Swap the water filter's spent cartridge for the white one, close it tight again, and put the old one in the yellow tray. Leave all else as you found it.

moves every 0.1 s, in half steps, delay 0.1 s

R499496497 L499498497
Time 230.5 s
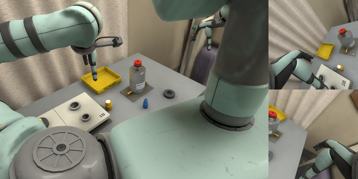C540 R571576415500600500461500592081t513490603i518589604m503590605e645540358 L465574361500600500539500408081t513510603i518411604m503411605e408542306

L494494501
L489490510
L477480525
L463470540
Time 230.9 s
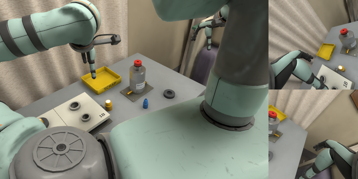C540 R571576415500600500461500592081t513490603i518589604m503590605e645540358 L463573363500600500539500408081t513510603i518411604m503411605e408542306

L451464551
L442458561
L444458562e505516518
L448460555e509514523
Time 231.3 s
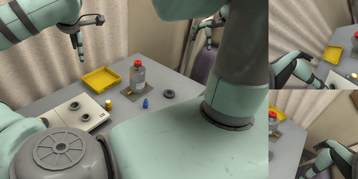C540 R571576415500600500461500592081t513490603i518589604m503590605e645540358 L452565376501600499539499408081t513510603i518411604m503411605e408544306

L461470542
L477480525
L488488511
L494492501
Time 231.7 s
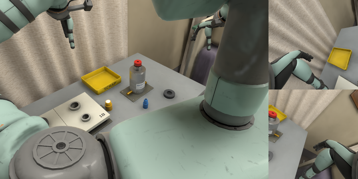C540 R571576416500600499461500592081t513490603i518589604m503590605e645540358 L445560385500600499539499408081t513510603i518411604m503411605e410545310

hold
hold
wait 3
L500494496
hold
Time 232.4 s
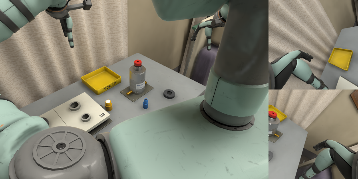C540 R571576415500600500461500592081t513490603i518589604m503590605e645540358 L444559385500600500539500408081t513510603i518411604m503411605e410545310

hold
hold
R501498498499502502500
R497504501490510508500
R491512504478526517500e493520522
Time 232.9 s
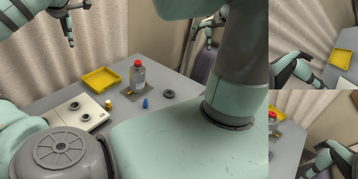C540 R571576416499600499462501592081t513490603i518589604m503590605e645540358 L444559385500600500539500408081t513510603i518411604m503411605e410545310

R481522507462542526500e482524536
R467528510446558532500e469532552
R453532510435572532500e459536561
R436536507423582524500e440530571 Le501502503
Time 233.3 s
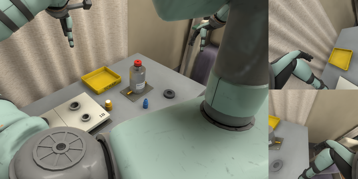C540 R566581417477594474490524597081t513490603i518589604m503590605e641545365 L444559385500600500539500408081t513510603i518411604m503411605e410545310

R420532499415588510500e419516579
R407524493413596492500e400500579
R404510486418600472500e380476573
R410500481431600449500e367458560
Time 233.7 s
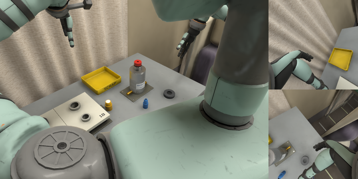C540 R548588417442565451542575551081t513490603i518589604m503590605e624548382 L444559385500600500539500408081t513510603i518411604m503411605e410545310

R425492476449588432500e362444542
R445492474470570424500e367440522
R465488477489554424500e374438505 Le501504503
R479478482503546428500e381436490
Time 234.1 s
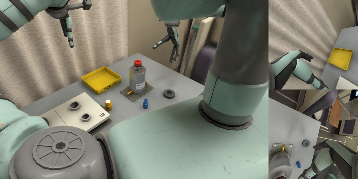C540 R531588413446576464584549477081t513490603i518589604m503590605e595537391 L444559385500600500539500408081t513510603i518411604m503411605e410545310

R488464490513544435500e394438477
R493454496520542442500e411446469
R497450498523538453500e422456469
R497454498523530465500e439464468
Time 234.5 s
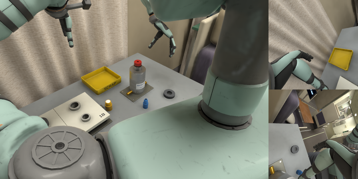C540 R529582412481597484585508448081t513490603i518589604m503590605e573523386 L444559385500600500539500408081t513510603i518411604m503411605e410545310

R498464499518522476500e455478478
R500476500511514486500e474490486
R501490498506506494500e484498495
hold
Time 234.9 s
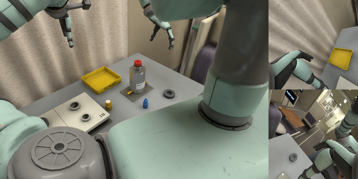C540 R528574412499600499575500434081t513490603i518589604m503590605e564517381 L444559385500600500539500408081t513510603i518411604m503411605e410545310

hold
R504498498
hold
B499497507
B497491521
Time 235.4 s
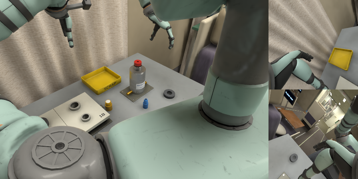C540 R528574412500600500574500433081t513490603i518589604m503590605e563516381 L444559385500600500539500408081t513510603i518411604m503411605e410545310

B496483537
B495477550
B494472560
B493470565
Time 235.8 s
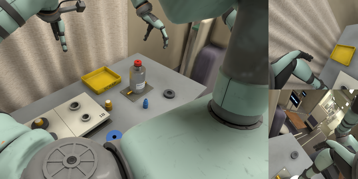C540 R520574412500600500581500441081t513490603i518589604m503590605e560516384 L440559375500600500549500413081t513510603i518411604m503411605e414544298

B493471564
B494473559
B495478549
B496484536
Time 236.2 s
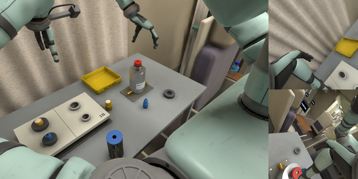C540 R509574410500600500591500458081t513490603i518589604m503590605e552517390 L437559358500600500565500424081t513510603i518411604m503411605e426545277

B497491519
hold
hold
hold
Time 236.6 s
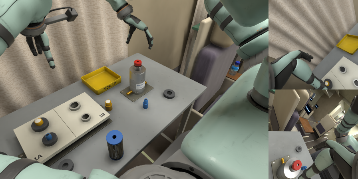C540 R505574408500600500594500465081t513490603i518589604m503590605e549517391 L437559352500600500570500428081t513510603i518411604m503411605e431545270

hold
hold
hold
hold
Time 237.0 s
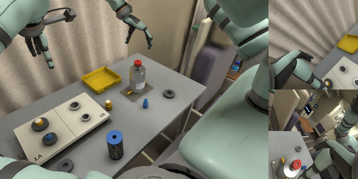C540 R504574408500600500594500465081t513490603i518589604m503590605e549517391 L436559352500600500570500428081t513510603i518411604m503411605e431545270

hold
hold
hold
hold
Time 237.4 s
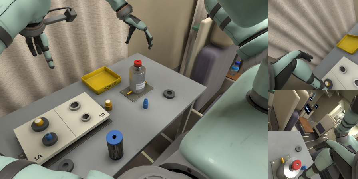C540 R504574408500600500594500465081t513490603i518589604m503590605e549517391 L436559352500600500570500428081t513510603i518411604m503411605e431545270

R507496497
hold
hold
hold
R504502498500512500500t500505501i500495501m500494500
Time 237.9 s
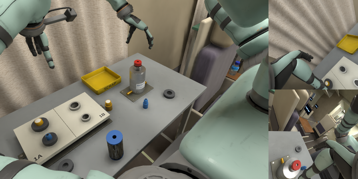C540 R505574408500600500594500465081t513490603i518589604m503590605e549516391 L436559352500600500570500428081t513510603i518411604m503411605e431545270

R504506498500528500500t500511501i500489501m500489500
R503514499500550500500t500511501i500488501m500488500
R503522499500570500500t500511500i500489500m500489500
R506528499499586502500t500512501i500494501m500497500
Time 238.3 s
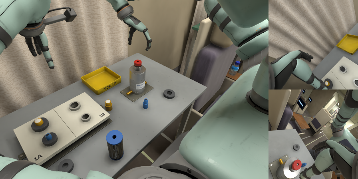C540 R505576408500600500584500445068t513499605i518579606m503580605e550520395 L436559352500600500570500428081t513510603i518411604m503411605e431545270

R506532499499596502500t500501500i500500499m500499500
R506532499500602500500t500504500i500498500m500498500
R504530498500602500500t501520497i500487499m500492499
R504530498501600503500t500499500i500499500m500498500e584520532
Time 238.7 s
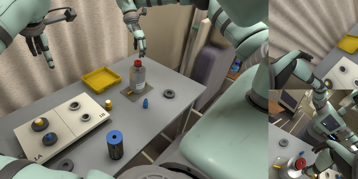C540 R505583408501600501527500404056t513506605i518574605m503576605e563529406 L436559352500600500570500428081t513510603i518411604m503411605e431545270

R502530497501602503500t500495500m500499500
R502528497499602502500m500502500
R502530497499600502500m500501500
R502528497501592503500
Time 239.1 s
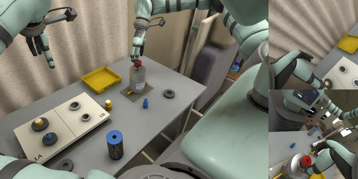C540 R505590408501600500452501413052t513508605i518572605m503572605e582532412 L436559352500600500570500428081t513510603i518411604m503411605e431544270

R502522497501580503500
R500514496501558503500
R500508496499536502500
R501502498499516502500
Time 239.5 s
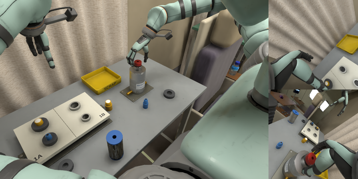C540 R505596408501600500411501455054t513506605i518573605m503573605e594530411 L436559352500600500570500428081t513510603i518411604m503411605e431545270

R501500498
hold
hold
hold
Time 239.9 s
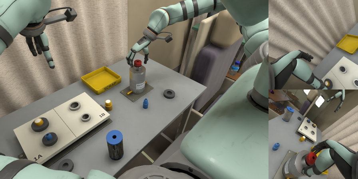C540 R505597408500600499408500462054t513506605i518573605m503573605e595530411 L436559352500600500570500428081t513510603i518411604m503411605e431545270

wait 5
R499496497
hold
R501496498
hold
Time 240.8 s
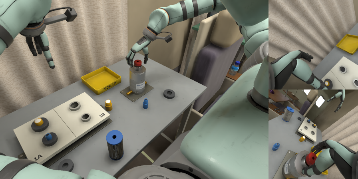C540 R505597408500600499408500462054t513506605i518573605m503573605e594530411 L436559352500600500570500428081t513510603i518411604m503411605e431545270

Rt500502500i500497500m500497500
Rt500504500i500495500m500495500
Rm500495500
R501496498t500504500i500495500m500495500
Rt500504500i500495500m500495500
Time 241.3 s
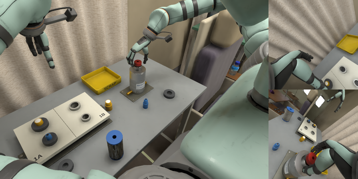C540 R505597408500600499408500462046t513509605i518568605m503568605e594530411 L436559352500600500570500428081t513510603i518411604m503411605e431545270

R498496499i500495500m500495500
Rt500504500i500495500m500495500
R501496498t500504500i500495500m500495500
R501494498500498500500t500504500i500495500m500495500
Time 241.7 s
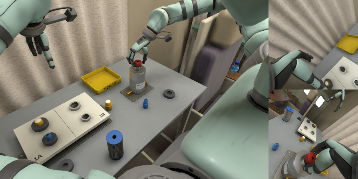C540 R504597408500600499408500462036t513513605i518562605m504562605e594530411 L436559352500600500570500428081t513510603i518411604m503411605e431545270

R501494498500494500500t500505500i500495500m500495500
R501496498500490500500t500505500i500500499m500501500
R501496498500480500500t500505500i500501500m500501500
R501496498500466500500t500509498i500492499m500496499
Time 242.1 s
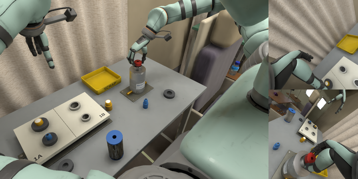C540 R504596408500600499410500456031t513517605i518560605m503560606e593531412 L436559352500600500570500428081t513510603i518411604m503411605e431545270

R500496500502446501500t501519495i499485497m500492498
R498496499503428499500t502526491i499480494m500489497
R498496499501414498500
R501496498500404500500t500527490i500479493m501490496
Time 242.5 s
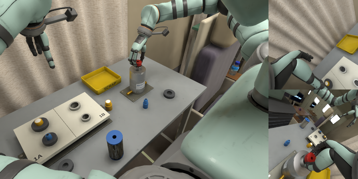C540 R504596408500600500440501420026t515520605i517559606m503558605e587535413 L436559352500600500570500428081t513510603i518411604m503411605e431545270

R501496498500400500500e404506486
R499496497501400498500
R499496497501400498500
R501496498503398499500
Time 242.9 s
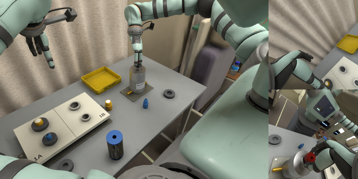C540 R504596408500600500512500401026t515520604i520558606m504558605e568537411 L436559352500600500570500428081t513510603i518411604m503411605e431545270

R501496498502398501500
R501496498503400499500
R501496498503400499500
R501496498503398499500
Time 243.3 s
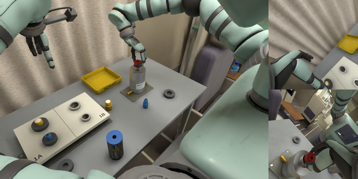C540 R504596408499600499578500437026t515520604i520558606m504558605e552533403 L436559352500600500570500428081t513510603i518411604m503411605e431545270

R501496498503398499500
R501496498503398499500
R501496498503398499500
R501496498503398499500
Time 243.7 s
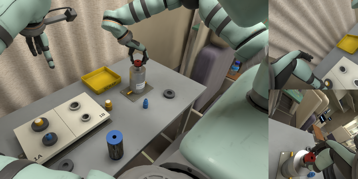C540 R504596408500600499600500510026t515520604i520558606m504558605e547525396 L436559352500600500570500428081t513510603i518411604m503411605e431545270

R501496498502398501500
R501496498502398501500
R501496498502398501500
R501496498500400500500
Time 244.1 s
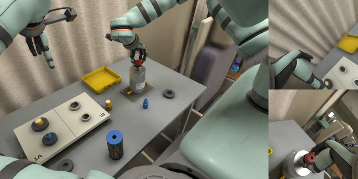C540 R504596408500600500564500577026t514520604i520558606m504558605e553517395 L436559352500600500570500428081t513510603i518411604m503411605e431545270

R501496498500400500500
R503496499499400502500
R503496499499400502500
R503498499500400500500
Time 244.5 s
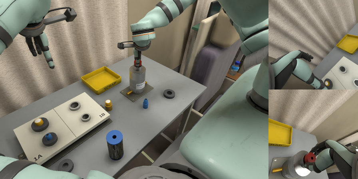C540 R504596408500600500491500600026t513520604i520558606m504558605e566513399 L436559352500600500570500428081t513510603i518411604m503411605e431545270

R503498499500400500500
R503498499497404501500
R503498499497412501500
R503496499499424502500e545512507
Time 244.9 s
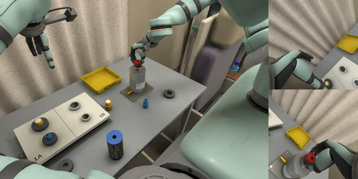C540 R504596408501600500425500566026t513520604i520558606m504558605e585516405 L436559352500600500570500428081t513510603i518411604m503411605e431545270

R500496500499456502500
R500496500500488500500
R500496500500500500500
hold
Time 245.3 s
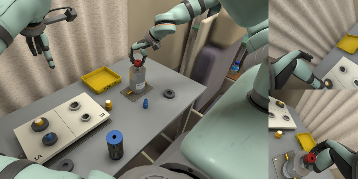C540 R504596408500600500409500543026t513519604i520557606m504558605e591518406 L436559352500600500570500428081t513510603i518411604m503411605e431545270

hold
R503496499500502500500t502521494i497485495m500493498
R503496499500506500500t501507499i499495499m500498500
R503496499500510500500t500499500i501500500m500501500
R503496499500520500500t500499500i501501500m500501500
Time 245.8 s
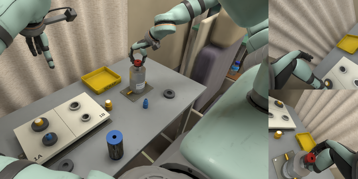C540 R504596408500600500410500544027t513518605i519558606m504558605e591518406 L436559352500600500570500428081t513510603i518411604m503411605e431545270

R504498498498552499500t500499500i500502500m500502500
R504498498498584499500t500499500i500502500m500502500
R501496498501598498500t500495500i500505500m500506500
R499496497503602499500t500495500i498507500m500507500
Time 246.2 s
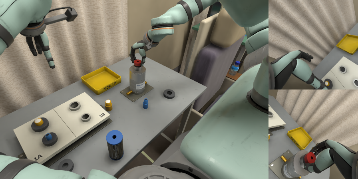C540 R504596408500600499434501575032t513516605i520561606m504561605e584516404 L436559352500600500570500428081t513510603i518411604m503411605e431545270

R499496497502602501500i498505500m500504500
R501498498500602500500t500499500
R504498498501602498500
R504498498501600498500
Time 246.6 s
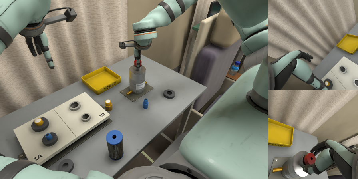C540 R504596408499600499506501600042t513512605i519567606m504566605e566513399 L436559352500600500570500428081t513510603i518411604m503411605e431545270

R501498498500600500500
R501498498500600500500i499499500
R502498497500600500500
R504498498500598500500
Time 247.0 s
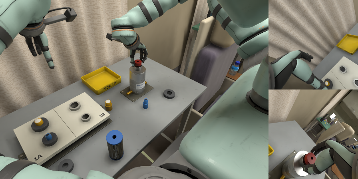C540 R504596408500600500575500566042t513512605i518567606m504566605e552517395 L436559352500600500570500428081t513510603i518411604m503411605e431545270

R503498499500598500500
R503498499500598500500
R503498499500600500500
R504498500499600502500
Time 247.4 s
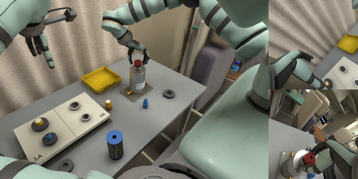C540 R504596408500600501600500494041t513512605i517566606m504566605e547525395 L436559352500600500570500428081t513510603i518411604m503411605e431545270

R504498500499598502500
R504498500500598500500
R504500500500600500500
R506498499499600502500
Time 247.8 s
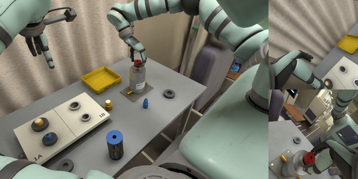C540 R504596408500600500567500426041t513512605i517566606m504566605e553533403 L436559352500600500570500428081t513510603i518411604m503411605e431545270

R504498498499598502500
R504498498500600500500e579506529
R503498499502600501500
R501496498501600503500
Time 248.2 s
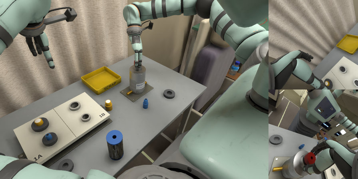C540 R504596408501600500496500400041t513512605i517566606m504566605e569537411 L436559352500600500570500428081t513510603i518411604m503411605e431545270

R502496497501600503500
R502498497501598503500
R502498497501590503500
R500496496501576503500
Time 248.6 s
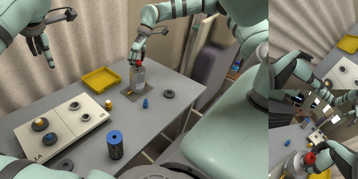C540 R504596408501600500427501431041t513512605i517566606m504566605e588534413 L436559352500600500570500428081t513510603i518411604m503411605e431545270

R500494496501544503500
R500496496499514502500
R499498497500502500500
hold
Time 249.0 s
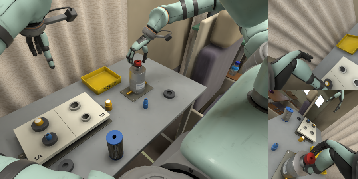C540 R504596408500600500407500462041t513512605i517566606m504566605e594530411 L436559352500600500570500428081t513510603i518411604m503411605e431545270

hold
hold
hold
hold
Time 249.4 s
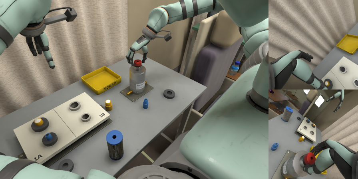C540 R504596408500600500407500462041t513512605i517566606m504566605e594530411 L436559352500600500570500428081t513510603i518411604m503411605e431545270

Rt500505500i500494500m500495500
hold
R501498498500498500500t500505500i500493500m500495500
Rt500505500i500493500m500495500
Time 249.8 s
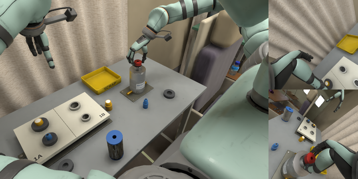C540 R504596408500600500408500462033t513516605i517561606m504562605e594530411 L436559352500600500570500428081t513510603i518411604m503411605e431545270

R503496499500496500500t500505500i500498500m500495500
R504496498500492500500t499500500i500498499m500494500
R502498497500478500500t500504499i500492498m500498499
R503498499500460500500t500512497i500487497m500497498
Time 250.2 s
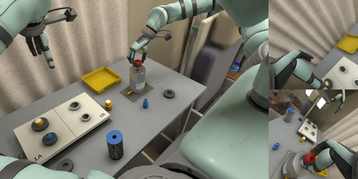C540 R504596408500600500410500456030t513517605i517560606m503558606e594531412 L436559352500600500570500428081t513510603i518411604m503411605e431545270

R503498499500430500500t501519495i500484496m500495498
R503498499501404498500t501519495m500494498
R501496498500396500500t501520495i499483495m500493498
R501496498500394500500i499482495
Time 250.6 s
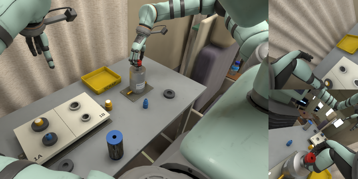C540 R504596408501600500450500414027t513519604i519559606m503558605e585536413 L436559352500600500570500428081t513510603i518411604m503411605e431545270

R501498498502392501500
R501498498502392501500t502520494e396494469
R503498499501394498500
R501498498503394499500
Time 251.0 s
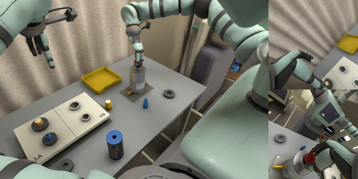C540 R504596408499600499529499404026t513519605i519558606m503558605e565537409 L436559352500600500570500428081t513510603i518411604m503411605e431545270

R501498498503392499500
R503498499503392499500
R503498499503392499500
R503496499503392499500
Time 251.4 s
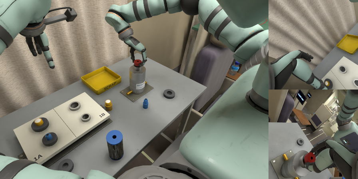C540 R504596408500600499590500456026t514519604i519558606m503557605e550531400 L436559352500600500570500428081t513510603i518411604m503411605e431545270

R501496498503392499500
R501498498502390501500
R503498499502390501500
R503496499502392501500
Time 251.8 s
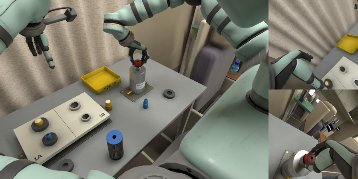C540 R504596408500600500593500536026t514519604i519558606m503557605e548523395 L436559352500600500570500428081t513510603i518411604m503411605e431545270

R501496498500392500500
R501498498500392500500
R503498499500394500500
R503498499499394502500
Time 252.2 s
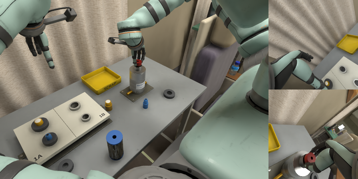C540 R504596408501600500536500593026t514519604i519558606m503557605e557515396 L436559352500600500570500428081t513510603i518411604m503411605e431545270

R501498498499394502500
R501498498499394502500
R504498498499394502500
R504498498500396500500
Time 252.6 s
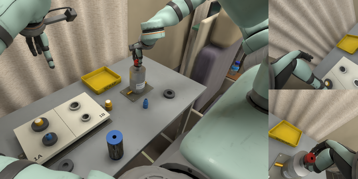C540 R504596408500600500456500590026t513519604i519558606m503557605e575514402 L436559352500600500570500428081t513510603i518411604m503411605e431545270

R504498498500406500500
R504498498498424499500
R503498499497456501500e519506503
R503498499499486502500
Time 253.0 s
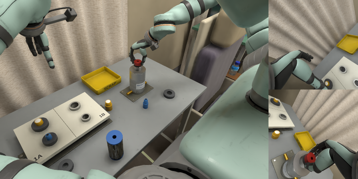C540 R504596408500600500411500545026t513519604i519558606m503557605e591519406 L436559352500600500570500428081t513510603i518411604m503411605e431545270

hold
hold
hold
R503498499498504499500t501511498i498491498m501497499
R504496498498506499500t499500500i500499500m500499500
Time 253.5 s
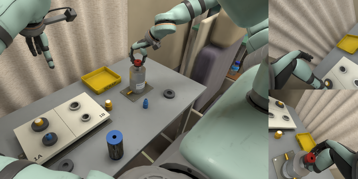C540 R504596408500600500410500543026t513519604i519558606m503557605e592518406 L436559352500600500570500428081t513510603i518411604m503411605e431545270

R502496497500510500500t500499500i500501500m500501500
R503496499500520500500t500498500i500501500m500501500
R504498498500552500500t501498500i500502500m500502500
R502498497500584500500t501498500i500502500m500503500
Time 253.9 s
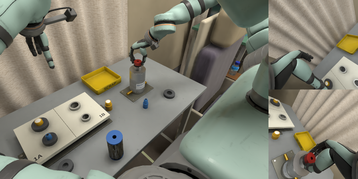C540 R504595408500600500414500551030t513517605i519560606m503559606e591518406 L436559352500600500570500428081t513510603i518411604m503411605e431545270

R499496497500598500500t500494500i499508499m500507500
R499496497501602498500t500496500
R501496498501602498500i499504499m500504500
R501496498503602499500i499500500
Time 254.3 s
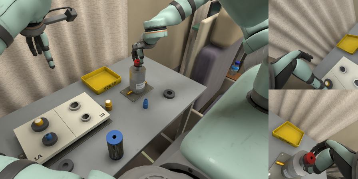C540 R504595408500600499468501595041t513513605i519567606m503565606e575514402 L436559352500600500570500428081t513510603i518411604m503411605e431545270

R501498498503602499500i499498500
R501498498500600500500
R501498498500600500500
R504498498500600500500t499501500
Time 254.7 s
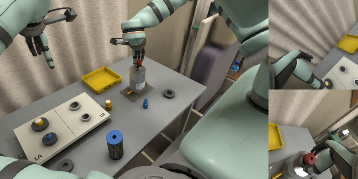C540 R504595408500600500544500590042t513512605i518567606m503566606e558515397 L436559352500600500570500428081t513510603i518411604m503411605e431545270

R504498498500600500500
R503498499500600500500
R503498499500598500500
R503498499500598500500
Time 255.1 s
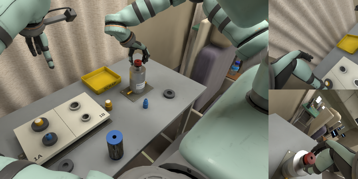C540 R504595408500600500595500532041t512513605i518566606m503566606e549521395 L436559352500600500570500428081t513510603i518411604m503411605e431545270

R503498499500598500500
R503498499499598502500
R504498500499600502500
R504498500500600500500
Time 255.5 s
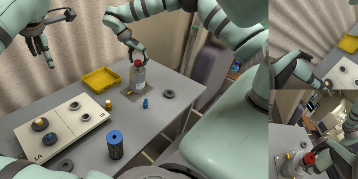C540 R504595408500600500590500457041t512513605i518566606m503566606e548530399 L436559352500600500570500428081t513510603i518411604m503411605e431545270

R506498499500598500500
R506498499500598500500
R504498498500600500500
R503498499501600503500e585510530
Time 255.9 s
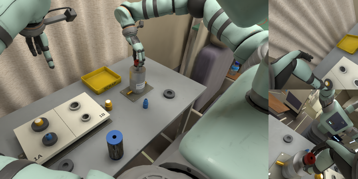C540 R504595408501600500534500406041t512513605i518566606m503566606e560536408 L436559352500600500570500428081t513510603i518411604m503411605e431545270

R503498499501600503500
R502496497501602503500
R502496497501602503500
R502496497501598503500
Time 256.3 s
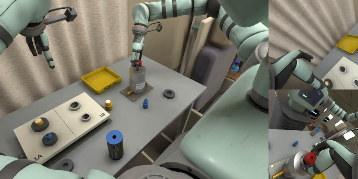C540 R504595408501600500458501409041t512513605i518566606m503566606e580537413 L436559352500600500570500428081t513510603i518411604m503411605e431545270

R500498496501590503500
R500496496501576503500e536466488
R500496496499544502500
hold
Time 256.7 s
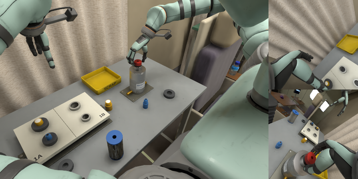C540 R504596408500600500410500456041t512513605i518566606m503566606e594531412 L436559352500600500570500428081t513510603i518411604m503411605e431545270

R501498498500502500500
hold
R501496498
Rt500503500i500497500m501496500
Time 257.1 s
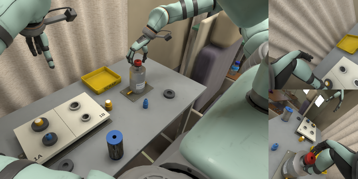C540 R504596408500600500407500463041t512513605i518566606m503566606e595530411 L436559352500600500570500428081t513510603i518411604m503411605e431545270

Rt500505500i500495500m501494500
R502498497500498500500i500494500
Rt500504500i500494500m500494500
R501498498500498500500t500504500i500494500m500494500
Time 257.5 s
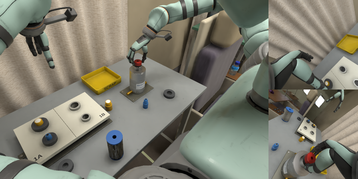C540 R504595408500600500408500462032t512517605i518561606m504561606e594531411 L436559352500600500570500428081t513510603i518411604m503411605e431545270

R501496498500496500500t500504500i500499500m500499500
R501496498500492500500t501507499i500494499m500498499
R503498499500478500500t501515497i500489497m500495498
R503498499502460501500t502521494i499485496m500492497
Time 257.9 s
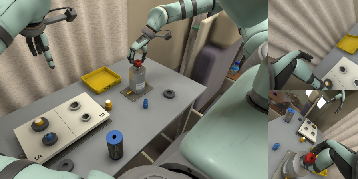C540 R504595408500600500410500456029t513518605i518560606m504559606e594531412 L436559352500600500570500428081t513510603i518411604m503411605e431545270

R501498498500430500500
R501498498501406498500t501521494i499483495m500491497
R501498498500396500500
R502498497500392500500
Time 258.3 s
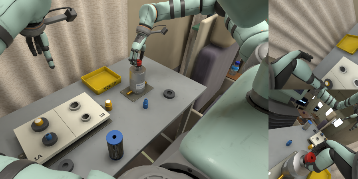C540 R504595408500600500449500414027t513520605i517560606m503558605e585536413 L436559352500600500570500428081t513510603i518411604m503411605e431545270

R502498497500392500500
R502498497502392501500
R504498498503392499500
R504496498503394499500
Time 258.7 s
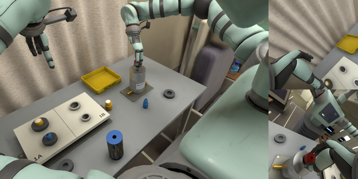C540 R504595408499600499529500404027t513519605i517559606m503558605e565537410 L436559352500600500570500428081t513510603i518411604m503411605e431545270

R501496498503394499500
R503498499503392499500
R503498499503392499500t499521494m501493498
R503498499503392499500
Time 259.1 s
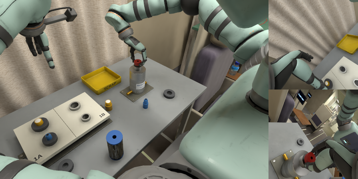C540 R504595408499600499590500456026t514519605i517559606m503557605e550532401 L436559352500600500570500428081t513510603i518411604m503411605e431545270

R503496499503392499500
R503496499503392499500
R503498499501390498500
R503498499500390500500
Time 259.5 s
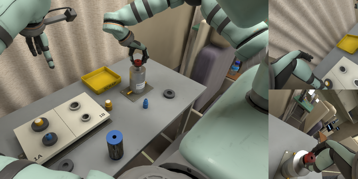C540 R504595408500600500593500535027t513519605i518559606m503558606e549523395 L436559352500600500570500428081t513510603i518411604m503411605e431545270

R503496499502392501500
R503496499502394501500
R503498499500394500500
R503498499499394502500
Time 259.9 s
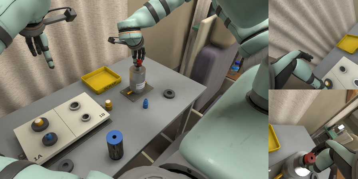C540 R504595408500600501537499593027t512519605i518559606m503558606e558515396 L436559352500600500570500428081t513510603i518411604m503411605e431545270

R503498499497394501500
R503498499500394500500
R503498499500394500500
R503498499498396499500
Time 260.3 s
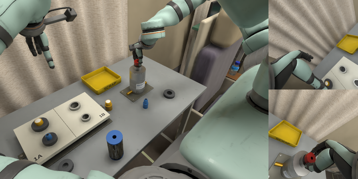C540 R504595408500600500456500590027t512519605i518559606m503558606e575514402 L436559352500600500570500428081t513510603i518411604m503411605e431545270

R503498499499408502500e569524518
R503498499499424502500
R503498499499456502500
hold
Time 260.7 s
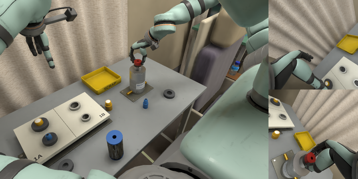C540 R504595408500600501411500545027t512519605i518559606m503558606e591518406 L436559352500600500570500428081t513510603i518411604m503411605e431545270

hold
Rt501515496i500488497m501495498
hold
R501498498500500500500
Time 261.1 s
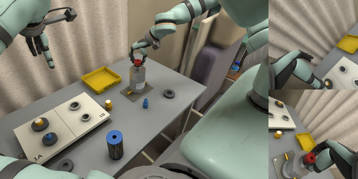C540 R504595408500600500410500543027t512519605i518559606m503558606e592519406 L436559352500600500570500428081t513510603i518411604m503411605e431545270

Ri499488497
hold
Rt501512498i499491498m500496499
R501498498500502500500t500504500i500497500m500499500
R503496499500504500500t500499500i500501500m500501500
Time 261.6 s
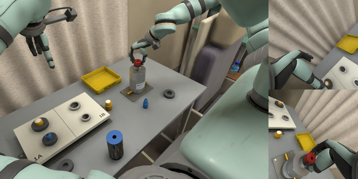C540 R504595408500600500410500543028t512518605i518559606m504558606e592519406 L436559352500600500570500428081t513510603i518411604m503411605e431545270

R504496498500510500500t500499500i500501500m500501500
R502498497500520500500t500498500i500502500m500502500
R501498498498552499500t500498500i500502500m500502500
R501496498500584500500t500495500i500506500m500506500
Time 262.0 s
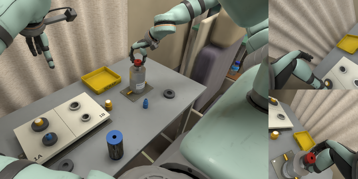C540 R504595408500600500417500556032t512516605i519562606m504561606e591519406 L436559352500600500570500428081t513510603i518411604m503411605e431545270

R501496498502598501500i499506499e417474478
R499496497500600500500t501497499i499504499
R499496497501602498500t501499500i499501500
R501496498501602498500t501500500
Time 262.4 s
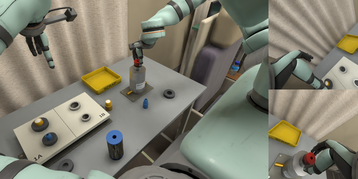C540 R504595408500600499477501597042t512512604i518567605m504566606e576514402 L436559352500600500570500428081t513510603i518411604m503411605e431545270

R501496498501600498500i500499500m500500499
R502498497500600500500
R502498497502600501500
R503498499501600498500
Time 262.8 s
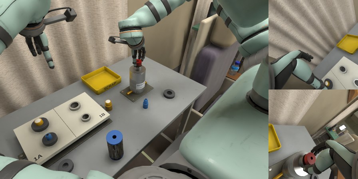C540 R504595408499600500553501585041t512512605i518566605m504566605e559515396 L436559352500600500570500428081t513510603i518411604m503411605e431545270

R503498499500600500500
R501498498500598500500
R503498499500598500500
R503498499500600500500
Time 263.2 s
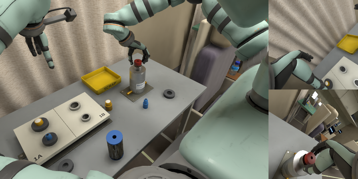C540 R504595408500600500597500523041t512512605i518566605m504566605e549521394 L436559352500600500570500428081t513510603i518411604m503411605e431545270

R503498499500598500500
R504498500499598502500
R506498499499600502500
R506498499500600500500
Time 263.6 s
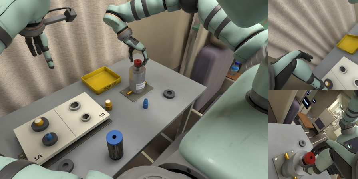C540 R504595408500600500585500448041t512512605i518566605m504566605e548529399 L436559352500600500570500428081t513510603i518411604m503411605e431545270

R504498500500598500500
R504498500500598500500
R504498498502600501500
R504498498501600503500
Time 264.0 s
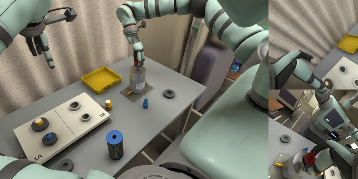C540 R504595408501600500525500403041t512512605i518566605m504566605e560536407 L436559352500600500570500428081t513510603i518411604m503411605e431545270

R504498498501602503500
R501498498501602503500
R501496498501600503500
R502496497501598503500e575480498
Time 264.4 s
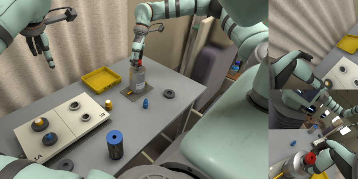C540 R504595408501600501449501414041t512512605i518566605m504566605e580538413 L436559352500600500570500428081t513510603i518411604m503411605e431545270

R500496496501590503500
R500496496501576503500
R500496496499544502500
R500496496499514502500
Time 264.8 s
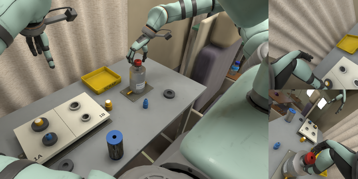C540 R504595408500600500408500460041t512512605i518566605m504566605e594532412 L436559352500600500570500428081t513510603i518411604m503411605e431545270

hold
hold
Rt500503500i500497500m500498500
R502498497500498500500t500505500i500495500m500496500
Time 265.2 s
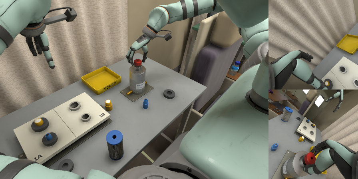C540 R504595408500600500407500463041t512512605i518566605m504566605e595532412 L436559352500600500570500428081t513510603i518411604m503411605e431545270

Rt500505500i500495500m500496500
R501496498500496500500t500505500i500495500m500496500
Rt500505500i500495500m500496500
R501498498502492501500i500499500m500496500
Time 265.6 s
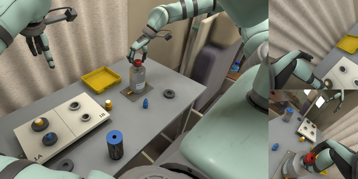C540 R504595408500600499408500461031t513517605i518561605m504561605e595532412 L436559352500600500570500428081t513510603i518411604m503411605e431545270

R501498498502478501500t500499500m500496501
R501496498500460500500t500505499i500496499m500499500
R501498498501430498500t500513497i500490498m500498499
R501498498501406498500t501519495i500486497m500496498
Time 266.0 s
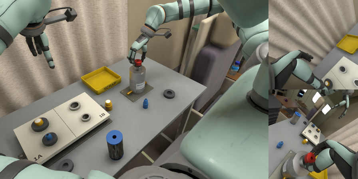C540 R504595408500600500420500439029t513518605i518561605m503559606e593534413 L436559352500600500570500428081t513510603i518411604m503411605e431545270

R501498498500396500500t501519495m500495498
R502498497500392500500t501520494i499485496m500494498
R502498497500392500500
R502498497501392498500
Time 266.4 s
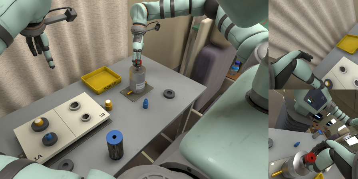C540 R504595408500600500488500401027t513520604i518560605m503559605e576538413 L436559352500600500570500428081t513510603i518411604m503411605e431545270

R502498497503392499500
R502498497503394499500
R502496497503392499500e422468451
R502496497503392499500
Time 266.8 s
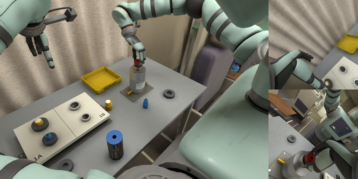C540 R504595408500600499564500423027t513520604i518559605m503558605e556536406 L436559352500600500570500428081t513510603i518411604m503411605e431545270

R502498497503392499500
R504498498503392499500
R503496499503392499500
R503496499503392499500t498520494
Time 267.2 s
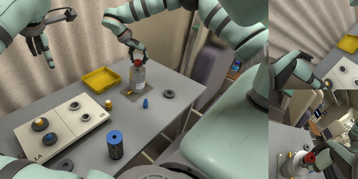C540 R504595408500600499600500495026t514520604i518559605m503558605e548527397 L436559352500600500570500428081t513510603i518411604m503411605e431545270

R503496499502390501500
R503498499502390501500
R503498499502392501500
R503496499500392500500
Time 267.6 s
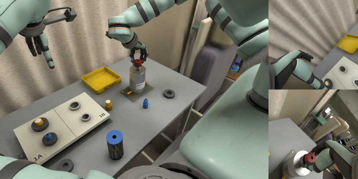C540 R504595408500600500571500570026t513520604i518560605m503559605e552518395 L436559352500600500570500428081t513510603i518411604m503411605e431545270

R504498500500392500500
R504498500499392502500
R503498499499392502500
R503498499499392502500
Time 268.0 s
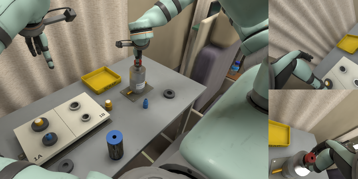C540 R504595408501600500497500600027t512520604i518559605m503559605e565513399 L436559352500600500570500428081t513510603i518411604m503411605e431545270

R504498500499392502500
R503498499499394502500
R503498499499404502500
R503498499499422502500
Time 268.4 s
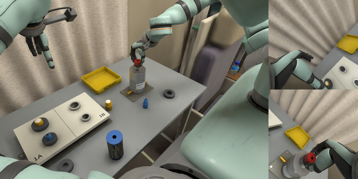C540 R504595408501600500426501567027t512520604i518559605m503559605e585517405 L436559352500600500570500428081t513510603i518411604m503411605e431545270

R503498499501454503500
hold
hold
hold
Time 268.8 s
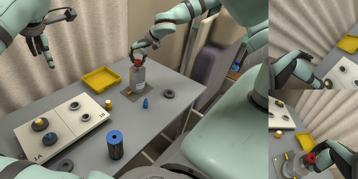C540 R504595408500600501410500543027t512520604i518559605m503559605e592519407 L436559352500600500570500428081t513510603i518411604m503411605e431545270

hold
R502496501499502502500t500510498i499493498m501497499
R503496499499504502500t500499500i500499500m500499500
R503496499499510502500i500501500m500501500
R503496499500520500500t500499500i500502500m500502500
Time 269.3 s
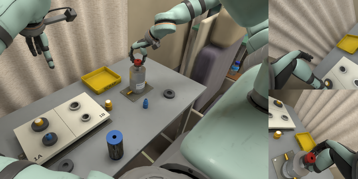C540 R504595408500600500411500546029t512518605i518560605m503559605e592519407 L436559352500600500570500428081t513510603i518411604m503411605e431545270

R502496497500552500500t500499500i500502500m500503500
R502498497500584500500t500498500i500503500m500503500e436476485
R499496497500598500500t500495500i500505500m500505500
R499496497500602500500
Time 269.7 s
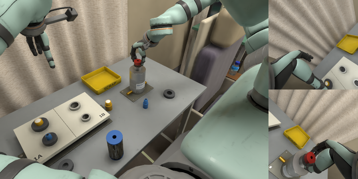C540 R505595408500600499442501581034t512516605i518563605m503562605e585517405 L436559352500600500570500428081t513510603i518411604m503411605e431545270

R499496497502602501500i500502500m500503500
R501496498502602501500
R502498497501602498500
R502498497501600498500
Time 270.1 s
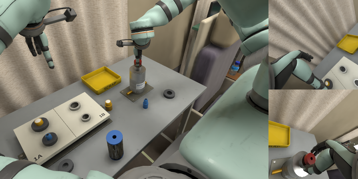C540 R504595408500600500516500599041t512513605i518566605m503566605e567514399 L436559352500600500570500428081t513510603i518411604m503411605e431545270

R502498497500600500500
R503498499500600500500t501500500
R503498499500600500500
R503498499500600500500
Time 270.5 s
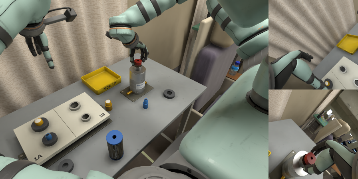C540 R504595408500600500581500559041t512512605i518566605m503566605e553518395 L436559352500600500570500428081t513510603i518411604m503411605e431545270

R503498499500600500500
R503498499500598500500
R503498499500598500500
R504498500500600500500
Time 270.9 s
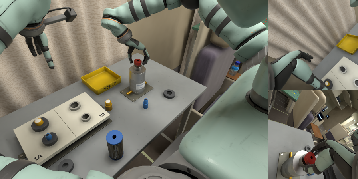C540 R504595408500600500599500484041t513512605i518566605m503566605e547525396 L436559352500600500570500428081t513510603i518411604m503411605e431545270

R506498499500600500500
R506498499500598500500
R504498500500598500500
R504498500502600501500
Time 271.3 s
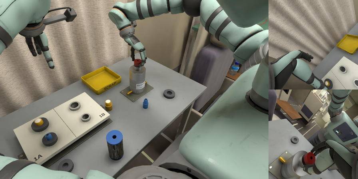C540 R504595408501600500560500420041t513512605i518566605m503566605e553533403 L436559352500600500570500428081t513510603i518411604m503411605e431545270

R504498498502600501500
R504498498501600503500
R503498499501600503500
R501498498499600502500
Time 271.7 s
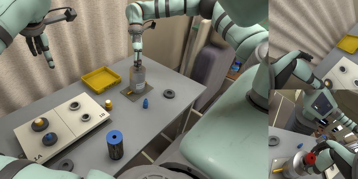C540 R504595408501600501486501401041t513512605i518566605m503566605e570538412 L436559352500600500570500428081t513510603i518411604m503411605e431545270

R502498497501600503500e584490506 Le500506504
R502496497501600503500
R500494496501592503500
R500496496501576503500
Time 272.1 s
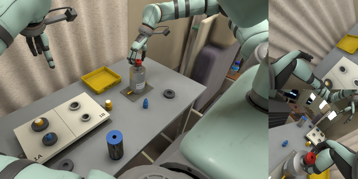C540 R505595409501600500421501439041t513512605i518566605m503566605e589536413 L436559352500600500570500428081t513510603i518411604m503411605e431545270

R500496496501542503500
R500496496499514502500
R499498497500502500500
hold
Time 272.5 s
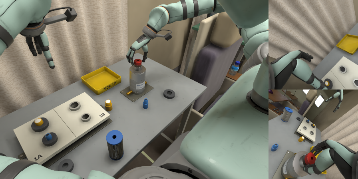C540 R504595408500600499407500463041t513512605i518566605m503566605e595533412 L436559352500600500570500428081t513510603i518411604m503411605e431545270

Rt500503500i500497500m500498500
Rt500505500i500495500m500495500
Rt500505500i500495500
R501496498500498500500t500505500i500494500m500495500
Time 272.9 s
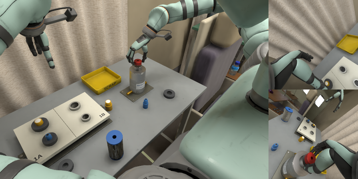C540 R504595408500600500407500462035t513515605i518563606m503563605e595533412 L436559352500600500570500428081t513510603i518411604m503411605e431545270

R501496498500496500500t500504500i500494500m500495500
R501498498500496500500t500501500i500499500m500495500
R501498498500492500500i499498500m501500500
R502496497500478500500t500508498i499493498m500499499
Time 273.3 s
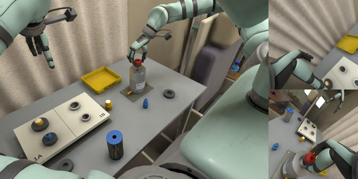C540 R504595408500600500409500460030t513517605i518560606m503558605e595533412 L436559352500600500570500428081t513510603i518411604m503411605e431545270

R504498498500460500500t501516496i499488497m500497498
R503498499500430500500i500489497
R501498498500406500500t500514497i500489497m501495499
R501498498500396500500t500516496i500487497
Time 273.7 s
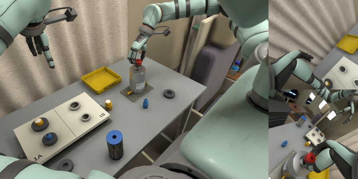C540 R504595408501600500433500426027t514520604i518560606m503559605e590536413 L436559352500600500570500428081t513510603i518411604m503411605e431545270

R501496498502392501500t500518495i499486496m501494498
R501496498502392501500t501520495i499485496m500493498
R501496498503394499500
R502496497503394499500
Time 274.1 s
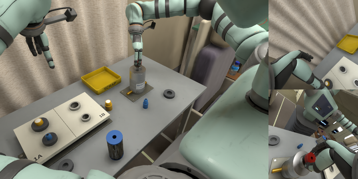C540 R504595408499600499509499400027t513520604i518559605m503559605e570539412 L436559352500600500570500428081t513510603i518411604m503411605e431545270

R502498497501392498500
R501498498503392499500e421464449
R501496498503392499500
R502496497503392499500
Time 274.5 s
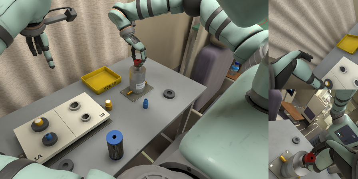C540 R504595408499600499579500438026t514519605i518559606m503558605e553533403 L436559352500600500570500428081t513510603i518411604m503411605e431545270

R502496497503392499500
R503496499503392499500
R503496499503392499500t498520494m501495498
R503496499502392501500
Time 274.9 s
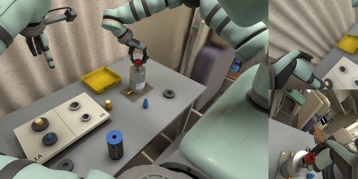C540 R504595408500600499599500515026t515519605i518559606m503558605e548524396 L436559352500600500570500428081t513510603i518411604m503411605e431545270

R503496499502392501500
R503496499502392501500
R503496499502392501500
R503496499500392500500
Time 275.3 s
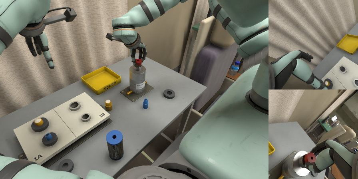C540 R504595408500600500556500583027t513520605i518559606m504559605e555516395 L436559352500600500570500428081t513510603i518411604m503411605e431545270

R503496499500392500500
R503496499499392502500
R504498498499392502500
R504498498499392502500
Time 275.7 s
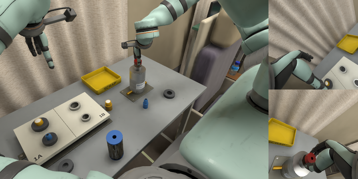C540 R504595408501600500476500597027t511520604i518559606m504559605e570513400 L436559352500600500570500428081t513510603i518411604m503411605e431545270

R503496499499394502500t503519494m500493498
R503496499499406502500
R503496499499422502500
R503492499499454502500
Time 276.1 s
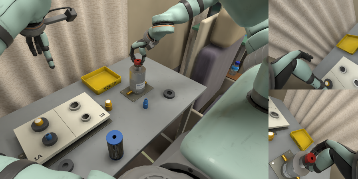C540 R504595408501600500416501555027t512519604i518559606m503559605e589518406 L436559352500600500570500428081t513510603i518411604m503411605e431545270

R503490499
R501490498499498502500
R501490498
hold
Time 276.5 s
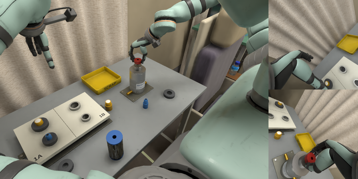C540 R504593408500600500410500543027t513519604i518559606m503558605e593519406 L436559352500600500570500428081t513510603i518411604m503411605e431545270

hold
hold
hold
hold
R504486498500502500500
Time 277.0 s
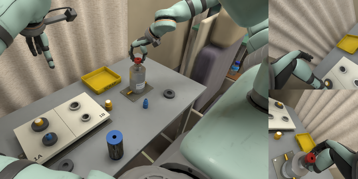C540 R504593408500600500410500543027t513519604i518559606m503558605e593519406 L436559352500600500570500428081t513510603i518411604m503411605e431545270

R504472500500504500500t503520495
R507462507500510500500
R514460516500514500500
R527486532502516501500
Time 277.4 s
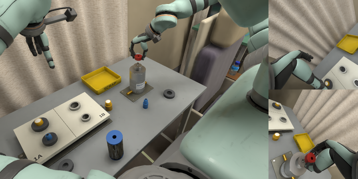C540 R505588409500600499412500547027t513519604i518559606m503558605e595517405 L436559352500600500570500428081t513510603i518411604m503411605e431545270

R538518548500516500500
R545540560500516500500
R549550564500518500500
R549552564500518500500
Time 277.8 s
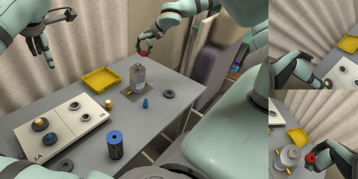C540 R512591419500600500418500557027t513519605i518559606m503558605e601520406 L436559352500600500570500428081t513510603i518411604m503411605e431545270

R548554562502516501500
R548556559503516499500
R546558558501518498500
R539568551500520500500
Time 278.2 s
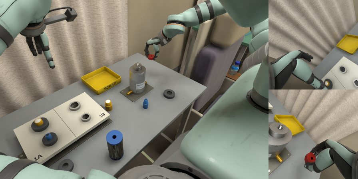C540 R523604434500600500426500568027t513519605i518559606m503558605e607527408 L436559352500600500570500428081t513510603i518411604m503411605e431545270

R532578539500518500500
R519582522502516501500
R506578506502516501500
R501560498500512500500
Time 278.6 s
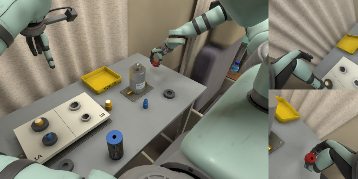C540 R530622443500600499437500577027t513519605i518559606m503558605e605535411 L436559352500600500570500428081t513510603i518411604m503411605e431545270

R500540496500506500500
R500524496503504499500
R499514497
R501506498
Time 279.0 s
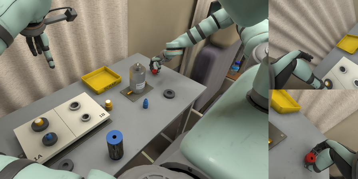C540 R530633443500600500442500581027t513519605i518559606m503558605e601542414 L436559352500600500570500428081t513510603i518411604m503411605e431545270

hold
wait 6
R499496497
hold
hold
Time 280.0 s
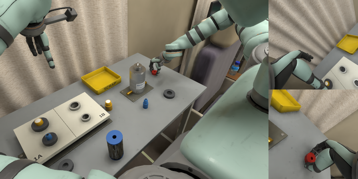C540 R530634443500600500442500581027t513519605i518559606m503558605e601543414 L436559352500600500570500428081t513510603i518411604m503411605e431545270

hold
Rt501510498i500493498m500497499
R502494497t500501500i500499500m500499500
R502494497500498500500t500499500i500501500m500501500
Rt500499500i500502500m500502500
Rt500499500i500502500m500503500
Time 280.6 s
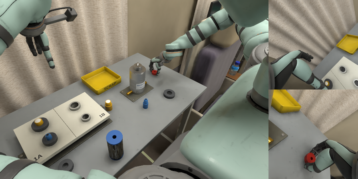C540 R530633443500600500441500581029t513517605i518560606m503559605e601542414 L436559352500600500570500428081t513510603i518411604m503411605e431545270

R501494498t500498500i500503500m500503500
R501484498t500492500i499508500m500508500
R499470497t500488500i499512500m500513500
R499446494t500487500i499513500m500513500
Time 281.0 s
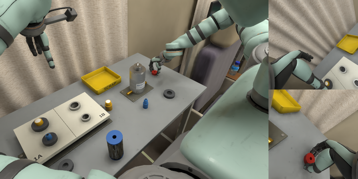C540 R530632443500600500441500581036t513515605i518564606m503563605e601542414 L436559352500600500570500428081t513510603i518411604m503411605e431545270

R496424491500502500500
R489414481
R478410467500502500500
R470416455500502500500
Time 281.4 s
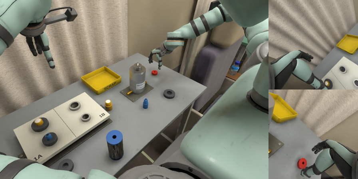C540 R528617441500600500442500581061t513502605i517576606m503576605e605534411 L436559352500600500570500428081t513510603i518411604m503411605e431545270

R460424444
R454434438500502500500e465462492
R453440432
R451442431498502499500
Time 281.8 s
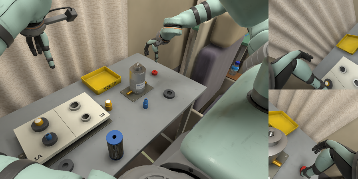C540 R520601430500600500443500582062t513502605i517577606m503576605e602526409 L436559352500600500570500428081t513510603i518411604m503411605e431545270

R451444431498502499500
R455452436500502500500
R459464441
R470494455500502500500
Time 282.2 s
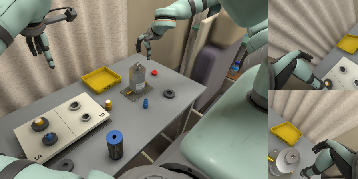C540 R509589415500600500445500583062t513502605i517577606m503576605e592518406 L436559352500600500570500428081t513510603i518411604m503411605e431545270

R482522472
R493532486
R499526494
R503512499
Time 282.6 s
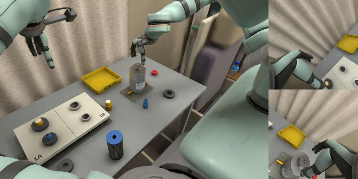C540 R504592408500600500445500584062t513502605i517577606m503576605e584518406 L436559352500600500570500428081t513510603i518411604m503411605e431545270

R503502499
hold
hold
hold
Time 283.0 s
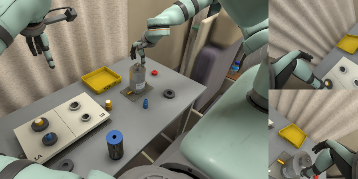C540 R504594408500600500445500584062t513502605i517577606m503576605e583519406 L436559352500600500570500428081t513510603i518411604m503411605e431545270

hold
hold
hold
R503498499
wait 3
R503502499t500503500i500497500m500495500
R503510499
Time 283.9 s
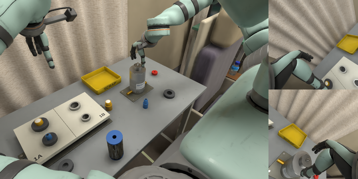C540 R504595408500600500445500584062t513502605i517577606m503576605e583519406 L436559352500600500570500428081t513510603i518411604m503411605e431545270

R503520499
R503526499t499503500i500497500
R501522498t499503500
R501512498i500497500
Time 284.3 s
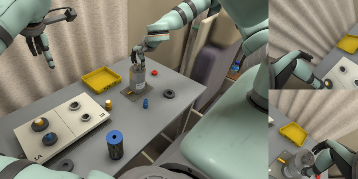C540 R504600408500600500445500584055t513505605i517573606m503571605e582521407 L436559352500600500570500428081t513510603i518411604m503411605e431545270

R504504498t500500499i500501500m500499500
Rt501507500i500497500m500496500
R501498498t500499500i500501500m501500500
Rt500508500i500495500m500498500
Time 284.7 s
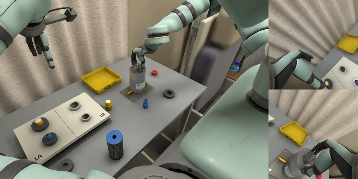C540 R505601408500600500445500584049t513509605i517571606m503569605e581522408 L436559352500600500570500428081t513510603i518411604m503411605e431545270

Rt500499500i501500500m500501500
Rm500501500
Rt500503500i500498500m500495500
Ri500496500m500495500
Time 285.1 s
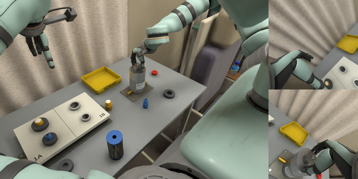C540 R504601408500600500445500584048t513509605i518570606m503570605e581522408 L436559352500600500570500428081t513510603i518411604m503411605e431545270

Rm500495500
Rt500504500i500495500m500495500
Rt500504500i500494500m500495500
Rt500504500i500494500m500495500
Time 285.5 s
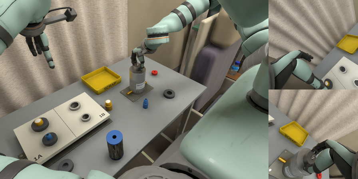C540 R504601408500600500445500584037t513515605i518565606m503563605e581522408 L436559352500600500570500428081t513510603i518411604m503411605e431545270

Rt500499500i500493500m500495500
Rt500501500i500497500m500499500
Rt501512498i500492498m500498499
Rt502524494i499487496m500495498
Rt502530491i499482494m500492497
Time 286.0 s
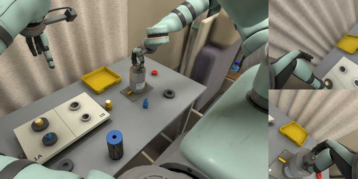C540 R504601408500600500445500584032t513515605i518561606m503560605e581522408 L436559352500600500570500428081t513510603i518411604m503411605e431545270

Rt502528491
R501492498t503528491i499480494m500491497
R501486498
R501480498
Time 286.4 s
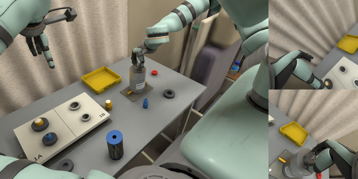C540 R504601408500600500445500584030t512517605i517561605m503559605e581522408 L436559352500600500570500428081t513510603i518411604m503411605e431545270

R504474498
R504472498
R501476498
R501482498
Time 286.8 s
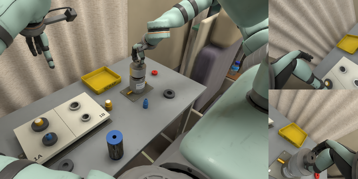C540 R505596408500600500445500584030t513517605i517561605m503559605e583520407 L436559352500600500570500428081t513510603i518411604m503411605e431545270

hold
hold
hold
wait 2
R501484498
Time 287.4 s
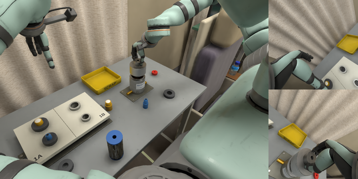C540 R505595408500600500445500584030t513517605i517561605m503559605e583519407 L436559352500600500570500428081t513510603i518411604m503411605e431545270

R501470498
R501448498e510476488
R502428497e516468482
R500422488
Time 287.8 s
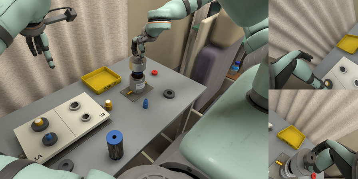C540 R504587408500600500445500584030t513517605i517561605m503559605e585516405 L436559352500600500570500428081t513510603i518411604m503411605e431545270

R496430476500498500500
R491458461
R487494446500498500500
R483528434
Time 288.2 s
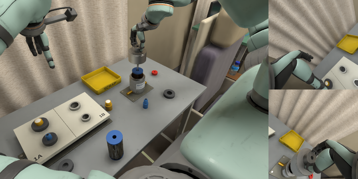C540 R503576402500600500445500583030t513517605i517561605m503559605e587510401 L436559352500600500570500428081t513510603i518411604m503411605e431545270

R482552427500498500500
R484562425t502528490
R482562427500498500500
R482562427
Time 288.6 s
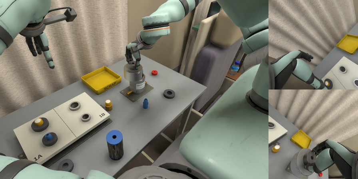C540 R499588386500600500444500583030t513517604i517561605m503559605e573511399 L436559352500600500570500428081t513510603i518411604m503411605e431545270

R484564425499498502500
R485568431
R487572442
R491578461498498499500
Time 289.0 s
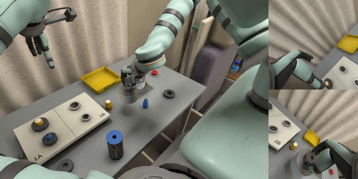C540 R494604371500600500443500582030t512517604i517561605m503559605e554517395 L436559352500600500570500428081t513510603i518411604m503411605e431545270

R497578479
R503562492499498502500
R503542499
R504528500
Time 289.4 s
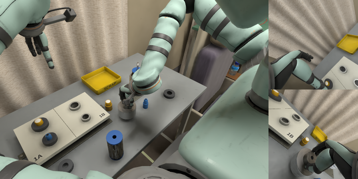C540 R493620367500600500442500581030t512517604i517561605m503559605e542528393 L436559352500600500570500428081t513510603i518411604m503411605e431545270

R504516500
R503504499
hold
hold
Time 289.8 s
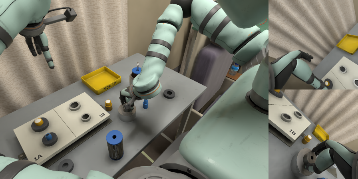C540 R493624367500600500442500581030t512517604i517561605m503559605e540531393 L436559352500600500570500428081t513510603i518411604m503411605e431545270

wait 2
Rt501514497i500490498m501496499
Rt500501500i500499500m500499500
Rt500499500i500501500m500501500
R503496499500498500500t500499500i500502500m500502500
Rt500499500i500502500m500502500
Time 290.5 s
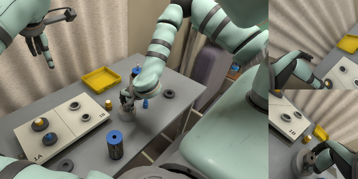C540 R493624367500600500441500581034t512515605i517562606m503560605e540531393 L436559352500600500570500428081t513510603i518411604m503411605e431545270

R503494499t500498500i500503500m500503500
R503484499t500493500i500507500m500508500
R503472502t501489500i500512500m500513500
R505452508500502500500t501485500i500516500m500517500
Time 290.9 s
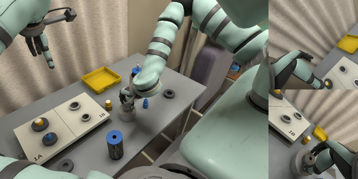C540 R493621367500600500441500581044t512511605i517568606m503566605e541530393 L436559352500600500570500428081t513510603i518411604m503411605e431545270

R506436516t500486500i500514500m501515500
R515438540500502500500
R522446566500502500500
R525450580500502500500m500502500
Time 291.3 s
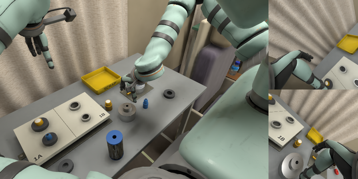C540 R495609373500600500442500581075t512495605i517584606m504583605e550522396 L436559352500600500570500428081t513510603i518411604m503411605e431545270

R524452584500504500500
R524450584
R524452584
R523460579503502499500
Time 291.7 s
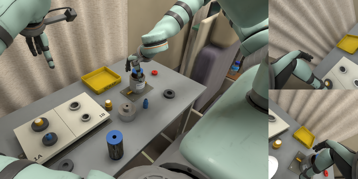C540 R500599393500600499443501582077t512495605i517584606m503584605e569517402 L436559352500600500570500428081t513510603i518411604m503411605e431545270

R521472571503504499500
R516500553
R509526534500502500500
R505532515500502500500
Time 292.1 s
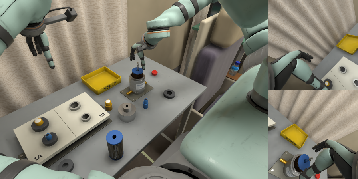C540 R504596407500600500445500584077t512495605i517584606m503584605e581517405 L436559352500600500570500428081t513510603i518411604m503411605e431545270

R503524502
R501512498
R502502497
hold
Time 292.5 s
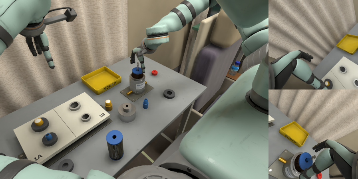C540 R504601408500600500446500584077t512495605i517584606m503584605e580520407 L436559352500600500570500428081t513510603i518411604m503411605e431545270

hold
hold
R501504498t501502500m500498500
R503514499t501505500i500497500m500496500
R503522499m500496500
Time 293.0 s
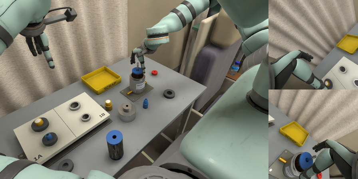C540 R504602408500600500446500584076t512495605i517584606m503584605e580521407 L436559352500600500570500428081t513510603i518411604m503411605e431545270

R501528498
R501524498i500502500m500499500
R501516498t500507501i500497501m500497500
Rt499500500i500500499m500499500
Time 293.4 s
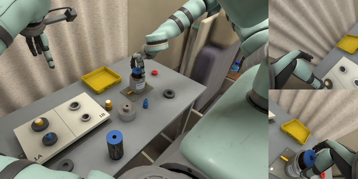C540 R504608408500600500446500584069t513500605i517582606m504580605e578524408 L436559352500600500570500428081t513510603i518411604m503411605e431545270

Ri500498499
hold
Ri500499500m500501500
R501498498t500501500i500498500m500497500
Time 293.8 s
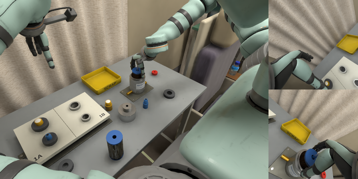C540 R504609408500600500446500584066t512500605i517580605m504579605e577524408 L436559352500600500570500428081t513510603i518411604m503411605e431545270

Rt500504500i500495500m500495500
hold
Rt500504500i500495500m500495500
Rt500504500i500495500m500495500
Ri500495500m500495500
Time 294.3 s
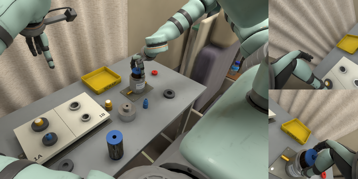C540 R504609408500600500446500584058t513504605i517575605m504574605e577524408 L436559352500600500570500428081t513510603i518411604m503411605e431545270

Rt500503500i500495500m500495500
Rt500503500i500495500m500498500
Rt500503500i500501500m500500499
Rt500504500m500501500
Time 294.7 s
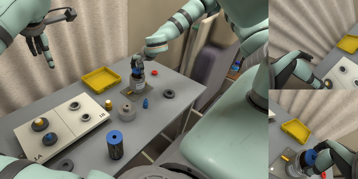C540 R504609408500600500446500584050t513507605i517570605m504569606e577524408 L436559352500600500570500428081t513510603i518411604m503411605e431545270

hold
Rt500504500
Rt500507499i500494500m500496499
Rt502525495i500482498m500490498
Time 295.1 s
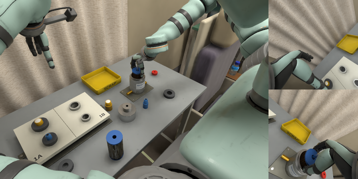C540 R504609408500600500446500584047t513511605i517570605m504570605e577524408 L436559352500600500570500428081t513510603i518411604m503411605e431545270

Rt504540486i500472494m500484496
Rt504544483i500470492m500483496
Rt505545481i499468491m501482495
R501490498m501482495
R501482498
R501474498
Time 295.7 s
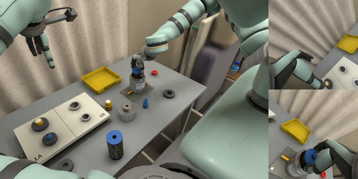C540 R505609408500600500446501584043t513513605i517569605m503568605e577524408 L436559352500600500570500428081t513510603i518411604m503411605e431545270

R502468497
R502468497
R501468498
R501464498
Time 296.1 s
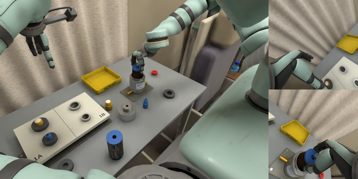C540 R505604408500600500446500584043t513512605i517569605m503568605e579522407 L436559352500600500570500428081t513510603i518411604m503411605e431545270

R501468498
R502480497
R502488497t503545480
hold
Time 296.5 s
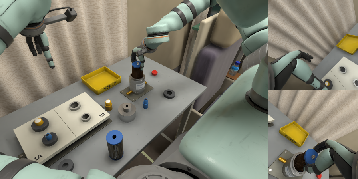C540 R505600408500600499446500584043t513512605i517569605m503568605e581520407 L436559352500600500570500428081t513510603i518411604m503411605e431545270

hold
R501492498
hold
hold
R501480498t503541484i500472493m501484496
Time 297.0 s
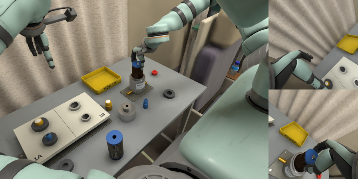C540 R504600408500600500446500584043t513512605i517569605m503568605e581520406 L436559352500600500570500428081t513510603i518411604m503411605e431545270

R500462500500498500500t502537487i500474494m501486497
R500438500502496501500t502535489i500476495
R501418498502494501500t502533490i499478496m501487497
R501406498500494500500t502532491i499479496m501488497
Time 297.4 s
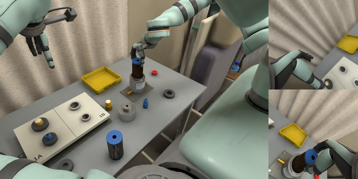C540 R504594408500600500445500583044t512512605i518568605m503568606e583517405 L436559352500600500570500428081t513510603i518411604m503411605e431545270

R501400498500494500500t503531491i499480496e525468480
R499408497500492500500i499480496e519472481
R493424500502492501500t503530492i499481496m500488497e511476483
R479444508500492500500m500489497
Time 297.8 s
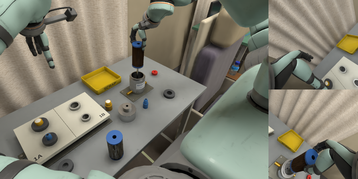C540 R504574408500600500440500580044t511512604i518568606m504568606e590510401 L436559352500600500570500428081t513510603i518411604m503411605e431545270

R460460515500490500500t504529492
R439494521500490500500
R426528524500490500500
R420550525502490501500
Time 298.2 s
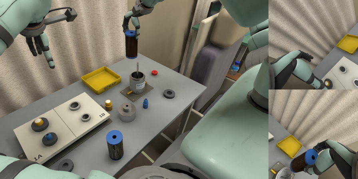C540 R495567411500600499435501576044t512512604i518568605m503568605e584509400 L436559352500600500570500428081t513510603i518411604m503411605e431545270

R420558525502492501500
R422560526502492501500
R422562526501492503500
R422562526501492503500
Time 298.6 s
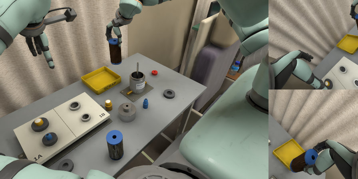C540 R477579418501600499430501571044t512511604i518568605m503568605e566518402 L436559352500600500570500428081t513510603i518411604m503411605e431545270

R424562525501492503500
R437564521501492503500
R450562515502492501500
R473550509
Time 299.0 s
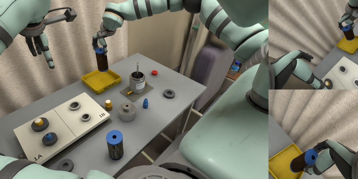C540 R460594423501600499425501566044t512511604i518568605m503568605e550532401 L436559352500600500570500428081t513510603i518411604m503411605e431545270

R494534501501498503500t504529493
R503516499501498503500
hold
R504496498502500501500
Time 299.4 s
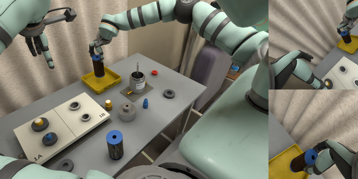C540 R456602425500600499423501564044t513511604i518568605m503567605e546539400 L436559352500600500570500428081t513510603i518411604m503411605e431545270

hold
hold
hold
hold
R506496499
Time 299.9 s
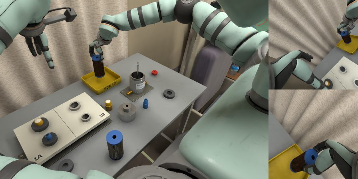C540 R456602425500600500423500564044t513511605i518568605m503567605e546538400 L436559352500600500570500428081t513510603i518411604m503411605e431545270

hold
hold
R504496498
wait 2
R504510498
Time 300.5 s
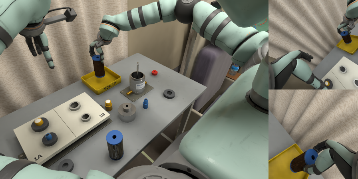C540 R456602425500600500423500564044t513511605i518568605m503567605e546538400 L436559352500600500570500428081t513510603i518411604m503411605e431545270

R504524498
R503534499
R503540499
R504532498
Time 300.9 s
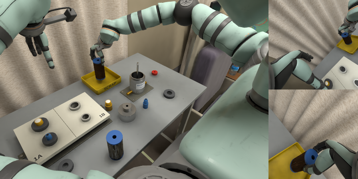C540 R456607425500600500423500564044t513511605i518568605m503567605e545541400 L436559352500600500570500428081t513510603i518411604m503411605e431545270

R504518498
R503504499
R503498499
hold
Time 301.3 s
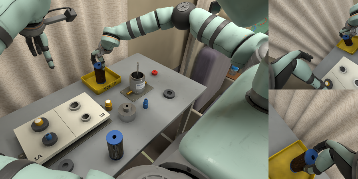C540 R456613425500600500423500564044t513511605i518568605m503567605e545544401 L436559352500600500570500428081t513510603i518411604m503411605e431545270

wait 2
Rt501515498i499491499m501495499
Rt499500500i500499500m500499500
Rt500499500i500501500m500501500
R504494498500498500500t500499500i500502500m500502500
Rt500499500i500502500m500503500
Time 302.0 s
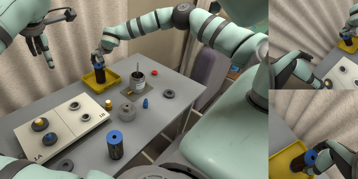C540 R456613425500600500423500564048t512508605i518569605m503568605e545544401 L436559352500600500570500428081t513510603i518411604m503411605e431545270

Rt500498500i500503500m500503500
Rt500492499i500508500m500508500
R503494499t500488500i500513500m500512500
R503484499t500488500i500511500m500513500
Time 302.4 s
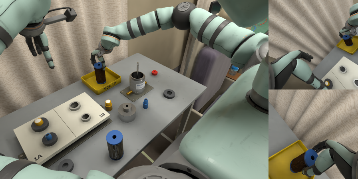C540 R456613425500600500423500563059t512504604i518575606m503575605e545544401 L436559352500600500570500428081t513510603i518411604m503411605e431545270

R504470498500498500500t500493500m500507500
R505452492
R506442483500498500500
R515454458500498500500
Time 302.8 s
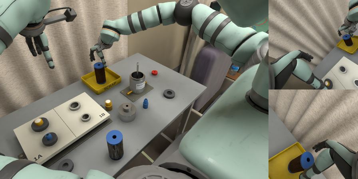C540 R456605424500600500422500563077t512495604i518584605m503584605e546541401 L436559352500600500570500428081t513510603i518411604m503411605e431545270

R523472434500498500500
R526486415500496500500
R528492404
R531492399498498499500
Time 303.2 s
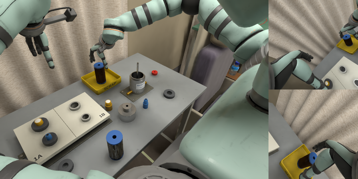C540 R461600408500600500421499561077t512494604i518584605m503584605e550531400 L436559352500600500570500428081t513510603i518411604m503411605e431545270

R531492399498496499500
R531494399
R531494399498496499500
R530492401
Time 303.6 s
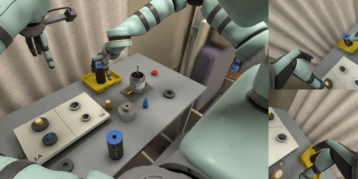C540 R467599386499600500419499559077t512494604i518584605m503584605e550523397 L436559352500600500570500428081t513510603i518411604m503411605e431545270

R530492401498498499500
R530494401498496499500
R530492401
R532492402500498500500
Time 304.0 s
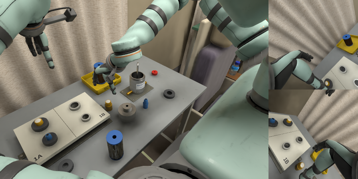C540 R473597364500600500418500557077t512494604i518584605m503584605e547518391 L436559352500600500570500428081t513510603i518411604m503411605e431545270

R532492402500496500500
R530492401
R530494401499496497500
R531498403498496499500
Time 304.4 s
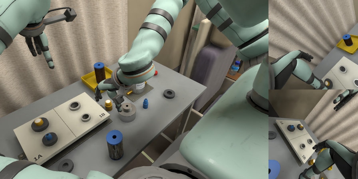C540 R480596342500600500417499555077t512494604i518584605m503584605e540513380 L436559352500600500570500428081t513510603i518411604m503411605e431545270

R528504411500496500500
R522524431500496500500
R516542456
R508542479498498499500
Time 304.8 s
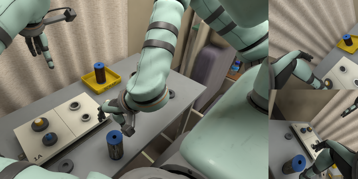C540 R485600324500600501415500553077t512494604i518584605m503584605e532513367 L436559352500600500570500428081t513510603i518411604m503411605e431545270

R503530495
R503514499
hold
hold
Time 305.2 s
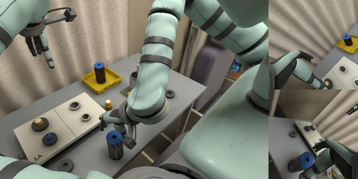C540 R485606323501600500415500552077t512494604i518584605m503584605e528517364 L436559352500600500570500428081t513510603i518411604m503411605e431545270

hold
hold
hold
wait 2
R503498502
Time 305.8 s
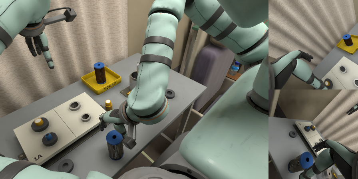C540 R485606322501600500415500552077t512494604i518584605m503584605e528517365 L436559352500600500570500428081t513510603i518411604m503411605e431545270

hold
hold
hold
R501504503t500505500i499495500m500495500
R500512504
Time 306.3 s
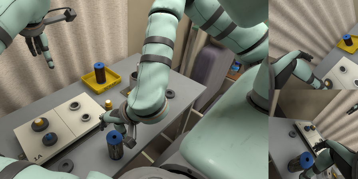C540 R485606323500600500415500552077t512494604i518584605m503584605e528517365 L436559352500600500570500428081t513510603i518411604m503411605e431545270

R501522503t500501500i499500500m501500500
R502528501t500508501i500496501m500498500
R503524499t500501500i500499500m500499500
R503516499t500509501i500495501m500496500
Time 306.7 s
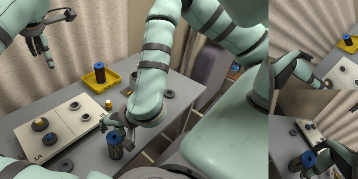C540 R485611323501600500415501552069t512499605i517581606m504581605e526520364 L436559352500600500570500428081t513510603i518411604m503411605e431545270

R503508499t501517500i500490501m500494500
Rt501523498i500486500m500492499
Rt500492499i500504499m500502500
Rt500484499i500508498m500505500
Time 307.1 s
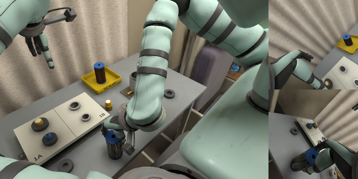C540 R485614323501600500415500552048t513513605i517572607m504574605e525522364 L436559352500600500570500428081t513510603i518411604m503411605e431545270

Rt500482498i500508498
Rt500493499i500503499
Rt500502500i500497500m500497500
Rt500507500i500493500m500495500
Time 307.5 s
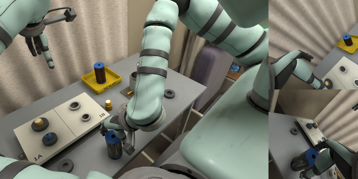C540 R485614323501600500415500552070t513497604i518580605m504579605e525522364 L436559352500600500570500428081t513510603i518411604m503411605e431545270

Rt500506500m500495500
Rt500505500i500494500m500495500
Rt500505500i500494500m500495500
Rt500506500i500494500m500495500
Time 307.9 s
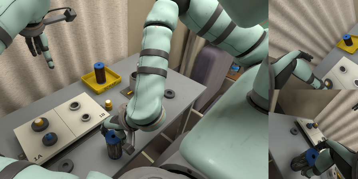C540 R485614323500600500415500552057t513504604i517574605m504573605e525522364 L436559352500600500570500428081t513510603i518411604m503411605e431545270

Ri500494500m500495500
Rt500505500i500495500m500495500
Rt500499500i500500501m500495500
Rt500501500i500499500m500499500
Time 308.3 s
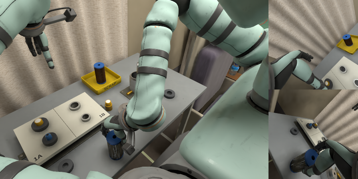C540 R485614323500600500415500552048t513508604i518568605m504568605e525522364 L436559352500600500570500428081t513510603i518411604m503411605e431545270

Rt500511499i500493499m500498499
Rt501523497i500486498m500494498
R503496499t502530494i500482497m500491498
R503490499
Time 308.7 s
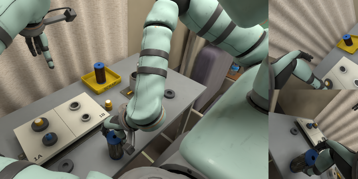C540 R485614323501600500415500552045t513509604i518567605m503567605e525522364 L436559352500600500570500428081t513510603i518411604m503411605e431545270

R504484500t502529494i499481497m500489498
R504478500i499481496
R503474499
R503474499
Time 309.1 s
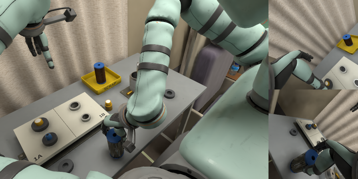C540 R485611323501600500415500552044t513509604i518566605m503566605e526520364 L436559352500600500570500428081t513510603i518411604m503411605e431545270

R503480499
R503488499
hold
R502496501
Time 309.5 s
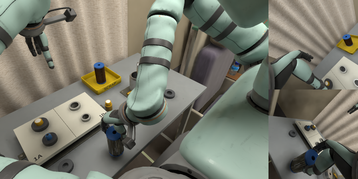C540 R485608323501600500415500552044t513509604i518566605m503566605e528518365 L436559352500600500570500428081t513510603i518411604m503411605e431545270

hold
hold
hold
R503486499
R504470500499502502500
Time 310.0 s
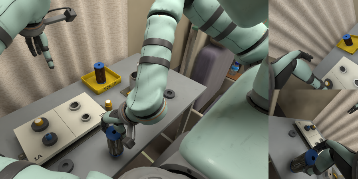C540 R485608323501600500415500552044t513509604i518566605m503566605e528518365 L436559352500600500570500428081t513510603i518411604m503411605e431545270

R505448508499506502500
R506430516500508500500
R511422535501510498500
R516422553500512500500
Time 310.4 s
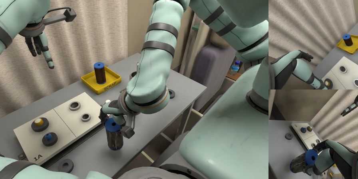C540 R485597325500600500417500556044t513509604i518566605m503566605e533511367 L436559352500600500570500428081t513510603i518411604m503411605e431545270

R519434571500512500500
R521450582500512500500
R522458588502512501500
R523462591503512499500
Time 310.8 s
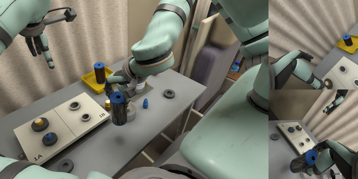C540 R488583340500600499422500563044t513509604i518566605m503566605e547504378 L436559352500600500570500428081t513510603i518411604m503411605e431545270

R523464591501510498500
R524464589501510498500
R526464590502512501500
R523462591502512501500
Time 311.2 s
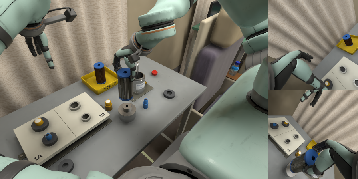C540 R493576361500600499428501569044t513509604i518566605m503566605e564502388 L436559352500600500570500428081t513510603i518411604m503411605e431545270

R523464591501510498500
R522464588501510498500
R521464589502512501500
R521464589502512501500
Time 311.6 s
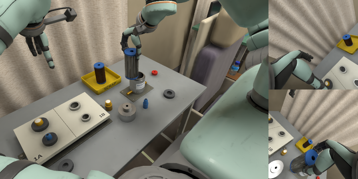C540 R498568381500600499434501575044t513509604i518566605m503566605e579503395 L436559352500600500570500428081t513510603i518411604m503411605e431545270

R522464588502510501500
R522468585503510499500t503529493i498482496m501490497
R518486568501510498500
R514506549500510500500
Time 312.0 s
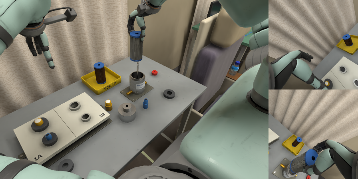C540 R502561401500600500440500580044t513509604i518566605m503566605e590506398 L436559352500600500570500428081t513510603i518411604m503411605e431545270

R507528526502508501500
R503542507502506501500
R501536498
R502522497500502500500
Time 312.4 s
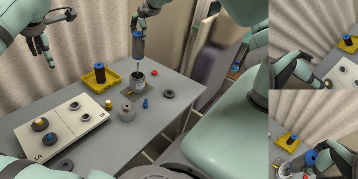C540 R504567409500600500445500584044t514509604i517566605m503566605e590509400 L436559352500600500570500428081t513510603i518411604m503411605e431545270

R502508497
R502500497
hold
hold
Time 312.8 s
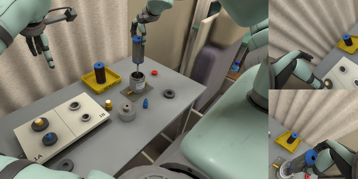C540 R504571408500600500446500584044t514509604i517566605m503566605e590510401 L436559352500600500570500428081t513510603i518411604m503411605e431545270

hold
hold
hold
Rt501529493
hold
R500496496
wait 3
R503502499
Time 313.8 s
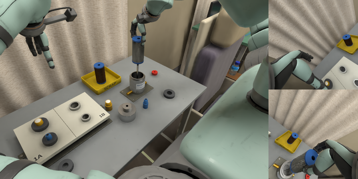C540 R504571408500600500446500584044t513509604i517566605m503566605e589510401 L436559352500600500570500428081t513510603i518411604m503411605e431545270

R503508499t500529494
R503510499
R503514499
R501528498
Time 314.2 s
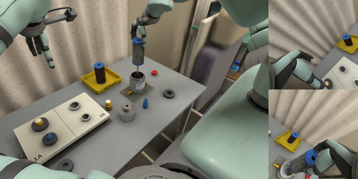C540 R504573408500600500446500584044t512509604i517566605m503566605e589511401 L436559352500600500570500428081t513510603i518411604m503411605e431545270

R501542498
R503554499
R503566499
R501570498e473524513
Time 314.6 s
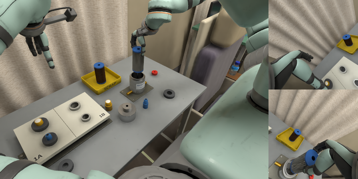C540 R504584408500600500446500584044t512509604i517566605m503566605e587514404 L436559352500600500570500428081t513510603i518411604m503411605e431545270

R501570498
R502570497
R502566497
R503550499
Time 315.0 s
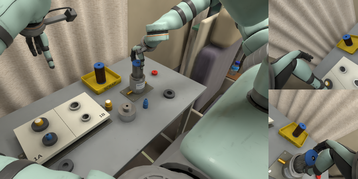C540 R504601408500600500446500584044t512509604i517566605m503566605e581520407 L436559352500600500570500428081t513510603i518411604m503411605e431545270

R503534499
R501522498
R502514497
R502506497
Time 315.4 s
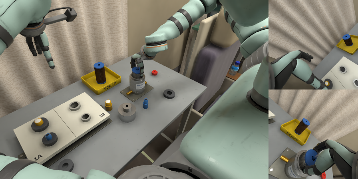C540 R504609408500600500446500584044t512509604i517566605m503566605e578525409 L436559352500600500570500428081t513510603i518411604m503411605e431545270

hold
Rt503529494
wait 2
R503500499t502515498i500491499m501495499
Rt499500500i500499500m500499500
Rt500499500i500501500m500501500
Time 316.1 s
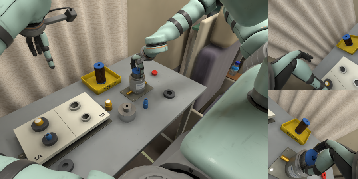C540 R504609408500600500446500584045t512509604i517567605m503566605e577526409 L436559352500600500570500428081t513510603i518411604m503411605e431545270

R501498498t500499500i500501500m500502500
R503496499500498500500t500499500i500502500m500502500
R503496499t500498500i500503500m500503500
Rt501493500i500509500m500508500
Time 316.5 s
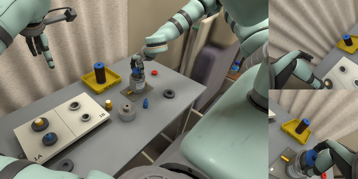C540 R504609408500600500445500584050t511506604i517569605m503568605e578526409 L436559352500600500570500428081t513510603i518411604m503411605e431545270

R501494498t501494500m500508500
R501484498t501497500i500505500
R501468498
R502444494500498500500
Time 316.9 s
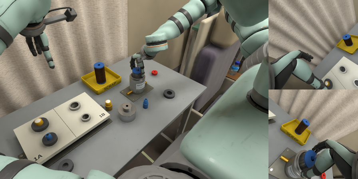C540 R504607408500600499445500584063t512501604i517577605m503576605e578525409 L436559352500600500570500428081t513510603i518411604m503411605e431545270

R500428488
R497434472
R490452453501498498500
R482488432
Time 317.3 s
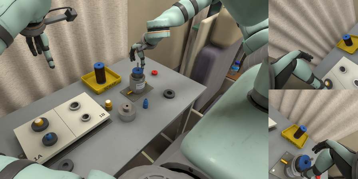C540 R503594404500600500444500583063t512501604i517577605m503577605e582519406 L436559352500600500570500428081t513510603i518411604m503411605e431545270

R477520417500498500500
R478538412
R479546413
R480548412500498500500
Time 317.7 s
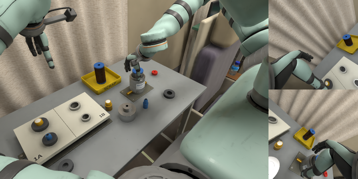C540 R498599386500600500443500582063t512501604i517577605m503577605e568517402 L436559352500600500570500428081t513510603i518411604m503411605e431545270

R481548414
R484550428499498502500
R489552446
R495544471
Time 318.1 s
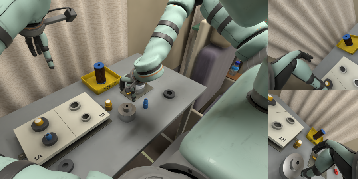C540 R494611369500600500442500582063t512501604i517577605m503577605e549523396 L436559352500600500570500428081t513510603i518411604m503411605e431545270

R500530493
R503514499
hold
hold
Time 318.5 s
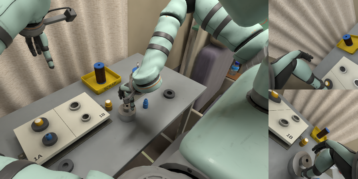C540 R493617366500600500442500582063t512501604i517577605m503577605e543528394 L436559352500600500570500428081t513510603i518411604m503411605e431545270

hold
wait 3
R503496502
hold
hold
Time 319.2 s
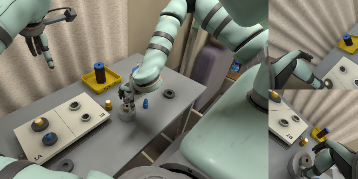C540 R493617367500600500442500581063t512501604i517577605m503577605e543528394 L436559352500600500570500428081t513510603i518411604m503411605e431545270

R503498499
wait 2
R503504499t501506500i500495500m500495500
R504512498
R504520498t500506500m500495500
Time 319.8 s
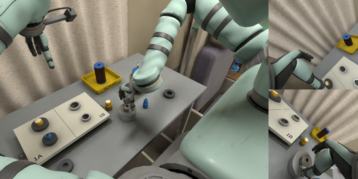C540 R493618367500600500442500581058t513504604i517574605m503574605e543528394 L436559352500600500570500428081t513510603i518411604m503411605e431545270

R503524499t500504500m500499500
R503520499t500513500i500492500m500496500
R503514499t500504500i500497500m500498500
R503506499t500498500i501500500m500499500
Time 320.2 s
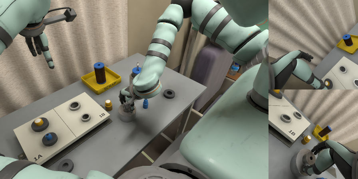C540 R493623366500600500442500581044t513513605i517568605m503570605e541532394 L436559352500600500570500428081t513510603i518411604m503411605e431545270

Rm500501500
Ri500502500
hold
Rt500503500i500497500m500497500
Rt500505500i500495500m500495500
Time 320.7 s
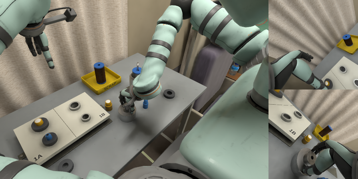C540 R493624366500600500442500581049t513509604i518570605m503570605e540533394 L436559352500600500570500428081t513510603i518411604m503411605e431545270

Rt500505500m500495500
Rt500505500i500495500m500495500
Rt500504500i500495500m500495500
Rt500504500i500495500m500495500
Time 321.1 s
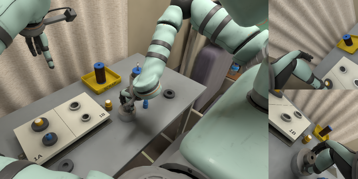C540 R493624366500600500442500581037t513514605i518564605m503564605e540533394 L436559352500600500570500428081t513510603i518411604m503411605e431545270

Rt500504500i500497500m500495500
Rt500499500i500500499m500495500
Rt500501500i500498500m500499500
Rt501512498i500492499m500498499
Rt502523494i499485497m500495498
Rt502529491i499482495m500492497
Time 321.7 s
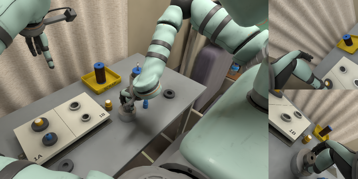C540 R493624366500600500442500581032t513516605i518561606m503560605e540533394 L436559352500600500570500428081t513510603i518411604m503411605e431545270

hold
R503490499i500480494m501490497
R503484499
R503478499
R503474499
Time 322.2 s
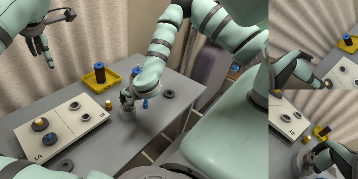C540 R493623366500600500442500581030t512517604i519561605m504559605e541532394 L436559352500600500570500428081t513510603i518411604m503411605e431545270

R503474499
R503478499
hold
hold
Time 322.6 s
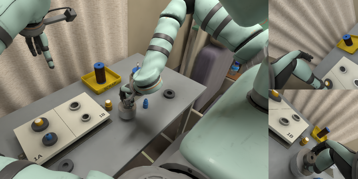C540 R493618366500600500442500581030t512517604i519560605m504559605e543528394 L436559352500600500570500428081t513510603i518411604m503411605e431545270

Rt504528491i498481494
hold
hold
R503482499
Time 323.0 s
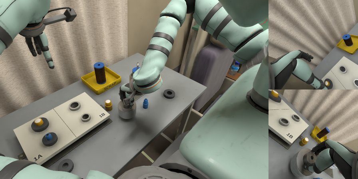C540 R493618367500600500442500581030t512517604i518561605m504559605e543528394 L436559352500600500570500428081t513510603i518411604m503411605e431545270

R502466501
R503442507
R507422514
R512412529500502500500
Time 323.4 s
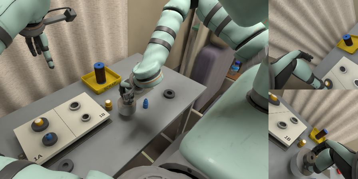C540 R493611367500600500442500581030t513517605i518561605m504559605e546523394 L436559352500600500570500428081t513510603i518411604m503411605e431545270

R516410546
R519416560
R521426571501502498500
R524432577
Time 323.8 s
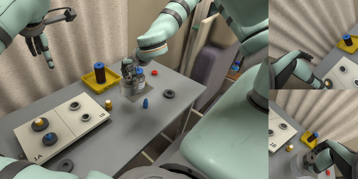C540 R496592377500600500443500582030t513517605i518561605m504559605e563513397 L436559352500600500570500428081t513510603i518411604m503411605e431545270

R523436579500502500500
R523436579
R523440576502502501500
R521456568
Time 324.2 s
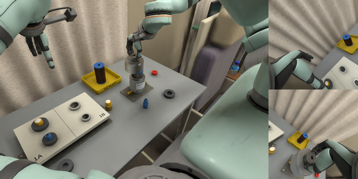C540 R501578395500600499444501583030t513517605i518561605m504559605e581510401 L436559352500600500570500428081t513510603i518411604m503411605e431545270

R517478556501502498500
R511518535501504498500
R505552518
R503564507
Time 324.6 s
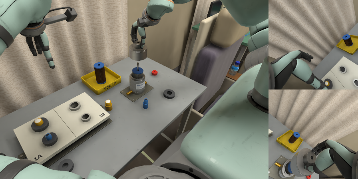C540 R504575407500600500445501584030t513517605i518561605m504559605e589512402 L436559352500600500570500428081t513510603i518411604m503411605e431545270

R503562499
R502544497
R502526497
R502510497
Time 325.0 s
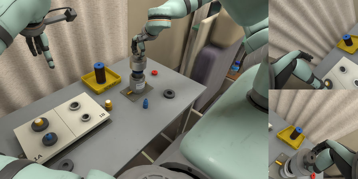C540 R504588408500600500446500584030t513517605i518561605m504559605e586517405 L436559352500600500570500428081t513510603i518411604m503411605e431545270

hold
hold
hold
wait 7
R500500496
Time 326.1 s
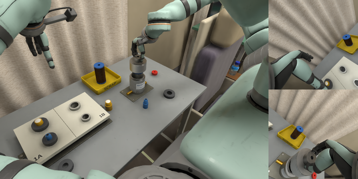C540 R505590408500600500445500584030t513517605i518561605m504559605e585518406 L436559352500600500570500428081t513510603i518411604m503411605e431545270

R500506496
R499510497
R501510498
hold
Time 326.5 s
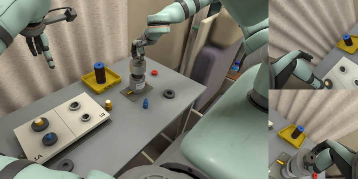C540 R504593408500600500446500584030t513517605i518561605m504559605e584519406 L436559352500600500570500428081t513510603i518411604m503411605e431545270

R502498497
hold
hold
hold
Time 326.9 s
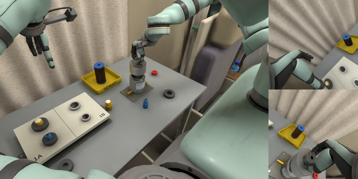C540 R504593408500600500446500584030t513517605i518561605m504559605e584519406 L436559352500600500570500428081t513510603i518411604m503411605e431545270

R501508498
R502520497
R502526497
R501526498
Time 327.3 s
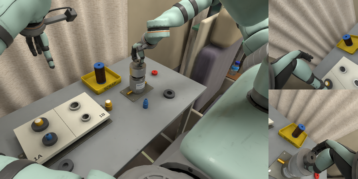C540 R504597408500600500446500584030t513517604i518561605m504559605e583520407 L436559352500600500570500428081t513510603i518411604m503411605e431545270

R502520497
R502512497
R502504497
hold
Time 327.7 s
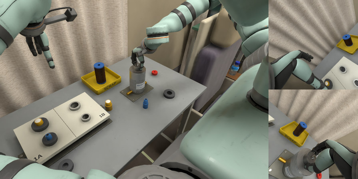C540 R504601408500600500446500584030t513517604i518561605m504559605e581523408 L436559352500600500570500428081t513510603i518411604m503411605e431545270

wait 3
R500498496t502514497i500490498m500495499
Rt500499500i500499500m500499500
Ri500501500m500501500
R501496498t500499500i500501500m500501500
Rt500498500i500502500m500502500
R501494498t500498500i500502500m500503500
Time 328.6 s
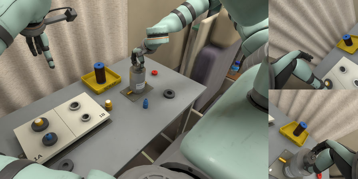C540 R504601408500600500446500584035t513515605i518563606m504561606e581523408 L436559352500600500570500428081t513510603i518411604m503411605e431545270

R502486497500498500500t500492500i500508500m500509500
R501472498t500489500i500512500m500513500
R503454502i500509500
R507442507t500495500
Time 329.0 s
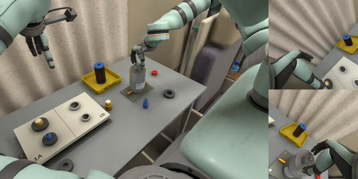C540 R504597408500600500445500583053t512507605i518573606m503572606e582522408 L436559352500600500570500428081t513510603i518411604m503411605e431545270

R517460518e530484493
R529486533500498500500e536498499
R536516547
R543540558
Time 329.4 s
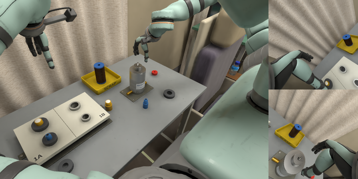C540 R509591414500600500444500583059t512503605i518575606m503575606e589519406 L436559352500600500570500428081t513510603i518411604m503411605e431545270

R547552563500498500500
R549554564
R550552563
R548554562
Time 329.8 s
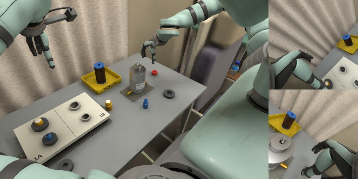C540 R519604428500600499443501582059t512503605i518575606m503575606e599526409 L436559352500600500570500428081t513510603i518411604m503411605e431545270

R545558560502498501500
R541560555
R532564539
R519566522
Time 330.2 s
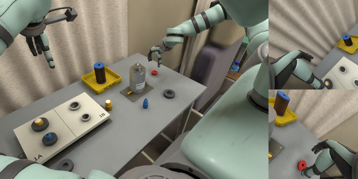C540 R528617441500600500442500582059t512503605i518575606m503575606e605534411 L436559352500600500570500428081t513510603i518411604m503411605e431545270

R508550510500498500500
R502528501
R500510496
R500500496
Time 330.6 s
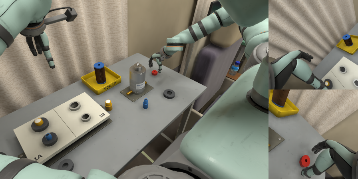C540 R530628444500600499441501581059t512503605i518575606m503575606e603540413 L436559352500600500570500428081t513510603i518411604m503411605e431545270

hold
hold
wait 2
R501502498t500502500i500499500m500497500
R500508496t500504500i500497500m500495500
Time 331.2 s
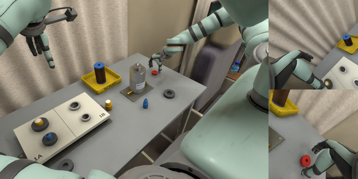C540 R530628443500600500441500581059t512503605i518575606m503575606e603540413 L436559352500600500570500428081t513510603i518411604m503411605e431545270

R500516496e483504504
R501522498t500504500i500497500m500496500e482508505
R501518498t500504500i500497500e490514505
R501512498t500502500i500500499
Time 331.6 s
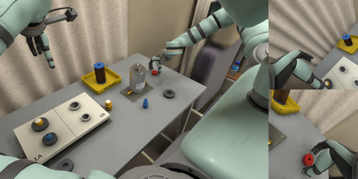C540 R530632443500600500441500581051t512507605i518572606m504570606e601542414 L436559352500600500570500428081t513510603i518411604m503411605e431545270

Rt501510499i500494499m500496499
Rt500501500i500499500m500499500
Ri500499500
hold
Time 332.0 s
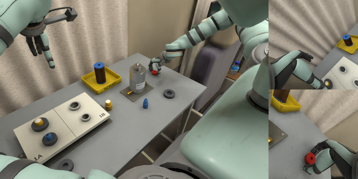C540 R530634443500600500441500581041t513513604i518568605m504567605e601543414 L436559352500600500570500428081t513510603i518411604m503411605e431545270

Rt500503500i500497500m500497500
Ri500495500m500494500
Rt500504500i500495500
Rt500504500i500495500m500494500
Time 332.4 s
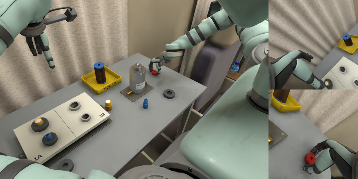C540 R530634443500600500441500581038t513514605i518565605m504564606e601543414 L436559352500600500570500428081t513510603i518411604m503411605e431545270

Rt500504500i500495500m500494500
Rt500504500i500496500m500494500
Rt500505500i500495500m500494500
Rt500500499i500498500m500499499
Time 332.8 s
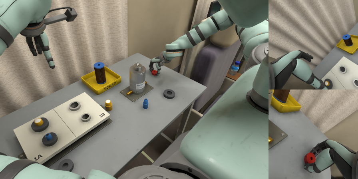C540 R530634443500600500441500581030t513517605i518560605m504558606e601543414 L436559352500600500570500428081t513510603i518411604m503411605e431545270

Rt500508498i500496499m500497498
Rt501516496i500492498m500495498
Rt502522495i499489497m500493498
R499490497t502521495i499489497
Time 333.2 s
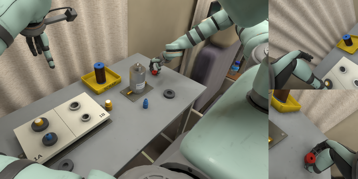C540 R530634443500600500441500581027t513518604i518559605m503557605e601543414 L436559352500600500570500428081t513510603i518411604m503411605e431545270

R499482497t501517496
R502476497t501514497i500491498
R502474497
R499476497m501494498
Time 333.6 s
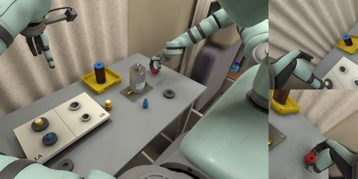C540 R530631443500600500442500581027t513518604i518559605m503557605e602541413 L436559352500600500570500428081t513510603i518411604m503411605e431545270

R499480497
R501488498
hold
hold
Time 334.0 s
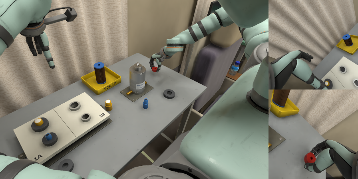C540 R530628443500600500441500581027t513518604i518559605m504557605e603539413 L436559352500600500570500428081t513510603i518411604m503411605e431545270

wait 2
R499484497500498500500
R499466497500496500500
R496442491500490500500
R492420483500484500500
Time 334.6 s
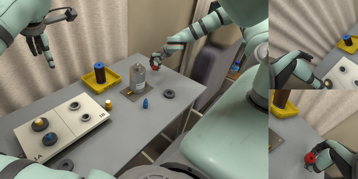C540 R530624443500600499440500580027t513518604i518559605m504557605e604538412 L436559352500600500570500428081t513510603i518411604m503411605e431545270

R482410469500482500500t501515496i499491498
R470408457500480500500t501518496i499490498m500493498
R460416444500480500500t501520495i499488497
R454426435501480498500t502520494m500492497e482464491
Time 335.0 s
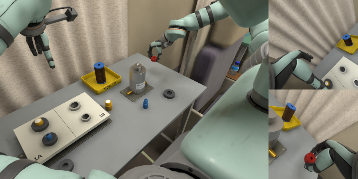C540 R525606437500600500430500571027t513518604i518559605m504557605e608530409 L436559352500600500570500428081t513510603i518411604m503411605e431545270

R451432431500482500500i499487496e472464492
R450436430500482500500e469466492
R449436427500482500500
R453440429498482499500
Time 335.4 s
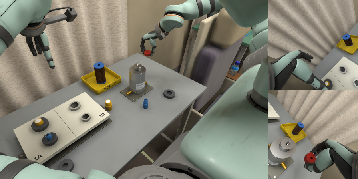C540 R515591422500600500420500560026t513519604i518558605m503557605e604522406 L436559352500600500570500428081t513510603i518411604m503411605e431545270

R459458438498482499500
R466482452499482502500
R481516474499486502500t501517496i499490497m500493498
R496542491499488502500t500514497i499492498m500494498
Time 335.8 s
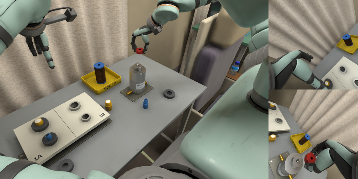C540 R505582409500600500413500549026t513519604i518558605m503557605e597517405 L436559352500600500570500428081t513510603i518411604m503411605e431545270

R501540498
R503524499500498500500
R502510497
hold
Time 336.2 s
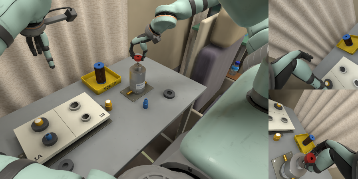C540 R504590408500600500410500544027t513518604i517559605m503557605e595521407 L436559352500600500570500428081t513510603i518411604m503411605e431545270

hold
hold
hold
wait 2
R501502498
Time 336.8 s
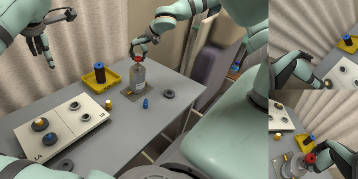C540 R504591408500600500410500544027t513518604i517559605m503557605e594521407 L436559352500600500570500428081t513510603i518411604m503411605e431545270

R501508498
R503510499
R503510499
hold
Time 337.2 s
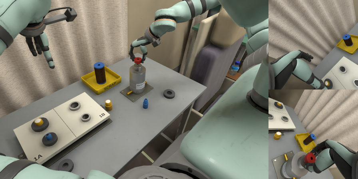C540 R504593408500600500410500544027t513518604i517559605m503557605e594522408 L436559352500600500570500428081t513510603i518411604m503411605e431545270

hold
hold
hold
hold
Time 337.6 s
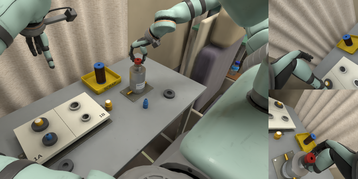C540 R504594408500600500410500544027t513518604i517559605m503557605e594522408 L436559352500600500570500428081t513510603i518411604m503411605e431545270

R501502498
R501506498
R501502498500510500500
R501498498500526500500e481492497
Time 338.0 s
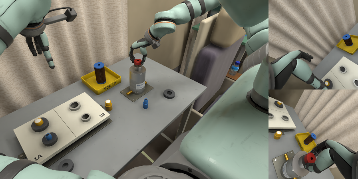C540 R504595408500600500411500545027t513518604i517559605m503557605e593522408 L436559352500600500570500428081t513510603i518411604m503411605e431545270

R502500497500558500500
R502498497500586500500
R501498498501598498500t501515496i500491497m501494498
R501498498501602498500t501517496i500489497m501493498
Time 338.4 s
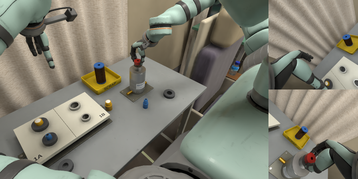C540 R504595408500600499443501582027t512518604i517559605m503557605e586519407 L436559352500600500570500428081t513510603i518411604m503411605e431545270

R501498498502602501500t501519495i500488497
R503498499502600501500t502521495i499488497m500492498
R503498499501600498500
R502498497499602497500t504521494
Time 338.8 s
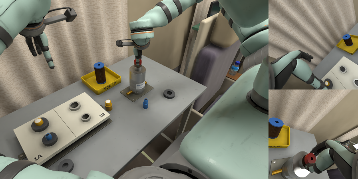C540 R504595408499600500517500598027t510518604i518558605m503557606e567517402 L436559352500600500570500428081t513510603i518411604m503411605e431545270

R504498498500600500500
R504498498500600500500
R504498498500600500500
R502498497500598500500
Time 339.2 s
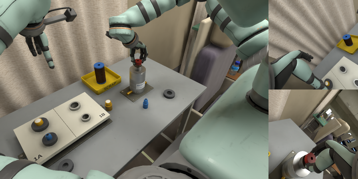C540 R504595408500600500582500557026t512519604i518559605m503557606e554520397 L436559352500600500570500428081t513510603i518411604m503411605e431545270

R501498498500598500500
R503498499500600500500
R504498498500600500500
R501498498502598501500
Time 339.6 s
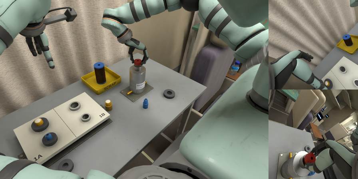C540 R504595408500600500599500483026t512519604i518559605m503557606e548528398 L436559352500600500570500428081t513510603i518411604m503411605e431545270

R501498498501598503500t502516496i499489497
R504498498499598502500t501514497i499490497m501493497
R504498498500598500500t501516496i499488497m501492497
R501498498500600500500t501514497i500491498m501494498
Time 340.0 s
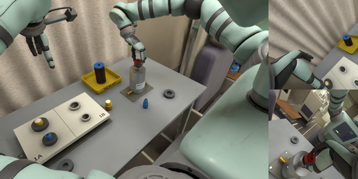C540 R504595408500600500559500419027t513518604i517559605m503557606e554536405 L436559352500600500570500428081t513510603i518411604m503411605e431545270

R501498498502600501500t501516496i500490498
R503498499502600501500t501518495i499488497m501493497
R503498499499602502500t502520494i499487496m500492497
R503498499499600502500
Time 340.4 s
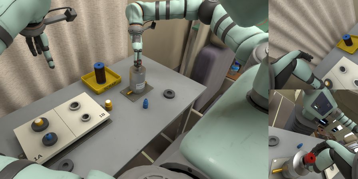C540 R504595408501600500486501401027t512519604i518559605m504557606e571543413 L436559352500600500570500428081t513510603i518411604m503411605e431545270

R501498498502600501500
R501498498502600501500e575488501
R501498498501590503500
R501496498501576503500
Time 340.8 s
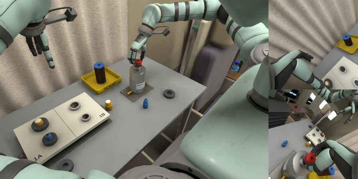C540 R504595408501600500421501439026t513519604i518559605m503557605e590543415 L436559352500600500570500428081t513510603i518411604m503411605e431545270

R501496498501544503500
hold
Rt502517496i499489497
Rt501513497i499491498m501494498
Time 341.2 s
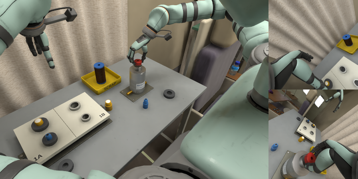C540 R504595408500600500407500462027t513519604i518559605m503557605e597541414 L436559352500600500570500428081t513510603i518411604m503411605e431545270

R502496497
Rt501514497
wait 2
Rt501507499i500496499m500497499
R503498499500496500500t500501500i500500501m500499500
R503498499500490500500t500499500i500501500m500501500
R501498498500480500500t500498500i500501500m500502500
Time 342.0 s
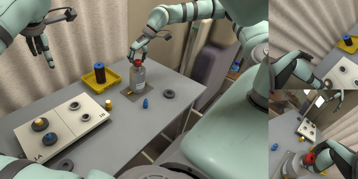C540 R504595408500600500408500461028t513518604i518560605m503558606e597541414 L436559352500600500570500428081t513510603i518411604m503411605e431545270

R501498498501448498500t500498500i500502500m500502500
R503498499501416498500t500497500i500502500m500503500
R501498498500402500500t500496500i500506500m500508500
R499498497500398500500m500507499
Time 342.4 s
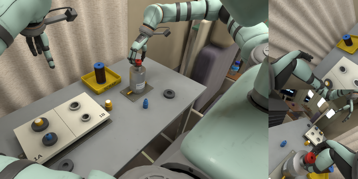C540 R504595408501600500430500429034t513515605i518563606m503561606e590544415 L436559352500600500570500428081t513510603i518411604m503411605e431545270

R500496496500398500500m500504499
R502496497502398501500i500501500
R502498497503400499500i500499500
R502498497503400499500
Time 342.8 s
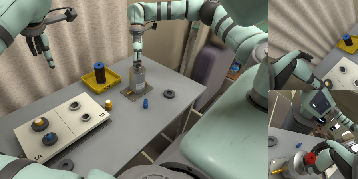C540 R504595408499600499500499400042t513512605i518567605m503567605e571543413 L436559352500600500570500428081t513510603i518411604m503411605e431545270

R501496498503398499500
R501496498503398499500
R502496497503398499500
R504496498503398499500
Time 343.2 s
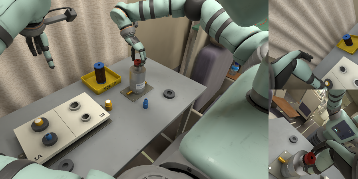C540 R504595408499600499570500429042t513512605i518566605m503567605e554537405 L436559352500600500570500428081t513510603i518411604m503411605e431545270

R504498500503398499500
R504498500503398499500
R504496500503398499500
R504496500502400501500
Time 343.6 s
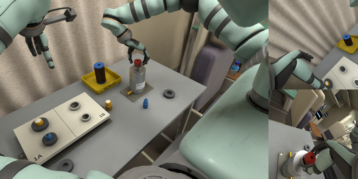C540 R504595408500600500600500499042t513512605i518566605m503567605e548528398 L436559352500600500570500428081t513510603i518411604m503411605e431545270

R504496500500400500500
R503498499500400500500
R503498499500402500500
R503496499500402500500
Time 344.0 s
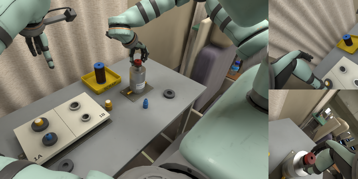C540 R504595408500600500571500570042t513512605i518566605m503567605e554520397 L436559352500600500570500428081t513510603i518411604m503411605e431545270

R503496499500400500500
R503496499499400502500
R503498499499402502500
R502498501500402500500
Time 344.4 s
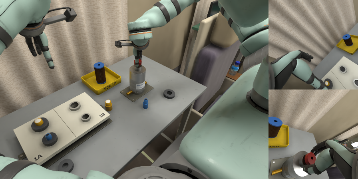C540 R504595408500600500501500600042t513512605i518566605m503567605e568516401 L436559352500600500570500428081t513510603i518411604m503411605e431545270

R502498501500402500500
R503498499499402502500
R504498500497410501500
R503496502497426501500
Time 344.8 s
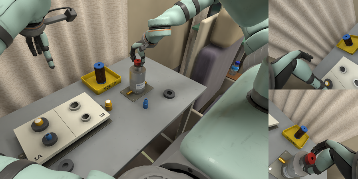C540 R504595408501600501431500572042t513512605i518566605m503567605e586519407 L436559352500600500570500428081t513510603i518411604m503411605e431545270

R501496503499458502500
hold
hold
hold
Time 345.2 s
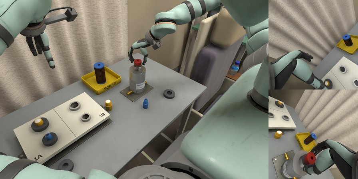C540 R504595408500600500410500543042t513512605i518566605m503567605e593522408 L436559352500600500570500428081t513510603i518411604m503411605e431545270

Rt500503500i500497500m500498500
Rt500505500i500495500m500495500
R503498499500502500500i500495500
R501498498t500505500i500494500m500496500
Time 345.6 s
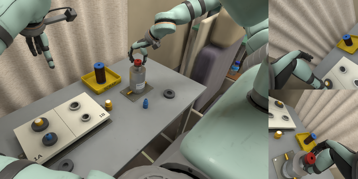C540 R504595408500600500410500544038t513514605i518564606m503565605e593522408 L436559352500600500570500428081t513510603i518411604m503411605e431545270

R501498498500504500500t500504500i500494500m500496500
R501496498500508500500t500504500i500499500m500496500
R502496497500522500500t500499500m500496501
R502498497500542500500m500496500
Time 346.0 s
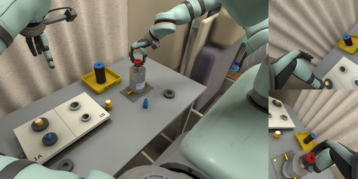C540 R504595408500600500412500547030t513517605i518560606m503559605e593522408 L436559352500600500570500428081t513510603i518411604m503411605e431545270

R501498498500570500500t500505499i500494499m500499499
R501496498500594500500t501513497i499490498m500497498
R499496497500604500500t502521495i499486497m500495498e405474475
R501496498503608499500t503521494i499485496m500494498
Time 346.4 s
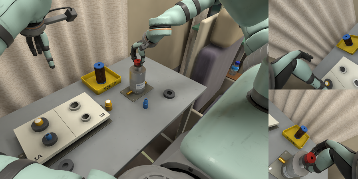C540 R504595408500600499446501584028t512518604i518560606m503559605e583519406 L436559352500600500570500428081t513510603i518411604m503411605e431545270

R501496498503608499500t503521494m501494498
R501496498501608498500
R503496499500608500500
R503496499500608500500t504521494m500494498
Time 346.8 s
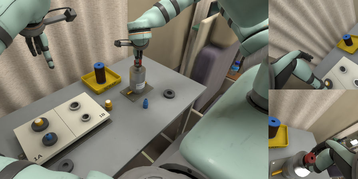C540 R504595408500600500525500597027t511519604i518559606m503558605e563517400 L436559352500600500570500428081t513510603i518411604m503411605e431545270

R501496498500606500500
R501496498500606500500
R502496497500608500500
R502496497500608500500
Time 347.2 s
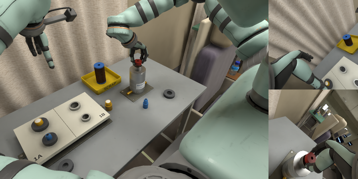C540 R504595408500600500588500548027t511519604i518559606m503558605e551522397 L436559352500600500570500428081t513510603i518411604m503411605e431545270

R501496498500606500500
R503496499500604500500
R503496499500604500500
R501496498499606502500t504517495i499487496m501495498
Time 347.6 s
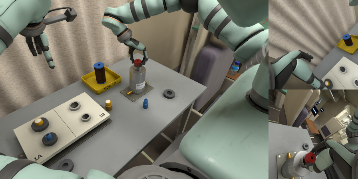C540 R504595408500600500595500467026t512520604i518559606m503558605e549530399 L436559352500600500570500428081t513510603i518411604m503411605e431545270

R503496499499606502500t503515497i499488497m500495499e554552546
R504496498500606500500t503517496i499486496
R504496498500606500500t502519495i498485496m500494499
R503496499502606501500t503521494i498484495m501494498
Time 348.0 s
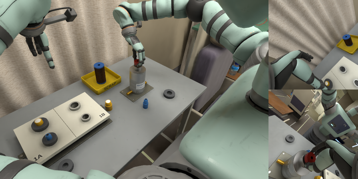C540 R504595408500600500541500409027t513519605i519559606m503558605e560540409 L436559352500600500570500428081t513510603i518411604m503411605e431545270

R504496498502606501500
R504496498499606502500
R501496498499606502500e592502509
R501496498501606503500
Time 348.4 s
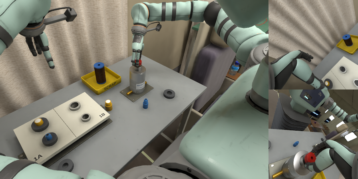C540 R504595408501600500461501408027t513519605i517559605m503558605e581546415 L436559352500600500570500428081t513510603i518411604m503411605e431545270

R502496497501594503500
R502494497501578503500
R501494498501544503500
R502494497501514503500
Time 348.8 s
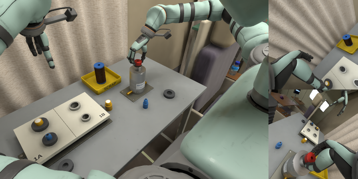C540 R504595408501600500410501457027t513519605i517559605m503558605e596542415 L436559352500600500570500428081t513510603i518411604m503411605e431545270

Rt501517495i500486496m500495498
Rt501514496i500488497m500496499
hold
hold
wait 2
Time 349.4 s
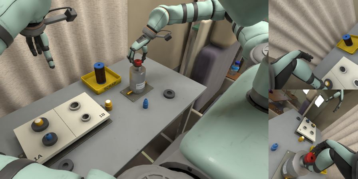C540 R504595408500600500407500463027t513519604i518559606m503558605e597542414 L436559352500600500570500428081t513510603i518411604m503411605e431545270

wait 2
R502494497500498500500t500507499i500494499m500498500
R502494497500494500500t500501500i500499500m500499500
R502494497500490500500t500499500i500501500m500501500
R502496497500480500500t500499500i500501500m500502500
R502498497501448498500t500498500i500502500m500503500
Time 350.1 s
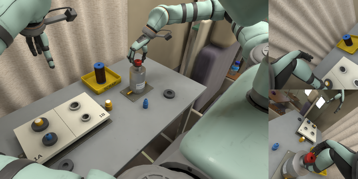C540 R504595408500600500409500459030t513518605i518561606m503559606e597542414 L436559352500600500570500428081t513510603i518411604m503411605e431545270

R502498497501416498500t500497500i500503500m500503500
R499498497500402500500t500495500i500506499m500506499
R498498499500398500500i500504500
R501498498500398500500
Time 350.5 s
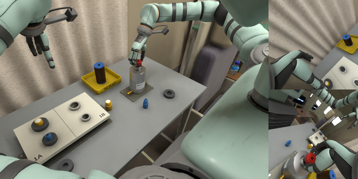C540 R505595408500600500445500417036t513515605i518564606m503563606e586545415 L436559352500600500570500428081t513510603i518411604m503411605e431545270

R500496496502398501500m501501500
R500496496503400499500
R502496497503400499500
R501496498503398499500
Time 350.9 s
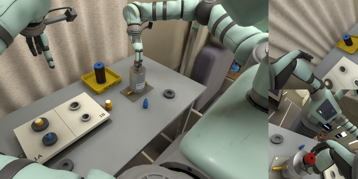C540 R504595408500600499519499402042t513512605i518567606m504567605e566543411 L436559352500600500570500428081t513510603i518411604m503411605e431545270

R503496499503398499500
R503496499503398499500
R503498499503398499500
R504498500503398499500
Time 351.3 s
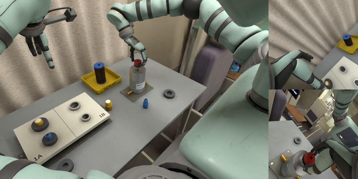C540 R504595408499600499583500444042t513512605i518567606m504566605e552535403 L436559352500600500570500428081t513510603i518411604m503411605e431545270

R504496500503398499500
R504496500503398499500
R504496500502400501500
R503496499500400500500
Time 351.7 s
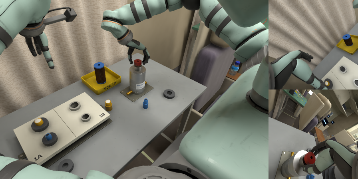C540 R504595408500600500598500519042t513512605i518567606m504566605e549526397 L436559352500600500570500428081t513510603i518411604m503411605e431545270

R503496499500400500500
R503498499502402501500
R503498499502402501500
R503496499500400500500
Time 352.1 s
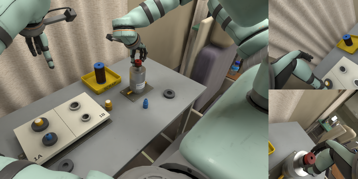C540 R504595408500600500556500583042t513512605i518567606m504566605e557518398 L436559352500600500570500428081t513510603i518411604m503411605e431545270

R503496499500400500500
R503498499499402502500
R503498499497402501500
R503498499498402499500
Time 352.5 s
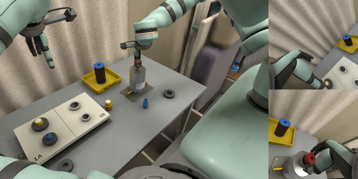C540 R504595408500600500481500598042t513512605i518567606m504566605e572516403 L436559352500600500570500428081t513510603i518411604m503411605e431545270

R503498502500404500500
R503498502499410502500
R502496501499424502500
R502496501499458502500
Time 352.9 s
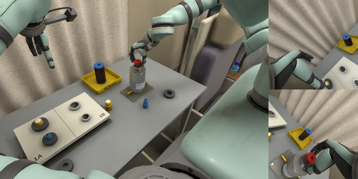C540 R504595408501600500420500559042t513512605i518567606m504566605e590521408 L436559352500600500570500428081t513510603i518411604m503411605e431545270

R500496500499488502500
hold
hold
hold
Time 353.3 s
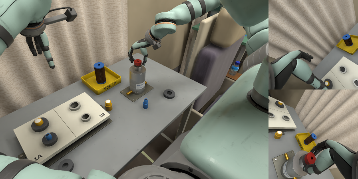C540 R504595408500600500410500543042t513512605i518567606m504566605e594522408 L436559352500600500570500428081t513510603i518411604m503411605e431545270

hold
R503500499
hold
hold
R501498498
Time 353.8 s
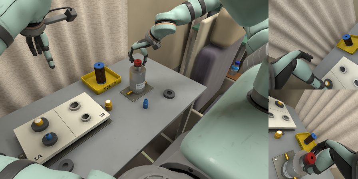C540 R504596408500600500410500543042t513512605i518567606m504566605e594523408 L436559352500600500570500428081t513510603i518411604m503411605e431545270

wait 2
Rt499505500i499494499m500495500
hold
R501496498500502500500t500505500i500494500m500495500
Rt500505500i500495500m500495500
R501498498500504500500t500505500i500501500m500495500
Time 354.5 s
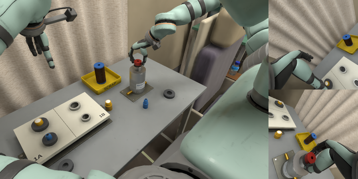C540 R504596408500600500410500544033t513516605i518562605m504562605e594523408 L436559352500600500570500428081t513510603i518411604m503411605e431545270

R501498498500508500500t500499500m500495500
R501496498500522500500t500503499i500496499m500499499
R501498498500540500500t501511498i500491499m500497499
R502498497500570500500t501513497i500491498
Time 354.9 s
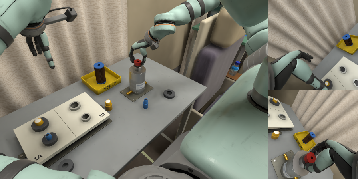C540 R504595408500600500415500552030t512517605i518561605m504559606e592522408 L436559352500600500570500428081t513510603i518411604m503411605e431545270

R502498497500596500500t502514497i500491498m500496499
R501498498500604500500t503515496i499490497m500495498e406474476
R501496498501606498500t504517495i499489497
R501496498501608498500t504519495i499488497m500494498
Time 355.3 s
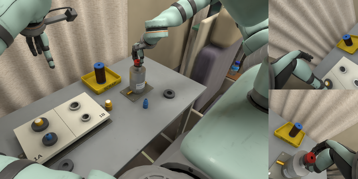C540 R504596408499600499463501593027t511519604i518559605m504558605e578518405 L436559352500600500570500428081t513510603i518411604m503411605e431545270

R501496498501608498500t504520494i499487497
R501496498500608500500
R501496498500608500500
R501496498500606500500
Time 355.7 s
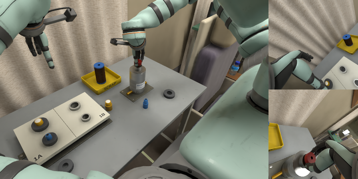C540 R504596408500600500544501590027t512519604i518559605m503558605e560518399 L436559352500600500570500428081t513510603i518411604m503411605e431545270

R500496500500606500500
R502496501500608500500
R503496499500608500500
R503498499500606500500
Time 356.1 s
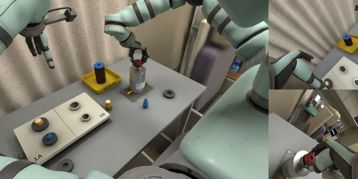C540 R504596408500600500596500529027t511520604i518559605m503558605e550524397 L436559352500600500570500428081t513510603i518411604m503411605e431545270

R503496499499606502500
R503496499499606502500e522552533
R504498500499606502500
R504496500499606502500
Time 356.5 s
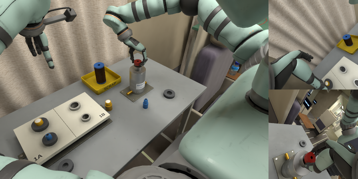C540 R504596408500600500586500449026t512520604i518560605m503558605e551534402 L436559352500600500570500428081t513510603i518411604m503411605e431545270

R504496500500608500500
R506498499500608500500
R506496499499606502500
R506496499501606503500
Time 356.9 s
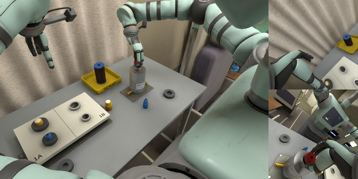C540 R504596408501600501521500402027t512520604i518559605m503558605e565543411 L436559352500600500570500428081t513510603i518411604m503411605e431545270

R504496498501608503500t505520494i499486496
R504496498501608503500e592500509
R504496498499606502500
R504496498498594503500
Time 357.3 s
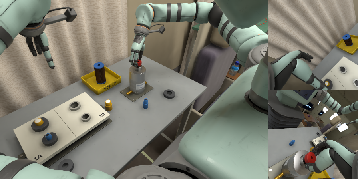C540 R504596408501600501443501418026t512520604i518560605m503558605e586546415 L436559352500600500570500428081t513510603i518411604m503411605e431545270

R502496497501578503500
R502494497501546503500
hold
hold
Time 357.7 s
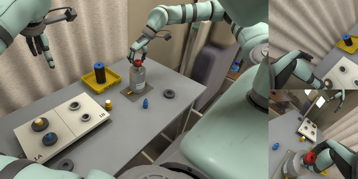C540 R504596408500600499408500462026t512520604i518560605m503558605e597543415 L436559352500600500570500428081t513510603i518411604m503411605e431545270

hold
hold
R502496497500498500500t502510498i500493498m500497499
R502496497500494500500t500499500i500499500m500499500
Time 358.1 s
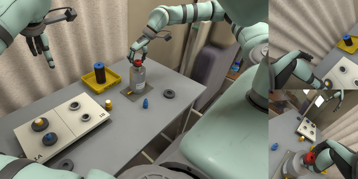C540 R504596408500600499407500462027t512520604i518560605m503558605e597543415 L436559352500600500570500428081t513510603i518411604m503411605e431545270

R503496495503490499500i500501500m500501500
R502498497503480499500t500499500i500501500m500502500
R502498497500448500500t500498500i500502500m500502500
R502498497500416500500t500497500i500502500m500503500
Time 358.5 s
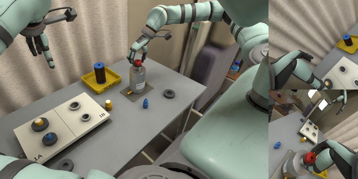C540 R504596408500600500414500449031t512518604i518562605m503560605e596544415 L436559352500600500570500428081t513510603i518411604m503411605e431545270

R501498498500402500500t500495500i500505500m500506500
R498498499500398500500i500503500m501506500
R499498497500398500500m501503500
R500496496503398499500
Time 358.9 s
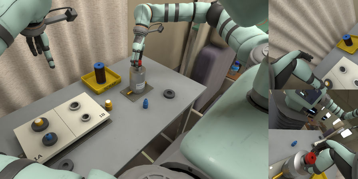C540 R504596408500600499471499404040t512513604i518566605m503566605e581547415 L436559352500600500570500428081t513510603i518411604m503411605e431545270

R502496497503398499500
R501496498503398499500
R501496498503398499500
R501496498503400499500
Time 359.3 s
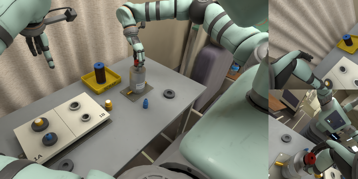C540 R504596408500600499547499412041t512513604i518566605m504566605e562542410 L436559352500600500570500428081t513510603i518411604m503411605e431545270

R503498499503398499500
R504498500503398499500
R504496500503398499500
R504496500503398499500
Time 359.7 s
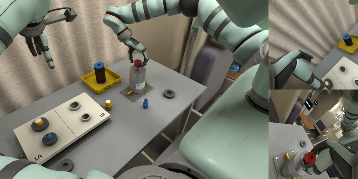C540 R504596408500600499595500470041t512513604i518566605m504566605e550533401 L436559352500600500570500428081t513510603i518411604m503411605e431545270

R503496499502398501500
R503496499502400501500
R503498499500400500500
R503498499500400500500
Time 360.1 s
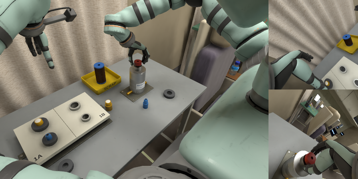C540 R504596408500600500588500547041t512513604i518566605m504566605e550524397 L436559352500600500570500428081t513510603i518411604m503411605e431545270

R503496499500402500500
R503496499500402500500
R503496499499400502500
R503498499499402502500
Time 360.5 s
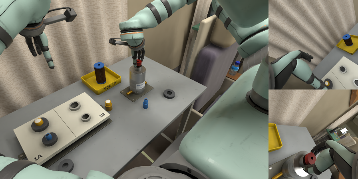C540 R504596408500600500530500596041t512513604i518566605m504566605e560518399 L436559352500600500570500428081t513510603i518411604m503411605e431545270

R503498499500402500500
R503496499500400500500
R504496500499400502500
R504498500499404502500
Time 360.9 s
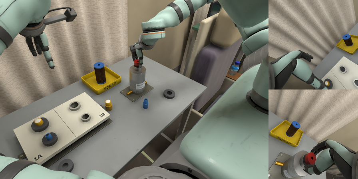C540 R504596408501600500454500589041t512513604i518566605m504566605e577517405 L436559352500600500570500428081t513510603i518411604m503411605e431545270

R503498502499412502500
R502498501499426502500
R499496502499458502500
R499496502
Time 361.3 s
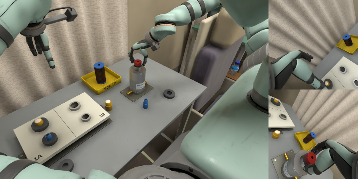C540 R505596408500600501411500545041t512513604i518566605m504566605e593522408 L436559352500600500570500428081t513510603i518411604m503411605e431545270

R501498498498498499500
R501498498
hold
Rt500503500i500497500m500497500
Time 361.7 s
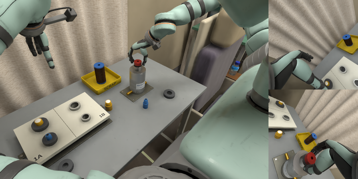C540 R504596408500600500410500543041t512513604i518566605m504566605e594523408 L436559352500600500570500428081t513510603i518411604m503411605e431545270

Rt500505500i500495500m500495500
R501496498500502500500t500505500i500495500m500495500
Rt500504500i500494500m500495500
R502498497500502500500t500504500i500494500m500495500
R502498497500504500500t500499500i500499500m500495500
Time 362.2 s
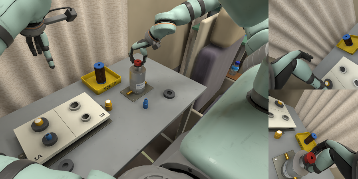C540 R504596408500600500410500544031t512517604i518561606m504561605e593523408 L436559352500600500570500428081t513510603i518411604m503411605e431545270

R501498498500508500500t501502500i500496499m500499500
R501498498500522500500t501510498i500491498m500497499
R502498497500542500500t502518496i499487497m500496498
R502498497500570500500t502518496i499488497m500495498
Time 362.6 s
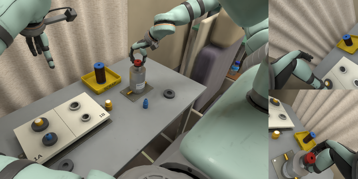C540 R504596408500600499414500552029t512517604i518559605m504559606e592523408 L436559352500600500570500428081t513510603i518411604m503411605e431545270

R503496499500594500500t503518496i499486497m500494498
R501496498503604499500t503520495i499485496m500493498
R501498498503608499500t503517495i499487496m500494498
R501496498500608500500t503519495i499486496
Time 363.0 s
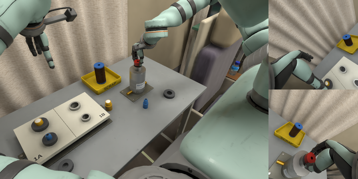C540 R504596408500600499464500593027t512519604i518559606m504558605e578519406 L436559352500600500570500428081t513510603i518411604m503411605e431545270

R503496499500606500500t503521494m500494498
R504496498501606498500
R502496497501606498500
R501496498500606500500
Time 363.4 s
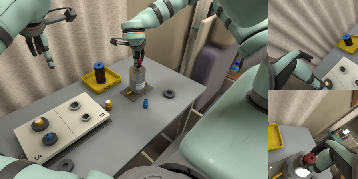C540 R504596408500600500544500590027t512519604i518558605m503558605e560519400 L436559352500600500570500428081t513510603i518411604m503411605e431545270

R503496499500606500500
R504496498500604500500
R504498498500604500500
R503496499500606500500
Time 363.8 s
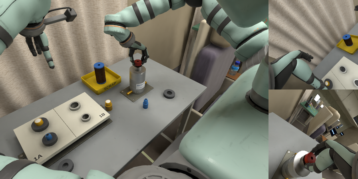C540 R504596408500600500596500528027t512519604i518559606m503558605e550525397 L436559352500600500570500428081t513510603i518411604m503411605e431545270

R501496498500606500500
R501498498502604501500
R504496498502604501500
R504496498499606502500
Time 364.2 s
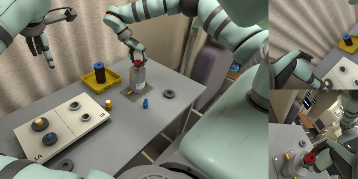C540 R504596408500600500586500449027t512519604i518559606m503558605e550534402 L436559352500600500570500428081t513510603i518411604m503411605e431545270

R503498499499606502500
R504498498500606500500
R504496498500606500500
R503496499500606500500
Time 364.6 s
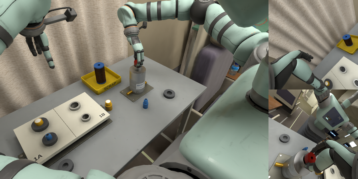C540 R504596408500600500521500402027t512519604i518559606m503558605e565543411 L436559352500600500570500428081t513510603i518411604m503411605e431545270

R503498499502606501500
R501496498501608503500
R503496499501606503500
R503496499501594503500
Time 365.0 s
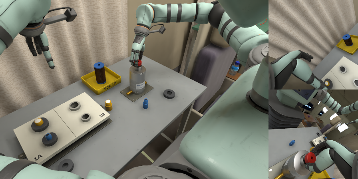C540 R504596408501600500442501418027t512519604i518559606m503558605e586547416 L436559352500600500570500428081t513510603i518411604m503411605e431545270

R501496498501576503500
R502496497499544502500t504519494i499484495
hold
R501496498502502501500
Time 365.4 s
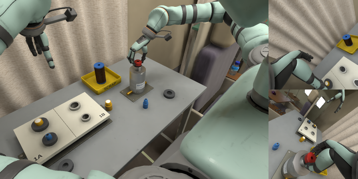C540 R504596408500600499408500461027t512520604i518559606m503558605e597545415 L436559352500600500570500428081t513510603i518411604m503411605e431545270

hold
hold
Rt502514497i499489497m501496499
hold
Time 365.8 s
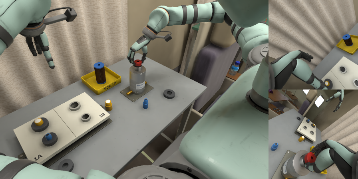C540 R504596408500600500407499462027t513519604i518559606m504558605e598545415 L436559352500600500570500428081t513510603i518411604m503411605e431545270

Ri499488497
R502496497t501510498i499491498m500497499
R502498497500498500500t500504499i500497499m500499499
R502498497501494498500t500499500i500501500m500501500
R502500497501490498500i500501500m500501500
R501500498500480500500t500498500i500502500m500502500
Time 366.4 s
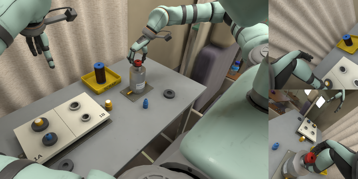C540 R504596408500600500409500459030t513518604i518561606m504559605e597545415 L436559352500600500570500428081t513510603i518411604m503411605e431545270

R503500499500448500500t500498500i500502500m500503500
R503500499500416500500t500495500i500505500m500506500
R501498498500402500500i500505500m500506500
R499496497500400500500i500503500m500504500
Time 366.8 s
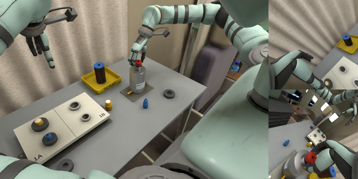C540 R505597408500600500437500422037t513514604i518565606m504564605e590548416 L436559352500600500570500428081t513510603i518411604m503411605e431545270

R499496497500398500500t500499500m500501500
R500496496503398499500
R500496496503400499500
R501496498503398499500
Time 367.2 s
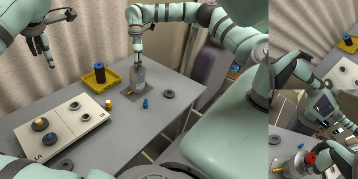C540 R504597408500600499510499401042t513512604i518567606m504566605e571546413 L436559352500600500570500428081t513510603i518411604m503411605e431545270

R501496498503398499500
R501496498503400499500
R504498498503398499500
R506498499503398499500
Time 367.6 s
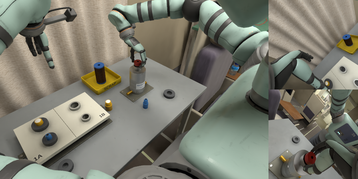C540 R504597408500600499577500436042t513512604i518567606m504566605e554539405 L436559352500600500570500428081t513510603i518411604m503411605e431545270

R504496500503398499500
R504496500502398501500
R503496499502400501500
R503496499502400501500
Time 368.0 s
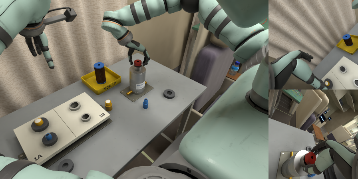C540 R504597408500600500600500509042t513512604i518567606m504566605e549529399 L436559352500600500570500428081t513510603i518411604m503411605e431545270

R503498499500400500500
R504498500501400498500
R503496499500400500500
R503496499500402500500
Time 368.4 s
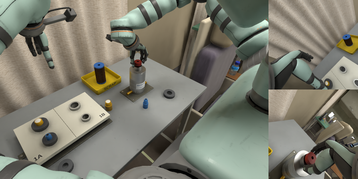C540 R504597408500600500563500577042t513512604i518567606m504566605e554521398 L436559352500600500570500428081t513510603i518411604m503411605e431545270

R503498499500402500500
R503498499499402502500
R503496499499402502500
R503496499499400502500
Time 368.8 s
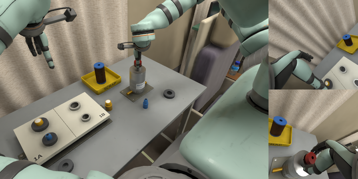C540 R504597408500600500491500600042t513512604i518567606m504566605e568517402 L436559352500600500570500428081t513510603i518411604m503411605e431545270

R503498502499400502500
R503498502500404500500
R502496501500412500500
R502498501499426502500
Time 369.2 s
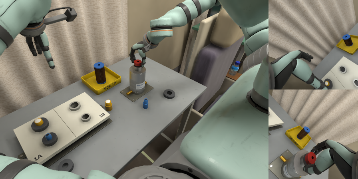C540 R504597408501600501425500566041t513512604i518567606m504566605e586521407 L436559352500600500570500428081t513510603i518411604m503411605e431545270

R502496501499458502500
R500496500497488501500
hold
R500498500500500500500
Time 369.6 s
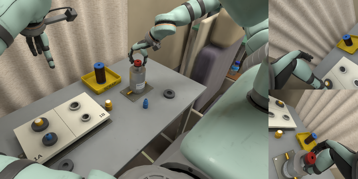C540 R504596408500600500410500543041t513512604i518567606m504566605e593523408 L436559352500600500570500428081t513510603i518411604m503411605e431545270

hold
hold
Rt500503500i500497500m500497500
R502496497500502500500t500505500i500495500m500495500
Rt500505500i500494500m500495500
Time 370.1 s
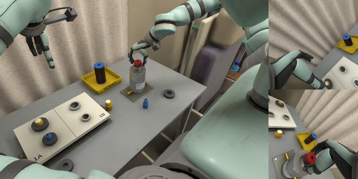C540 R504597408500600500410500543039t513514604i518565606m504565605e593523409 L436559352500600500570500428081t513510603i518411604m503411605e431545270

R501498498500502500500t500505500i500494500m500495500
R501498498500504500500t500504500i500493500m500495500
R501498498500508500500t500501500i500499500m500495500
R501496498500522500500t500499500m500497500
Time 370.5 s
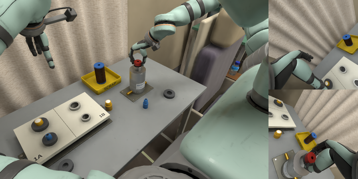C540 R504596408500600500411500545029t513517605i518560606m504559606e593523408 L436559352500600500570500428081t513510603i518411604m503411605e431545270

R504498498500542500500t501508499i499492498m500498499
R502498497500568500500t501516497i499487497m500496498
R501498498500592500500t501516496i499487496m500494497
R501498498500604500500t502517495i499486496
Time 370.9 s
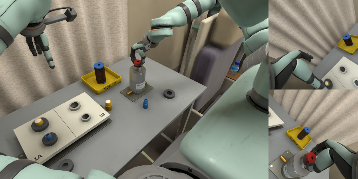C540 R504597408500600499436501577027t512519605i518559606m503558605e587522408 L436559352500600500570500428081t513510603i518411604m503411605e431545270

R501496498502606501500t502519495i499485496m500494498
R504496498503606499500t502520494
R504496498501606498500
R502496497500606500500
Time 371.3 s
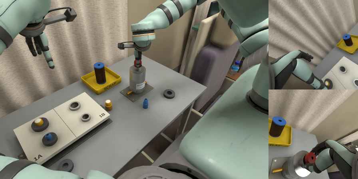C540 R504597408500600500512500599027t512519604i518558606m503558605e568519403 L436559352500600500570500428081t513510603i518411604m503411605e431545270

R502496497500604500500
R503496499500602500500
R503496499500604500500
R504496498500604500500
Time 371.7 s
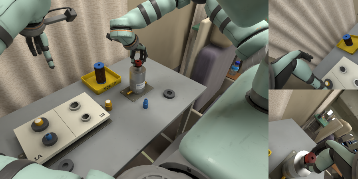C540 R504597408500600500581500559027t512519604i518558606m503558605e554522399 L436559352500600500570500428081t513510603i518411604m503411605e431545270

R502496497500602500500
R501496498500602500500
R501496498500602500500
R502496497499602502500
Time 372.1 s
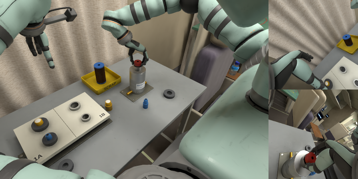C540 R504597408500600500598500482027t512519604i518559606m503558605e548530399 L436559352500600500570500428081t513510603i518411604m503411605e431545270

R504496498499602502500
R503496499500604500500
R501496498500602500500
R504496498502592501500
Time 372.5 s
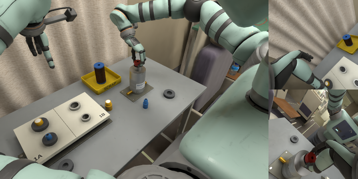C540 R504597408500600500556500417027t512519604i518559606m503558605e555539406 L436559352500600500570500428081t513510603i518411604m503411605e431545270

R504496498500580500500
R501496498500568500500
R501496498502554501500
R501496498501530503500
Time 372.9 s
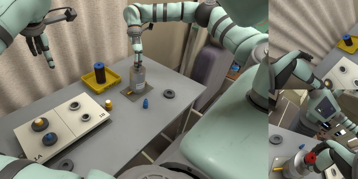C540 R504597408501600500501500400027t511519604i518559606m503558605e569546413 L436559352500600500570500428081t513510603i518411604m503411605e431545270

R501496498t504519495i499484495m501493498
hold
hold
hold
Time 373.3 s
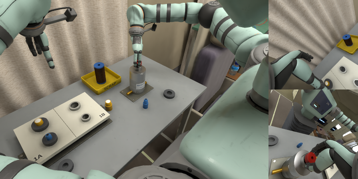C540 R504597408500600500493500400027t512519604i519559606m504558605e573547414 L436559352500600500570500428081t513510603i518411604m503411605e431545270

hold
R503496499500504500500t504531488i498477491m500490496
R503496499500510500500t506541479i498470486m500485494
R501496498500528500500t506542479i498469486
R501496498501548498500t507542478i499468485m501484494
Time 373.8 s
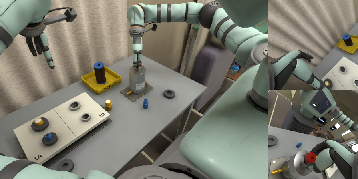C540 R504597408500600500489500401026t512520604i518558606m503558605e574547414 L436559352500600500570500428081t513510603i518411604m503411605e431545270

R503496499500550500500i498468485
R503496499502542501500
R501496498502526501500
hold
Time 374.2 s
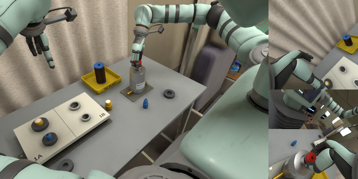C540 R504597408500600500456500410025t513520604i519558606m503557605e583548416 L436559352500600500570500428081t513510603i518411604m503411605e431545270

hold
R503496499500500500500
hold
hold
R503496499500520500500
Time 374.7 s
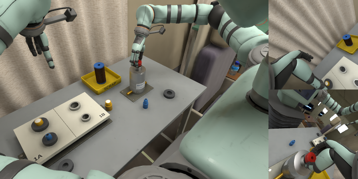C540 R504597408500600500453500412025t513520604i519558606m503557605e584549416 L436559352500600500570500428081t513510603i518411604m503411605e431545270

R503496499500540500500
R503496499500540500500
R503496499500532500500
R501496498500518500500
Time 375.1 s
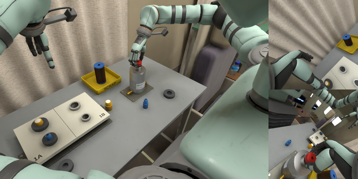C540 R504597408500600500435500424025t511520604i519558606m503558606e589548416 L436559352500600500570500428081t513510603i518411604m503411605e431545270

hold
Rt510543477m501483493
hold
R500496500502502501500
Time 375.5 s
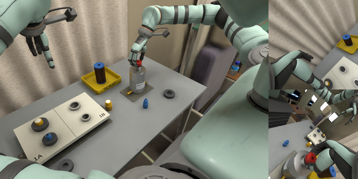C540 R504597408500600499429500429025t509520604i520557605m504558606e591548416 L436559352500600500570500428081t513510603i518411604m503411605e431545270

hold
Rt511543477
hold
R502496501500504500500
R503496499500518500500t512543477
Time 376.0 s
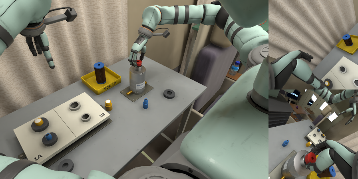C540 R504597408500600500429500430025t510520604i520557605m505558606e591548416 L436559352500600500570500428081t513510603i518411604m503411605e431545270

R503496499500532500500
R503496499500536500500
R503496499500530500500
R502496501500518500500t513543476
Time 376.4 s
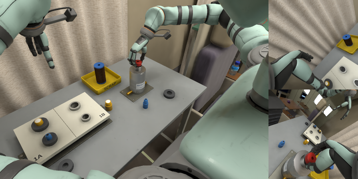C540 R504597408500600500417500444025t510520604i520557605m505558606e595548416 L436559352500600500570500428081t513510603i518411604m503411605e431545270

hold
hold
hold
hold
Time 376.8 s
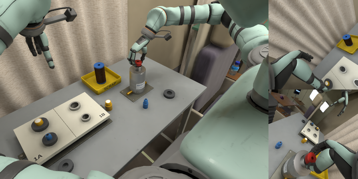C540 R504597408500600500413500451025t510520604i520557606m505558606e596547415 L436559352500600500570500428081t513510603i518411604m503411605e431545270

hold
R504496498500508500500t514543475i497468484
R504496498500514500500
R504496498501514498500
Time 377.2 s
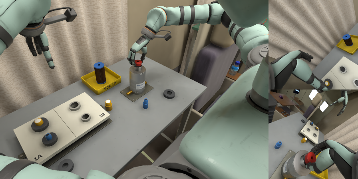C540 R504597408500600499412499452025t510520604i520557606m505558606e596547415 L436559352500600500570500428081t513510603i518411604m503411605e431545270

R504496498501512498500
R503496499500508500500
hold
hold
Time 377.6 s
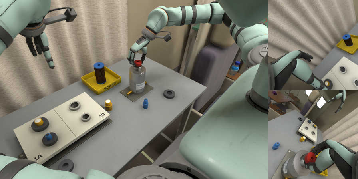C540 R504597408500600500409500459025t510520604i519558606m505558606e597546415 L436559352500600500570500428081t513510603i518411604m503411605e431545270

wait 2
Rt509525492i498483494m499491497
Rt499500500i500499500m500499500
R504494498t500499500i500501500m500501500
Rt501499500i500501500m501501500
Rt502499500i500501500m500501500
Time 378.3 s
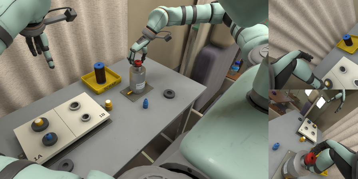C540 R504596408500600500409500459030t509518604i519560606m505560606e597546415 L436559352500600500570500428081t513510603i518411604m503411605e431545270

R501494498t501498500i500502500m500502500
R501486498t502492500i499507500m500507499
R501474498t502489500i499513499m499512499
R501458498t502486500i499515499m499515499
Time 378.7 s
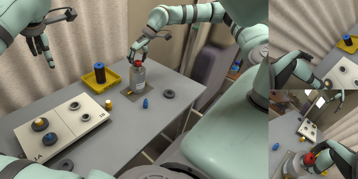C540 R504595408500600500408500460039t511513604i519565606m505565606e597546415 L436559352500600500570500428081t513510603i518411604m503411605e431545270

R501444498500498500500t501486500i499515499m499515499
R501440498i499508500m499509500
R502442497
R502452497m500501500
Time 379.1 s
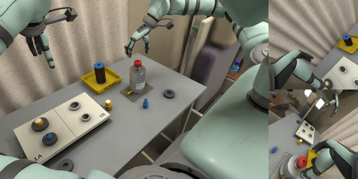C540 R504583408500600500409500459070t512498604i518581605m503581605e597542414 L436559352500600500570500428081t513510603i518411604m503411605e431545270

R501468498
R501484498
hold
hold
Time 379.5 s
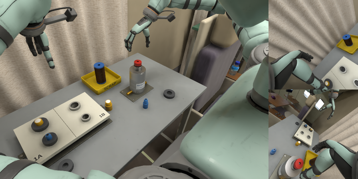C540 R504578408500600499409500459071t512497604i517581605m504581605e597539414 L436559352500600500570500428081t513510603i518411604m503411605e431545270

hold
hold
hold
hold
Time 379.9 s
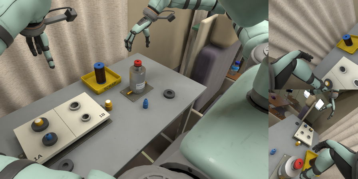C540 R504578408500600499409500459071t512497604i517581605m504581605e597539414 L436559352500600500570500428081t513510603i518411604m503411605e431545270

hold
hold
hold
hold
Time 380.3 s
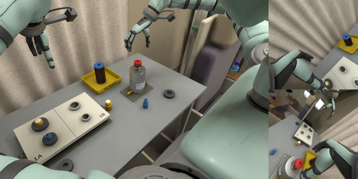C540 R504578408500600499409500459071t512497604i517581605m504581605e597539414 L436559352500600500570500428081t513510603i518411604m503411605e431545270

done
